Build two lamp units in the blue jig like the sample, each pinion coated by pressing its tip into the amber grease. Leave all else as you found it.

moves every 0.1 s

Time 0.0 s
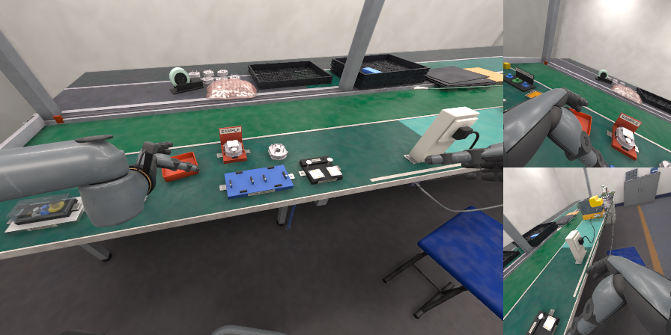C545 R597560322468566568595520525096t517487622i529606624m506607625r482607621e624567213 L450583347551556566577504437096t517513622i529394624m506393625r482393621e376532254 E507544

hold
R500498500 L500498500
R500494500e500495500 L500495500e500495500
R500489500e500489499 L500489500e500488501
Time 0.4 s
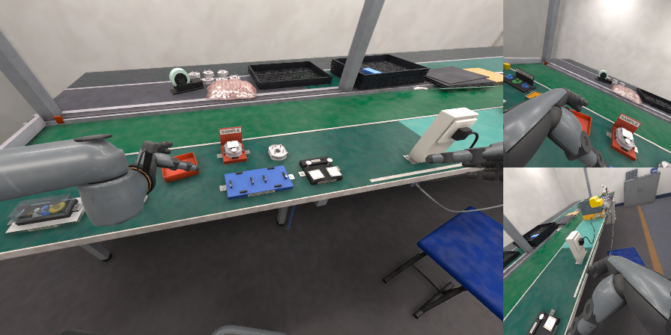C545 R597559322468566568595520525096t517487622i529606624m506607625r482607621e624568214 L450583347551556566577504437096t517513622i529394624m506393625r482393621e375533254 E507544

R500485500e500484499 L500484500e500482501
R500481500e500480500 L500480500e500480500
R500476500e501477501 L500476500e499481498
R500474500e501477502 L500475500e499483497
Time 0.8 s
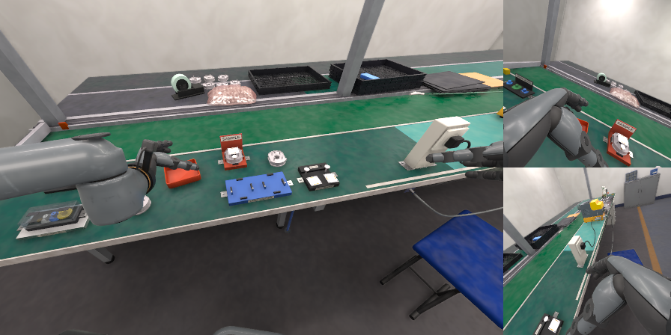C545 R597558322468566568595520525096t517487622i529606624m506607625r482607621e624568214 L450581348551556566577504437096t517513622i529394624m506393625r482393621e375534254 E507544

R500477500e501480501 L499478500e499483498
R500480500e500481500 L499480500e500481499
R500480500e500481500 L500480500e500480500
R500481500e500481499 L501481500e500479501
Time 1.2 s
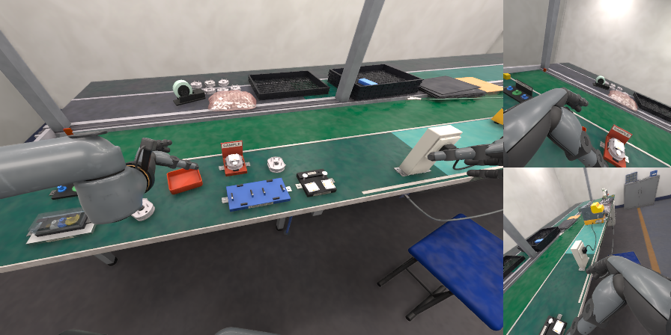C545 R597558322468566568595520525096t517487622i529606624m506607625r482607621e624567214 L450581348551556566577504437096t517513622i529394624m506393625r482393621e375534254 E507544

R500481500e500480499 L500480500e500480500
R500481500e500480499 L500481500e500480500
R500481499e500482500 L500482500e500481500
R500482500e500482500 L500482500e500482500
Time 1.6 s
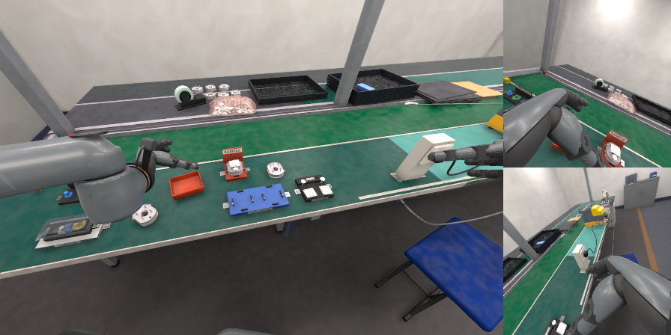C545 R597558322468566568595520525096t517487622i529606624m506607625r482607621e624567214 L450581348551556566577504437096t517513622i529394624m506393625r482393621e375534254 E507544

R500483500e500482500 L500482500e500482500
R500482500e500482500 L500482500e500482500
R500482500e500483500 L500483499e500482500
R500482500e500482500 L500482500e500482500
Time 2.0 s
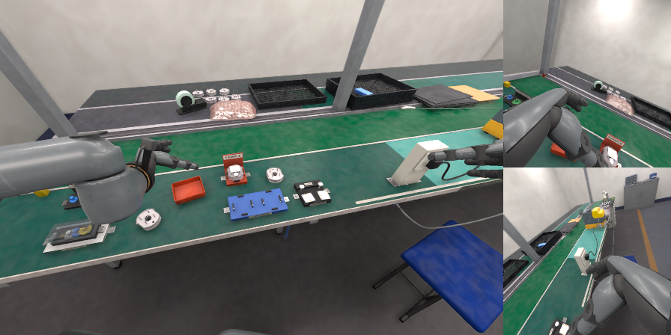C545 R597558322468566568595520525096t517487622i529606624m506607625r482607621e624567214 L450581347551556566577504437096t517513622i529394624m506393625r482393621e375534254 E507544

R500483500e500483500 L500482500e500482500
R500483500e500483500 L500483500e500482500
R500483500e500483500 L500483500e500483500
R499482500e500483500 L500482500e499484500
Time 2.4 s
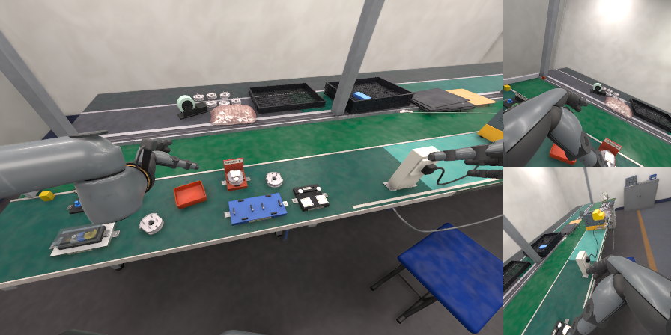C545 R597558322468566568595520525096t517487622i529606624m506607625r482607621e624567214 L450581348551556566577504437096t517513622i529394624m506393625r482393621e375533254 E507544

R500480500e500481500 L500480500e499482500
R500481500e500480499 L500481500e500478501
R500485500e499482497 L500486500e502476502
R500490500e499487497 L500490500e502480503
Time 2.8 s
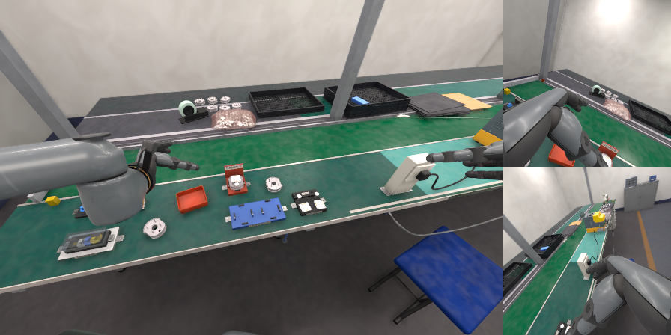C545 R597559322468566568595520525096t517487622i529606624m506607625r482607621e624566214 L450582348551556566577504437096t517513622i529394624m506393625r482393621e376532254 E507544

L500495500e501490502
R500499500
hold
hold
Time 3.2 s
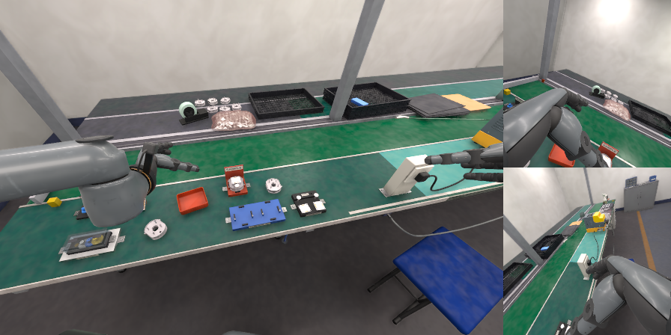C545 R597560322468566568595520525096t517487622i529606624m506607625r482607621e624567213 L450583348551556566577504437096t517513622i529394624m506393625r482393621e376532255 E507544

hold
hold
B507500494
B520500481
R501501502 L501501503 B536499465
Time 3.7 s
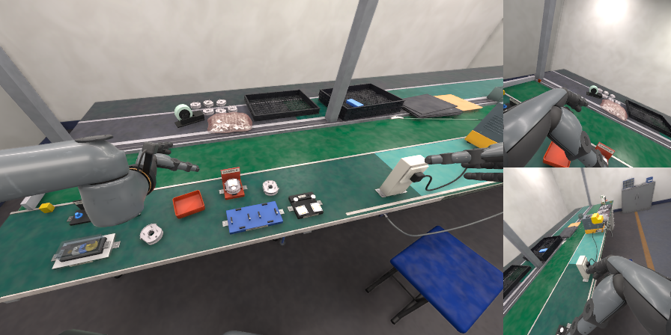C544 R597559322468565569595520525096t517487622i529606624m506607625r482607621e625567215 L450582348551555566577504437096t517513622i529394623m506393625r482393621e376532253 E507544

B547498453
B552497449
L503501503 B551498452
B543498462
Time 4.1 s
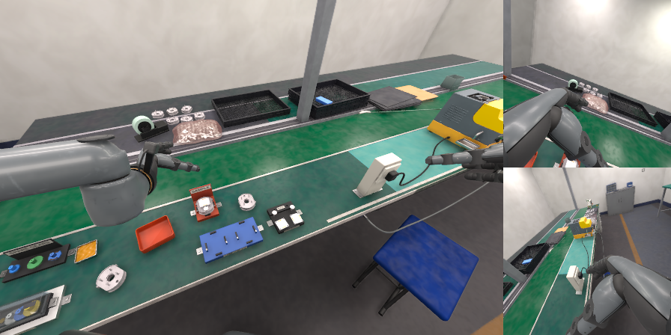C545 R597560321468566568595521525096t517487622i529606623m506607625r482607621e623567211 L450583347551556565577504437096t517513622i529394623m506393625r482393621e375531249 E507544

B530499473
L498497495 B514500487
R498497495 L497497494
hold
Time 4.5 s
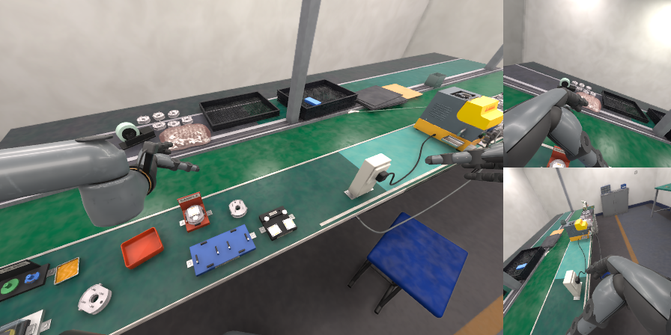C545 R597560322468566568595521525096t517487622i529606623m506607625r482607621e624567213 L450583347551556566577504437096t517513622i529394623m506393625r482393621e376532255 E507544

hold
hold
hold
hold
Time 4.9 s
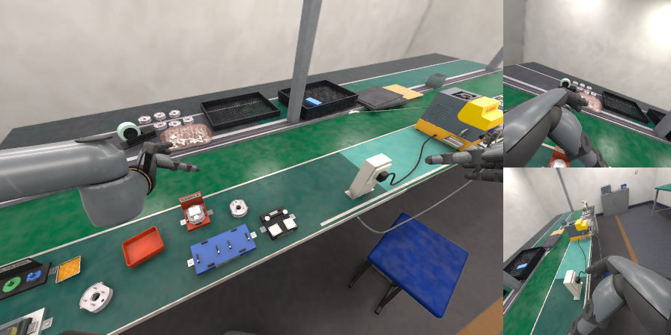C545 R597560322468566568595521525096t517487622i529606623m506607625r482607621e624567213 L450583347551556566577504437096t517513622i529394623m506393625r482393621e375532254 E507544

R499499499
hold
hold
E501501
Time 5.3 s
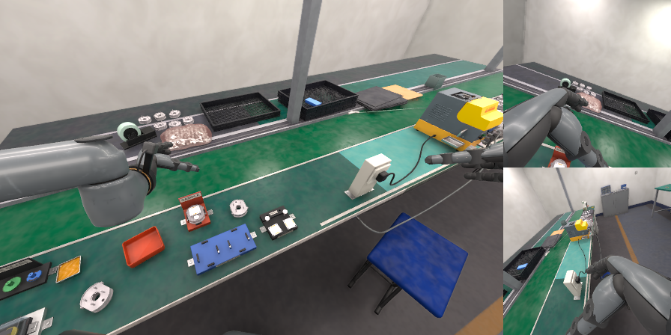C544 R597560322468566568595520525096t517487622i529606623m506607625r482607621e624567214 L450583347551556566577504437096t517513622i529394623m506393625r482393621e376532255 E507544

E514510
E540528
E567546
E581556
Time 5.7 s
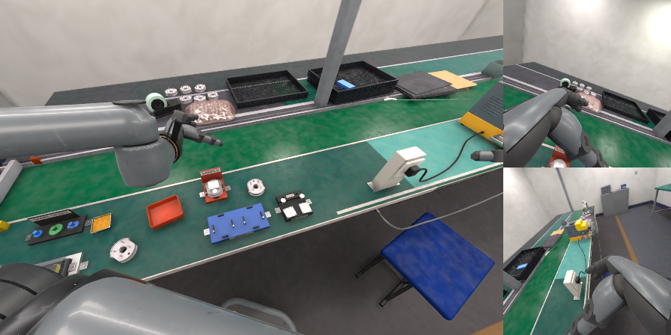C552 R612558304481566573598520507096t517487622i529606623m506607625r482607621e618565192 L472581356562556555565504424096t517513622i529394623m506393625r482393621e382530278 E517551

E572550
hold
hold
hold
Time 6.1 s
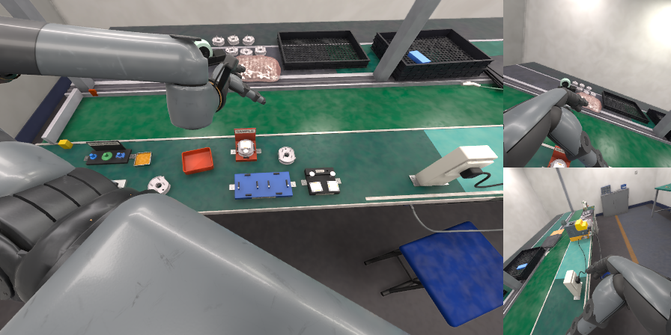C560 R624556282496566575597520487096t517487622i529606623m506607625r482607621e608563171 L497579361572556542548504412096t517513622i529394623m506393625r482393621e393528303 E529559

hold
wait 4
Lm500509501r500504501
Lm500534493r502523500
Lm500555472r505557482
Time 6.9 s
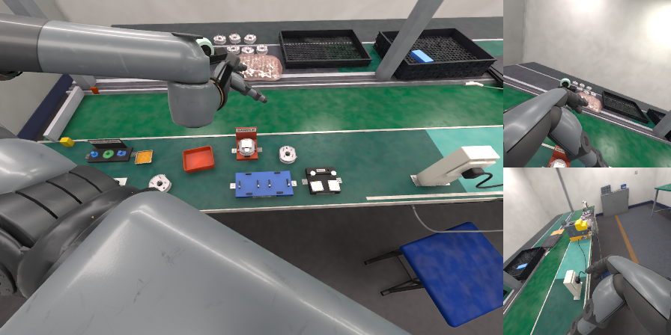C560 R624555282496566575597520487096t517487622i529606623m506607625r482607621e607563171 L498579361572556541548504412096t517513622i529394623m506405625r483400622e393528304 E529560

Li500501500m500551457r505561457
Lm500529461r503541450
hold
Lm500503492r500502486
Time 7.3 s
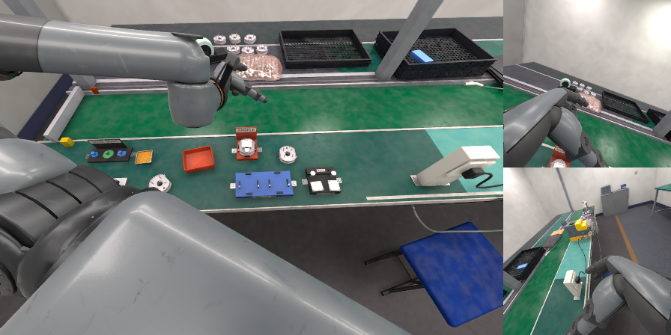C560 R624555282496566575597520487096t517487622i529606623m506607625r482607621e607563171 L498579361572556541548504412071t517513622i529395624m506455580r487460574e393528304 E529560

Lm500501495r500500494
Lr500499496
L498500502499498498500
L493501505496495495500
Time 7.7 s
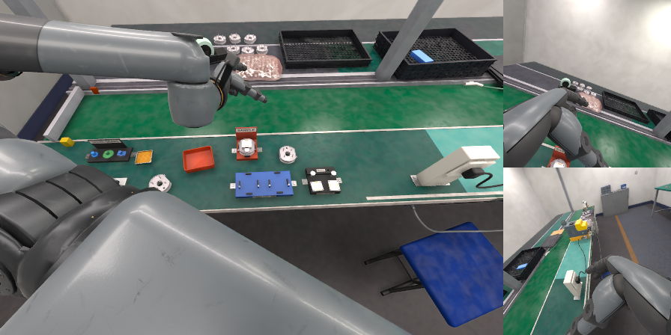C560 R624555282496566575597520487096t517487622i529606623m506607625r482607621e607563171 L497579361572555542549503413071t517513622i529395624m506456575r487459567e393528304 E529560

L486503509492490491500
L478505513488485485500
L471507516486481481500
L464510517483476477500e485523482
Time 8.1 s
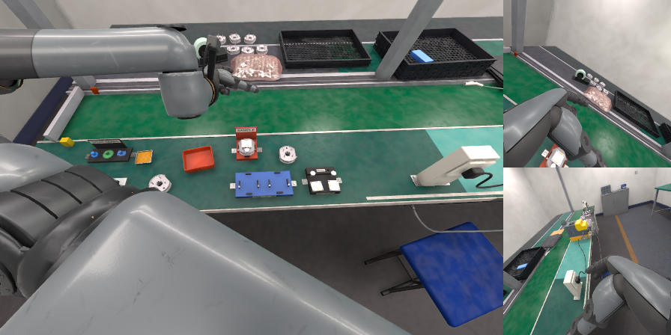C560 R624556282496566575597520487096t517487622i529606623m506607625r482607621e607563171 L488580367573547549564478426071t517513622i529395624m506456575r487459567e388536299 E529560

L458514517480471473500e486524480
L452519515478468470500e487529476
L448524511477464467500e487532472
L443529506476461464500e491536467
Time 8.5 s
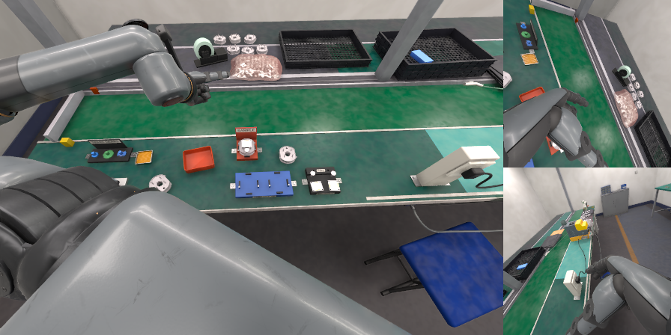C560 R624556282496566575597521487096t517487622i529606623m506607625r482607621e607563171 L467588374563535570567430475071t517513622i529395624m506456575r487459567e382548288 E529560

L441533499475458462500e492538461
L441537492474456462500e496536460
L443539485474455461500e501535458
L447541478474454461500e505534455
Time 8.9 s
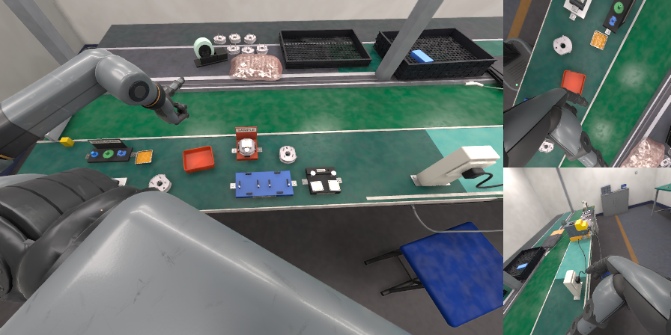C560 R624555282496566575597520487096t517487622i529606623m506607625r482607621e607563171 L440604371528538588509408537071t517513622i529395624m506456575r487459567e381564270 E529560

L453540472475455462500e510532456
L459539468475456463500
L464535466477458465500
L470532465479462468500
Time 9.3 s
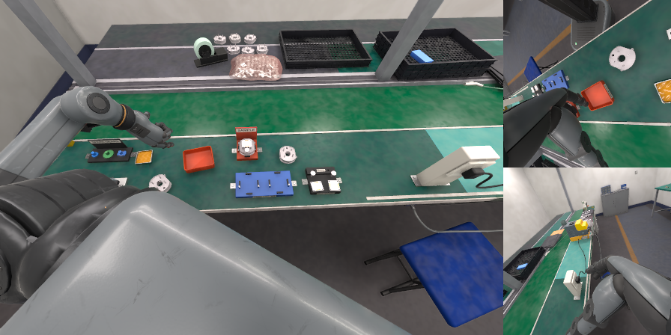C560 R624555282496566575597520487096t517487622i529606623m506607625r482607621e608563171 L420622357499563578432442545071t517513622i529395624m506456575r487459567e386577251 E529560

L475529465480465470500
L480524467482468473500
L484520471485472476500
L488516476488477480500e518511478
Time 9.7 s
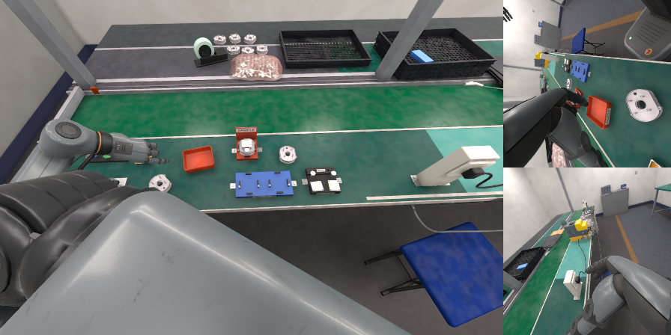C560 R624555282496566575597520487096t517487622i529606623m506607625r482607621e607563171 L411633341496583556402487512071t517513622i529395624m506456575r487459567e394583237 E529560

L491512481491482484500e515510484
L494508486493488489500e510506489
L496505492496493494500e506502494
L499501497
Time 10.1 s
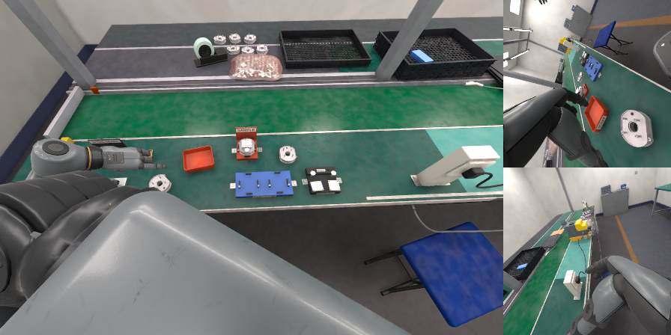C560 R624555282496566575597520487096t517487622i529606623m506607625r482607621e607563171 L408637334501588547401506492071t517513622i529395624m506456575r487459567e399586231 E529560

hold
L500500500500500500500
hold
L500501500
L500510500
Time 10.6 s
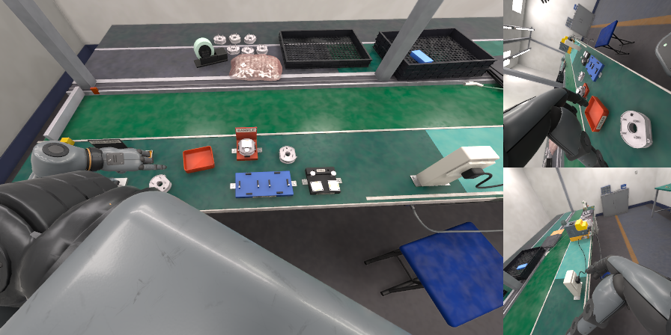C560 R624556282496566575597520487096t517487622i529606623m506607625r482607621e607563171 L408638334501588547401506491071t517513622i529395624m506456575r487459567e400587231 E529560

L500521501
L500529501500501500500
L500531501
L500528500
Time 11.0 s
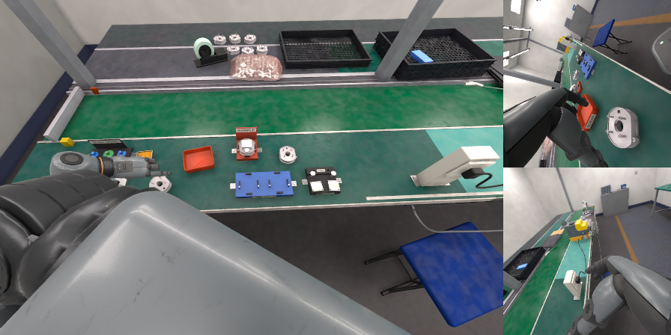C560 R624556282496566575597520487096t517487622i529606623m506607625r482607621e607563171 L408651334502588547401506492071t517513622i529395624m506456575r487459567e401591233 E529560

L500521500
L500511500
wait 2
L500500500
hold
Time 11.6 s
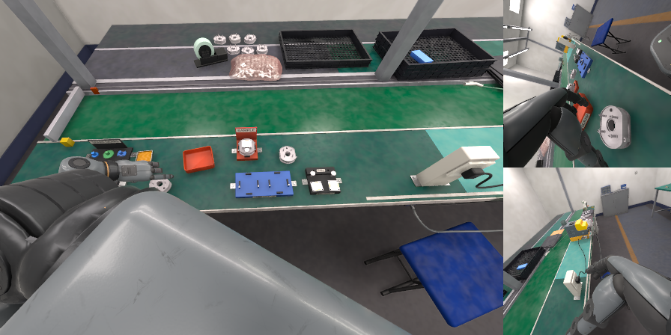C560 R624556282496566575597520487096t517487622i529606623m506607625r482607621e607563171 L408655334502588547401506492071t517513622i529395624m506456575r487459567e403593234 E529560

hold
L500508495t500498501i499506502
L500516490500501500500t500495501i499510501
L500521492t500496501i499509501
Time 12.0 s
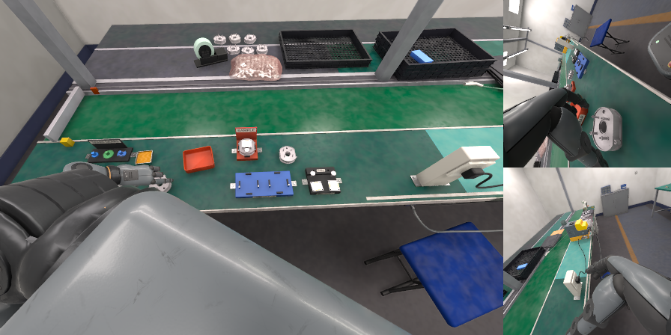C560 R624556282496566575597520487096t517487622i529606623m506607625r482607621e607563171 L408660332502588547400506493063t517510623i528403625m506456575r487459567e404593233 E529560

L501521496t500496501
L500518499t500492501i500505500
L500512500i500505500
L500506500i500505499
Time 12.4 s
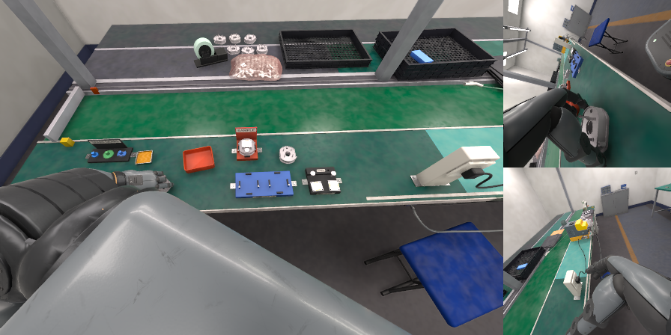C560 R624556282496566575597520487096t517487622i529606623m506607625r482607621e607563171 L408667331502588547400506493052t517502624i528409625m506456575r487459567e405596235 E529560

Lt500496500i500505496
Lt500496500i500504496
Lt500491501i499509501m500500498r500500499
Lt501481501i499517502m500500497r500500497
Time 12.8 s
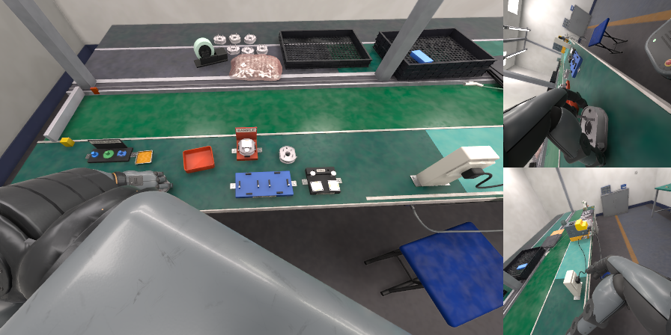C560 R624556282496566575597520487096t517487622i529606623m506607625r482607621e607563171 L408667331502588547400506493050t517500624i527411623m506456574r487459567e406596235 E529560

Lt501472500i498526500
Li498526498m500500497r500500497
Lt503473499i498526495m500500497r500500497
Lm500500497r500500497
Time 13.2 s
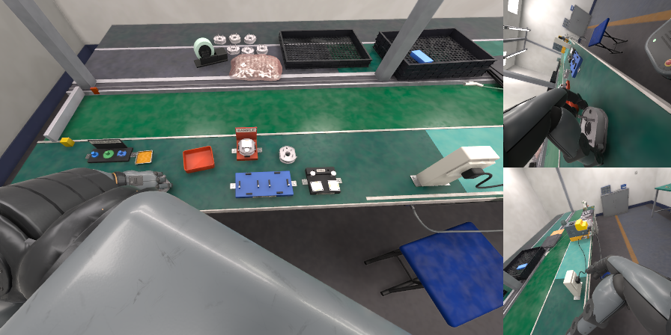C560 R624556282496566575597520487096t517487622i529606623m506607625r482607621e607563171 L408667331502588547400506493048t514499624i527413624m506456571r487459563e406596235 E529560

Li498526496m500500497r500500497
L500498500
L500490500t505472500i498524497m500500497r500500497e500499497
L501481500
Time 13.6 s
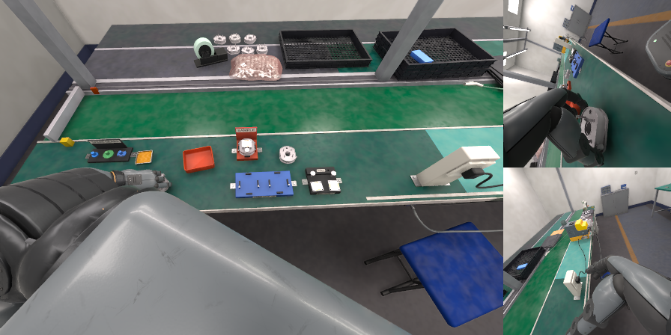C560 R624556282496566575597520487096t517487622i529606623m506607625r482607621e607563171 L408664331502588547400506493048t515500624i527413623m506456567r487459560e406595234 E529560

L506471500500502500500m500500497r500499497
L514465500500505500500
L529474500500507500500
L543487500500508500500t505472499m500499498r500499499
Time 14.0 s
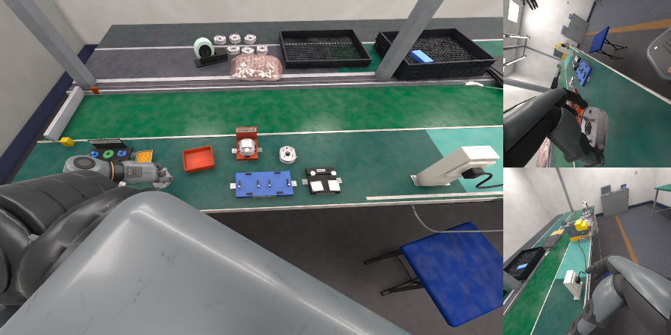C560 R624555282496566575597520487096t517487622i529606623m506607625r482607621e607563171 L418652331505588547400506500048t515500624i527413623m506456565r487458557e403591232 E529560

L550496500500509500500e503505503
L552499500500510499500
L552499500500510499500
L551499500500510499500
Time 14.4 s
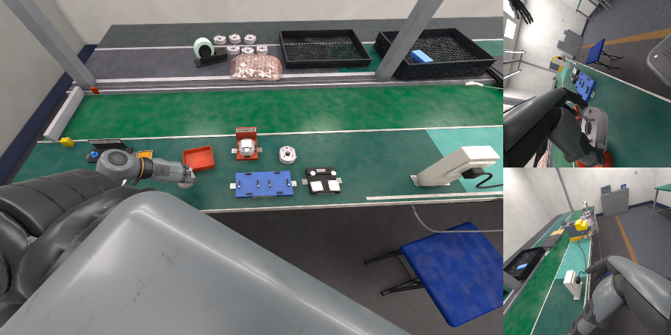C560 R624556282496566575597520487096t517487622i529606623m506607625r482607621e607563171 L440651331512588545401506515049t516500624i527413624m506455564r486457557e403593234 E529560

L551500500500510499500
L551500500500509500500
L551499500500509500500e503513520
L552499500500510499500e505516523
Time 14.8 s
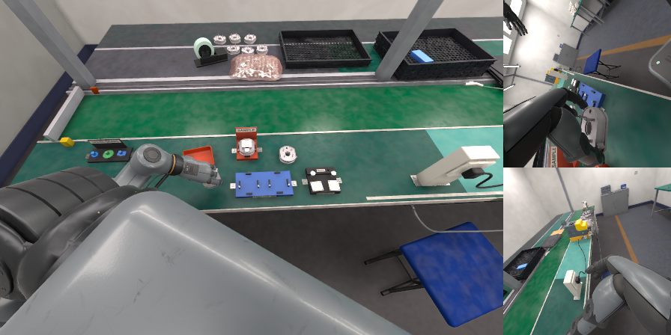C560 R624556282496566575597520487096t517487622i529606623m506607625r482607621e607563171 L463651332519588543404506529049t516500624i527413624m506455563r486457557e404597241 E529560

L551500500500510499500e506516526
L551500500500510500500e508516529
L550499501500510500500e511516531
L550499501500509500500
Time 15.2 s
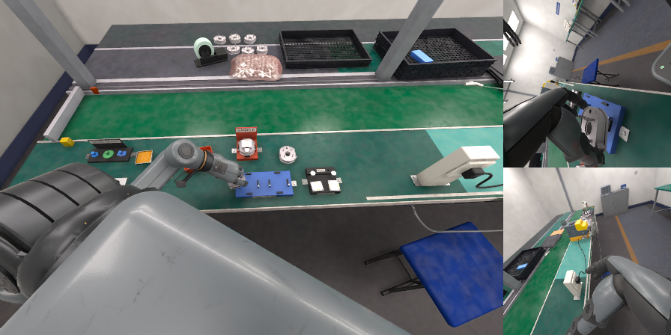C560 R624556282496566575597520487096t517487622i529606623m506607625r482607621e607563171 L486651332525588540410506543049t516500624i527413624m506455563r486457557e407605254 E529560

L551500500499509500500
L551500500499510499500
L551500501500510499500
L550500501500509500500
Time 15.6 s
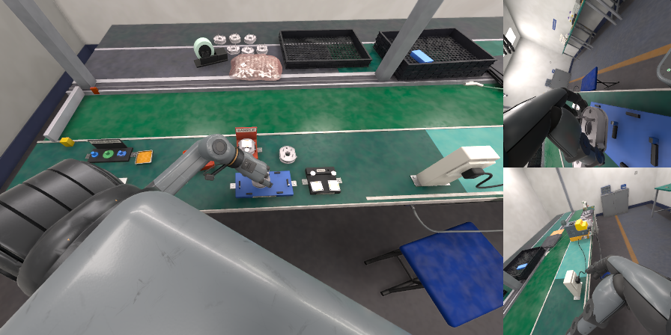C560 R624556282496566575597520487096t517487622i529606623m506607625r482607621e607563171 L509652332531588535417507555049t516500624i527413624m506455563r486457557e415612269 E529560

L546503501500508500500
L539507501500506499500e528511520
L526512500500503499500t505473499i497525496
L514513500500502500500
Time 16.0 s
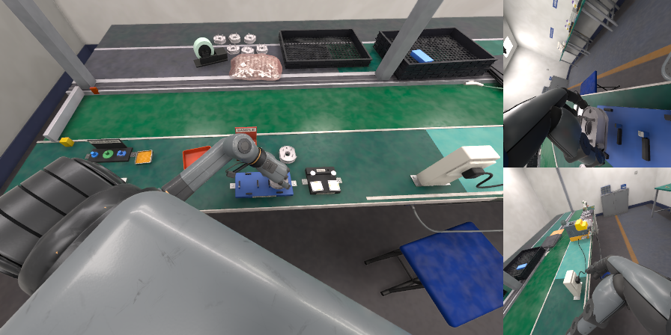C560 R624555282496566575597520487096t517487622i529606623m506607625r482607621e607563171 L524656332534588532421508561049t517500624i527413623m506455563r486457557e426616278 E529560

L505509500
L501503500
hold
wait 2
L500501502500501500500
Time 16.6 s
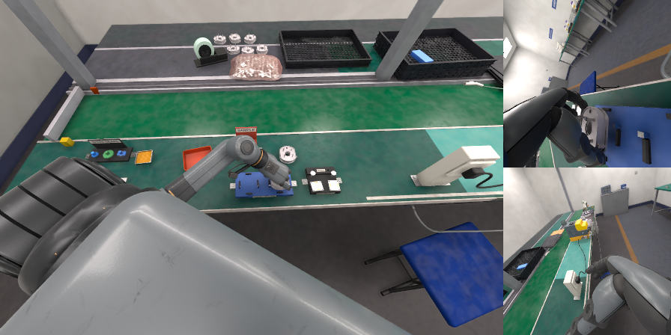C560 R624555282496566575597520487096t517487622i529606623m506607625r482607621e607563171 L525657333534588532422508562049t517500624i527413623m506455563r486457557e428616279 E529560

L499504504500502500500
L499507503
L500508501
L500508500
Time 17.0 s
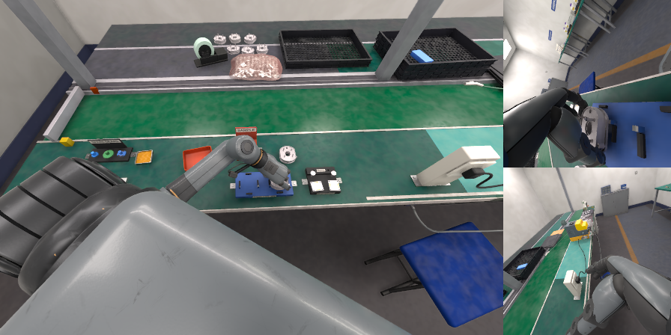C560 R624555282496566575597520487096t517487622i529606623m506607625r482607621e607563171 L525660333535588531423508563049t517500624i527413623m506455563r486457557e428616280 E529560

L500507500
L500507500
L500505500
L500503500
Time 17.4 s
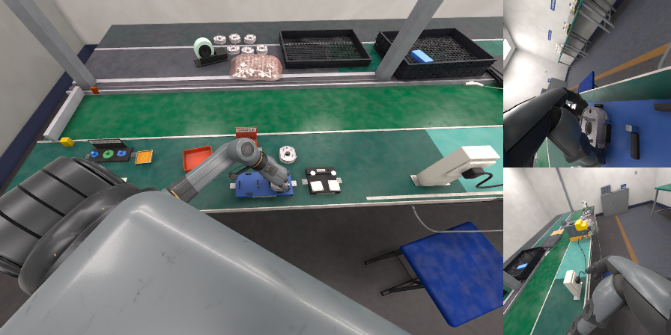C560 R624555282496566575597520487096t517487622i529606623m506607625r482607621e607563171 L525662334535588531423508563049t517500624i527413623m506455563r486457557e429617280 E529560

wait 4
Lt502486501i499513500
L500499500t499500500i500501500
Lt500501500i500499501
Lt500502500i500499502
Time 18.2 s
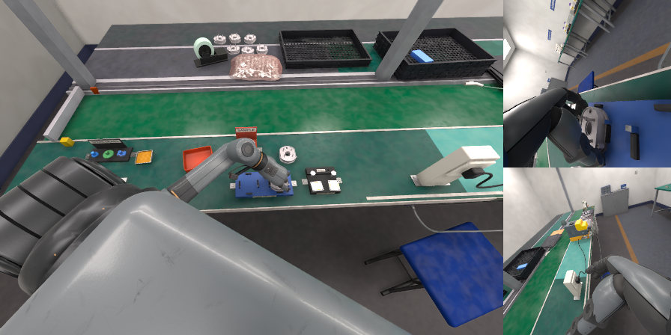C560 R624555282496566575597520487096t517487622i529606623m506607625r482607621e607563171 L525663333535588531423508563051t517501624i527412624m506455563r486457557e429617280 E529560

Li500498501
Lt500502500i500498501
Lt500506499i501490500m500501504r500501504
L500496500t500503500i500494500m500501506r500501505
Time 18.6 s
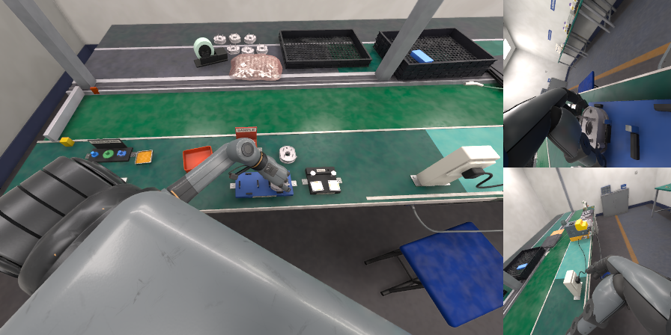C560 R624555282496566575597520487096t517487622i529606623m506607625r482607621e607563171 L525662333535588531423508563059t517506623i528404625m506456565r487458558e429617280 E529560

L500487500t501507499i501491500m500501507r500501505
L501478503500501500500t501506499i501492499m500500506r500501505
L504471511500504500500m500500505r500501505
L509472522500506500500t500503499m500500504
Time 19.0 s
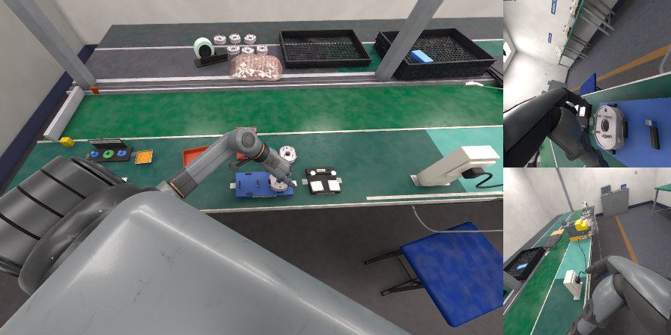C560 R624555282496566575597520487096t517487622i529606623m506607625r482607621e608563171 L527652337536588530426508566069t517512622i529396624m506456573r487460565e429616284 E529560

L514481536500508501500e523495539
L518491545501509501500r500500501
L520497547501510500500
L518501545501510500500
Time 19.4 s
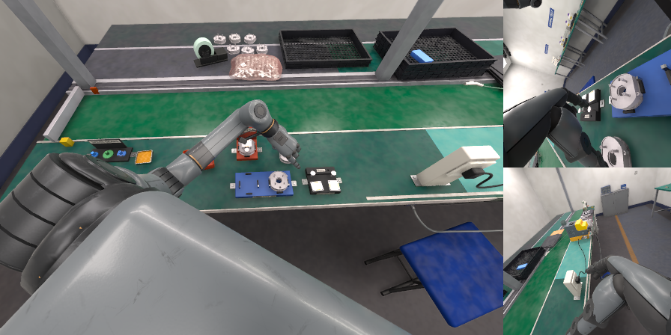C560 R624555281496566575597520487096t517487622i529606623m506607625r482607621e607563171 L535649355540588525436507577070t517513622i529397624m506457575r487460566e441612302 E529560

L516506540501509501500
L512512532501507501500
L507517519501504500500
L502516509501502500500
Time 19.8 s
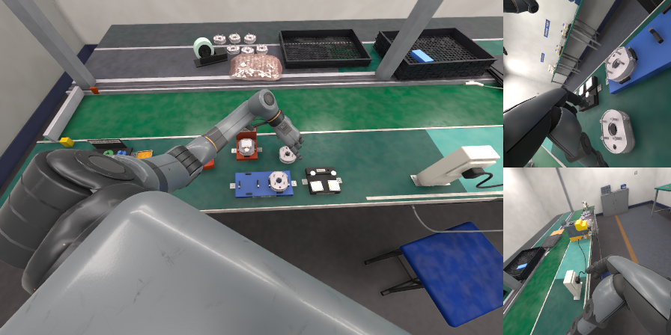C560 R624556281496566575597520487096t517487622i529606623m506607625r482607621e607563171 L540655366542588521444506583070t517513622i529397624m506457575r487460566e453605315 E529560

L500509503
hold
hold
hold
hold
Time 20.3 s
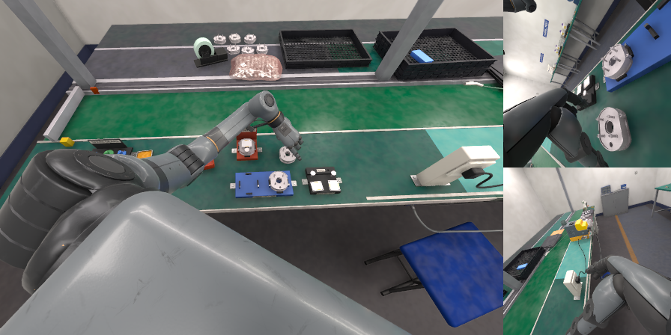C560 R624555282496566575597520487096t517487622i529606623m506607625r482607621e607563171 L540656367542588522444506583070t517513622i529397624m506457575r487460566e454605315 E529560

hold
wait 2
L496508499500499500500t500491502i500502501
L493516497500497500500t500488502i500504501
L494520498
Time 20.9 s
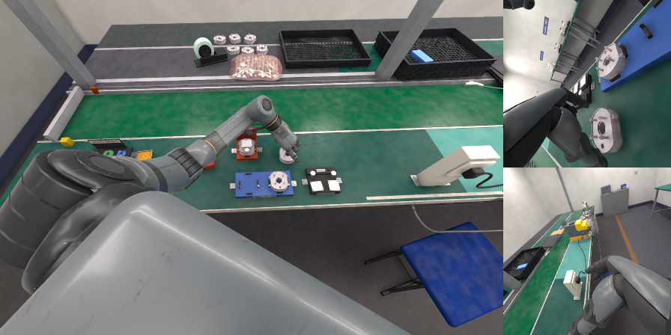C560 R624555282496566575597520487096t517487622i529606623m506607625r482607621e607563171 L538661366541588523442506581060t517504624i528400625m506457575r487460566e453606314 E529560

L498519500t500494500i500505500
L500516500t500496500
L500511500t500496499i500503499
L500505500t500494497i500504500
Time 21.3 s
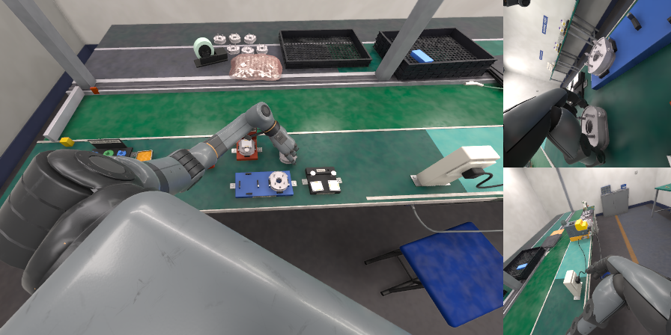C560 R624555282496566575597520487096t517487622i529606623m506607625r482607621e607563171 L538667366541588523442506581051t517498623i528405625m506457575r487460566e454606313 E529560

Lt500494494i500505500
Lt499495493i499506499
Lt500494501i500506501
L500500500t500487504i499516501m500500497r500500498
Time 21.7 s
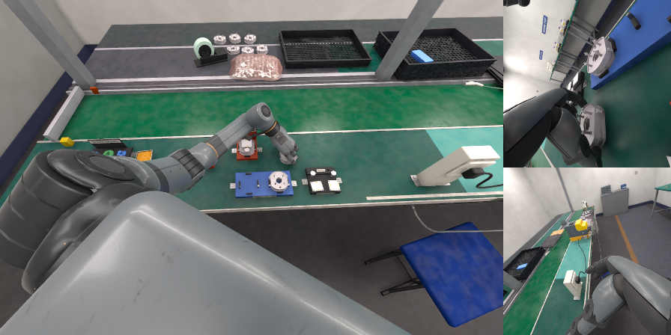C560 R624555282496566575597520487096t517487622i529606623m506607625r482607621e607563171 L538667366541588523442506581046t517494620i528406624m506457575r487460566e454606313 E529560

Lt502478503i498526500r500500497
Lt502475499i498528499m500500497
Lt503473496m500500497r500500497
Lm500500497r500500497
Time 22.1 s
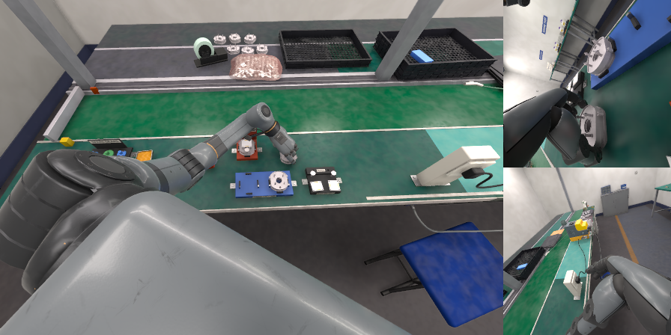C560 R624555282496566575597520487096t517487622i529606623m506607625r482607621e607563171 L538667366541588523442506581045t515494623i528408625m506456571r487460563e454606313 E529560

Li498527499m500500497
L500498500t505475496m500500497r500500497
L500490500e499501498
L499482499500502500500t505477496m500500497r500499497
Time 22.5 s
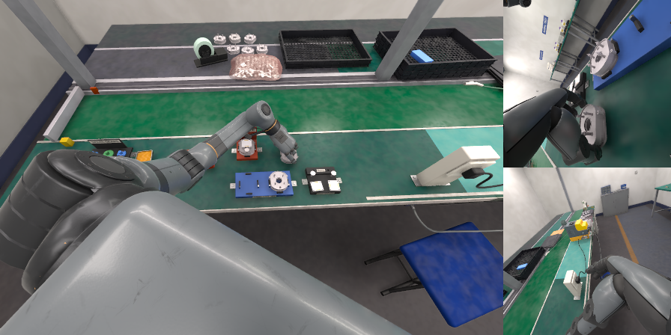C560 R624555282496566575597520487096t517487622i529606623m506607625r482607621e607563171 L538664366541588523442506582044t516492623i528406625m506456567r487459559e454607313 E529560

L499480499500508500500
L498481500500513500500
L497484501500517501500m500499498r500499498
L497487500500518501500
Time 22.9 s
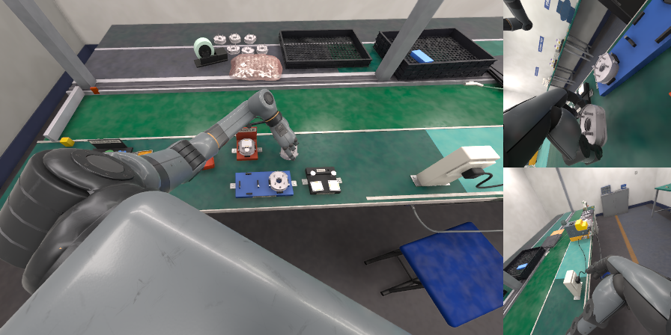C560 R624555282496566575597520487096t517487622i529606623m506607625r482607621e607563171 L537657365545588514461505592044t517492623i528406625m506456565r487458557e455603318 E529560

L496488499499518500500
L495489498499518500500
L494490497500519501500
L492492496500519501500
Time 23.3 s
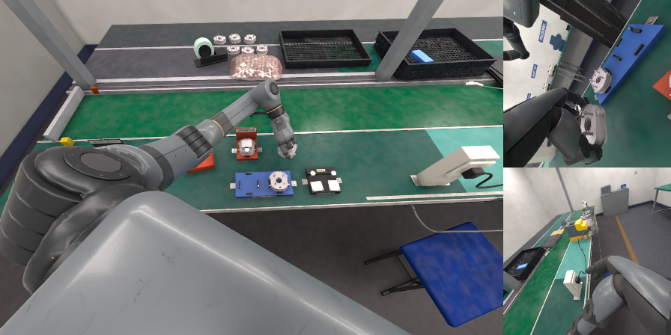C560 R624555282496566575597520487096t517487622i529606623m506607625r482607621e607563171 L535652364547588500488506599044t517492623i528406625m506455564r486458556e460596324 E529560

L491495495500518500500
L491497494500518500500
L491498494500518501500
L491499494500518501500
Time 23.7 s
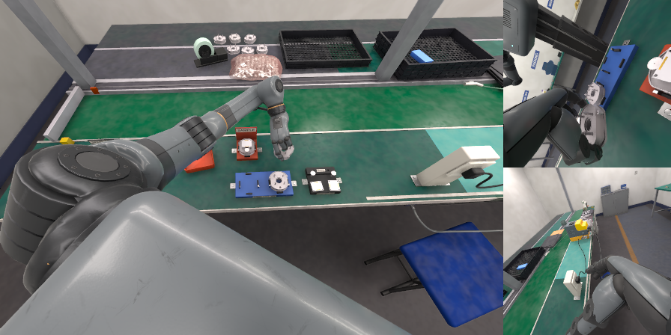C560 R624555282496566575597520487096t517487622i529606623m506607625r482607621e607563171 L531651361546588487516506599044t517492623i528406625m506455564r486458556e463592327 E529560

L490500494500518501500
L490500494500518501500
L491500494500519500500
L491500493500519500500
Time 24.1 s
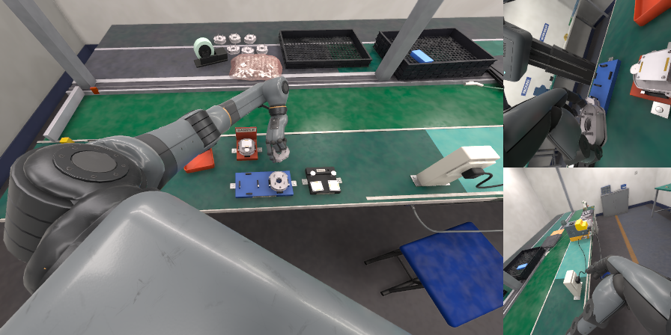C560 R624555282496566575597520487096t517487622i529606623m506607625r482607621e607563171 L526651357540588475543506590044t517492623i528406625m506455564r486458556e466588329 E529560

L491500493500518501500
L491500494500518501500e504491505
L491500494500518501500e502487508
L491500494500518501500e500487508
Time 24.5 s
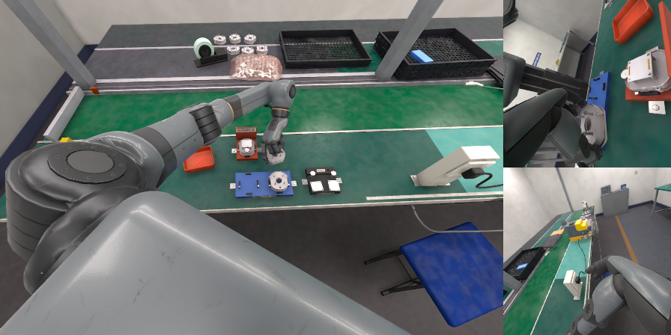C560 R624556282496566575597520487096t517487622i529606623m506607625r482607621e607563171 L522651354531588465566506575044t517492623i528406625m506455564r486458556e467585332 E529560

L491500493499518500500e500488507
L491499493499518500500e500489506
L491500493500518501500e499490506
L492500493500518501500e499491505
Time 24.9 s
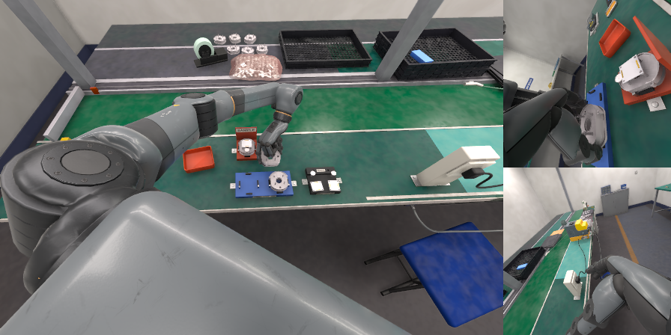C560 R624555282496566575597520487096t517487622i529606623m506607625r482607621e607563171 L518651351520588458584506553044t517492623i528406625m506455564r486458556e467580335 E529560

L492500493500519500500e498491505
L492500493500519500500e498491504
L491499493500518501500e498492504
L491499492500518501500e498490505
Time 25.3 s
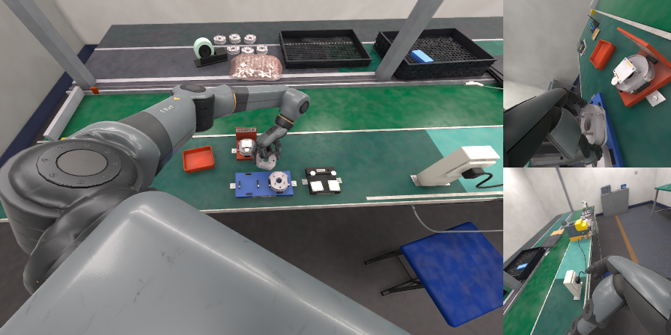C560 R624555282496566575597520487096t517487622i529606623m506607625r482607621e607563171 L514651347507588454596506527044t517492623i528406625m506455564r486458556e466576337 E529560

L492500492500518500500e499487506
L492500493500518500500e501484507
L492499492499518501500e502482506
L492499492500518501500t505477496r500499500e503481506
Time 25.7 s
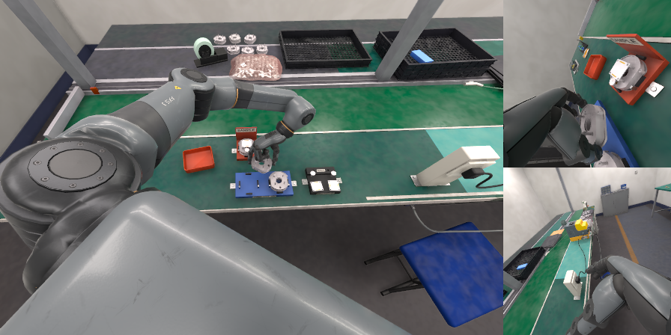C560 R624556282496566575597520487096t517487622i529606623m506607625r482607621e607563171 L510651344494588453600507499044t517492623i528406625m506455564r486458556e465569339 E529560

L492500492500518500500e503480506
L492500492500518500500e504480505
L491499492500518501500e502485503
L491500492500518501500e499490502
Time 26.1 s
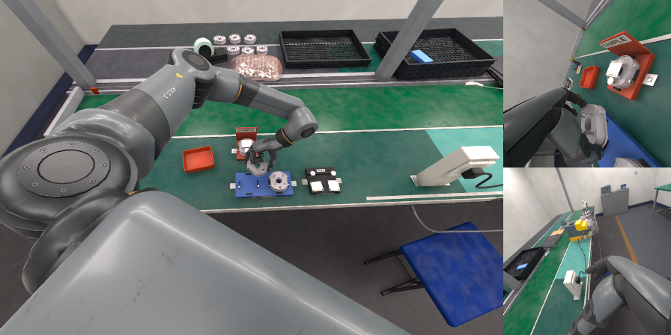C560 R624556282496566575597520487096t517487622i529606623m506607625r482607621e607563171 L505651340481588457596507472045t518492623i528406625m506455564r486457556e466562341 E529560

L492501492499518500500e499492502
L492501492499518500500
L492500491500519501500
L491501491500519501500
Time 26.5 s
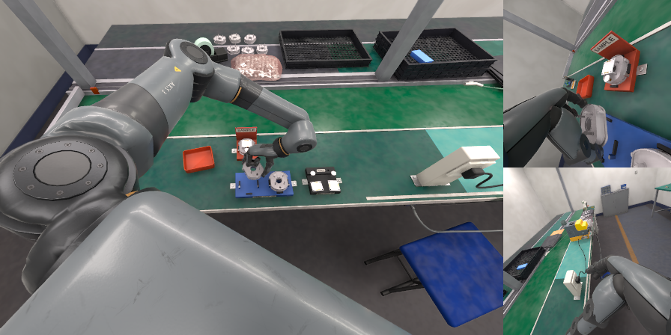C560 R624556282496566575597520487096t517487622i529606623m506607625r482607621e607563171 L501652337469588464584507446045t518492623i528406625m506455564r486457556e466558342 E529560

L492502491500518500500
L492503491500518500500
L491504491500517501500
L492505492500515501500
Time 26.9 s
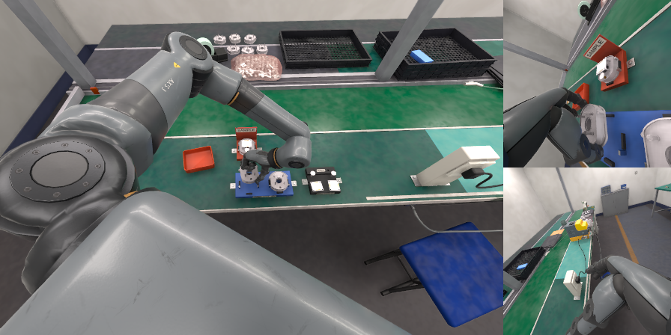C560 R624556282496566575597520487096t517487622i529606623m506607625r482607621e607563171 L497653334461588473566507425045t518492623i528406625m506455564r486457556e466555343 E529560

L493508494500511500500t502477496
L495511495500508500500
L497508497
L499502499500501500500
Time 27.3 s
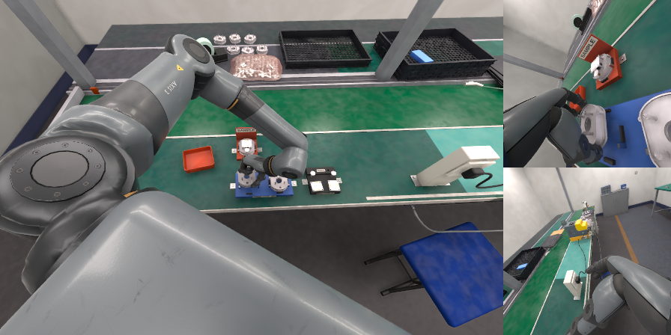C560 R624556282496566575597520487096t517487622i529606623m506607625r482607621e607563171 L495656332458588477559507419045t517492623i528406625m506455564r486457556e467556342 E529560

hold
hold
hold
L504502494500502500500
L506504489500504500500
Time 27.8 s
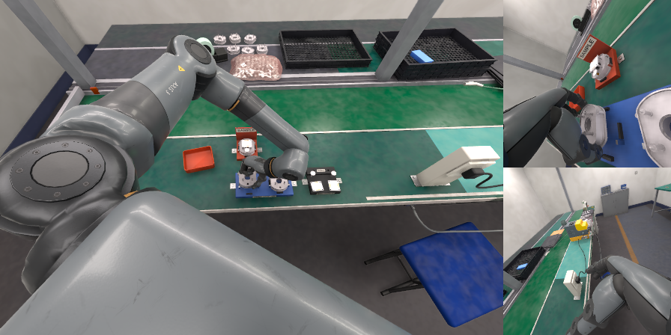C560 R624556282496566575597520487096t517487622i529606623m506607625r482607621e607563171 L496657330458588478557506418045t517492623i528406625m506455564r486457556e467556342 E529560

L504505491500503500500
L501506497
L500508501
L500508501
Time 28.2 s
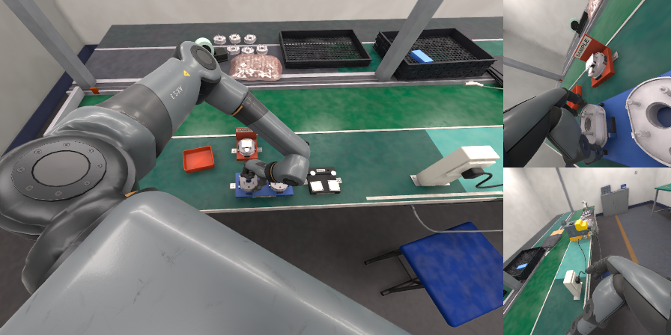C560 R624556282496566575597520487096t517487622i529606623m506607625r482607621e607563171 L497660329458588479556506417045t517492623i528406625m506455564r486457556e469559341 E529560

L500508500
L500508500
L500506500
L499505500
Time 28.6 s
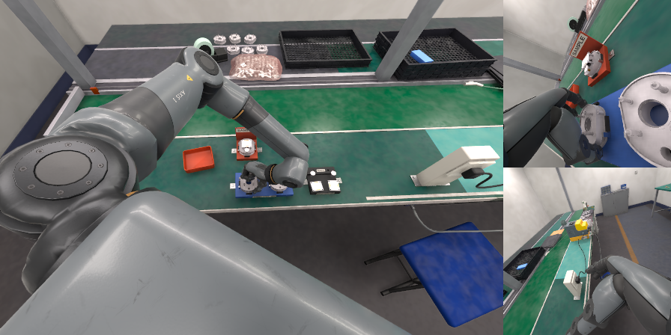C560 R624556282496566575597520487096t517487622i529606623m506607625r482607621e607563171 L497663329458588478556506417045t517492623i528406625m506455564r486457556e470561341 E529560

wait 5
L500500500t502488499i498515501
Lt499500500i500501500
Lt500501500i500499500
Lt500502500i500499500
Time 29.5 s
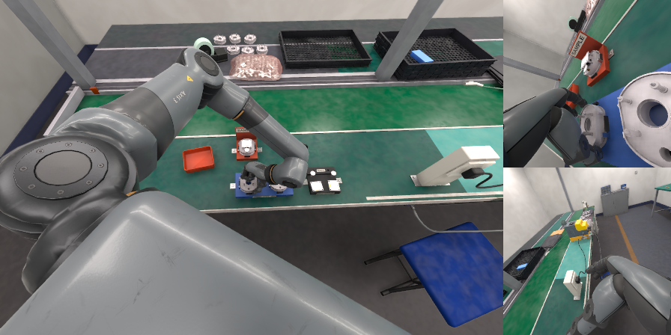C560 R624556282496566575597520487096t517487622i529606623m506607625r482607621e607563171 L497663329458588478556506417048t516494623i528404625m506455564r486457556e470561341 E529560

Lt500502500i500499500
Lt500502501i500498501
Lt501509502i501495500m500501504r500502504
L500495500t501502500i500506500m500501511r500503511
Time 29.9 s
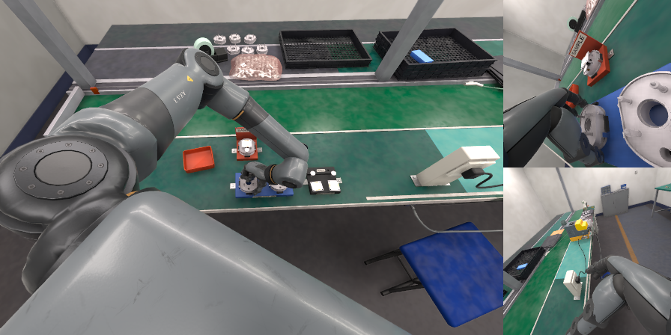C560 R624556282496566575597520487096t517487622i529606623m506607625r482607621e607563171 L497663329458588478556506417056t516501624i528400625m506456566r487458558e470561341 E529560

L500486499t501494494i499511498
L505478500500502499500t500492494i499511497
L517476502501504496500t500491488i500500499r500500502
L531479504502507494500t500492498i499507502m500499500r500500499
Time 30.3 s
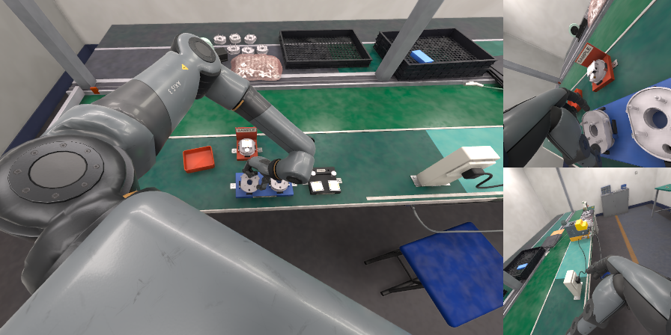C560 R624556282496566575597520487096t517487622i529606623m506607625r482607621e608563171 L502654330461590481552505415041t517490616i528409624m506456575r487460567e470555342 E529560

L541487506502510491500t501487502i499518499m500500497r500500497
L547494508502512489500t501481499i498529495
L549498509502513488500t500503494i500498495m500500501r500500501
L548499509501513488500t500504489i501493489
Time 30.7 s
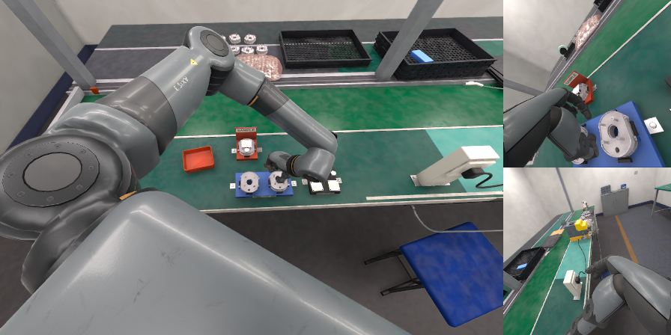C560 R624556282496566575597520487096t517487622i529606623m506607625r482607621e607563171 L523652333473596490536500407022t518479614i526426620m506456573r487460565e477552341 E529560

L549499509501513488500t499507494i501493491
L548499509501513488500t500499502i500504497m500500499r500500499
L549500509500513487500t500501498i500499497m500500501r500500501
L547502509499512487500t500503500i500498499m500500501r500500501
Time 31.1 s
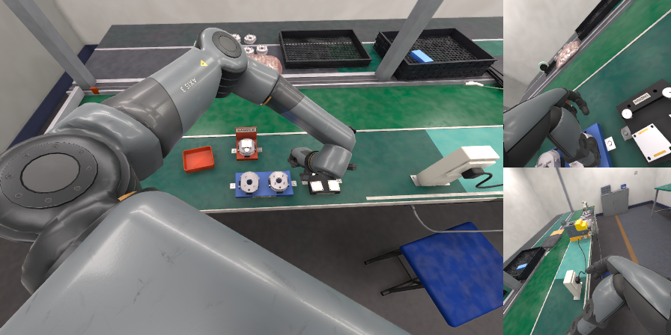C560 R624556282496566575597520487096t517487622i529606623m506607625r482607621e607563171 L545652337489599493518495402027t517483610i527423613m506456575r487460566e483552338 E529560

L543506509498511489500t500497498i500504497m500500499r500500499
L534511507498509491500t500501498i500500497m500501500r500499500
L521516505499506494500t500498499i500502499m500500499r500500499
L510516503500503496500t500503499i500496499m500500501r500500501
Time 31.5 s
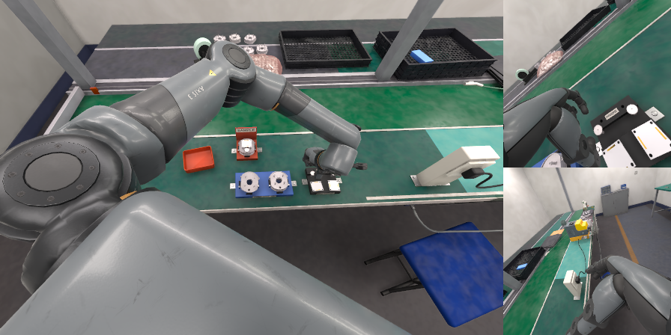C560 R624556282496566575597520487096t517487622i529606623m506607625r482607621e607563171 L558657339499600491505491401026t517483609i527424610m506456574r487460566e487556336 E529560

L503509501t500501499i500500499
hold
hold
hold
hold
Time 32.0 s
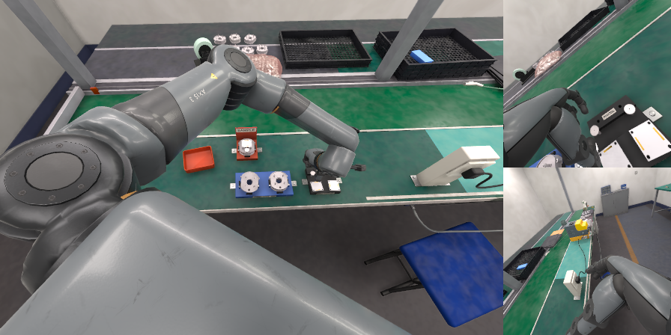C560 R624556282496566575597520487096t517487622i529606623m506607625r482607621e607563171 L558659340500600491505491400027t517484608i527424609m506456575r487460567e487557336 E529560

L499509500t500496500i500505500
L498517500t500495500
L499516500i500505500
L500509500t500497500i500505500
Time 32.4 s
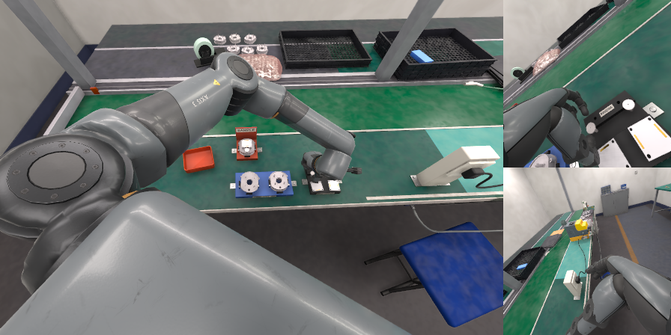C560 R624556282496566575597520487096t517487622i529606623m506607625r482607621e607563171 L558664339500600491505491401021t517480608i526428609m506456575r487460567e488560335 E529560

L500504500t500498500i500505500
Lt500498500i500505500
Lt500497500i500505500
Lt500497500i500505500
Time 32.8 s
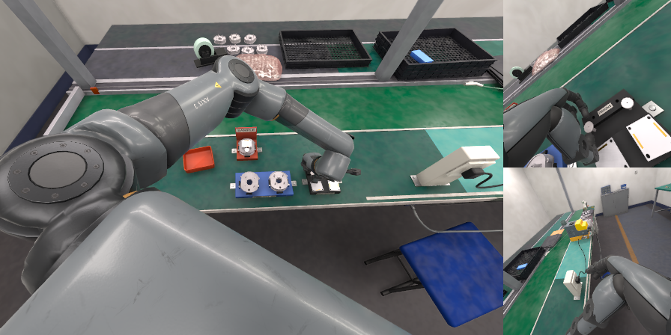C560 R624556282496566575597520487096t517487622i529606623m506607625r482607621e607563171 L558665339500600491505491401015t518477608i526434609m506456575r487460567e488561334 E529560

Lt500496500i500505500
Lt500496500i500505500
Lt500496500i500505500
Lt500496500i500505500
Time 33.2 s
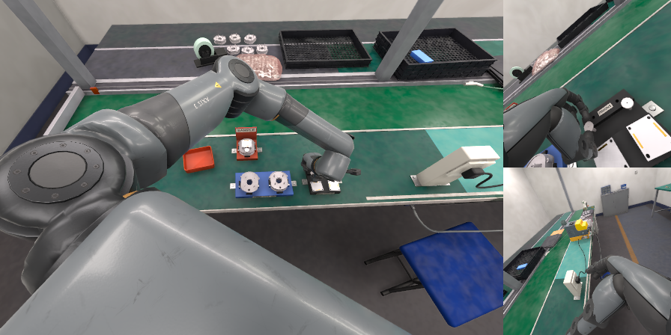C560 R624556282496566575597520487096t517487622i529606623m506607625r482607621e607563171 L558665339500600491505491401008t518473608i525440609m506456575r487460567e488561334 E529560

Lt500496500i500505500
Lt500501499i500501499
Lt500498498i500503498m500500499r500500499
Lt501497498m500500497r500500497
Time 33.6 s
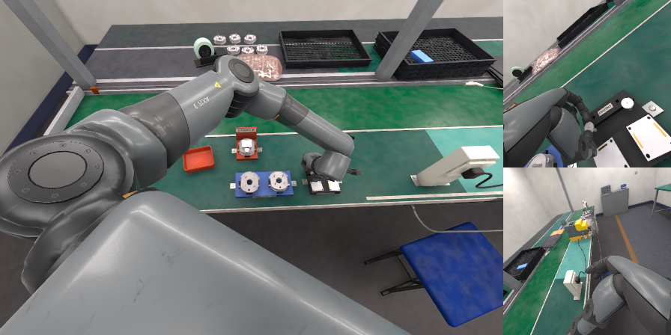C560 R624556282496566575597520487096t517487622i529606623m506607625r482607621e607563171 L558665339500600491505491401006t517472608i525443609m506456575r487460567e488561334 E529560

L500499500t501495498i500504498
L500492500t501494498i500505498m500500497r500500497
L499483500i500507497m500500497r500500497
L495473500t501493497m500500497r500500497
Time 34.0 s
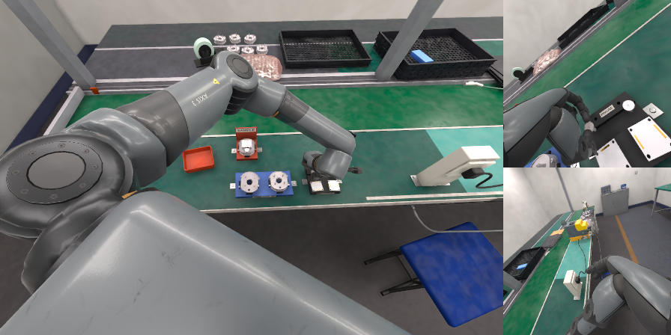C560 R624556282496566575597520487096t517487622i529606623m506607625r482607621e607563171 L558661340500600491505491400005t517471608i525443609m506456571r487460563e487559335 E529560

L487468500500498500500m500500497r500500497
L471474503500496500500
L456485505499495500500m500500497r500500497
L448494506499493500500
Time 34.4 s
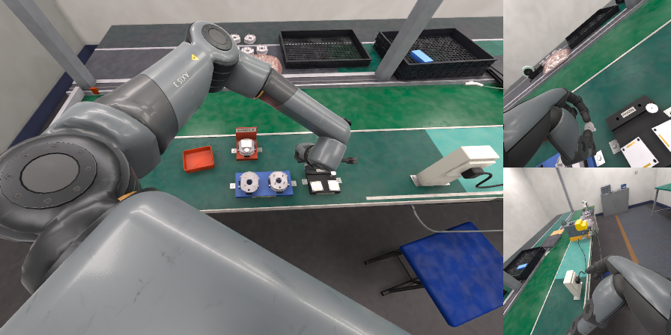C560 R624556282496566575597521487096t517487622i529606623m506607625r482607621e607563171 L546651341501600492510491401005t517471608i525443609m506456568r487460560e477549341 E529560

L446498507499492501500
L446501506499492501500m500500497r500499498
L446501505499492500500
L446501506499492500500
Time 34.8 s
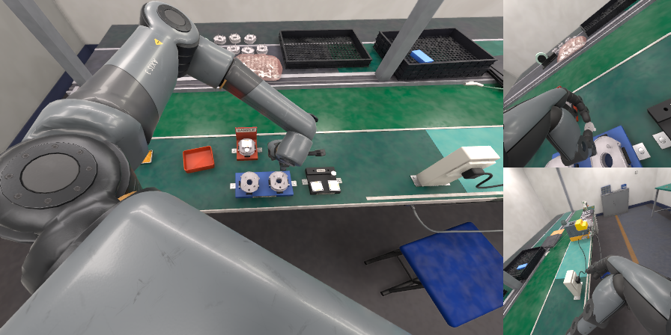C560 R624556282496566575597521487096t517487622i529606623m506607625r482607621e607563171 L523650344503600491522491403005t517471608i525443609m506456565r487459557e459544344 E529560

L446500506500492501500m500499499r500498499
L446500506500492501500
L446501506499493500500
L447501506499493500500
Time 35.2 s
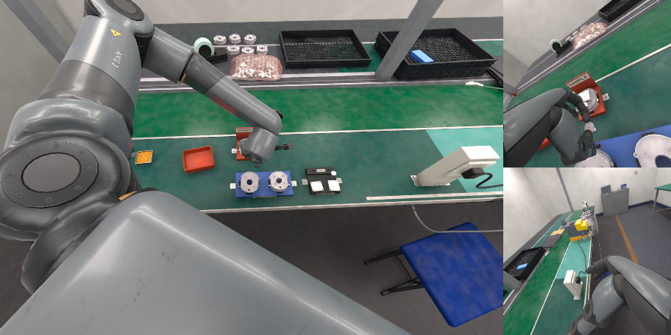C560 R624556282496566575597520487096t517487622i529606623m506607625r482607621e607563171 L499650347504600491533490406006t517471608i525443609m506455563r486457556e441540342 E529560

L447500505500492500500
L446500506500492500500
L447500506499492500500
L446500506499492501500
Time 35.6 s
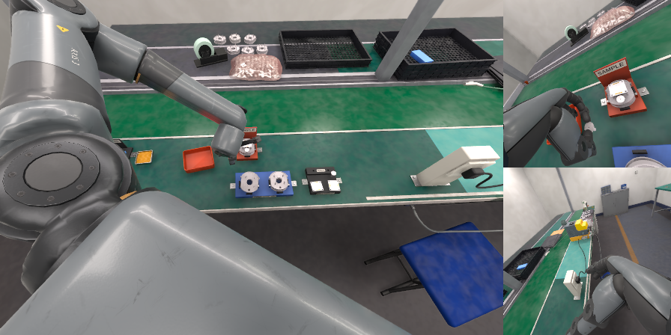C560 R624556282496566575597520487096t517487622i529606623m506607625r482607621e607563171 L476650350505599491544489411006t517471608i525443609m506455563r486457556e422535335 E529560

L446500506500492501500
L448500505500492500500
L447500505500492500500
L446500506500492500500
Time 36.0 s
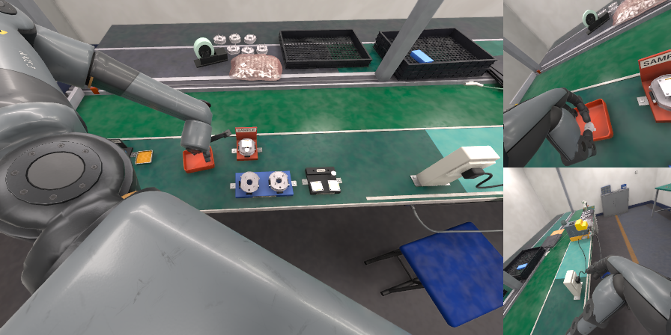C560 R624556282496566575597520487096t517487622i529606623m506607625r482607621e607563171 L452650353506599491554490417006t517471608i525443609m506455563r486457556e406532323 E529560

L446500507500492500500
L447500507500492499500
L447500506500493499500
L446500506500492500500
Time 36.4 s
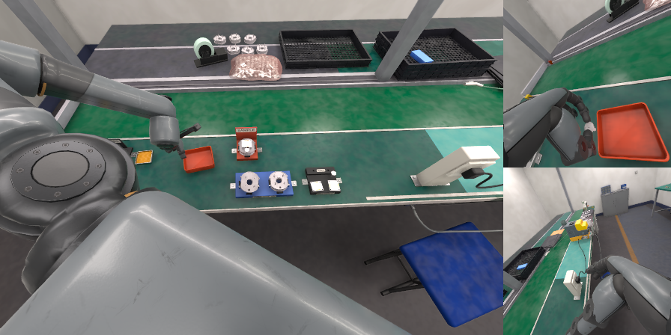C560 R624556282496566575597520487096t517487622i529606623m506607625r482607621e607563171 L429650356507599492563489423006t517471608i525443609m506455563r486457556e396529309 E529560

L447500506500492500500
L447500507500493500500
L446500507500492500500
L446500507500492500500
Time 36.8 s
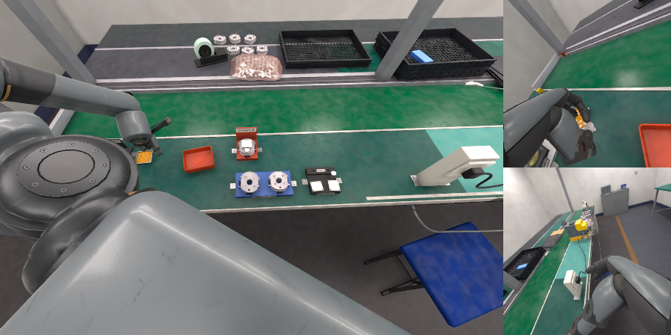C560 R624556282496566575597520487096t517487622i529606623m506607625r482607621e607563171 L405650359508599492572488432006t517471608i525443609m506455563r486457556e392527302 E529560

L447502506500493500500
L453510506500494500500
L463518505500495500500
L477523504
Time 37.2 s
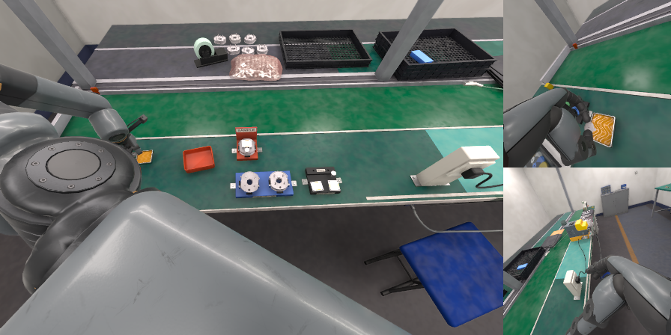C560 R624556282496566575597520487096t517487622i529606623m506607625r482607621e607563171 L385655362510599492578487439006t517471608i525443609m506455564r486457556e393528304 E529560

L490521503
L497513501501499501500
hold
L501500499500500500500
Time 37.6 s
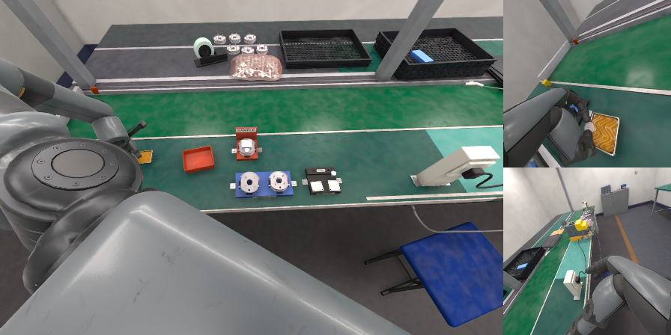C560 R624556281496566575597520487096t517487622i529606623m506607625r482607621e607563171 L382661362509599493579488440006t517471608i525443609m506455564r486457556e395532309 E529560

hold
hold
hold
L504506503
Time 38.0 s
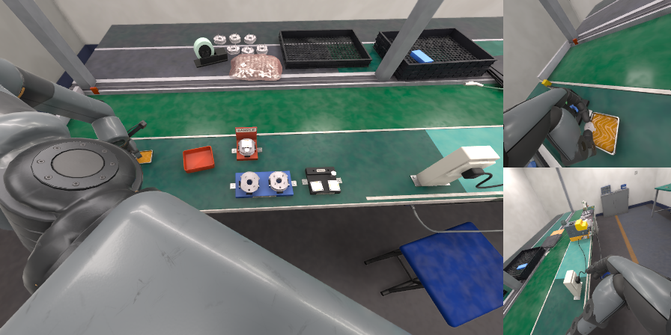C560 R624556282496566575597520487096t517487622i529606623m506607625r482607621e607563171 L382661362510599493579488440006t517471608i525443609m506455564r486457556e395532309 E529560

L508512505
L506511504
L501507502
L499503500
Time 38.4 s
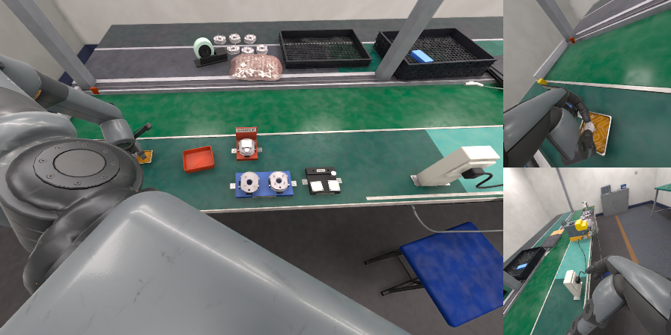C560 R624556281496566575597520487096t517487622i529606623m506607625r482607621e607563171 L384666363510599492579488440006t517471608i525443609m506455564r486457556e397535313 E529560

hold
Lt502492496i499506498
hold
hold
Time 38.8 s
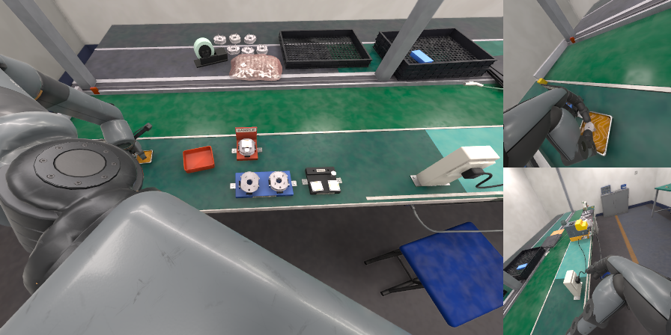C560 R624556282496566575597520487096t517487622i529606623m506607625r482607621e607563171 L384666363510599493579488440006t517471608i525443610m506455564r486457556e398535314 E529560

L500501500
L500501500
hold
hold
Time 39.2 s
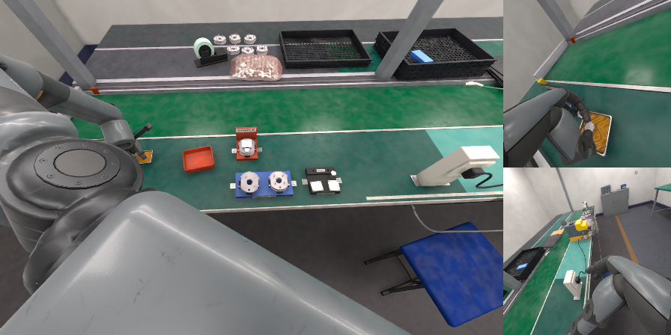C560 R624556282496566575597520487096t517487622i529606623m506607625r482607621e607563171 L384666363510599493579488440006t517471608i525443610m506455564r486457556e398535314 E529560

hold
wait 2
L500492500
L501482499
L503470498500501500500
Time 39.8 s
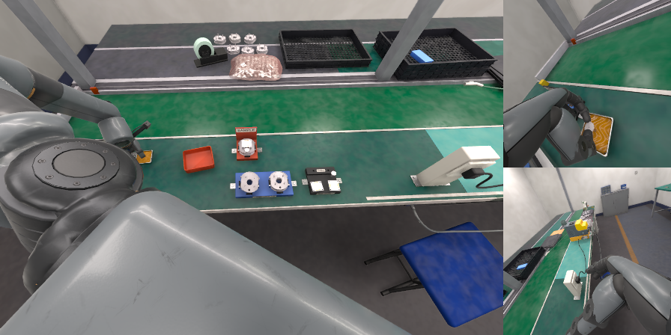C560 R624556281496566575597520487096t517487622i529606623m506607625r482607621e607563171 L385662363510599493579488440006t517471608i525442610m506455564r486457556e396533310 E529560

L507462497500503500500
L518461494500506500500
L531466491500508500500
L542480489499508500500
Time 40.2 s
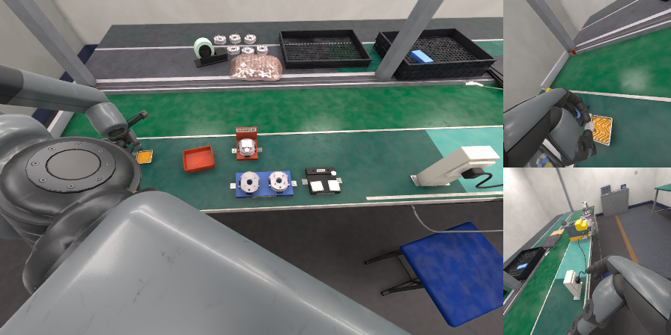C560 R624556282496566575597520487096t517487622i529606623m506607625r482607621e607563171 L392646361508599493574489434006t517471608i525442610m506455564r486457556e391524296 E529560

L550494487499509499500
L553501486499509499500
L553502486500509500500
L553501486500509500500
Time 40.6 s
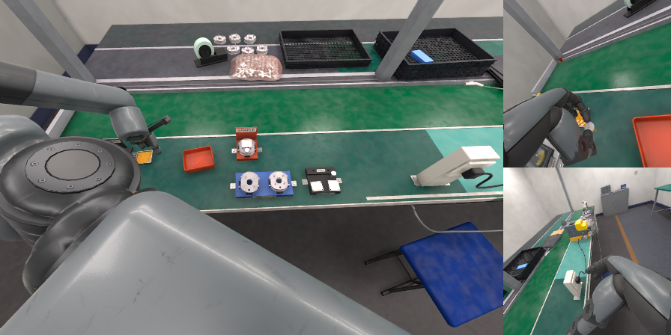C560 R624556282496566575597520487096t517487622i529606623m506607625r482607621e607563171 L414644355508599491564488424006t517471608i525442610m506455564r486457556e391524296 E529560

L553501486499509500500
L553501486499509500500
L552501487500509500500
L552501487500509500500
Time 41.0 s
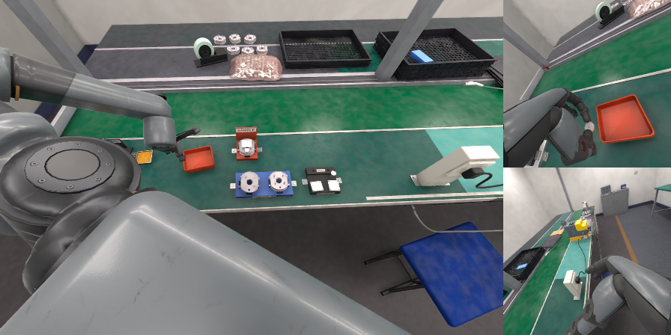C560 R624556282496566575597520487096t517487622i529606623m506607625r482607621e607563171 L437644349506599490553488416006t517471608i525442610m506455564r486457556e394527305 E529560

L552500487500508500500
L553500487500508500500e522511535
L552500486499509500500
L552500487500509500500
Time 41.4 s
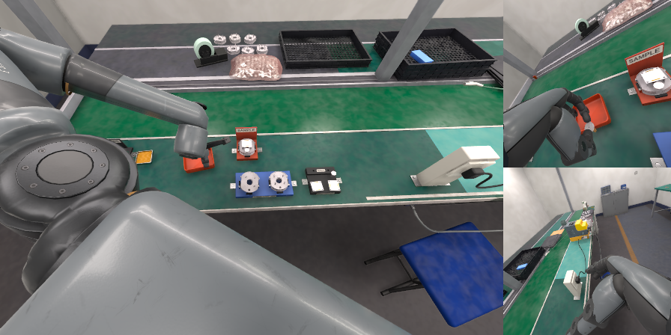C560 R624556282496566575597520487096t517487622i529606623m506607625r482607621e607563171 L460644343505599489542488410006t517471608i525442610m506455564r486457556e403532320 E529560

L552501486500509500500
L552500487500509500500
L552500487500509500500e542514530
L552500487500509500500
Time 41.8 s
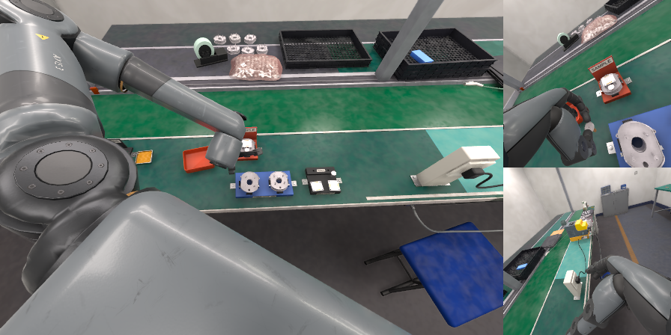C560 R624555282496566575597520487096t517487622i529606623m506607625r482607621e608563171 L483644336503599489529488405006t517471608i525442610m506455564r486457556e420539334 E529560

L552500487500509500500
L552500486500509500500
L552500487500508500500
L552500487500509500500
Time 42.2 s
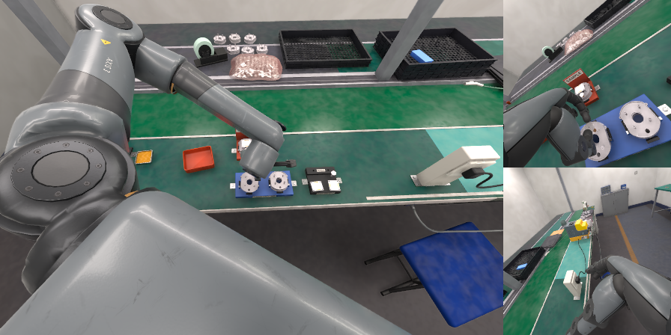C560 R624555282496566575597520487096t517487622i529606623m506607625r482607621e607563171 L506644330502599488517488402006t517471608i525442610m506455564r486457556e440545342 E529560

L550502487500509500500
L542511490500507500500
L530520493500505500500
L516523496500503499500
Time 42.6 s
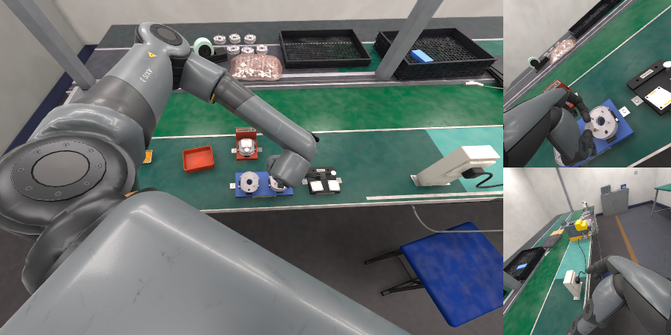C560 R624555282496566575597520487096t517487622i529606623m506607625r482607621e607563171 L524649325500599488506488401005t517471608i525442610m506455564r486457556e458553344 E529560

L505520499
L500511500
hold
L499501500
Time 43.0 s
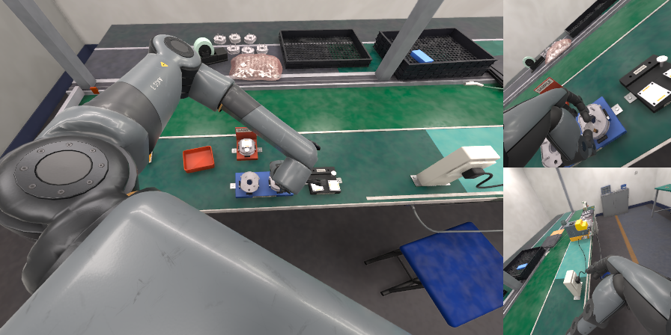C560 R624555282496566575597520487096t517487622i529606623m506607625r482607621e608563171 L526654325500599488505488401005t517471608i525442610m506455564r486457556e460556343 E529560

hold
hold
hold
hold
L499501501
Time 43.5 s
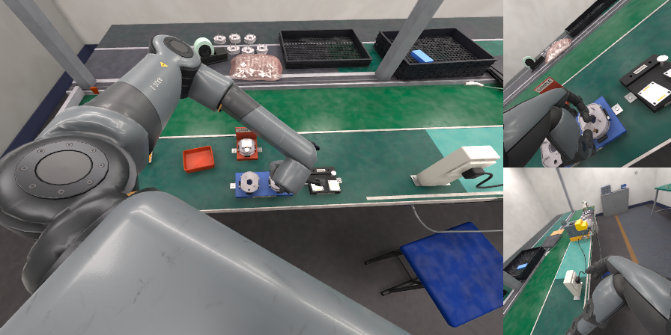C560 R624555282496566575597520487096t517487622i529606623m506607625r482607621e607563171 L526654325501599488505488401005t517471608i525442610m506455564r486457556e460556343 E529560

L498502502
L498503502
L500504501
L500503500
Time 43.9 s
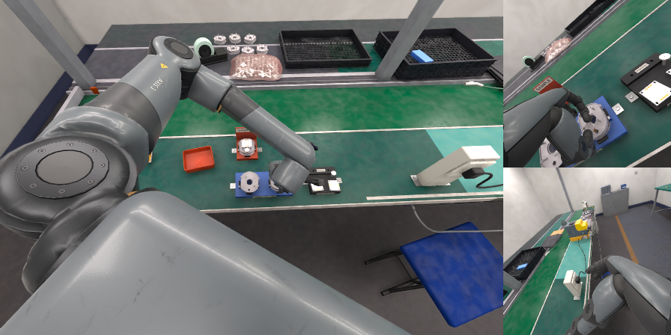C560 R624555282496566575597520487096t517487622i529606623m506607625r482607621e607563171 L525656325501599488505488401005t517471608i525442610m506455564r486457556e460557343 E529560

hold
L500500500
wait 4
L500502499
L500504499
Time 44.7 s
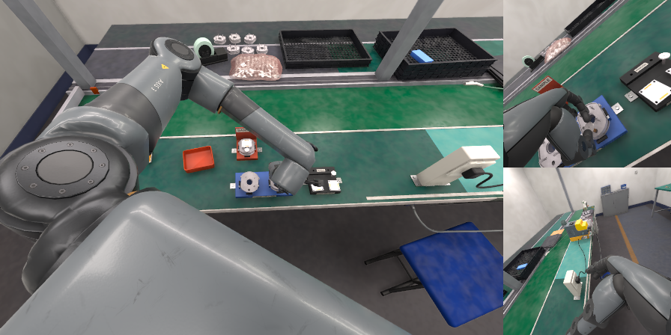C560 R624555282496566575597520487096t517487622i529606623m506607625r482607621e607563171 L525657325501599488505488401005t517471608i525442610m506455564r486457556e460557343 E529560

L500504500
L500503501
L499502501
L499502500
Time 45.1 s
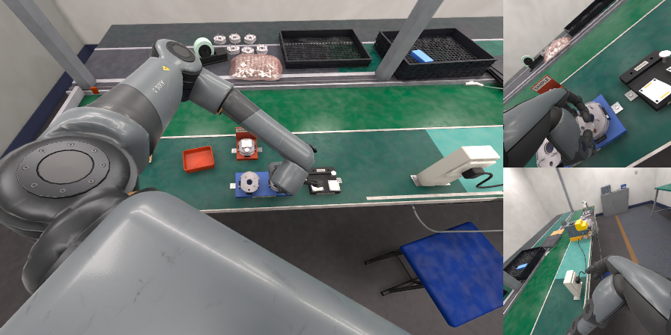C560 R624555282496566575597520487096t517487622i529606623m506607625r482607621e607563171 L525658326501599488505488401005t517471608i525442610m506455564r486457556e460558343 E529560

L499502500
L500502500
hold
Lt502493497i499507496
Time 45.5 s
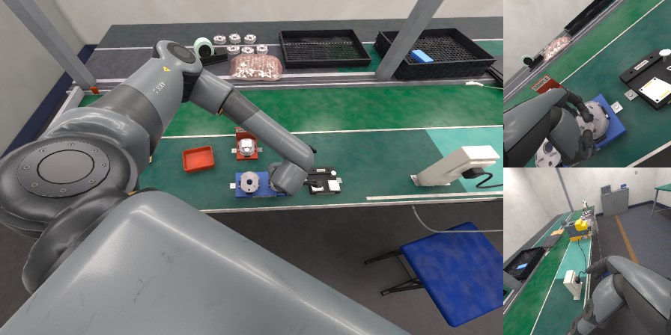C560 R624555282496566575597520487096t517487622i529606623m506607625r482607621e607563171 L525658326501599488505488401005t517471608i525442610m506455564r486457556e460559343 E529560

hold
hold
L500503500
L500506500
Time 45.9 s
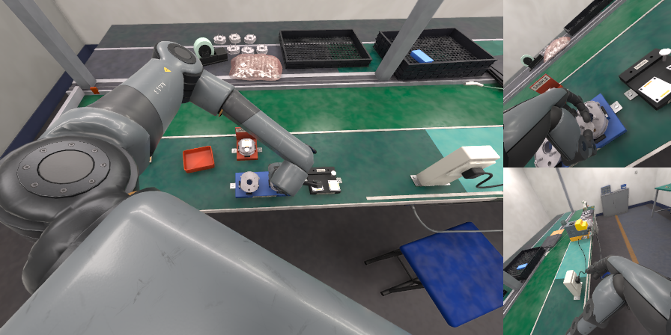C560 R624555282496566575597520487096t517487622i529606623m506607625r482607621e607563171 L525659326501599488505488401006t518471608i525443610m506455564r486457556e460559343 E529560

L500506500
L500505501
hold
hold
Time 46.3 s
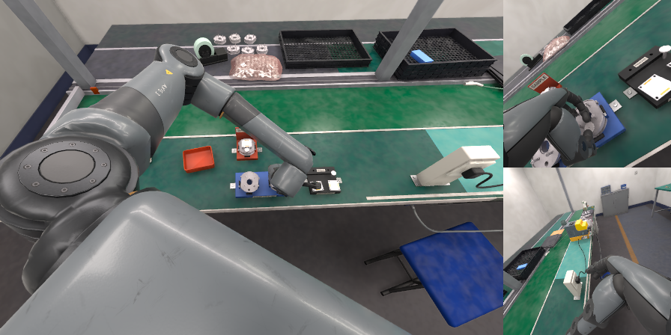C560 R624555282496566575597520487096t517487622i529606623m506607625r482607621e607563171 L525661326501599488505488401006t517471608i525443609m506455564r486457556e461560343 E529560

hold
Lt502494497i500505497
L500500501t501498499i500502499
Lt500501500i500499500
Lt500502500
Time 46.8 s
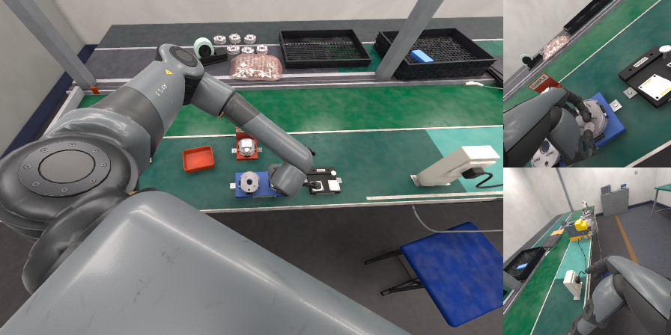C560 R624555282496566575597520487096t517487622i529606623m506607625r482607621e607563171 L525661326501599488505488401006t518472608i525442609m506455564r486457556e461560342 E529560

Lt500503500i500498500
Lt500503500i500497500
Lt500505500i501492500m500500502r500501502
L500496499t500503500m500501505r500501505
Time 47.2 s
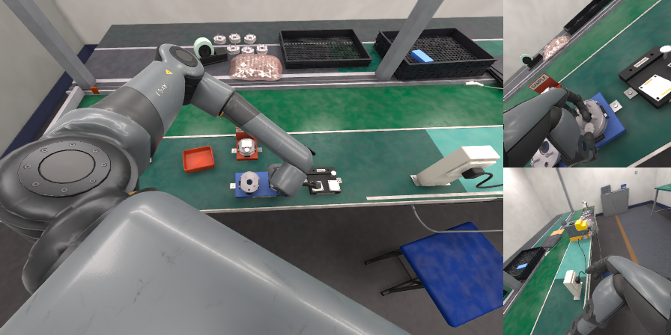C560 R624555282496566575597520487096t517487622i529606623m506607625r482607621e607563171 L525661326501599488505488401014t517476608i525437609m506455564r486458557e461560342 E529560

L500489499t500507501i501489500m500502507r500501505
L500483500501501501500t500510502i501487500m500501508r500501505
L499480499502503504500t499515509i501484506m500500506r500501505
L497480499504505507500t499515513i501483513r500501505
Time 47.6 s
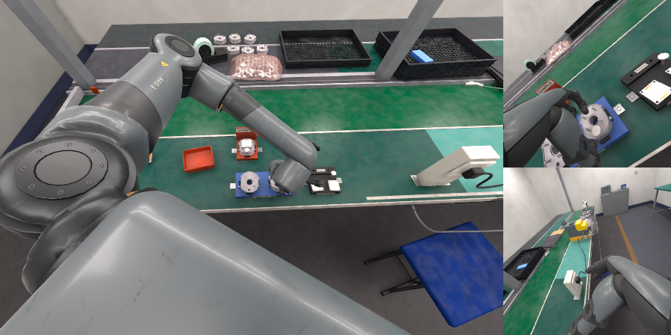C560 R624555282496566575597520487096t517487622i529606623m506607625r482607621e607563171 L525653326497599490502491400033t517489614i527421613m506457573r487459564e461556343 E529560

L494483499506507509500t500518512i501486514m500500502
L491487499507508509500t500517506i501485509m500500501
L488491499507508509500t501515501i501486504m500500501
L485495499507508510500i501489500
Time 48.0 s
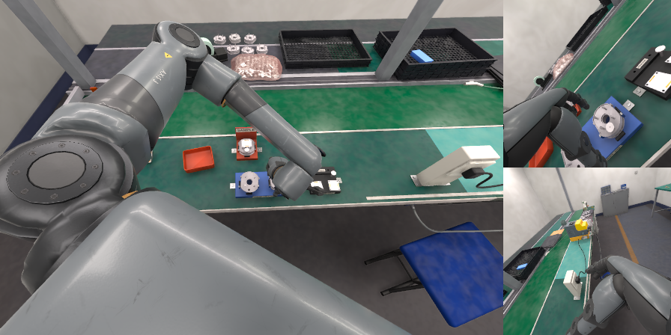C560 R624555282496566575597520487096t517487622i529606623m506607625r482607621e607563171 L520648326483598502491501400064t517509623i528400625m506456575r487459566e464551343 E529560

L485497499508508510500t500506499i501492499
L484499500509508509500
L484500500509508509500
L484500499509508508500e514496498
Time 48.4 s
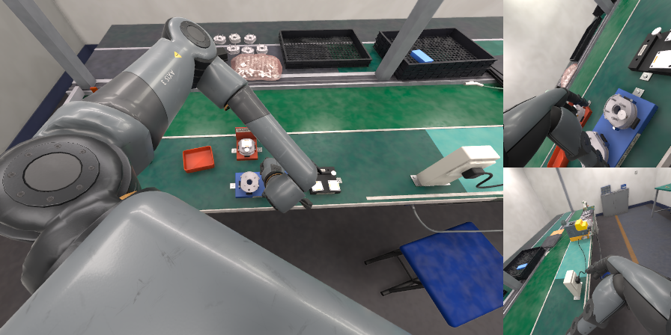C560 R624555282496566575597520487096t517487622i529606623m506607625r482607621e607563171 L512648326471594518478512403071t517513622i529395624m506456575r487459566e468550343 E529560

L484500499509508508500e519493497
L484500500509508508500e524492494
L484501499509508507500e529492491
L484501499510507507500e530494491
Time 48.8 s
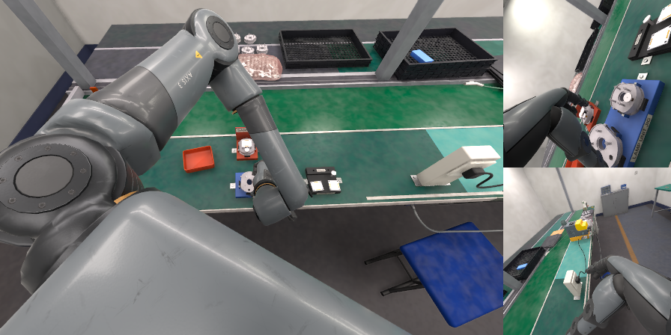C560 R624555282496566575597520487096t517487622i529606623m506607625r482607621e607563171 L505647326465587535464522409071t517513622i529395624m506456575r487459566e479546340 E529560

L486500500509506506500e527496491
L488500500507505505500e524497490
L488501500506504504500e518500492
L490501500504503502500e512501494
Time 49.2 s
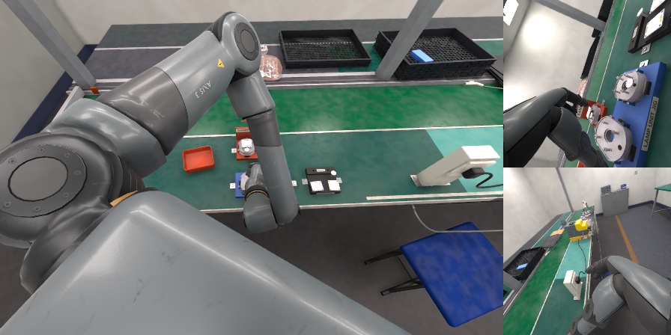C560 R624556282496566575597520487096t517487622i529606623m506607625r482607621e607563171 L499648327462580547456528415071t517513622i529395624m506456575r487459566e489546336 E529560

L494501500
L498500500
hold
hold
hold
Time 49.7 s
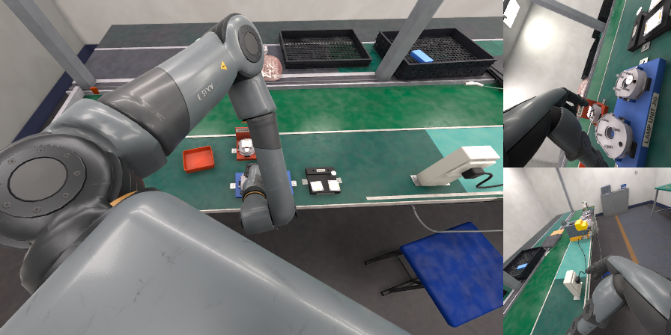C560 R624556282496566575597520487096t517487622i529606623m506607625r482607621e607563171 L498648327463580547455529415071t517513622i529395624m506456575r487459566e490545336 E529560

L499509501t500499500i500501500
L498518503t500494502i500506502m500500499r500500499
L498520504499500501500t500499500i500501500m500499500r500500501
L497520504m500500501
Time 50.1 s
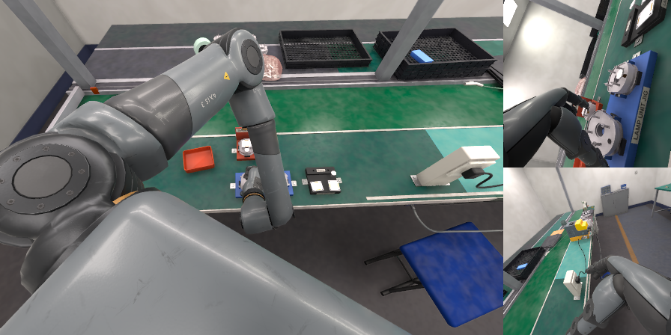C560 R624555282496566575597520487096t517487622i529606623m506607625r482607621e607563171 L498655328462580546455528415067t517511623i529399625m506456574r487459566e490550335 E529560

L498517503499500500500m500500501
L498513502
L499507501
hold
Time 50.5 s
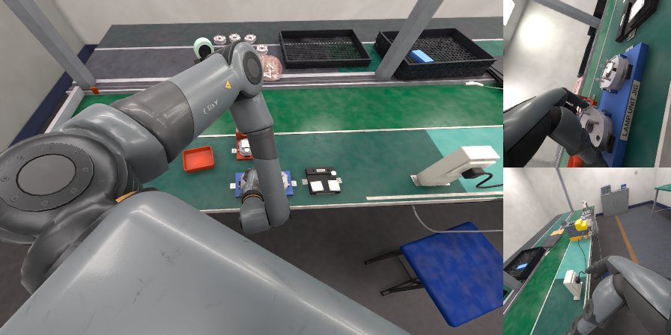C560 R624556282496566575597520487096t517487622i529606623m506607625r482607621e607563171 L497660329462580546455527415067t517512622i528400625m506456575r487459567e490554335 E529560

L500500500
hold
Lt500495502i500500499
L500500500t500493502i500502500
Li500502499
hold
Lt500496499
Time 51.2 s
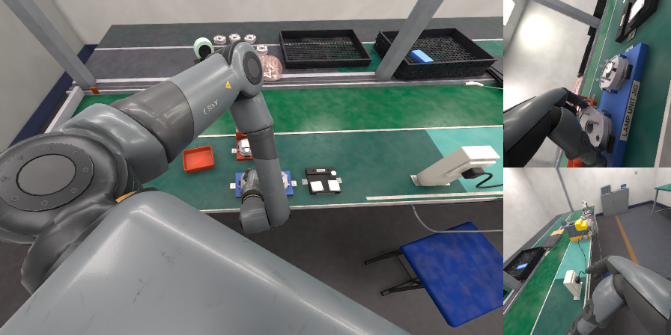C560 R624556282496566575597520487096t517487622i529606623m506607625r482607621e607563171 L497660329462580546455527415058t517505624i528404626m506456575r487459567e490554335 E529560

Li500502499
Lt500497500i500505500
Lt500495499i500506500
Lt500494497i500506498
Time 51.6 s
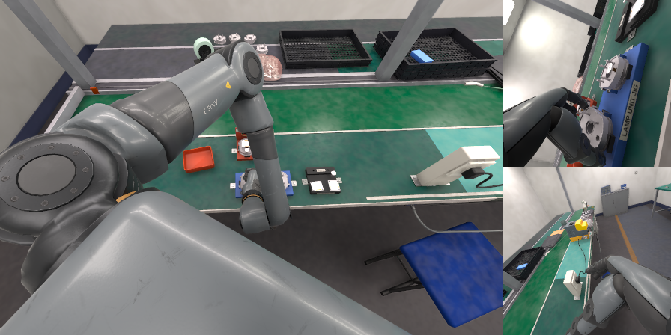C560 R624556282496566575597520487096t517487622i529606623m506607625r482607621e607563171 L497660329462580546455527415053t517501624i528407625m506456575r487459567e490554335 E529560

Li500505496
Lt500495494i500505493
Lt500500501i500504493
Li500504493
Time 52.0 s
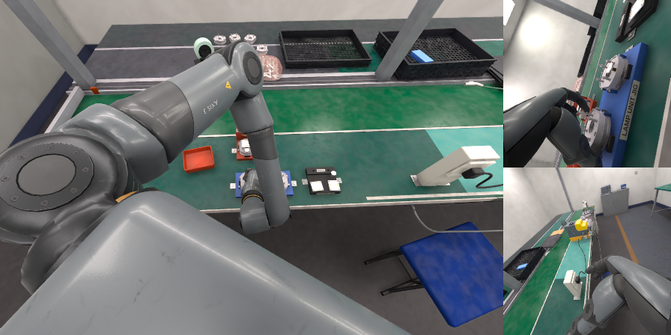C560 R624555282496566575597520487096t517487622i529606623m506607625r482607621e607563171 L497660329462580546455527415043t517495619i527415618m506456575r487459567e491554335 E529560

Lt501493501i500504502m500500499r500500499
Lt501483497i499511502m500500497r500500497
Lt501474495i498518501
Li498523497m500500497r500500497
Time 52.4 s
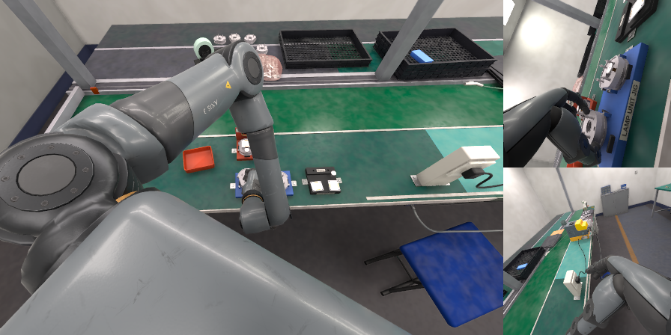C560 R624555282496566575597520487096t517487622i529606623m506607625r482607621e607563171 L497660329462580546455527415026t517483619i526425619m506456573r487459565e490554335 E529560

Lt501486497i499512497m500500497r500500497
Lm500500497r500500497
Lt502493495i500506495m500500497r500500497
Lt502475483i498524485m500500497r500500497
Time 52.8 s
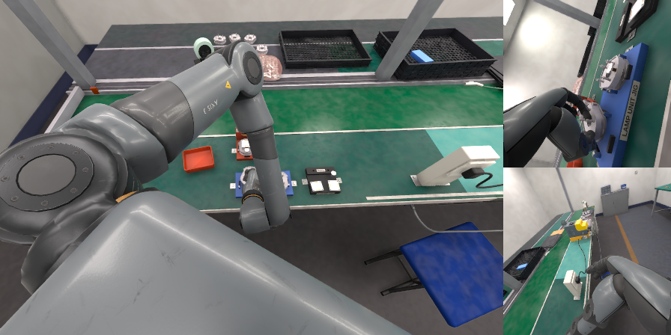C560 R624556282496566575597520487096t517487622i529606623m506607625r482607621e607563171 L497660329462580546455527415007t518470616i525437615m506456569r487459561e490554335 E529560

Lt502475484i498525484
Lt501482489i499516490m500501500r500500501
Lt500508499i501492499m500500504r500500504
Lt502517500i502482501m500500506r500500506
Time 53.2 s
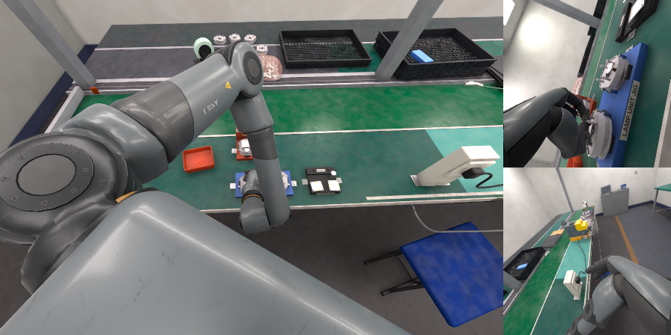C560 R624556282496566575597520487096t517487622i529606623m506607625r482607621e607563171 L497660329462580546455527415000t516457606i524448608m506457569r487459561e490554335 E529560

Lt501519502i502482501m500499506r500500506
Lt500515503i501488501m500500504
Lt500512503i501493501
Lt501509501
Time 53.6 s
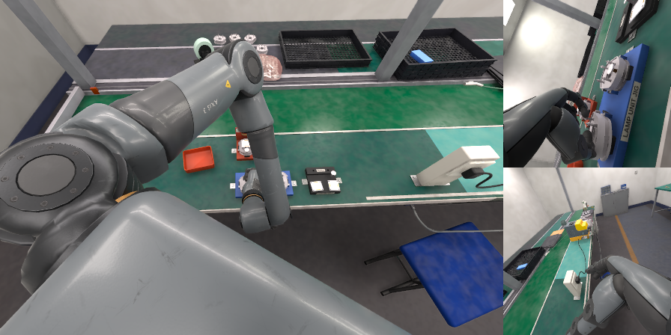C560 R624556282496566575597520487096t517487622i529606623m506607625r482607621e607563171 L497660329462580546455527415012t516473608i526432608m506456575r487459567e490554335 E529560

Lt501508500i500497501
Lt502506500
Lt502504500
Lt502497499i500504499m500500499r500500498
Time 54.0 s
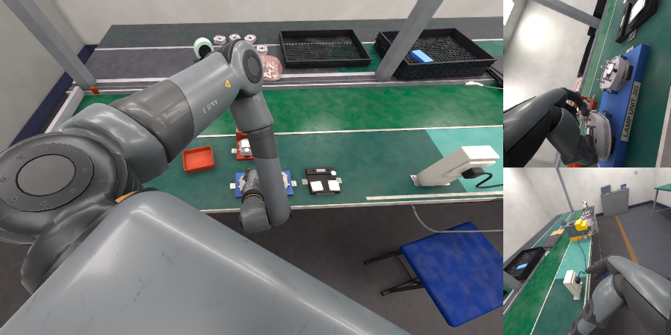C560 R624556282496566575597520487096t517487622i529606623m506607625r482607621e607563171 L497660329462581545455527415020t516479607i526429609m506456575r487459567e490554335 E529560

Lt502494499i500505498m500500497r500500497
L500500500t502495500i500505499
L500489500t501503508i500496508m500500499r500500499
L500479500500499500500t500519516i501477517m500500501r500500501
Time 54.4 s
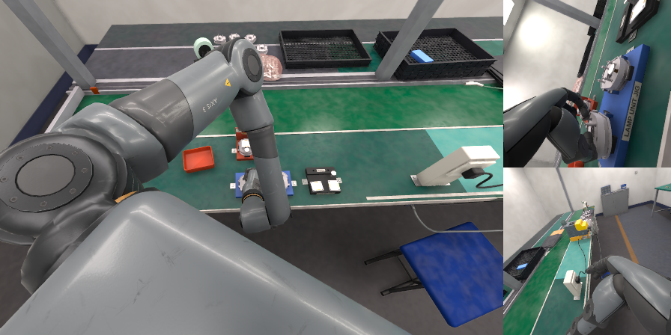C560 R624556282496566575597520487096t517487622i529606623m506607625r482607621e607563171 L497658328462581545455527415014t517475608i526433610m506456572r487459564e490552335 E529560

L500482500498493499500t500536514i503465515m500500502r500500502
L500491500497487499500i503469506m500500502
L501495502496484499500e485498507
L501497502495483498500t500507499
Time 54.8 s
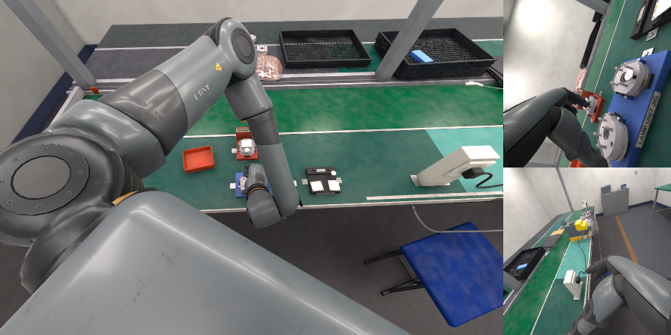C560 R624555282496566575597520487096t517487622i529606623m506607625r482607621e607563171 L497652329456583535470523408066t517509623i529396624m506457575r487459566e486547338 E529560

L500497502495483498500t500504499
L500496501496483498500
L500496501496482498500
L500497501496482497500
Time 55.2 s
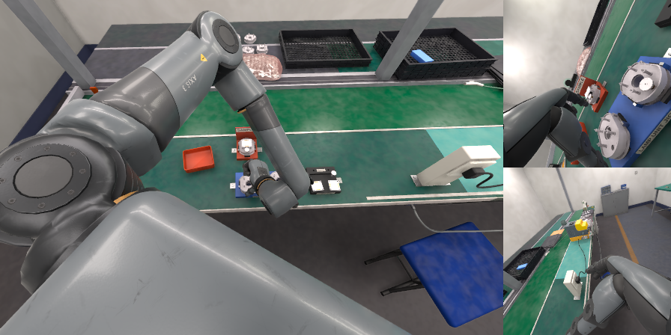C560 R624555282496566575597520487096t517487622i529606623m506607625r482607621e608563171 L497650329451586517496518402071t517513622i529395624m506456575r487459566e480547340 E529560

L500497501496483497500
L499497501496483497500
L499497501497483496500
L498498500497483496500
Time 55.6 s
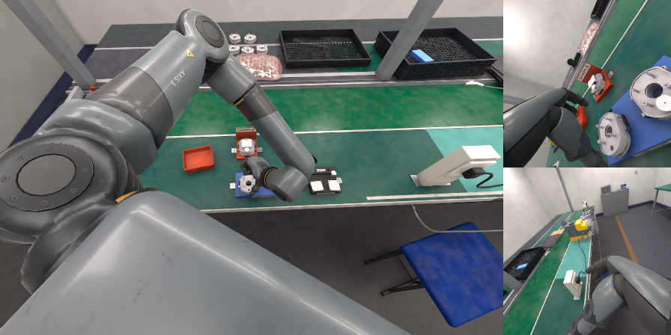C560 R624555282496566575597520487096t517487622i529606623m506607625r482607621e607563171 L497649328453588500523512403071t517513622i529395624m506456575r487459566e474547342 E529560

L498498499497483496500
L498499499497483496500
L497500499498484496500
L497500499498486496500
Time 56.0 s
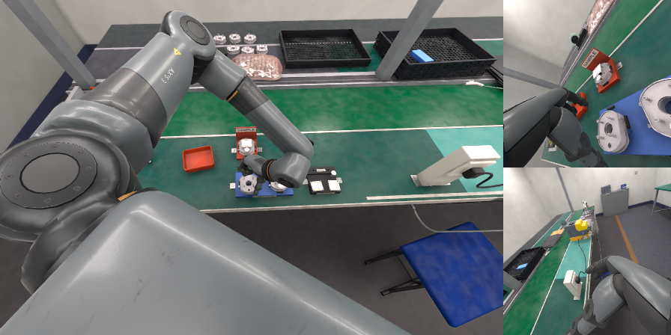C560 R624555282496566575597520487096t517487622i529606623m506607625r482607621e607563171 L496649328460591485547506412071t517513622i529395624m506456575r487459566e468548343 E529560

L498501499499488497500
L499501499499491498500
L499501499
hold
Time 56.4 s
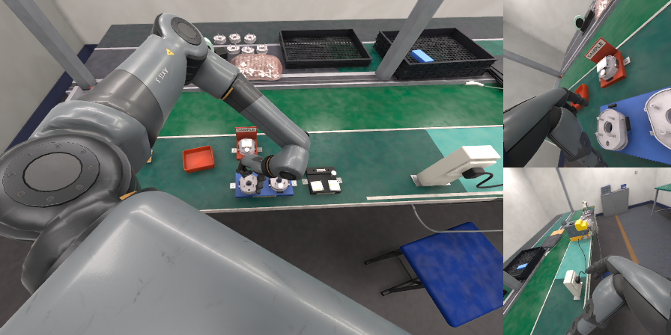C560 R624555282496566575597520487096t517487622i529606623m506607625r482607621e607563171 L496649327466591478559503419071t517513622i529395624m506456575r487459566e464549343 E529560

L500500500
hold
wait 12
L500503501497500501500t500496501i500504501
L501507502494501503500t500498501i500502501
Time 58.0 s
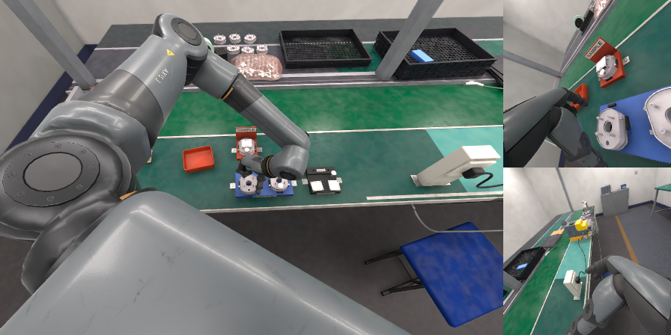C560 R624555282496566575597520487096t517487622i529606623m506607625r482607621e607563171 L496650327465591477558502419070t517512622i529395624m506456575r487459566e464549343 E529560

L501510503493502504500
L501513504493502504500
L501517503494501503500
L501521502497501502500
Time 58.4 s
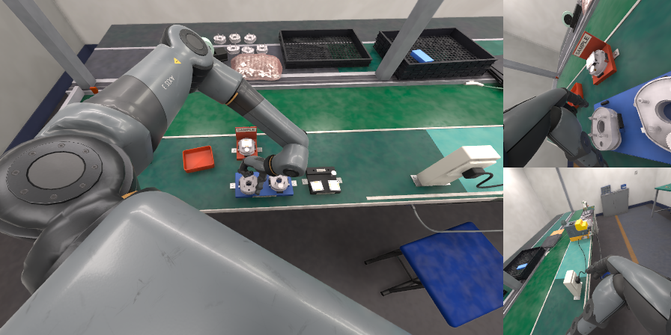C560 R624555282496566575597520487096t517487622i529606623m506607625r482607621e607563171 L496655328459586469556497417068t517511622i529397624m506456575r487459566e467553343 E529560

L500519501
L500514501500500500500
L500507500
hold
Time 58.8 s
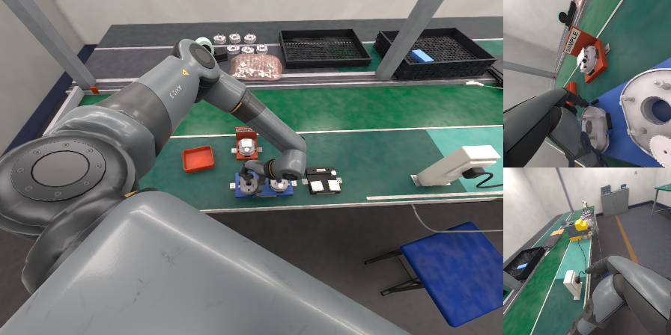C560 R624555282496566575597520487096t517487622i529606623m506607625r482607621e607563171 L496662328458585468556497417068t517511622i529397624m506456575r487459566e469558342 E529560

hold
Lt500493501i500502500
Lt500491501i500505500
Lt500492501i500506500
Lt500495500i500506500
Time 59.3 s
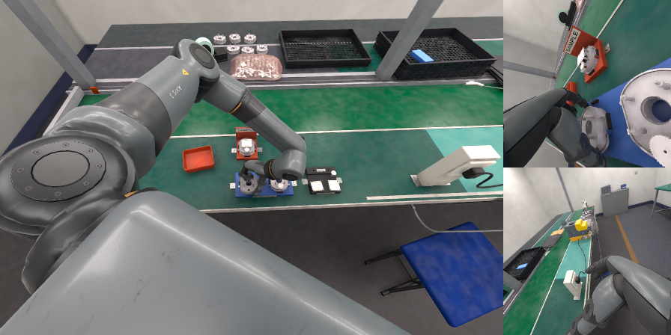C560 R624555282496566575597520487096t517487622i529606623m506607625r482607621e607563171 L496662328458585468556497417056t517502624i528403625m506456575r487459566e468558342 E529560

Lt500495500i500506500
Li500506500
Lt500495497i500506499
Lt500494495i500506496
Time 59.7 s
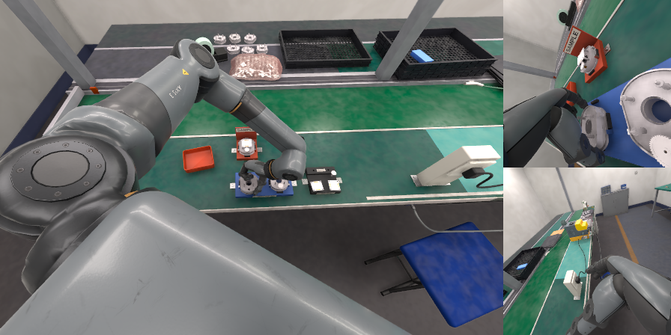C560 R624555282496566575597520487096t517487622i529606623m506607625r482607621e607563171 L496662328458585468556497417049t517498622i528409624m506456575r487459566e469558342 E529560

Lt500492499i500506501
Lt501485503i499516502m500500497r500500498
Lt501477502i498527501r500500497
Lt502474500i498530498m500500497
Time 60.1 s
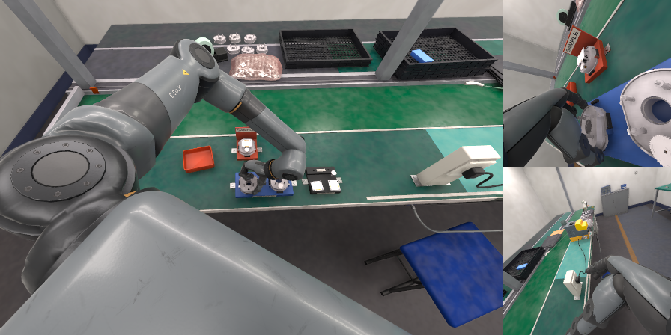C560 R624555282496566575597520487096t517487622i529606623m506607625r482607621e607563171 L496662328458585468556497417047t516497623i527410625m506456572r487459564e468558342 E529560

Lt503471498m500500497r500500497
Lm500500497r500500497
Lm500500497
Lm500500497r500500497
hold
Lm500500497r500499497
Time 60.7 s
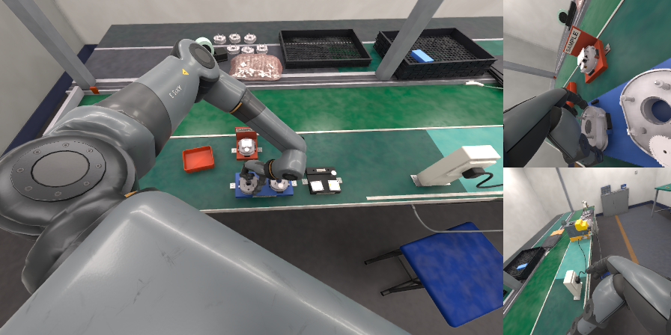C560 R624555282496566575597520487096t517487622i529606623m506607625r482607621e607563171 L496662328458585468556497417046t515496623i527411625m506456567r487459560e468558342 E529560

L499498500
L499496500
L500496501504500500500t505471498m500499498r500499498
L500497503508499501500
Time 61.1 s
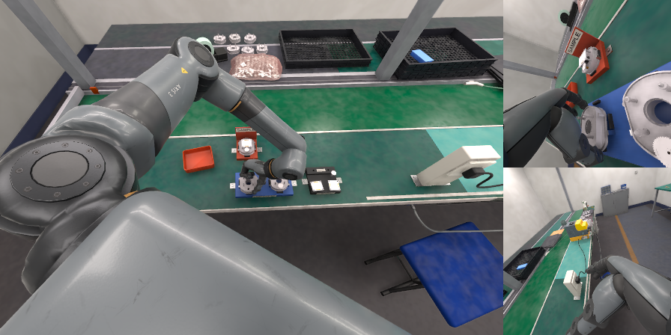C560 R624555282496566575597520487096t517487622i529606623m506607625r482607621e607563171 L496660329458586470556499417046t515496623i527411625m506456565r487458557e469557342 E529560

L500497503509499501500
L500497503508499501500
hold
L500500500502500501500
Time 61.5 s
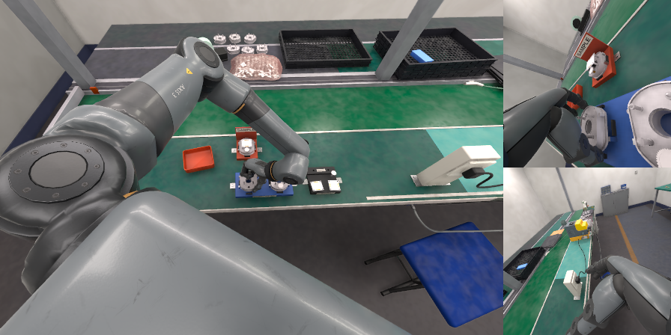C560 R624555282496566575597520487096t517487622i529606623m506607625r482607621e607563171 L496659330458588479557508419047t516497624i527411625m506455564r486457556e471557341 E529560

hold
L500500500500500500500
hold
hold
L500502499
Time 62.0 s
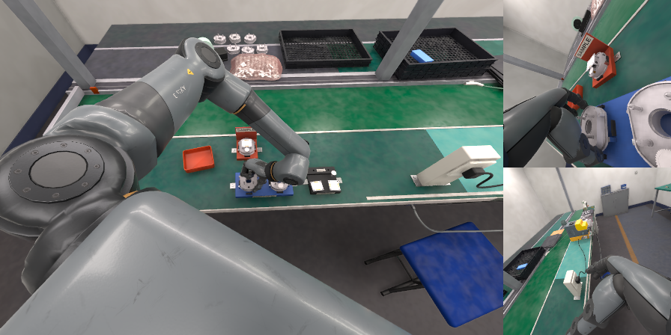C560 R624555282496566575597520487096t517487622i529606623m506607625r482607621e607563171 L496660330457588479557509419047t516497624i527411625m506455564r486457556e471557341 E529560

L499503499
L499505500
L500506500
L500506500
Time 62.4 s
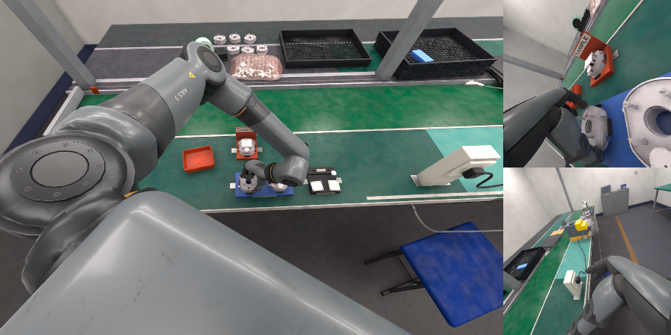C560 R624555282496566575597520487096t517487622i529606623m506607625r482607621e607563171 L496662330457588479557509419047t516497624i527411625m506455564r486457556e472558341 E529560

L500505500
hold
hold
L499501500t506471498m500500499
hold
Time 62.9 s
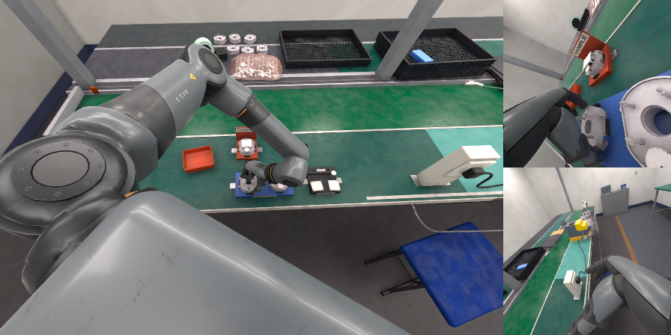C560 R624555282496566575597520487096t517487622i529606623m506607625r482607621e607563171 L496663330457588479557508419047t516497624i527411625m506455563r486457556e472559341 E529560

hold
Lt503485500i499514500
Lt499500500i500501500m500500501
Lt500501500i500499500
Lt500501500i500499500
Lt500501500i500498500
Lt500502500i500498500
Lt501509500i501491500m500501504r500501504
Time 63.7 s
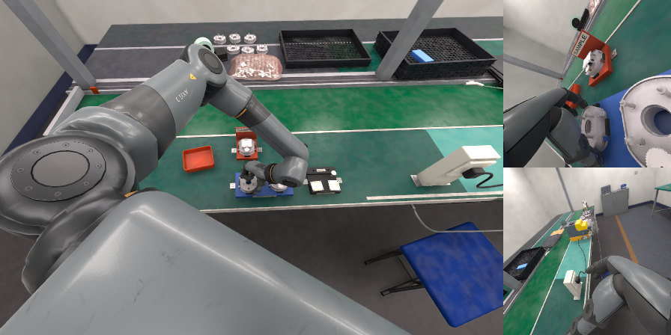C560 R624555282496566575597520487096t517487622i529606623m506607625r482607621e607563171 L496663330457588479557509419052t515500623i528408625m506455564r486457556e472559341 E529560

Li501492500m500500506r500501505
Lm500500506r500501505
Lt501501500m500500506r500501506
Lm500500505r500501505
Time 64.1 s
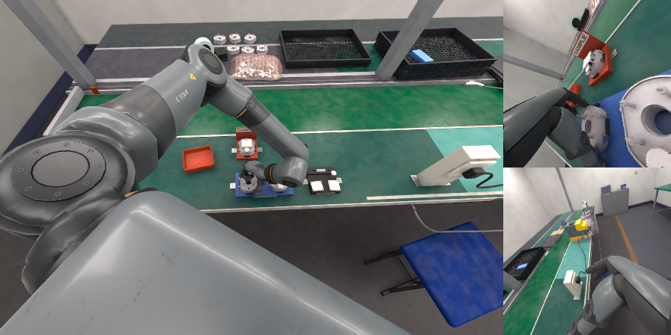C560 R624555282496566575597520487096t517487622i529606623m506607625r482607621e607563171 L496663330457588479557509419064t516508623i528400625m506456571r487459562e472559341 E529560

Li500501500r500501504
L500499500m500500502r500500502
hold
L500499500r500500501
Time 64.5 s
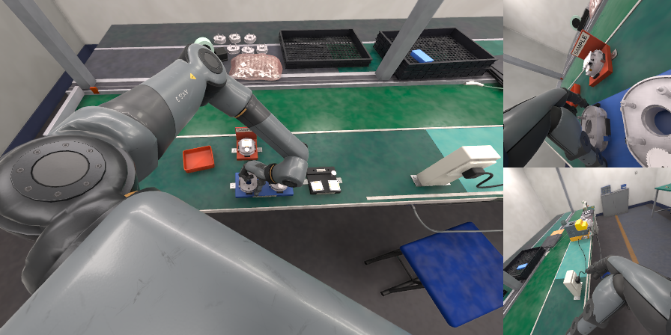C560 R624555282496566575597520487096t517487622i529606623m506607625r482607621e607563171 L496663330457588479557509419062t516507623i528401625m506456574r487460566e472559341 E529560

L500498500
L500494500
L500490500
L500487500
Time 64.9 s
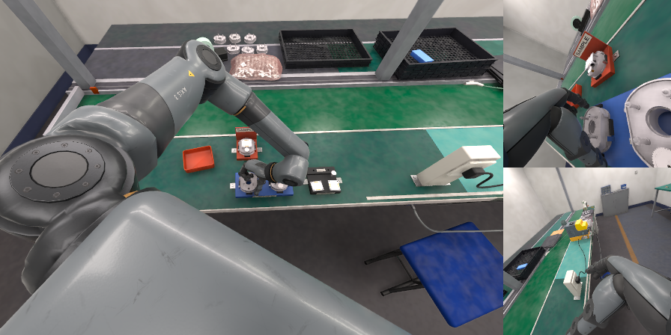C560 R624555282496566575597520487096t517487622i529606623m506607625r482607621e607563171 L496660330457588479557509419062t516507623i528401625m506456575r487460567e471557341 E529560

L500484499
L500484500
L500487500
L499492500
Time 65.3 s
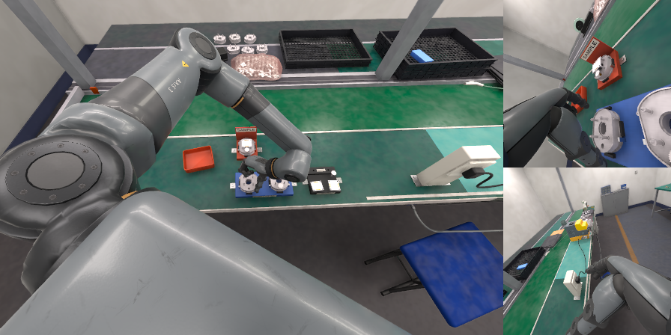C560 R624555282496566575597520487096t517487622i529606623m506607625r482607621e607563171 L496654330457588479557509418062t516507623i528401625m506456575r487460567e470553342 E529560

hold
hold
hold
L511497500500502499500t500494500i499506500
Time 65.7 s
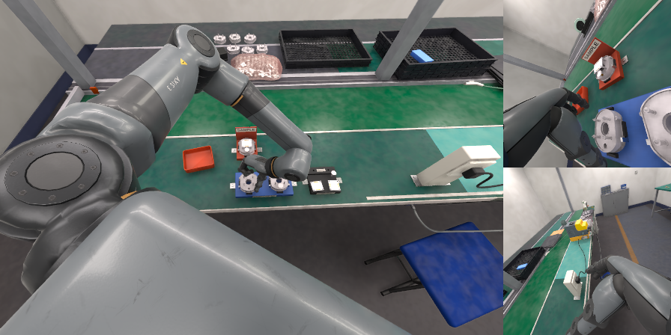C560 R624555282496566575597520487096t517487622i529606623m506607625r482607621e608563171 L497653330457588479557509418062t516507623i528401625m506456575r487460567e470552342 E529560

L523493502501505498500t500489499i499512497
L531494503501510496500t500488496i499512495
L535497502501515494500t500489491i499511489
L537498503501517494500t500488485i499512486
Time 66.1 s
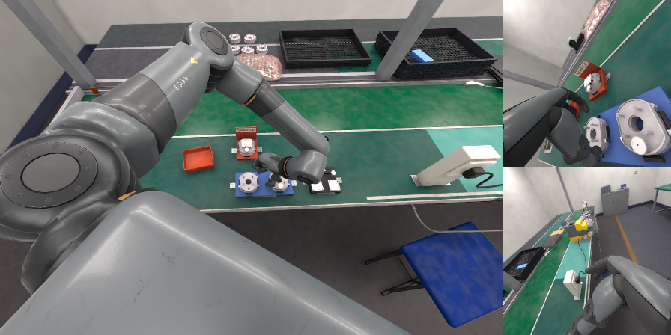C560 R624555282496566575597520487096t517487622i529606623m506607625r482607621e607563171 L511651331461591488543506410039t517492618i527417617m506456575r487460567e476551341 E529560

L538499503501517493500t500489487i499510489
L538499504500517492500t500498500i500501500
L538499504499518493500t501494499i500505498m500500498r500500498
L538499504499518493500t501498498i500501499m500500501r500500501
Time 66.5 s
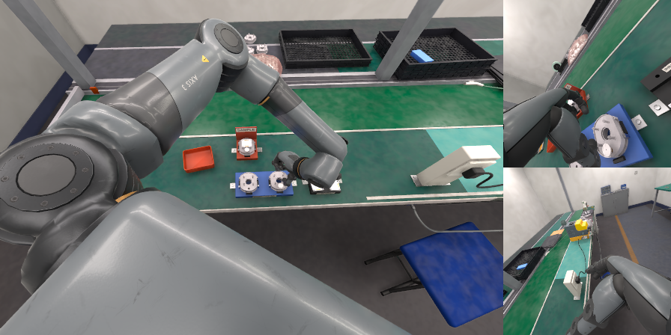C560 R624555282496566575597520487096t517487622i529606623m506607625r482607621e608563171 L528651333468595497518502402026t517484612i526425611m506456574r487460566e483549338 E529560

L538499504499518493500t501495497i500504497m500500499r500500499
L537500504499518493500t500504498i500499499m500500501r500500501
L538499504498518492500t500500499i500500499
L538499504497517492500t500501499i500499500
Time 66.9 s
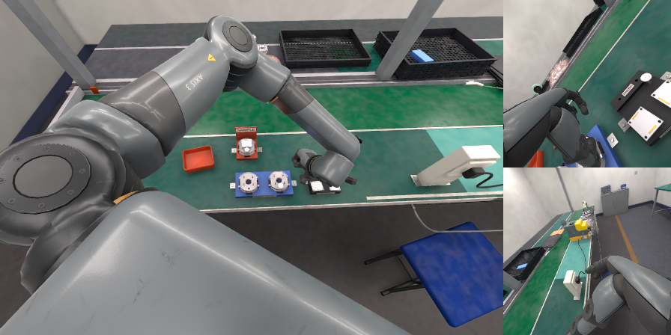C560 R624555282496566575597520487096t517487622i529606623m506607625r482607621e607563171 L545651335479598501491499400026t518483608i526426609m506456574r487460567e488547337 E529560

L537499504496517493500t500499499
L537500505496517494500
L538500505496518494500
L538500505496518494500
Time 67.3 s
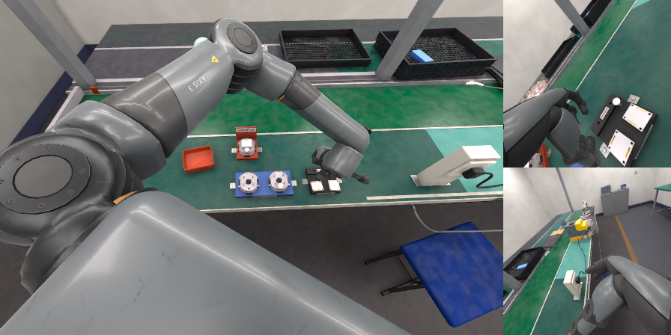C560 R624555282496566575597520487096t517487622i529606623m506607625r482607621e607563171 L562651336487599499464495407025t518483608i527425609m506456575r487460567e490547336 E529560

L537502505495517494500
L534507505495517494500
L530512505495515495500
L521518503496511496500
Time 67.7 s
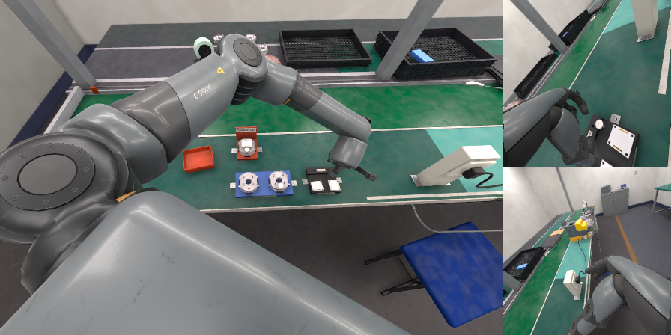C560 R624555282496566575597520487096t517487622i529606623m506607625r482607621e607563171 L577655338493600494443491418025t518483608i527425609m506456575r487460567e492552334 E529560

L511521502498506498500
L504515501499503499500
hold
hold
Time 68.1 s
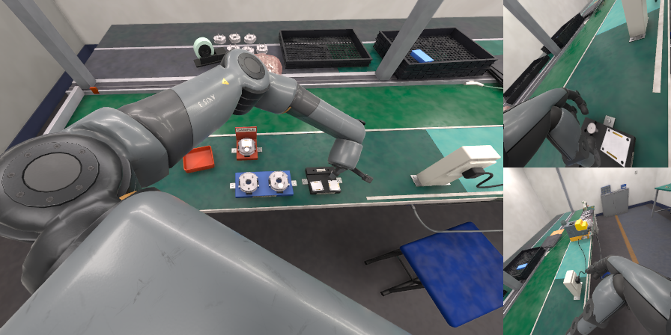C560 R624555282496566575597520487096t517487622i529606623m506607625r482607621e607563171 L579660338494600493440491421025t518483608i527425609m506456575r487460567e493557332 E529560

hold
hold
hold
L500507503t500495500i500505500
L500513506
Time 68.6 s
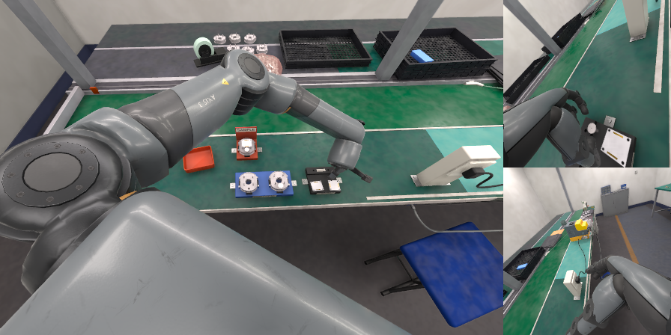C560 R624555282496566575597520487096t517487622i529606623m506607625r482607621e607563171 L579661339494600493440491421024t518482608i526426609m506456575r487460567e493558332 E529560

L500512504i500505500
L500508501t500497500i500505500
Li500505500
Lt500498500i500505500
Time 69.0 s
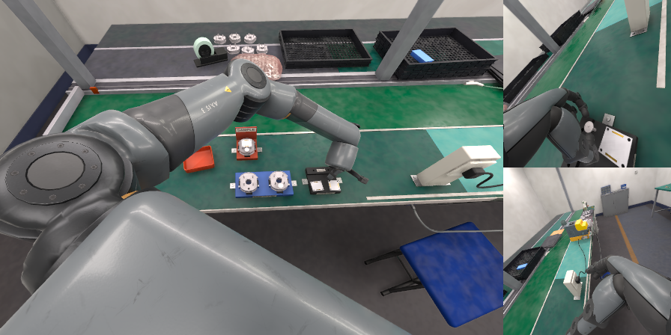C560 R624555282496566575597520487096t517487622i529606623m506607625r482607621e607563171 L579665340494600493440491421016t518477608i526433609m506456575r487460567e494561331 E529560

Lt500498500i500505500
Lt500497500i500505500
Lt500496500i500505500
Lt499496500i499505500
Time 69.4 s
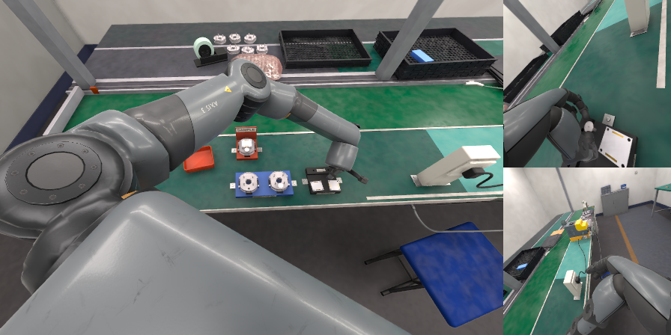C560 R624555282496566575597520487096t517487622i529606623m506607625r482607621e607563171 L579664340495600493440491421010t518474608i525439609m506456575r487460567e494561331 E529560

Lt500496500i500505500
Lt500496500i500505500
Lt500500499i500501500
Lt500499498i500502498r500500499
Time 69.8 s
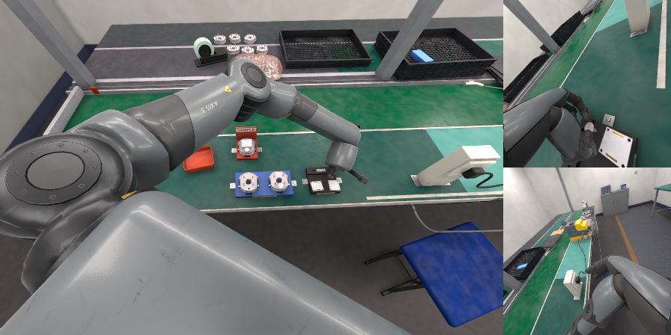C560 R624555282496566575597520487096t517487622i529606623m506607625r482607621e607563171 L579664340495600493440491421006t517471609i525442610m506456575r487460567e494561331 E529560

Lt501496498i500504497m500500497r500500497
Lt501494498i500506497
L500499500m500500497r500500497
L500492500t501493497i499507497m500500497r500500497
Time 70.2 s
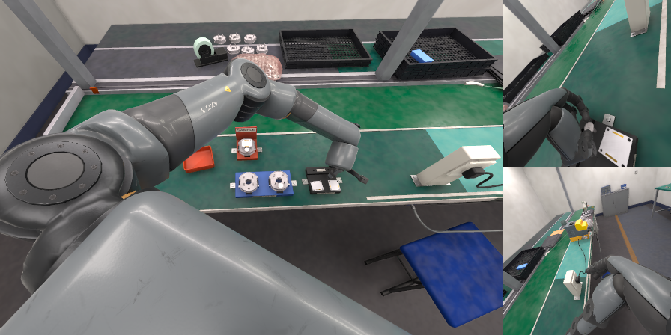C560 R624555282496566575597520487096t517487622i529606623m506607625r482607621e607563171 L579664340495600493440491421005t517471608i525442609m506456572r487460564e494561331 E529560

L499483500m500500497r500500497
L494472500500499500500m500500497r500500497
L485468501500497500500
L468474503500494500500m500500497r500500497
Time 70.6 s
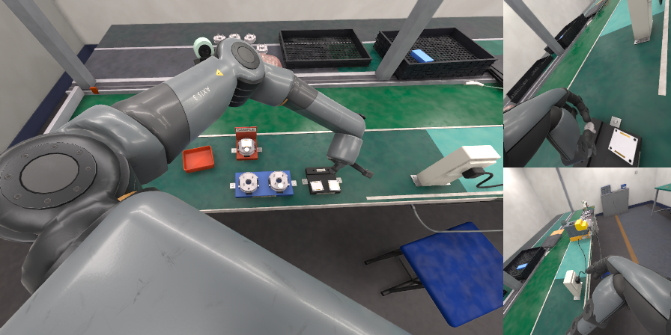C560 R624555282496566575597521487096t517487622i529606623m506607625r482607621e607563171 L576654340495600493441492419005t517471608i525442610m506456568r487460560e490552335 E529560

L452486505499491500500
L445494506499488500500
L444499506499487501500i499508496m500500497r500499499e462491512
L443501506499487501500e461493510
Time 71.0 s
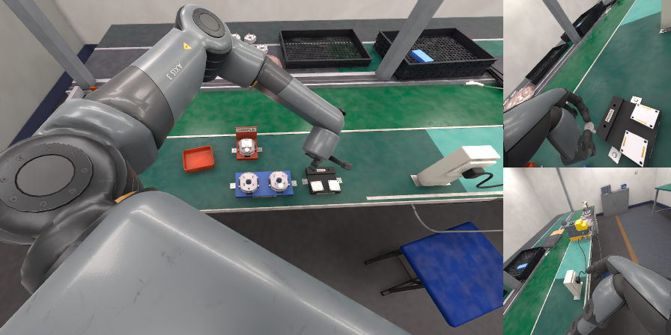C560 R624555282496566575597520487096t517487622i529606623m506607625r482607621e607563171 L554650343497600492455491411005t517471608i525442610m506456566r487459558e474545342 E529560

L443502506499487501500
L443502506499486501500m500499499r500499499
L444501506499486501500
L444501506500487500500
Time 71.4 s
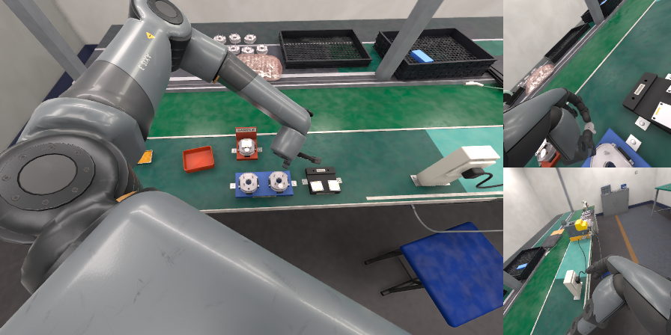C560 R624556282496566575597521487096t517487622i529606623m506607625r482607621e607563171 L529650346498600491474490404005t517471608i525442610m506455563r487458557e457541344 E529560

L444501505500487500500
L444501505499487501500
L444500506499487501500
L445500506499487500500
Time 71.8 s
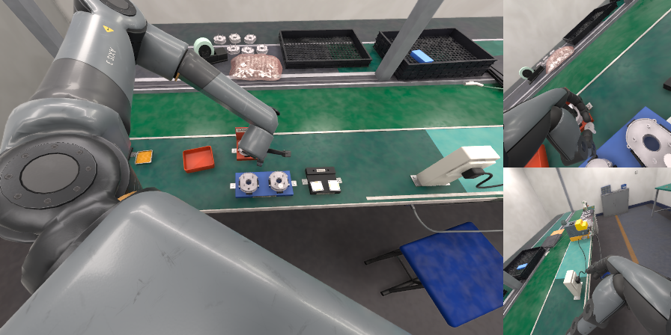C560 R624555282496566575597520487096t517487622i529606623m506607625r482607621e607563171 L505650349500599490493490401006t517471608i525442610m506455563r487458557e439538342 E529560

L444501506500487500500
L445501505500487501500e465491485
L444500505499487501500e466489482
L445500506499487500500
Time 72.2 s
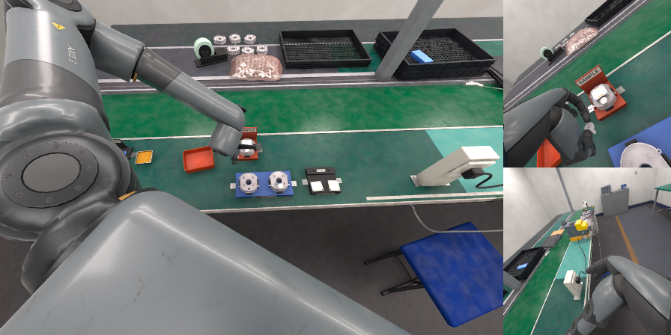C560 R624556282496566575597520487096t517487622i529606623m506607625r482607621e607563171 L481650351502599490513489401006t517471608i525442610m506455563r487458557e422534334 E529560

L445501506500487500500
L444500506500486500500
L445500506499487500500
L444500506499487500500
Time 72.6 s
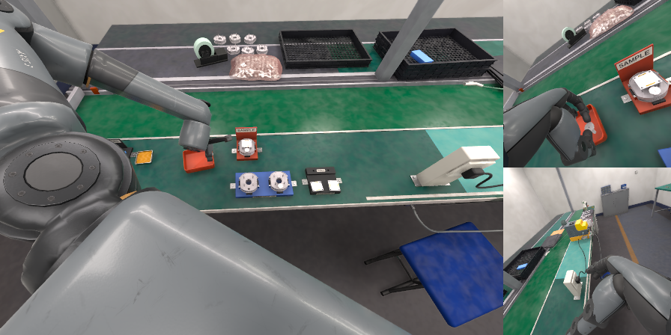C560 R624556282496566575597520487096t517487622i529606623m506607625r482607621e607563171 L457650355504599489533489406006t517471608i525442610m506455563r487458557e406531323 E529560

L444501505500487500500
L445500506500487500500
L445500506500487501500
L445500506500487500500
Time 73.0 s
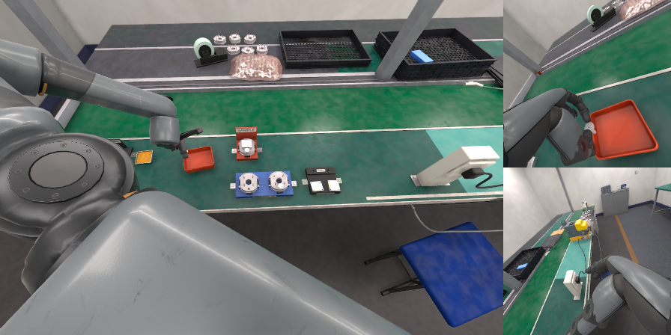C560 R624556282496566575597520487096t517487622i529606623m506607625r482607621e607563171 L432650357506599490551489415006t517471608i525442610m506455563r487458557e397529310 E529560

L445500506500487500500
L445499506500487500500
L445500506500487500500
L444501507500487500500
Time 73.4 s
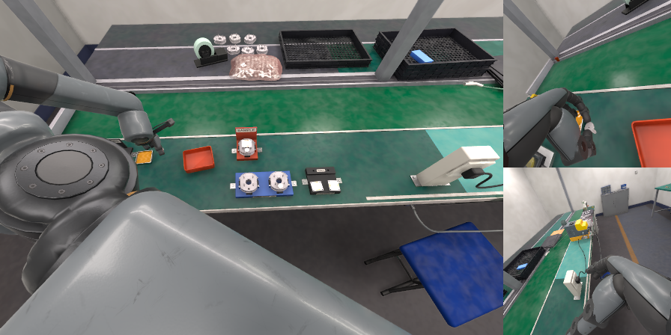C560 R624556282496566575597520487096t517487622i529606623m506607625r482607621e607563171 L407650360508599491567488427006t517471608i525442610m506455563r487458557e393527302 E529560

L446503507500487500500t501494498i499508495r500499500
L452512506500489500500
L462522505500492500500
L477526504
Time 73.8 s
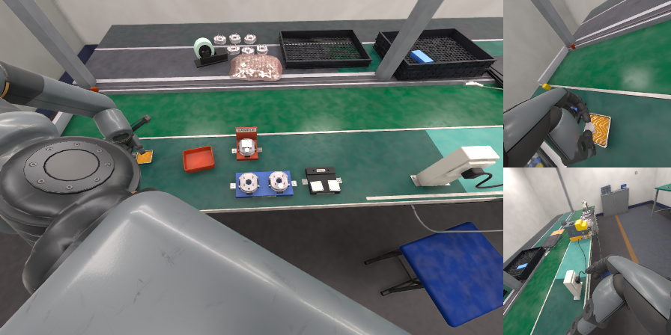C560 R624556282496566575597520487096t517487622i529606623m506607625r482607621e607563171 L387656363510599492578487439006t517471609i525443610m506455563r486457557e394529306 E529560

L490523502501498500500
L498513500
L500504500
L500500500500500501500
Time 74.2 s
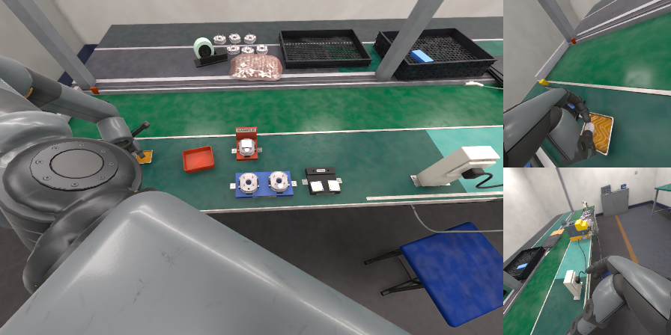C560 R624556282496566575597520487096t517487622i529606623m506607625r482607621e607563171 L384663363510599493579487440006t517471609i525443609m506455563r486457557e396533311 E529560

hold
hold
hold
L500504500
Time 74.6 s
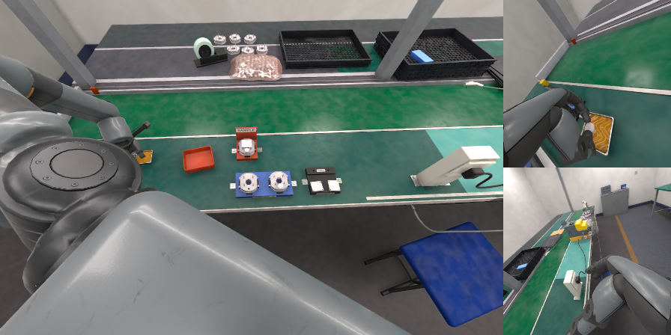C560 R624556282496566575597520487096t517487622i529606623m506607625r482607621e607563171 L384663363510599493579488440006t517471609i525443609m506455563r486457557e397533312 E529560

L500507500e500506502
L499507501e501506503
L499506500
L501503501
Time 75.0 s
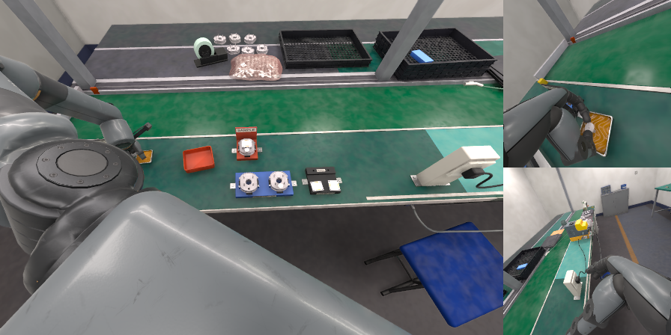C560 R624555282496566575597520487096t517487622i529606623m506607625r482607621e607563171 L384666363510599493579488440006t517472609i525443609m506455563r486457557e397535313 E529560

hold
hold
hold
hold
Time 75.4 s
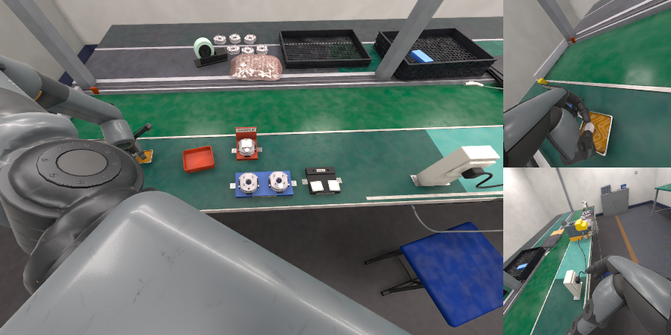C560 R624555282496566575597520487096t517487622i529606623m506607625r482607621e607563171 L384666363510599493579488440006t516472609i525443609m506455563r486457557e397535313 E529560

L500492500
L501482499
L505471497500502500500t502493496
L511465494500504500500
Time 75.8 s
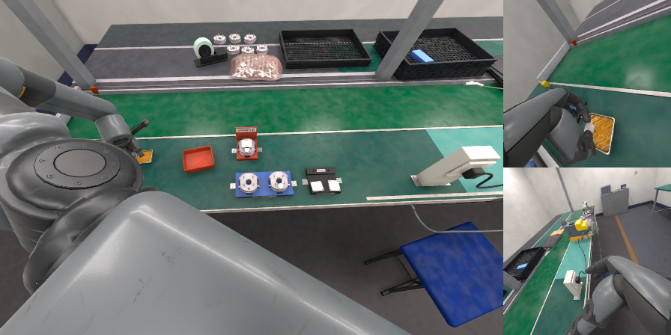C560 R624555281496566575597520487096t517487622i529606623m506607625r482607621e608563171 L385658363509599493578488439006t517472609i525443609m506455563r486457557e395530307 E529560

L526470490500506499500
L540481486499508499500
L548492484499508500500
L551498483500508500500
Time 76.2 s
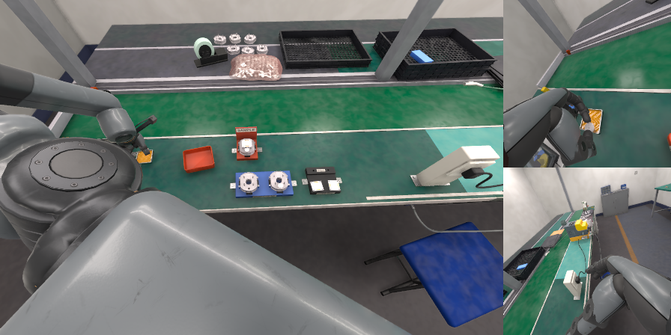C560 R624555282496566575597520487096t517487622i529606623m506607625r482607621e607563171 L400649358509599492571488431006t517472609i525443609m506455563r486457557e392525299 E529560

L551501483500508500500
L551501482499509500500
L552501482499509500500
L551501482500508500500
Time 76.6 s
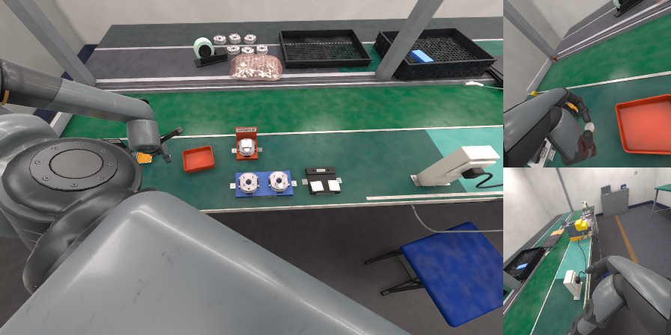C560 R624555282496566575597520487096t517487622i529606623m506607625r482607621e608563171 L423649350507599490562488422006t517472609i525443609m506455563r486457557e393526302 E529560

L550501483500508500500
L551500483499509500500
L551500483499509500500
L551501483500509500500e520513532
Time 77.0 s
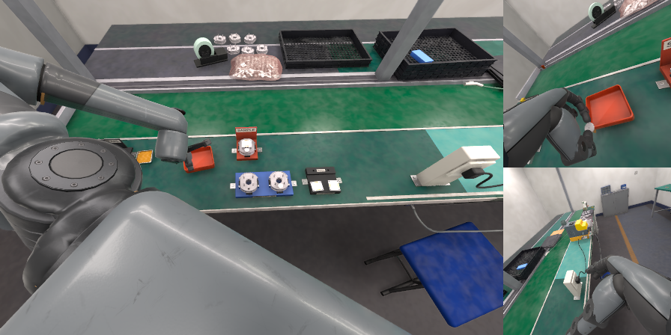C560 R624555282496566575597520487096t517487622i529606623m506607625r482607621e607563171 L445649342506599489551488415006t517472609i525443609m506455563r486457557e397531312 E529560

L551501482500509500500e525513535
L551500483500509500500e530515535
L550500483500508500500e534517534
L550500483500508500500
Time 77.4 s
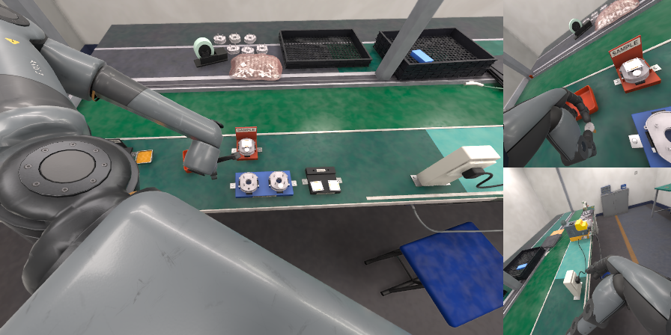C560 R624555282496566575597520487096t517487622i529606623m506607625r482607621e607563171 L467649334505599489540488409006t517472609i525443609m506455563r486457557e410537327 E529560

L551500483500509500500
L550501483499508500500
L545502484499507500500
L539505486500506500500
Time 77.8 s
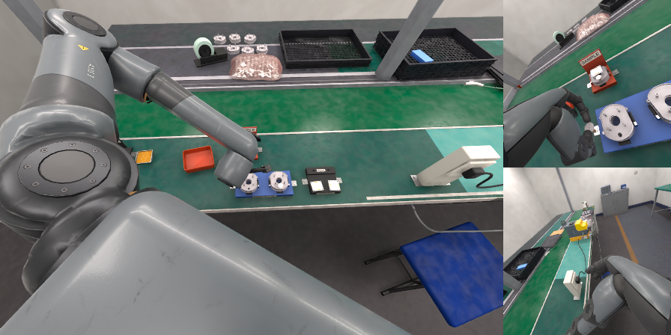C560 R624555282496566575597520487096t517487622i529606623m506607625r482607621e607563171 L488649326503599488529487405006t517472609i525443609m506455563r486457557e428546339 E529560

L526510491
L513513496500502499500
L503509499500501500500
hold
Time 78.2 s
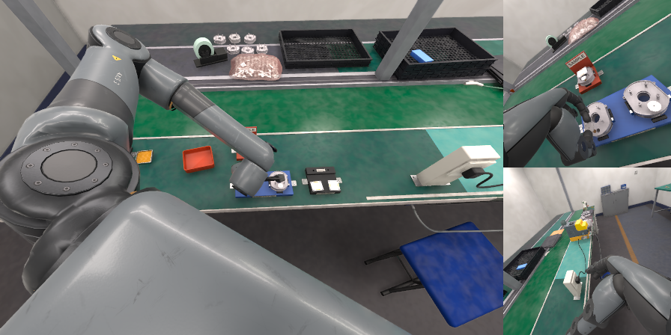C560 R624555282496566575597520487096t517487622i529606623m506607625r482607621e607563171 L496653323503599488525488404006t517472609i525443609m506455563r486457557e437552341 E529560

L500500500
L500500500
hold
hold
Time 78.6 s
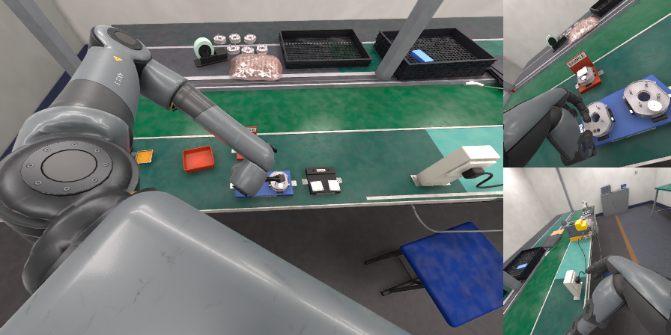C560 R624555282496566575597520487096t517487622i529606623m506607625r482607621e607563171 L496653323503599488525488404006t517472609i525443609m506455563r486457557e437552341 E529560

hold
L501502502
L502505504
L501505503
L500504500
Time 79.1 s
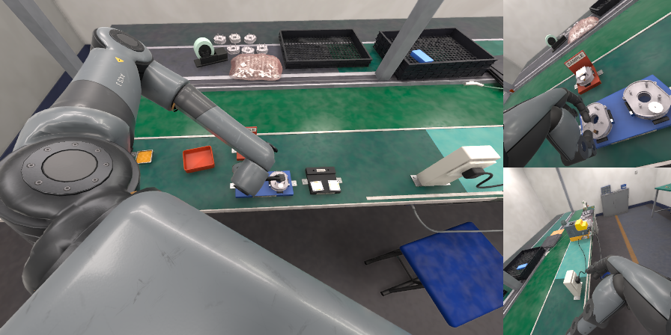C560 R624555282496566575597520487096t517487622i529606623m506607625r482607621e607563171 L496655324503599488525488404006t517472609i525443609m506455563r486457557e437553341 E529560

L500503500
hold
hold
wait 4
L500502499
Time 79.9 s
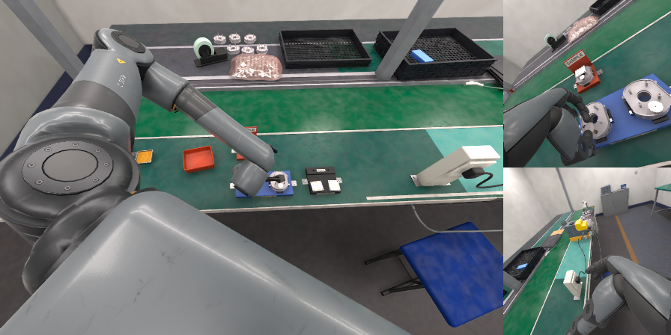C560 R624555282496566575597520487096t517487622i529606623m506607625r482607621e607563171 L496656324503599488525488404006t517472609i525443609m506455563r486457557e437553341 E529560

L500504499
L500504499
L500503500
L499502501
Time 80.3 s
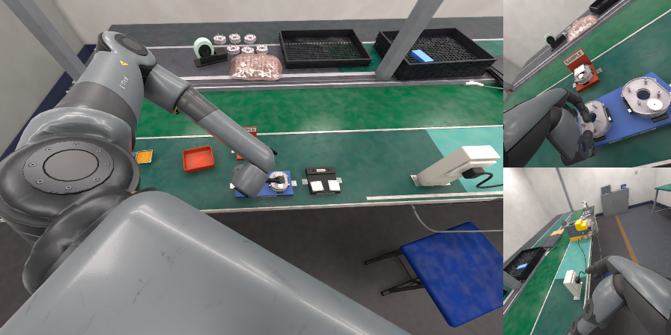C560 R624555282496566575597520487096t517487622i529606623m506607625r482607621e607563171 L496657324503599488525488404006t517472609i525443609m506455563r486457557e438554341 E529560

L499502501
L499503500
L500503500
L500503500
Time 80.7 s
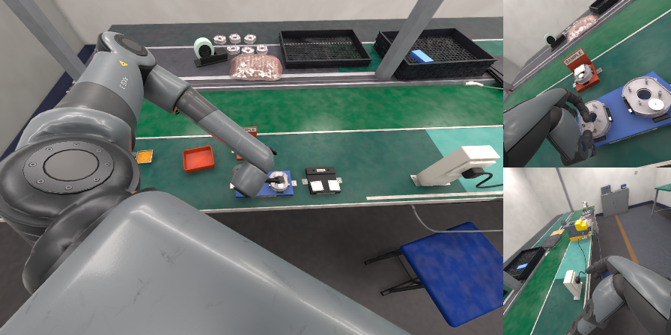C560 R624555282496566575597520487096t517487622i529606623m506607625r482607621e608563171 L496657325503599488525488404006t517471608i525443609m506455563r486457557e438554341 E529560

hold
hold
L500499500
L500495500
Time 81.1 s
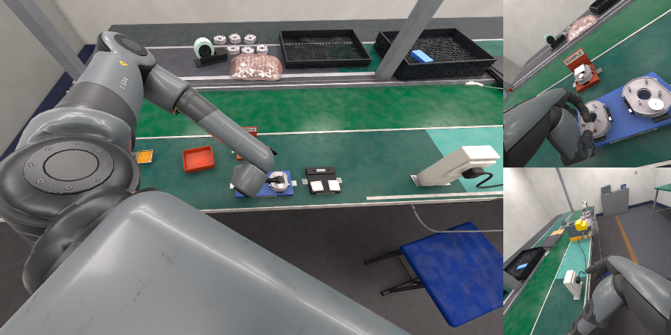C560 R624555282496566575597520487096t517487622i529606623m506607625r482607621e607563171 L496657324503599488525488404006t517471608i525443609m506455563r486457557e438554341 E529560

L500491500
L500489499
L500492499
hold
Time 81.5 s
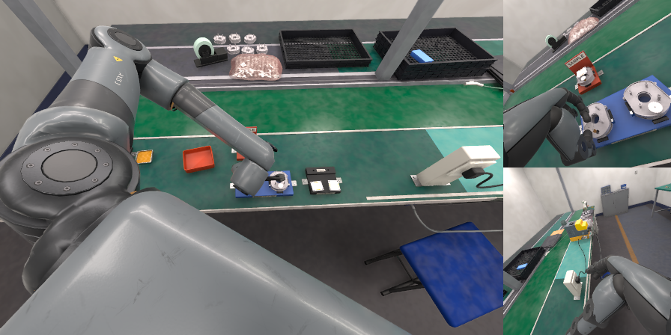C560 R624555282496566575597520487096t517487622i529606623m506607625r482607621e607563171 L496653324503599488525488404006t517471608i525443609m506455563r486457557e437552341 E529560

hold
hold
Lt503493497
L500500500
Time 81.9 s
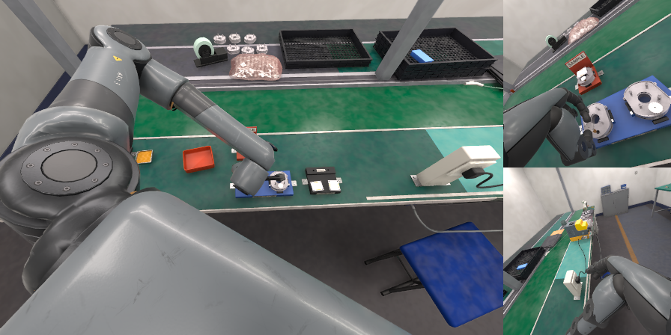C560 R624555282496566575597520487096t517487622i529606623m506607625r482607621e607563171 L496653324503599488525488404006t517471608i525443609m506455563r486457557e437552341 E529560

hold
hold
L500500500501500499500
L499499500503500499500
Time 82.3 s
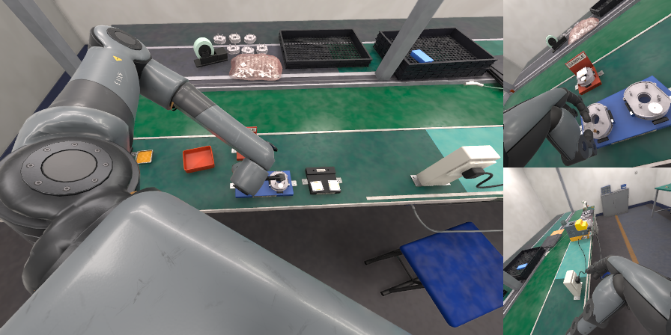C560 R624555282496566575597520487096t517487622i529606623m506607625r482607621e607563171 L496653324503599489525488404006t518471608i525443609m506455563r486457557e437552341 E529560

L499499499503500499500
L499500499503500499500
L499500499503500499500
L500500500503500499500
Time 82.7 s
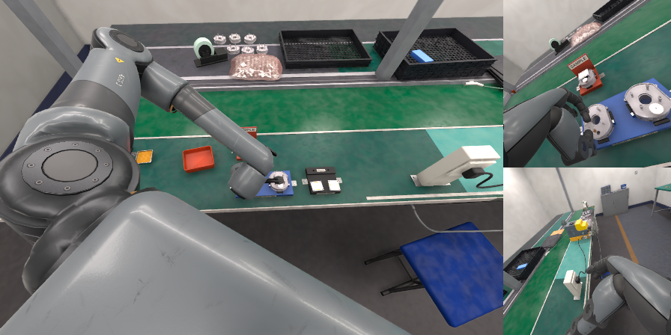C560 R624555282496566575597520487096t517487622i529606623m506607625r482607621e607563171 L496653324505600493525492403006t518471608i525443609m506455563r486457557e437553341 E529560

L500500500
hold
hold
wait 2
L500502499
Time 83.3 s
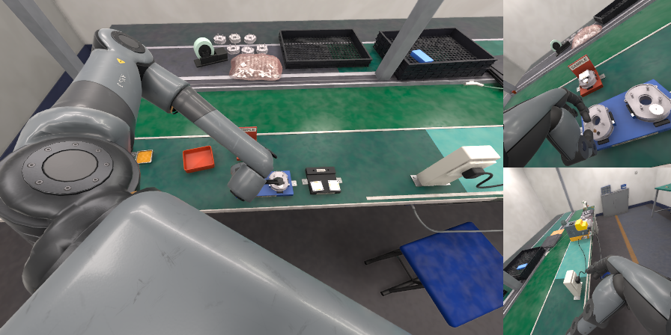C560 R624555282496566575597520487096t517487622i529606623m506607625r482607621e607563171 L496653324506600495525493403006t518471608i525443609m506455563r486457557e437553341 E529560

L500505499
L500505499
L500504500
L499503500
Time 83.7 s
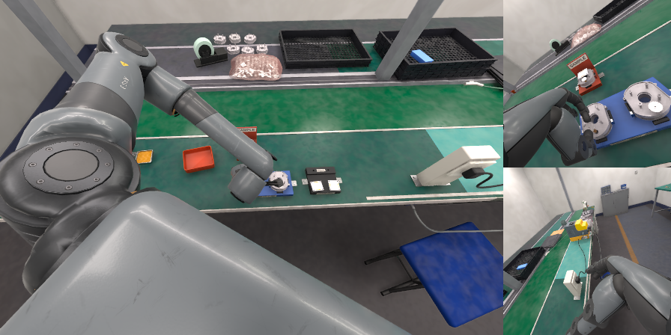C560 R624555282496566575597520487096t517487622i529606623m506607625r482607621e607563171 L496655324506600495525493403006t518471608i525443609m506455563r486457557e438555341 E529560

hold
hold
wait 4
L501502500
L501504501
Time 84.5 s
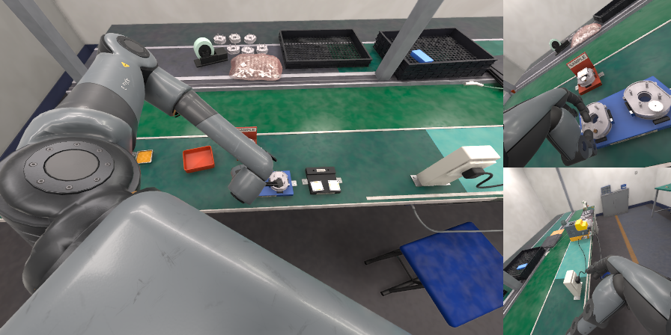C560 R624555282496566575597520487096t517487622i529606623m506607625r482607621e607563171 L496656324506600495525493403006t518471608i525443609m506455563r486457557e438555341 E529560

L500504501
hold
L499502500t501493497i500507497
L499502500
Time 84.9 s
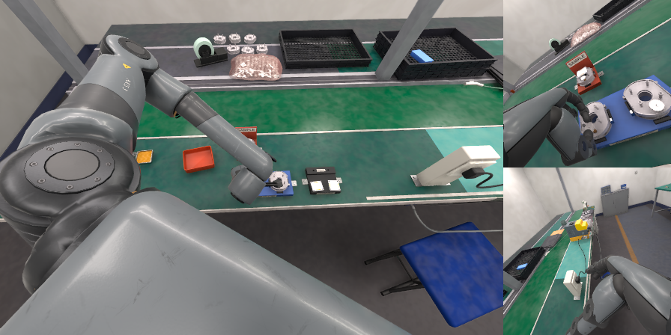C560 R624555282496566575597520487096t517487622i529606623m506607625r482607621e607563171 L496657324506600495525493403006t518471608i525443610m506455563r486457557e438556341 E529560

L500502500
L500502500
hold
hold
hold
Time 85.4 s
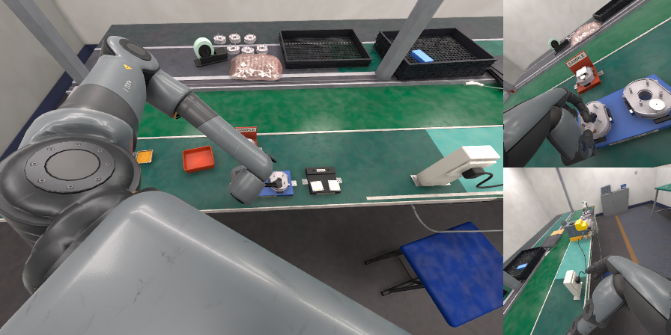C560 R624555282496566575597520487096t517487622i529606623m506607625r482607621e607563171 L496658324506600495525493403006t517471608i525443610m506455563r486457557e439556341 E529560

L500503500
L500506500
L500507500
L500505500
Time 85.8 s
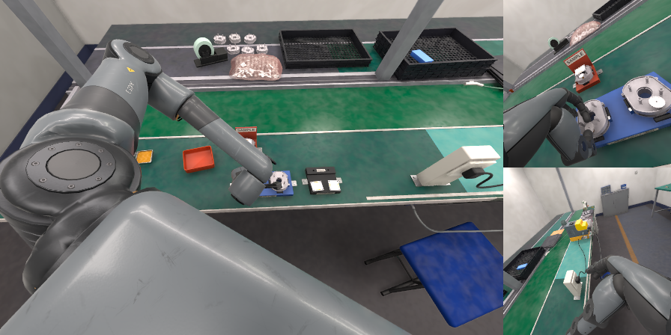C560 R624555282496566575597520487096t517487622i529606623m506607625r482607621e607563171 L496660324506600495525493403006t517471608i525443610m506455563r486457557e439558341 E529560

hold
hold
Lt501496498i500504498
L500500500t500500499i500501500
Lt500501500i500499500
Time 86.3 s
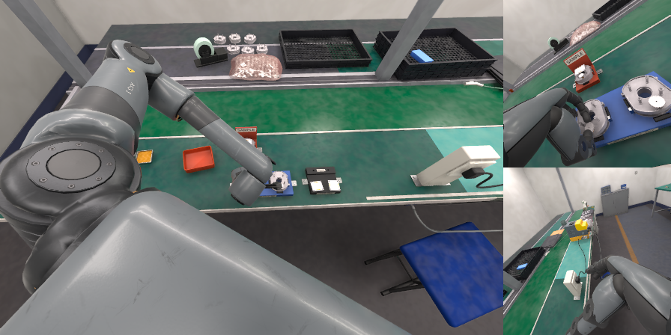C560 R624555282496566575597520487096t517487622i529606623m506607625r482607621e607563171 L496660324506600495525493403006t517471608i525443610m506455563r486457557e439558341 E529560

L500499500t500502500i500498500
L500498500t500503500i500497500
L500497500t500506500i501491499m500501504r500501503
L500495500t500510501i501487499m500500506r500502506
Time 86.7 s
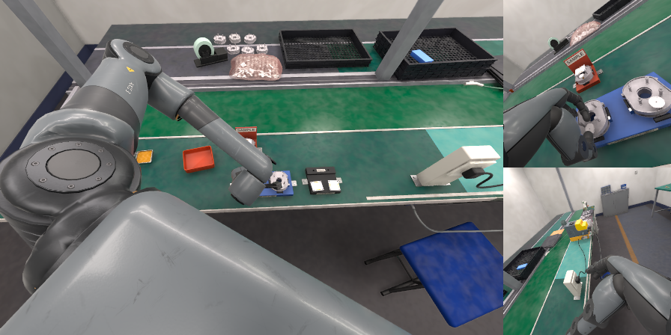C560 R624555282496566575597520487096t517487622i529606623m506607625r482607621e607563171 L496660324506600495525493403011t517475608i525439610m506455564r486457557e439557341 E529560

L500492500t500509500i501487499m500500506r500503507
L500488500t500505500m500500506r500501506
L500486499t500500499m500500505r500501504
L500485499m500501505r500500503
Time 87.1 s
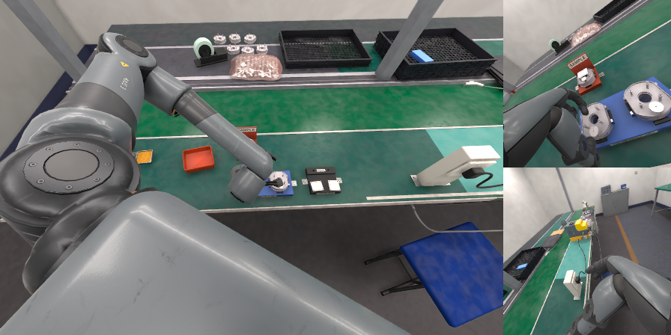C560 R624555282496566575597520487096t517487622i529606623m506607625r482607621e607563171 L496655324506600495525493403025t517483608i526426609m506456572r487460565e438554341 E529560

L500487500
L500493500
hold
L500500500
hold
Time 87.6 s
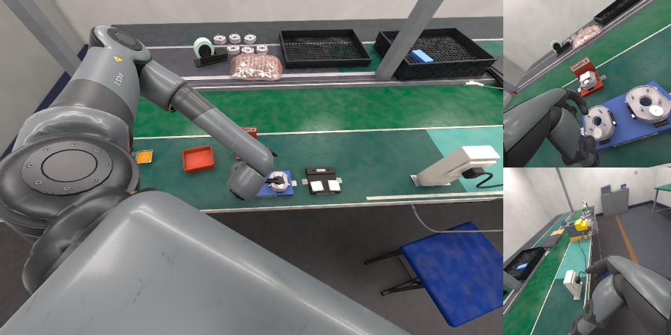C560 R624555282496566575597520487096t517487622i529606623m506607625r482607621e607563171 L496651324506600495525493403024t517482608i526426609m506456575r487460567e437552341 E529560

hold
Lt500502503i500496505m500500504
Lt500509512i501486514m500495522
Lt500521515i502475515m500471543
Lt500526511i502474508m500448543
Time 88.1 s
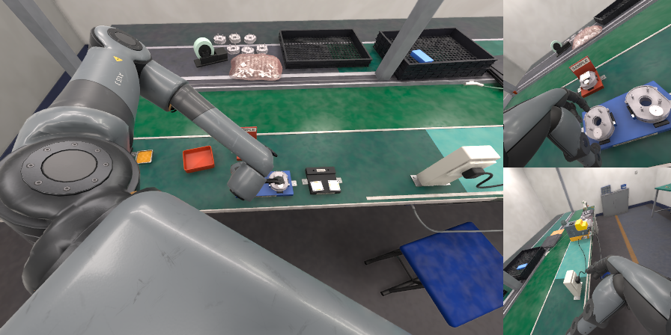C560 R624555282496566575597520487096t517487622i529606623m506607625r482607621e607563171 L496651324506600495525493403054t517495621i528406624m506444608r487460567e437552341 E529560

Lt500522503m500447527
Lm500461508
Li500497500m500481501
Lt500502500
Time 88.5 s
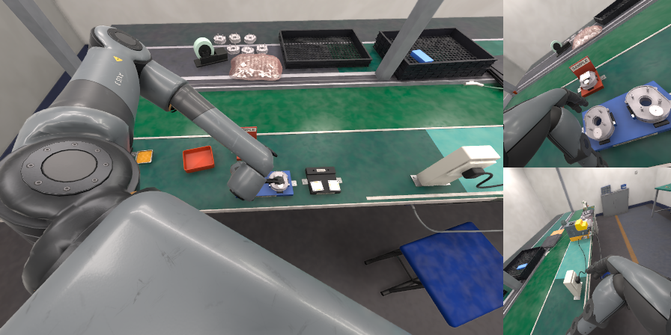C560 R624555282496566575597520487096t517487622i529606623m506607625r482607621e607563171 L496651324506600495525493403096t517512622i529394623m506395625r487460567e437552341 E529560

hold
Lt500501500
L505497500t500487502i499510502m500505500
L514493501500501500500t500489502i498516502m500511500
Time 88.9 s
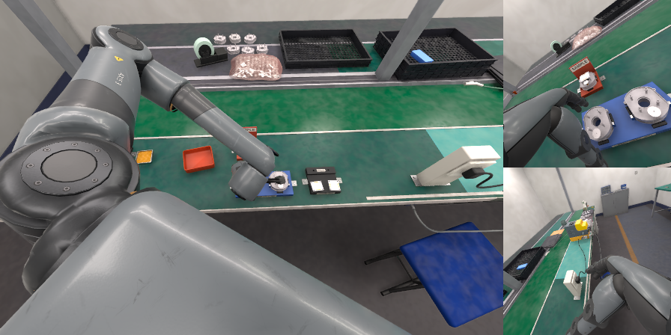C560 R624555282496566575597520487096t517487622i529606623m506607625r482607621e608563171 L498650324506600495525493403094t517509623i529399625m506396625r487460567e437552341 E529560

L525492501t500487502i499515501m500511500
L535495501501502501500t500492500i499511499m500511499
L543498501502503501500i499510500m500511500
L548499502502503501500i499511500m500512500
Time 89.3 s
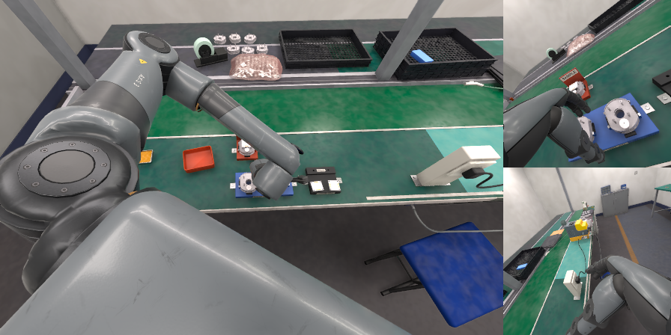C560 R624555282496566575597520487096t517487622i529606623m506607625r482607621e607563171 L513649324504600496522495402067t517497625i527415625m506411625r487460567e449555343 E529560

L549500502501503501500t500497498i499505500m500512500
L549500502501503501500t500491500i500504500m500505500
L550499501502503501500t500488500i500502500m500505500
L550499501502503501500t500497500i500503500m500501500
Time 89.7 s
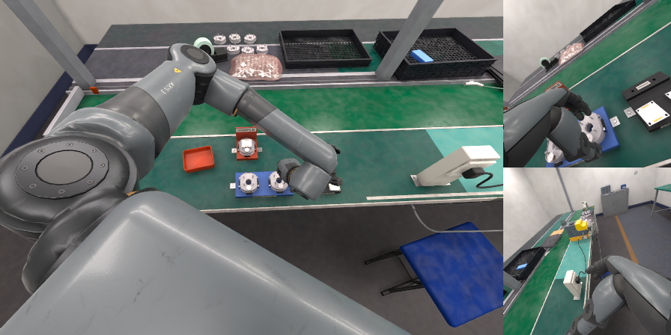C560 R624555282496566575597520487096t517487622i529606623m506607625r482607621e608563171 L533649325502600498518497402053t517490624i527421625m506419625r487460567e468559342 E529560

L550500502502503500500t500496500i500505500m500505500r500500498
L548501502502504500500i500501500m500502500r500500501
L545505502502504500500i500501500r500500501
L538513502501503500500t500493499i500502499m500503499r500500499
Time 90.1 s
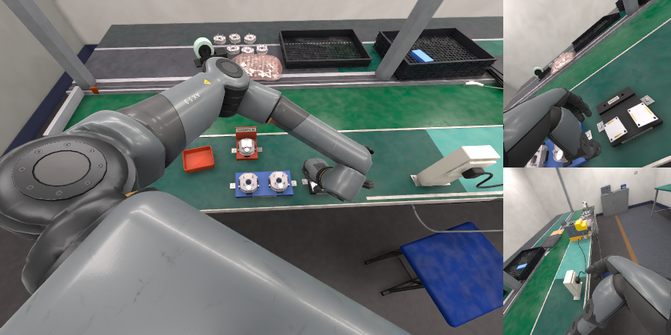C560 R624555282496566575597520487096t517487622i529606623m506607625r482607621e607563171 L556651326500600500513500401047t517486624i526423625m506422625r487460567e484562336 E529560

L528518501501502500500t500498500i500499500m500499500r500499500
L515520501i500498500m500499500r500499500
L505517501501501500500r500500501
L500508501
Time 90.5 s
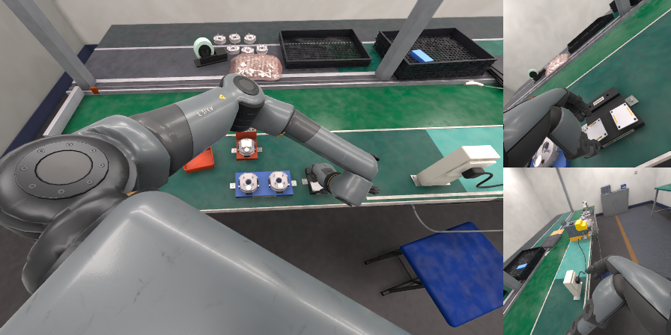C560 R624555282496566575597520487096t517487622i529606623m506607625r482607621e607563171 L562658326499600501511501401046t517484624i526422625m506422625r487459567e491567331 E529560

hold
L499500500500500499500
hold
L500500500
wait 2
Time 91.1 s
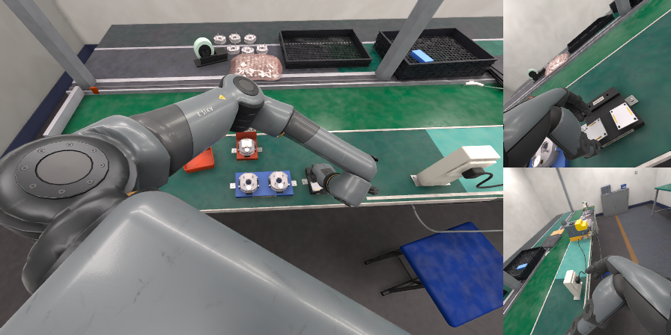C560 R624555282496566575597520487096t517487622i529606623m506607625r482607621e607563171 L562658326500600501511501401046t517484624i526422625m506422625r487460567e491568331 E529560

L501504501500501500500t500497500i500503500m500503500
L502509503i500501500m500501500
L501509502500501500500t500493499i500503500m500503500r500500498
L500507501t500497500i500503500m500503500r500501500
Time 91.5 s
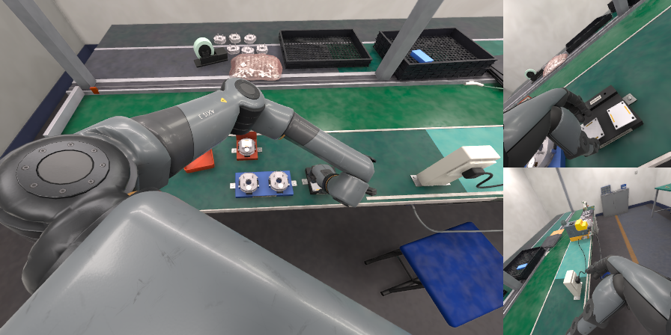C560 R624555282496566575597520487096t517487622i529606623m506607625r482607621e607563171 L562661326500600501510501400039t517480623i526424625m506424625r487460566e492569330 E529560

Lt500497500i500502500m500502500r500500499
Lt500500501i500502500m500502500r500500501
Lt500498500
Lt500501500
Lt500497500i500502500m500502500
Lt500495500i500505500m500505500
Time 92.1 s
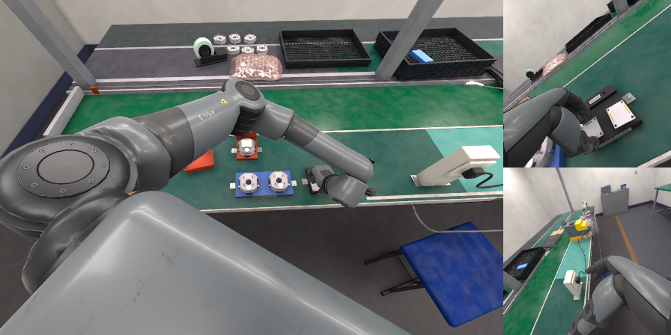C560 R624555282496566575597520487096t517487622i529606623m506607625r482607621e607563171 L562662326500600501509501400034t517478624i526428625m506428624r487460567e492569329 E529560

hold
Lt500495500i500505500m500505500
Lt500495500i500505500m500505500
Li500505500m500501500
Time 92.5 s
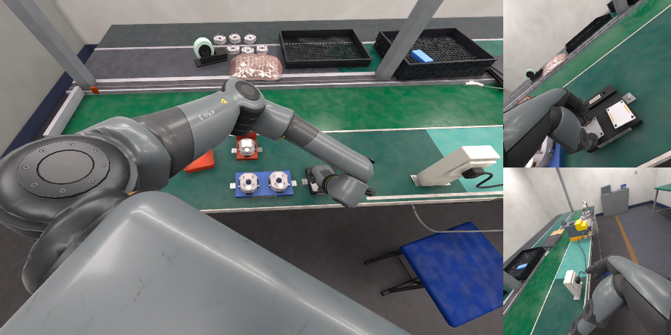C560 R624555282496566575597520487096t517487622i529606623m506607625r482607621e607563171 L562662326500600501509501400023t517473624i525434625m506433625r487460567e492569330 E529560

Lt500500499i500505500m500499500
Li500505500
Lt500495499i500501499m500503499
Lt501491499i500502499m500505499r500500498
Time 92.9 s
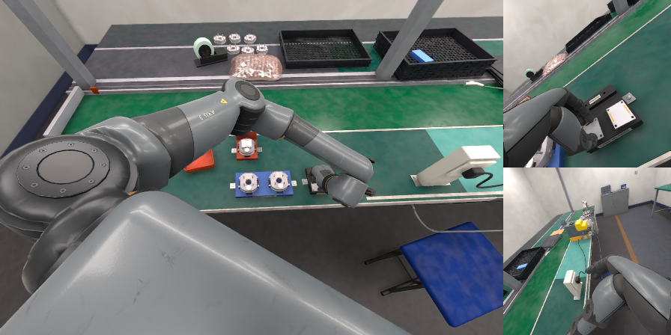C560 R624555282496566575597520487096t517487622i529606623m506607625r482607621e607563171 L562662326500600501510501400022t517473624i525437625m506432625r487460567e492569329 E529560

Lt501488498i500503499m500506499r500500497
Lm500506498
Lr500500497
Lr500500497
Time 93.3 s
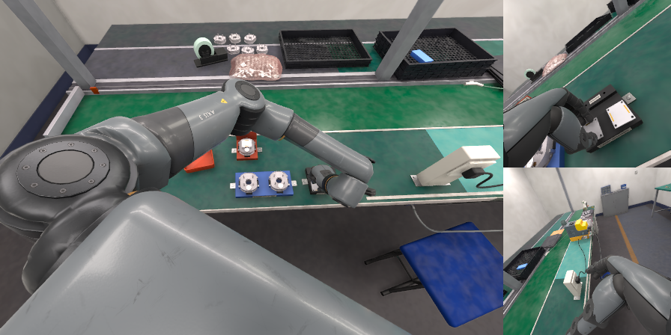C560 R624555282496566575597520487096t517487622i529606623m506607625r482607621e607563171 L562662326500600501509501400021t517472624i525436625m506431625r487460563e492569330 E529560

hold
Lr500500497
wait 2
L500499500r500499497
L500497500
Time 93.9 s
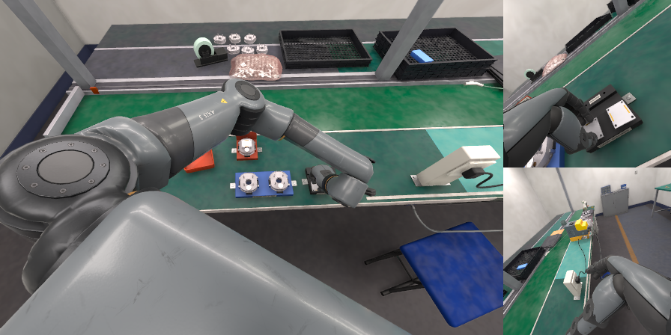C560 R624555282496566575597520487096t517487622i529606623m506607625r482607621e607563171 L562662326500600501509501400021t517472624i525437625m506431625r487459559e492569330 E529560

L500496500
L500496500
L500497500r500499499
hold
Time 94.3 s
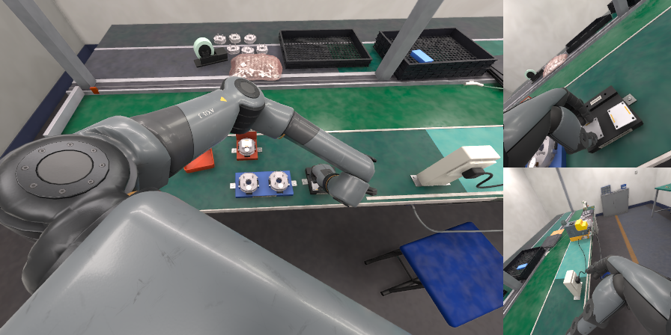C560 R624555282496566575597520487096t517487622i529606623m506607625r482607621e607563171 L562660326500600501509501400021t517472624i525437625m506431625r487458557e492568330 E529560

hold
hold
L500498501
L499496500
L499490500
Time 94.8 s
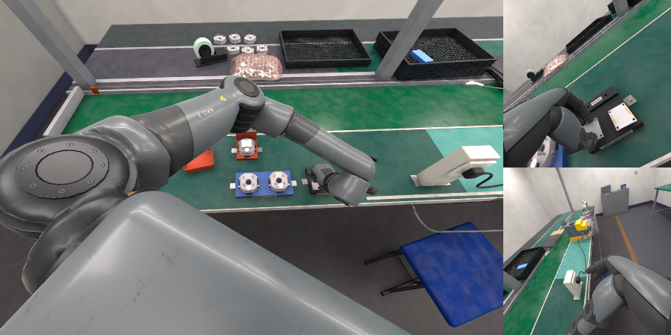C560 R624555282496566575597520487096t517487622i529606623m506607625r482607621e607563171 L562659326500600501509501400021t517472624i525437625m506431625r486458556e492568330 E529560

L499482500
L493473499
L483469500500499500500
L467477502
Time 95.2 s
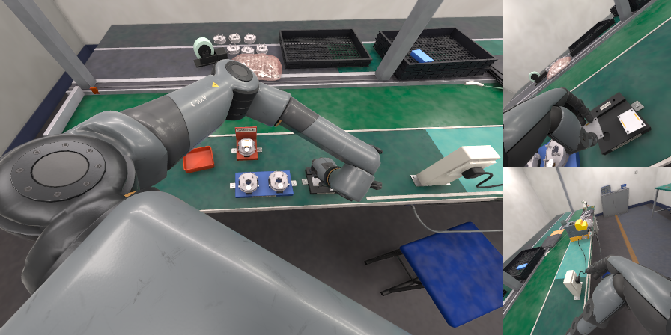C560 R624555282496566575597521487096t517487622i529606623m506607625r482607621e607563171 L558649327500600502510502401021t517472624i525437625m506431625r486458556e487561335 E529560

L453488503499499500500e460488519
L445496503
L444500503500499500500
L444501503500499500500
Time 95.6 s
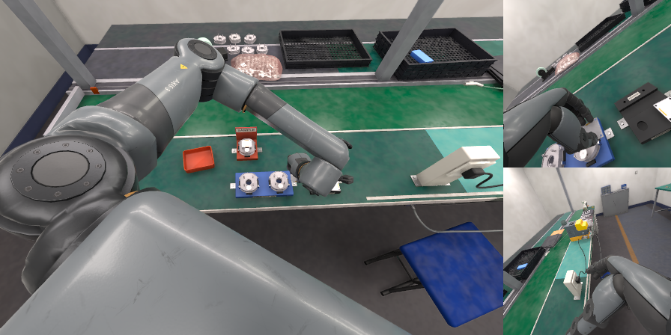C560 R624555282496566575597520487096t517487622i529606623m506607625r482607621e608563171 L537646328501600501511501401021t517472624i525437625m506431625r486458556e470556342 E529560

L445501503500499500500
L446501502500499500500
L446501503500499500500
L450501503499499500500
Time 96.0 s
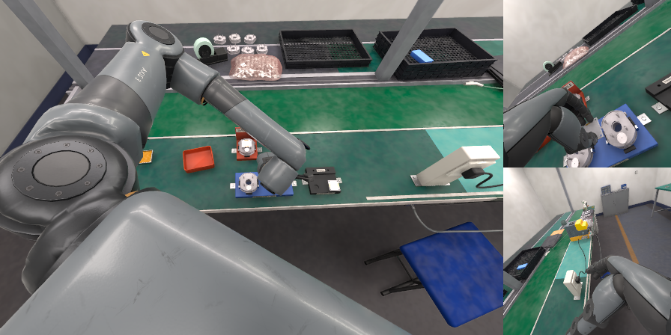C560 R624556282496566575597521487096t517487622i529606623m506607625r482607621e607563171 L516646330502600502512501401021t517472624i525437625m506431625r486458556e450550344 E529560

L456501502
L468504501500499500500
L480506501
L490505501
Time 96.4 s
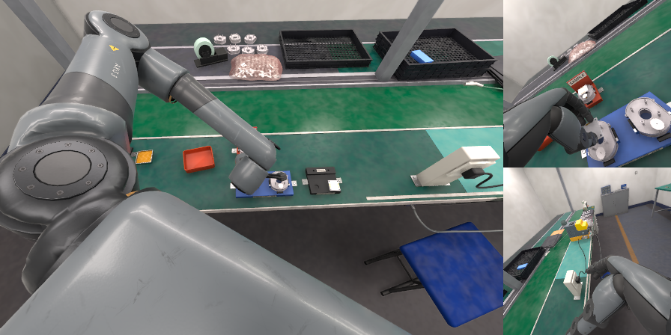C560 R624555282496566575597520487096t517487622i529606623m506607625r482607621e608563171 L498647331503600501513501401021t517472624i525437625m506431625r486458556e438547342 E529560

hold
hold
hold
hold
L500507500500502500500
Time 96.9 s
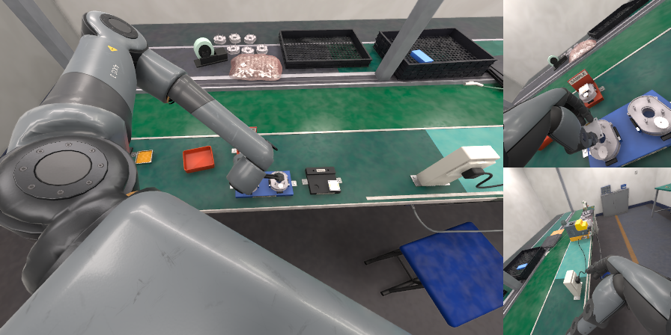C560 R624555282496566575597520487096t517487622i529606623m506607625r482607621e607563171 L497648331503600501513501401021t517472624i525437625m506431625r486458556e437547342 E529560

L500514500500504500500
L499514500500503500500
L499511500
L500508500
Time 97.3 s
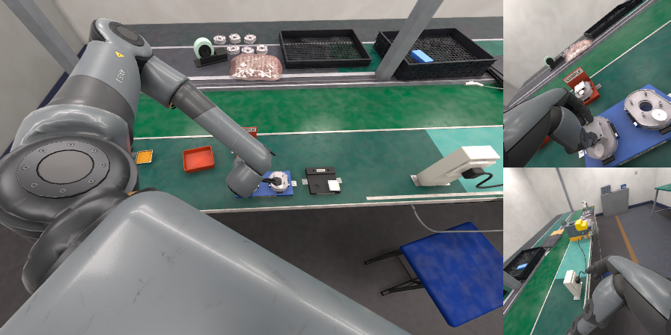C560 R624555282496566575597520487096t517487622i529606623m506607625r482607621e607563171 L497654331503600501509501400021t517472624i525437625m506431625r486458556e438550342 E529560

L500506500
L500503500
hold
hold
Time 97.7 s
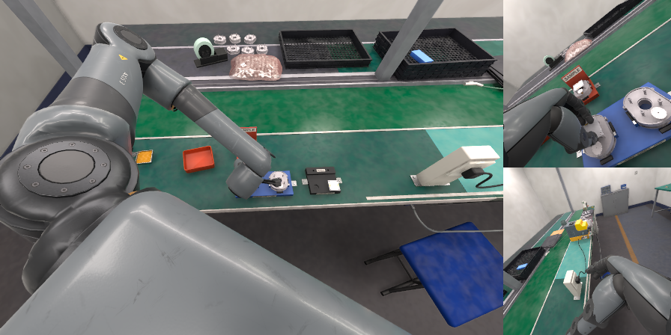C560 R624555282496566575597520487096t517487622i529606623m506607625r482607621e607563171 L497655331503600501509501400019t517470624i525440624m506431625r486458556e439551342 E529560

hold
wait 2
Lt501492498i500499500
L500500500t500498499i501494501m500502499r500501503
Lt500508500i501487501m500496499r500501505
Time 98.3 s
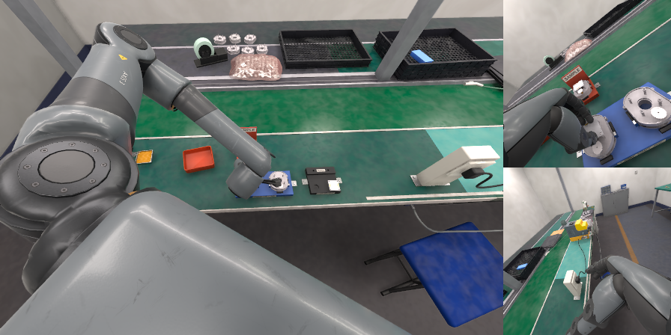C560 R624555282496566575597520487096t517487622i529606623m506607625r482607621e607563171 L497655331503600501509501400020t517471624i525437624m506431625r487458558e439551342 E529560

Lt500512500i501486501m500493500r500503507
Lt500512500i501487500m500493500r500502507
Li501494500r500500506
hold
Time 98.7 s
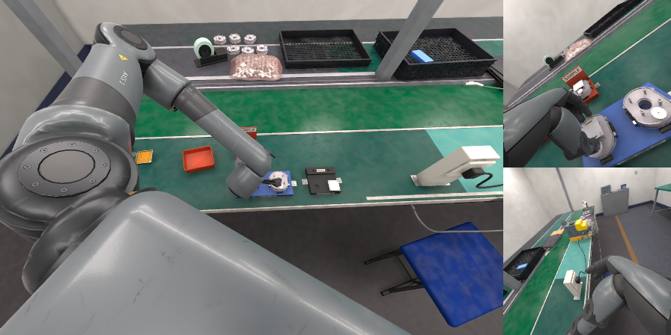C560 R624555282496566575597520487096t517487622i529606623m506607625r482607621e607563171 L497655331503600501509501400042t517482623i526423625m506424625r487460566e439551342 E529560

L501496500500501500500t500502500i500499500m500499500
L506488500t500502500i500499500m500498500
L515484499
L531488499500501500500
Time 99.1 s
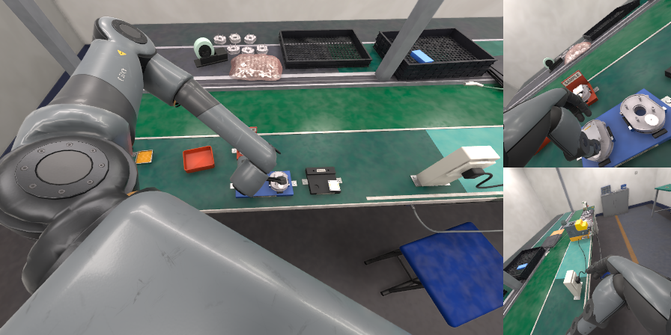C560 R624555282496566575597520487096t517487622i529606623m506607625r482607621e608563171 L502650331503600501508501400045t517484623i526423625m506422625r487459567e440549342 E529560

L544494499
L551498499500502501500
L553499498
L553499498500502500500
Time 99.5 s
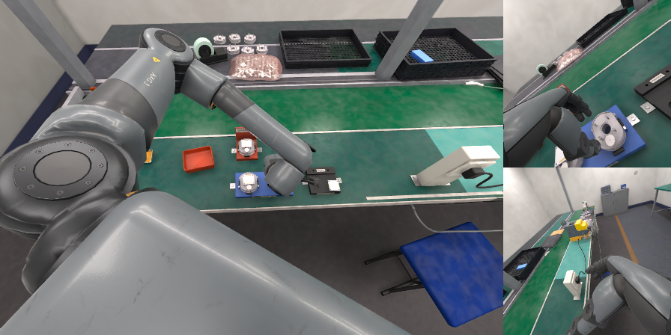C560 R624556282496566575597520487096t517487622i529606623m506607625r482607621e607563171 L524649329502600501506501400045t517484623i526422625m506422625r487459567e457554343 E529560

L553499498500502500500
L553499498500502500500
L554499498501502500500
L554500499501502500500
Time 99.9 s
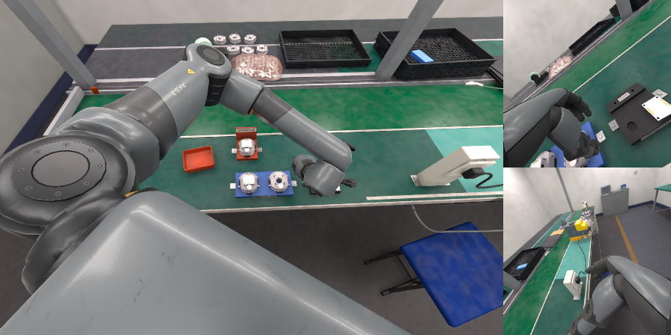C560 R624555282496566575597520487096t517487622i529606623m506607625r482607621e607563171 L548649329501600501503501400045t517484623i526422625m506422625r487459567e475558340 E529560

L553500498500502500500
L552500498500503500500
L550502499
L546508499501502499500
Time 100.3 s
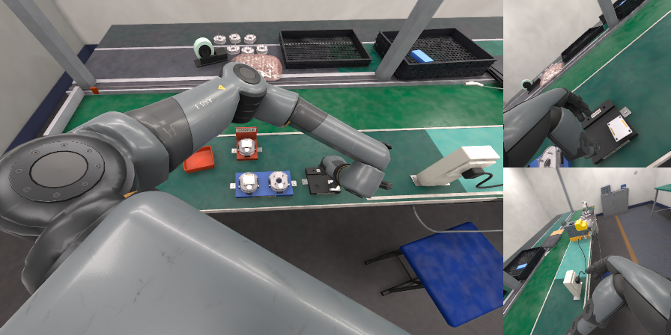C560 R624555282496566575597520487096t517487622i529606623m506607625r482607621e607563171 L570650327499600501501501400045t517484623i526422625m506422625r487459567e493562332 E529560

L537515499
L522520500500501499500
L509518501500501499500
L502510502
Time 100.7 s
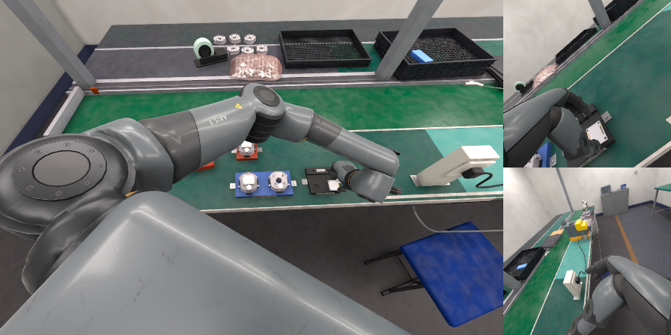C560 R624556282496566575597520487096t517487622i529606623m506607625r482607621e607563171 L579658327500600501499501400045t517484623i526422625m506422625r487459567e501568323 E529560

hold
hold
hold
hold
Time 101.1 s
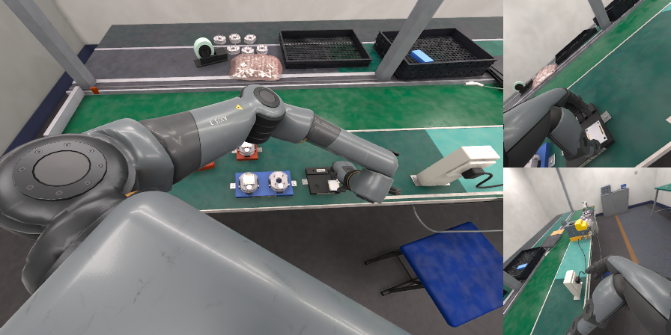C560 R624556282496566575597520487096t517487622i529606623m506607625r482607621e607563171 L579658327500600501499501400045t517484623i526422625m506422625r487459567e501568323 E529560

L499507500500501500500t500499500m500501500
L498513500t500495500i500502500m500503500r500500499
L498512500t500497500r500501500
L499507500t500497500
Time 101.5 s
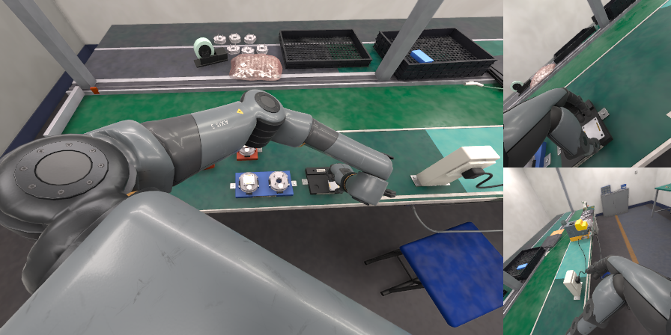C560 R624555282496566575597520487096t517487622i529606623m506607625r482607621e607563171 L578662327500600501498501400040t517481623i526424625m506424625r487460567e501570322 E529560

L500503500t500494499i500504499m500503499r500500498
Lt499500500i500501500m500501500r500499500
Lt500501500r500500501
Lr500500501
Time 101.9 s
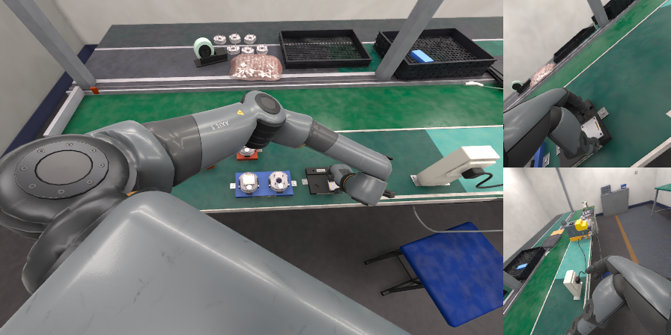C560 R624555282496566575597520487096t517487622i529606623m506607625r482607621e607563171 L578663327500600501498501400038t517480623i526425625m506426625r487460567e502571322 E529560

hold
Lt500496500i500505500m500505500
hold
Li499505500m500505500
Lt500496500i499506500m500505500
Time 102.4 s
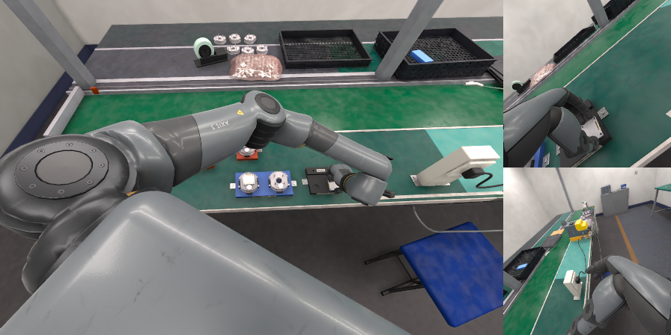C560 R624555282496566575597520487096t517487622i529606623m506607625r482607621e607563171 L578663327500600501498501400031t517478623i526430625m506430625r487460567e502570322 E529560

Lm500505500
Lt500496500i499506500m500506500
Lt500496500i499506500m500500499
Lt500501500i499506500m500499499
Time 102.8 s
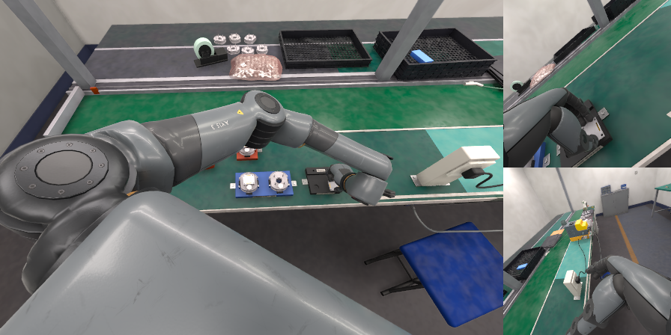C560 R624555282496566575597520487096t517487622i529606623m506607625r482607621e607563171 L578662327500600501498501400025t517476624i525435625m506433625r487460567e502570322 E529560

Lt500497499i500502499m500503499
Lt501493499i500504498m500506499r500500498
Lt501490498i500505498m500507499r500500497
hold
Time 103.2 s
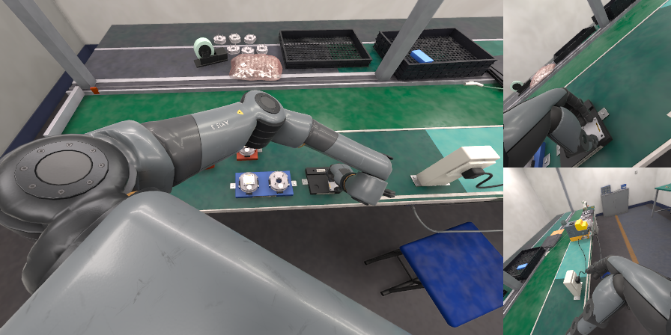C560 R624555282496566575597520487096t517487622i529606623m506607625r482607621e607563171 L578662327500600501498501400024t517476624i525436625m506433625r487459565e502570322 E529560

Lr500500497
Lr500500497
hold
Lr500500497
hold
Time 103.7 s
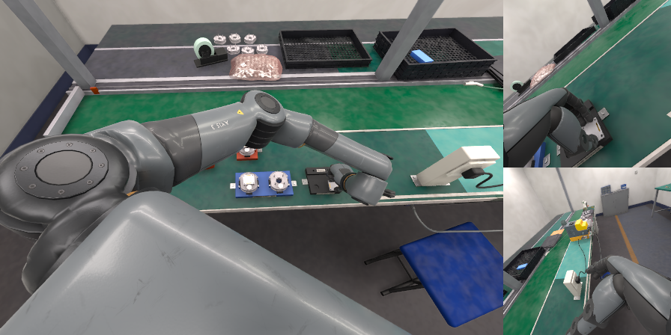C560 R624555282496566575597520487096t517487622i529606623m506607625r482607621e607563171 L578662327500600501498501400024t516475624i525436625m506433625r487459560e502570322 E529560

hold
L500500499r500499497
L500497499
L500490499500501500500e497498504
L500483499500502500500
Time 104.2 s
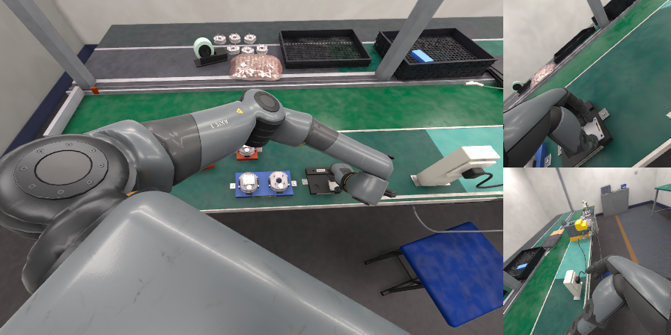C560 R624556282496566575597520487096t517487622i529606623m506607625r482607621e607563171 L578661327500600501497501400024t516475624i525436625m506433626r487458557e501570323 E529560

L498480500500506500500r500499499
L496478500500511500500
L493478501500515501500
L489480501500517501500
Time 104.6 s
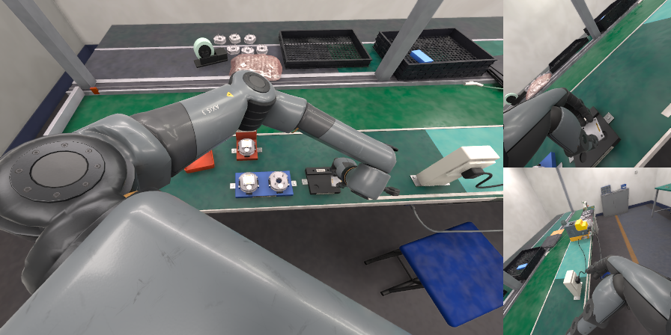C560 R624556282496566575597520487096t517487622i529606623m506607625r482607621e607563171 L577651327500600502482502402024t516476624i525436625m506433625r486458556e496563329 E529560

L484484501500518500500
L480488501500518500500
L477494502500518501500
L476498502500518501500
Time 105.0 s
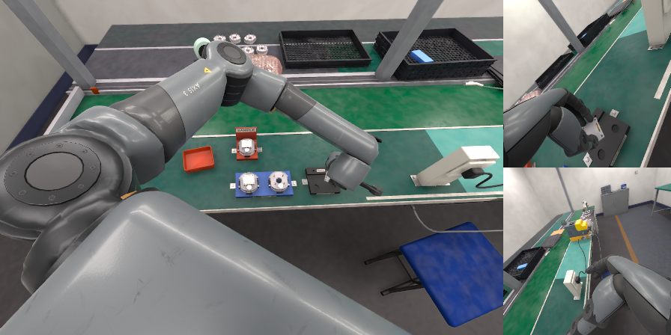C560 R624556282496566575597520487096t517487622i529606623m506607625r482607621e607563171 L569646328501600502456502410024t516476624i525436625m506433625r486458556e485555337 E529560

L476500502499517500500
L476500502499517500500
L476500502500518500500
L476500502500518500500
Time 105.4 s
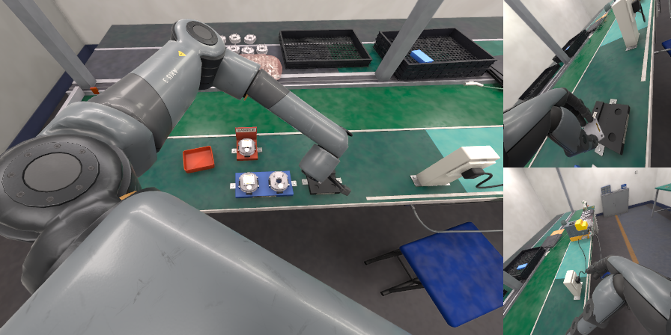C560 R624556282496566575597520487096t517487622i529606623m506607625r482607621e607563171 L558646329502600502433502426024t516476624i525436625m506433625r486458556e472549342 E529560

L476500502500518500500
L476500502499518501500
L476500502499518501500
L476500502500517500500
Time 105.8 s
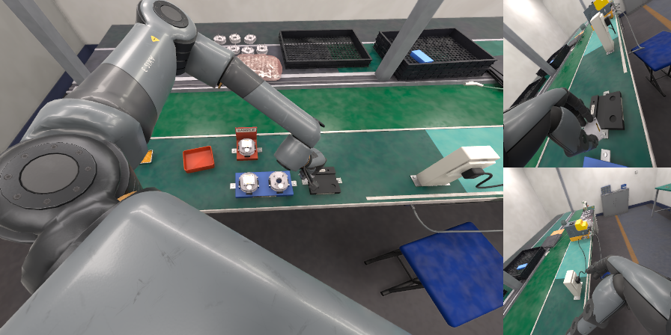C560 R624556282496566575597520487096t517487622i529606623m506607625r482607621e607563171 L548646330502600501415502447024t516476624i525436625m506433625r486458556e460543344 E529560

L476500502500517500500
L477500502500518500500
L477499502500518500500
L477499502499517500500
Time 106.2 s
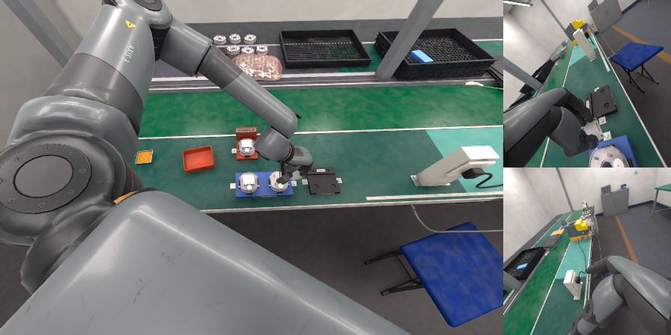C560 R624556282496566575597520487096t517487622i529606623m506607625r482607621e607563171 L537646331502600501404503472024t516476624i525436625m506433625r486458556e451536343 E529560

L479500502499516500500
L481501502500514500500
L483504502500510500500
L487506502500506500500
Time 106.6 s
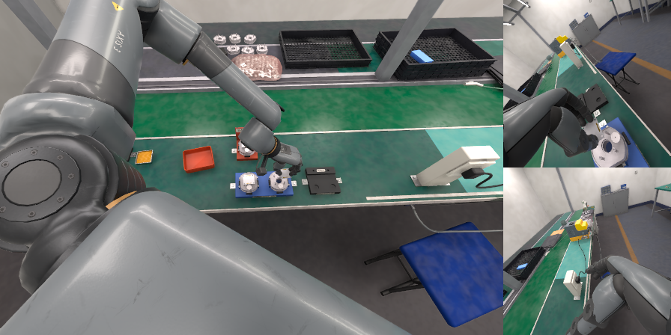C560 R624556282496566575597520487096t517487622i529606623m506607625r482607621e607563171 L529647332503600500400503492024t516476624i525436625m506433625r486458556e450529342 E529560

L492505501
hold
hold
hold
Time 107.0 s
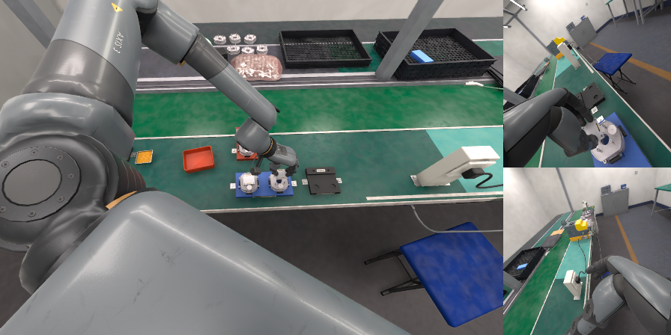C560 R624556282496566575597520487096t517487622i529606623m506607625r482607621e607563171 L527648332503600500400503495024t516476624i525436625m506433625r486458556e449529342 E529560

hold
L498508499
L497516498500499500500
L497516499
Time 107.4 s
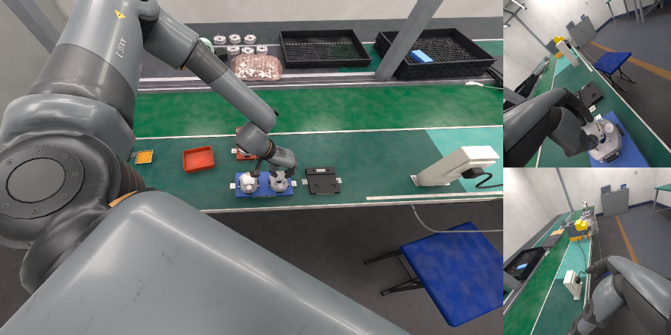C560 R624556282496566575597520487096t517487622i529606623m506607625r482607621e607563171 L526651331503600500400503494024t516476624i525436625m506433625r486458556e448533343 E529560

L499512500e494516501
L500509500e496512501
L500506500e499507501
Le498504500
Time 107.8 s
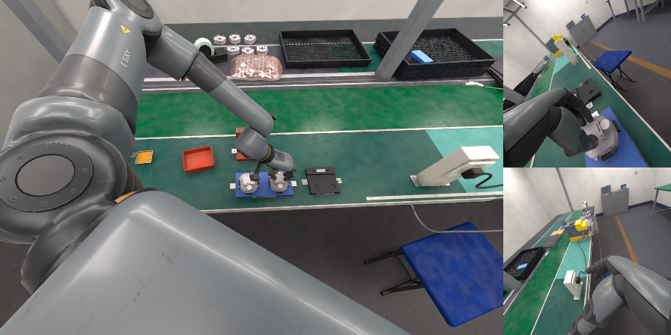C560 R624556282496566575597520487096t517487622i529606623m506607625r482607621e607563171 L526656331503600500400503494024t516475624i525436625m506433626r486458556e447539343 E529560

hold
hold
hold
hold
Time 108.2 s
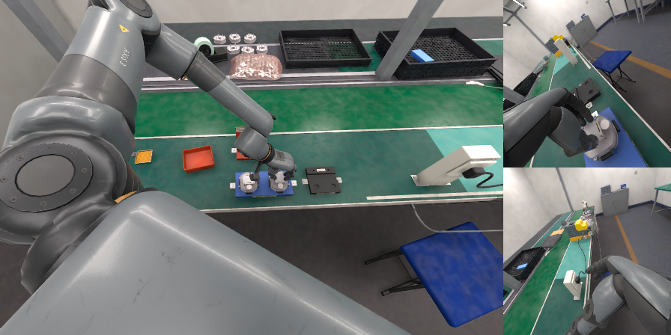C560 R624555282496566575597520487096t517487622i529606623m506607625r482607621e608563171 L526655331503600500400503494024t516475624i525436625m506433626r486458556e446538343 E529560

hold
Lt501492498i500503498m500505497r500500501
L499500500t501497499i500498499m500500498r500501504
Lt501504500i501491500m500494499r500502508
Lt501507500i501488500m500491499r500500507
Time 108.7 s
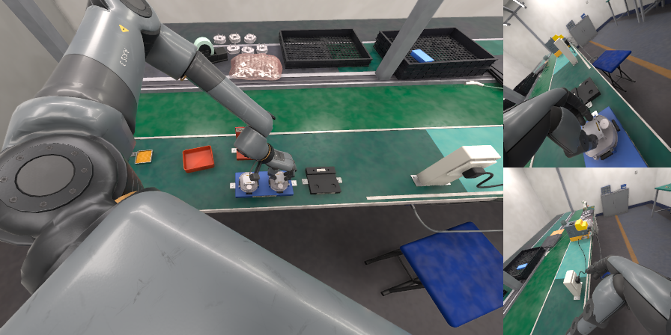C560 R624555282496566575597520487096t517487622i529606623m506607625r482607621e608563171 L526655331503600500400503494028t517476623i526431624m506430624r487459562e446538343 E529560

Lt500509500m500492500r500500506
Lt500508500r500501504
Lt500503500
L501495500t500503500i500497500m500497500r500501501
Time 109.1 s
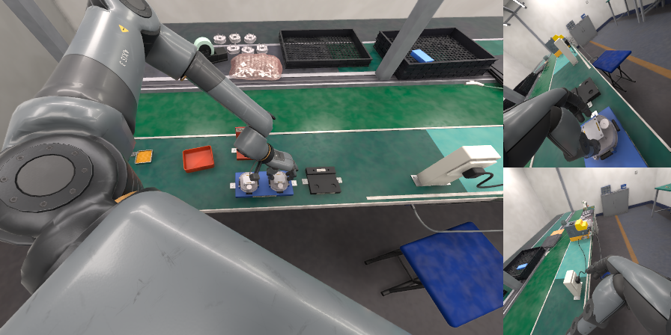C560 R624555282496566575597520487096t517487622i529606623m506607625r482607621e608563171 L526655331503600500400503493044t517484623i526424624m506424624r487460567e446538343 E529560

L501485500t500507500i501492500m500492500
L501475500500498500500t500513500i501487500m500487500
L502468499500492500500t500511500
L504465498500487500500
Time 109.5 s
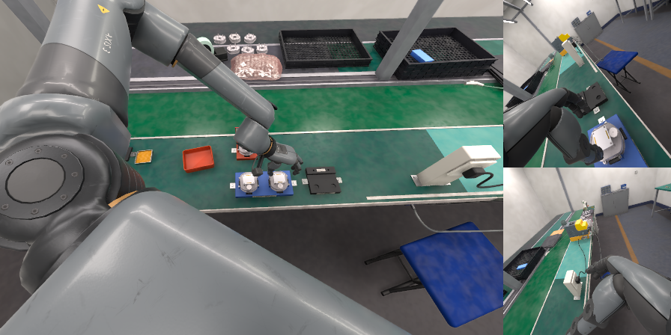C560 R624555282496566575597520487096t517487622i529606623m506607625r482607621e607563171 L526643331503600501401503485067t517495623i527411624m506411624r487460567e444530342 E529560

L509466496500484500500
L516472494499482500500
L523483493500483500500
L527491493500485500500
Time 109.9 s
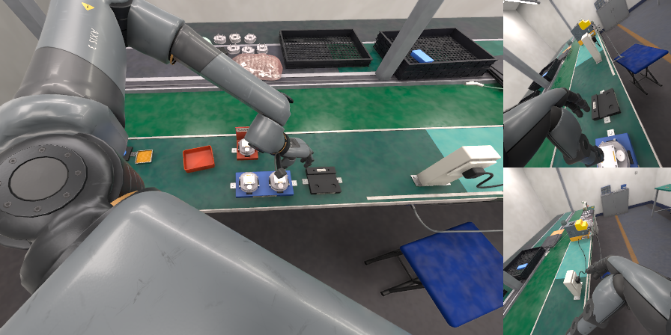C560 R624555282496566575597520487096t517487622i529606623m506607625r482607621e608563171 L535633329503600501408503461069t517496623i527411624m506410624r487460567e441530341 E529560

L525497493500489500500
L518499495500493500500
L508500497
hold
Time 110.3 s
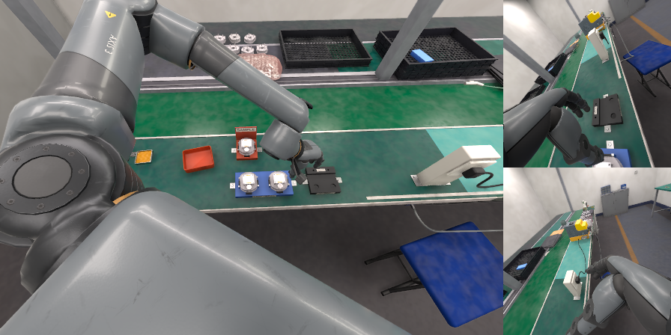C560 R624555282496566575597520487096t517487622i529606623m506607625r482607621e607563171 L541632327502600501412503452069t517496623i527410624m506410624r487460567e448534343 E529560

L499500500
hold
L500500500500499500500
hold
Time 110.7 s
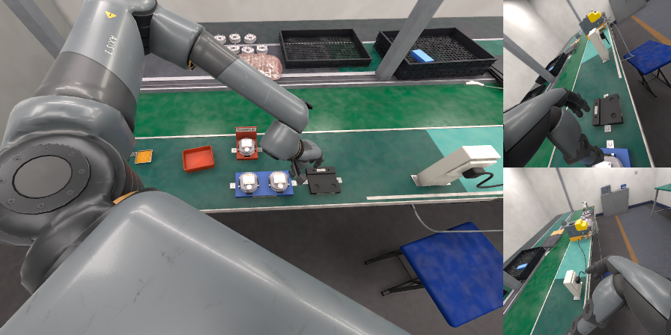C560 R624555282496566575597520487096t517487622i529606623m506607625r482607621e607563171 L541632327503600501413503452069t517496623i527410624m506410624r487460567e448534343 E529560

L500500500
hold
hold
hold
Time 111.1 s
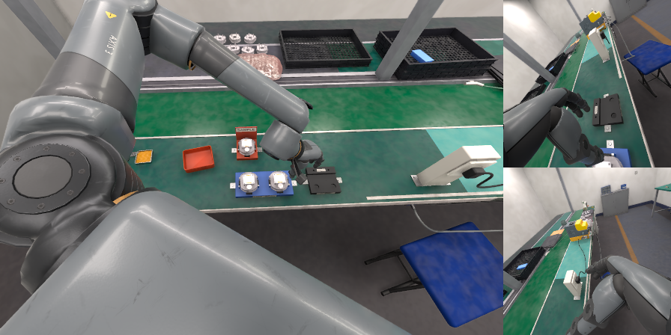C560 R624555282496566575597520487096t517487622i529606623m506607625r482607621e608563171 L541632327503600501413503452069t517496623i527410624m506410624r487460567e448534343 E529560

hold
hold
hold
hold
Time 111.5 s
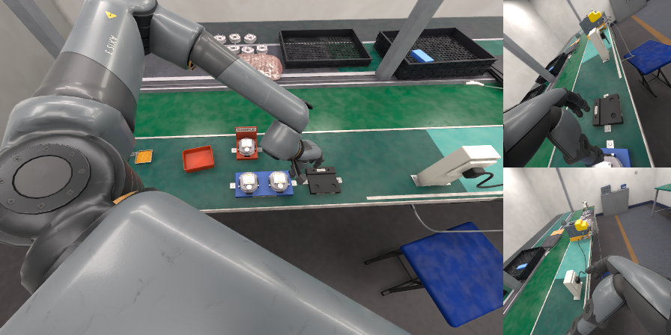C560 R624555282496566575597520487096t517487622i529606623m506607625r482607621e608563171 L541632327503600501413503452069t517496623i527410624m506410624r487460567e448534343 E529560

done
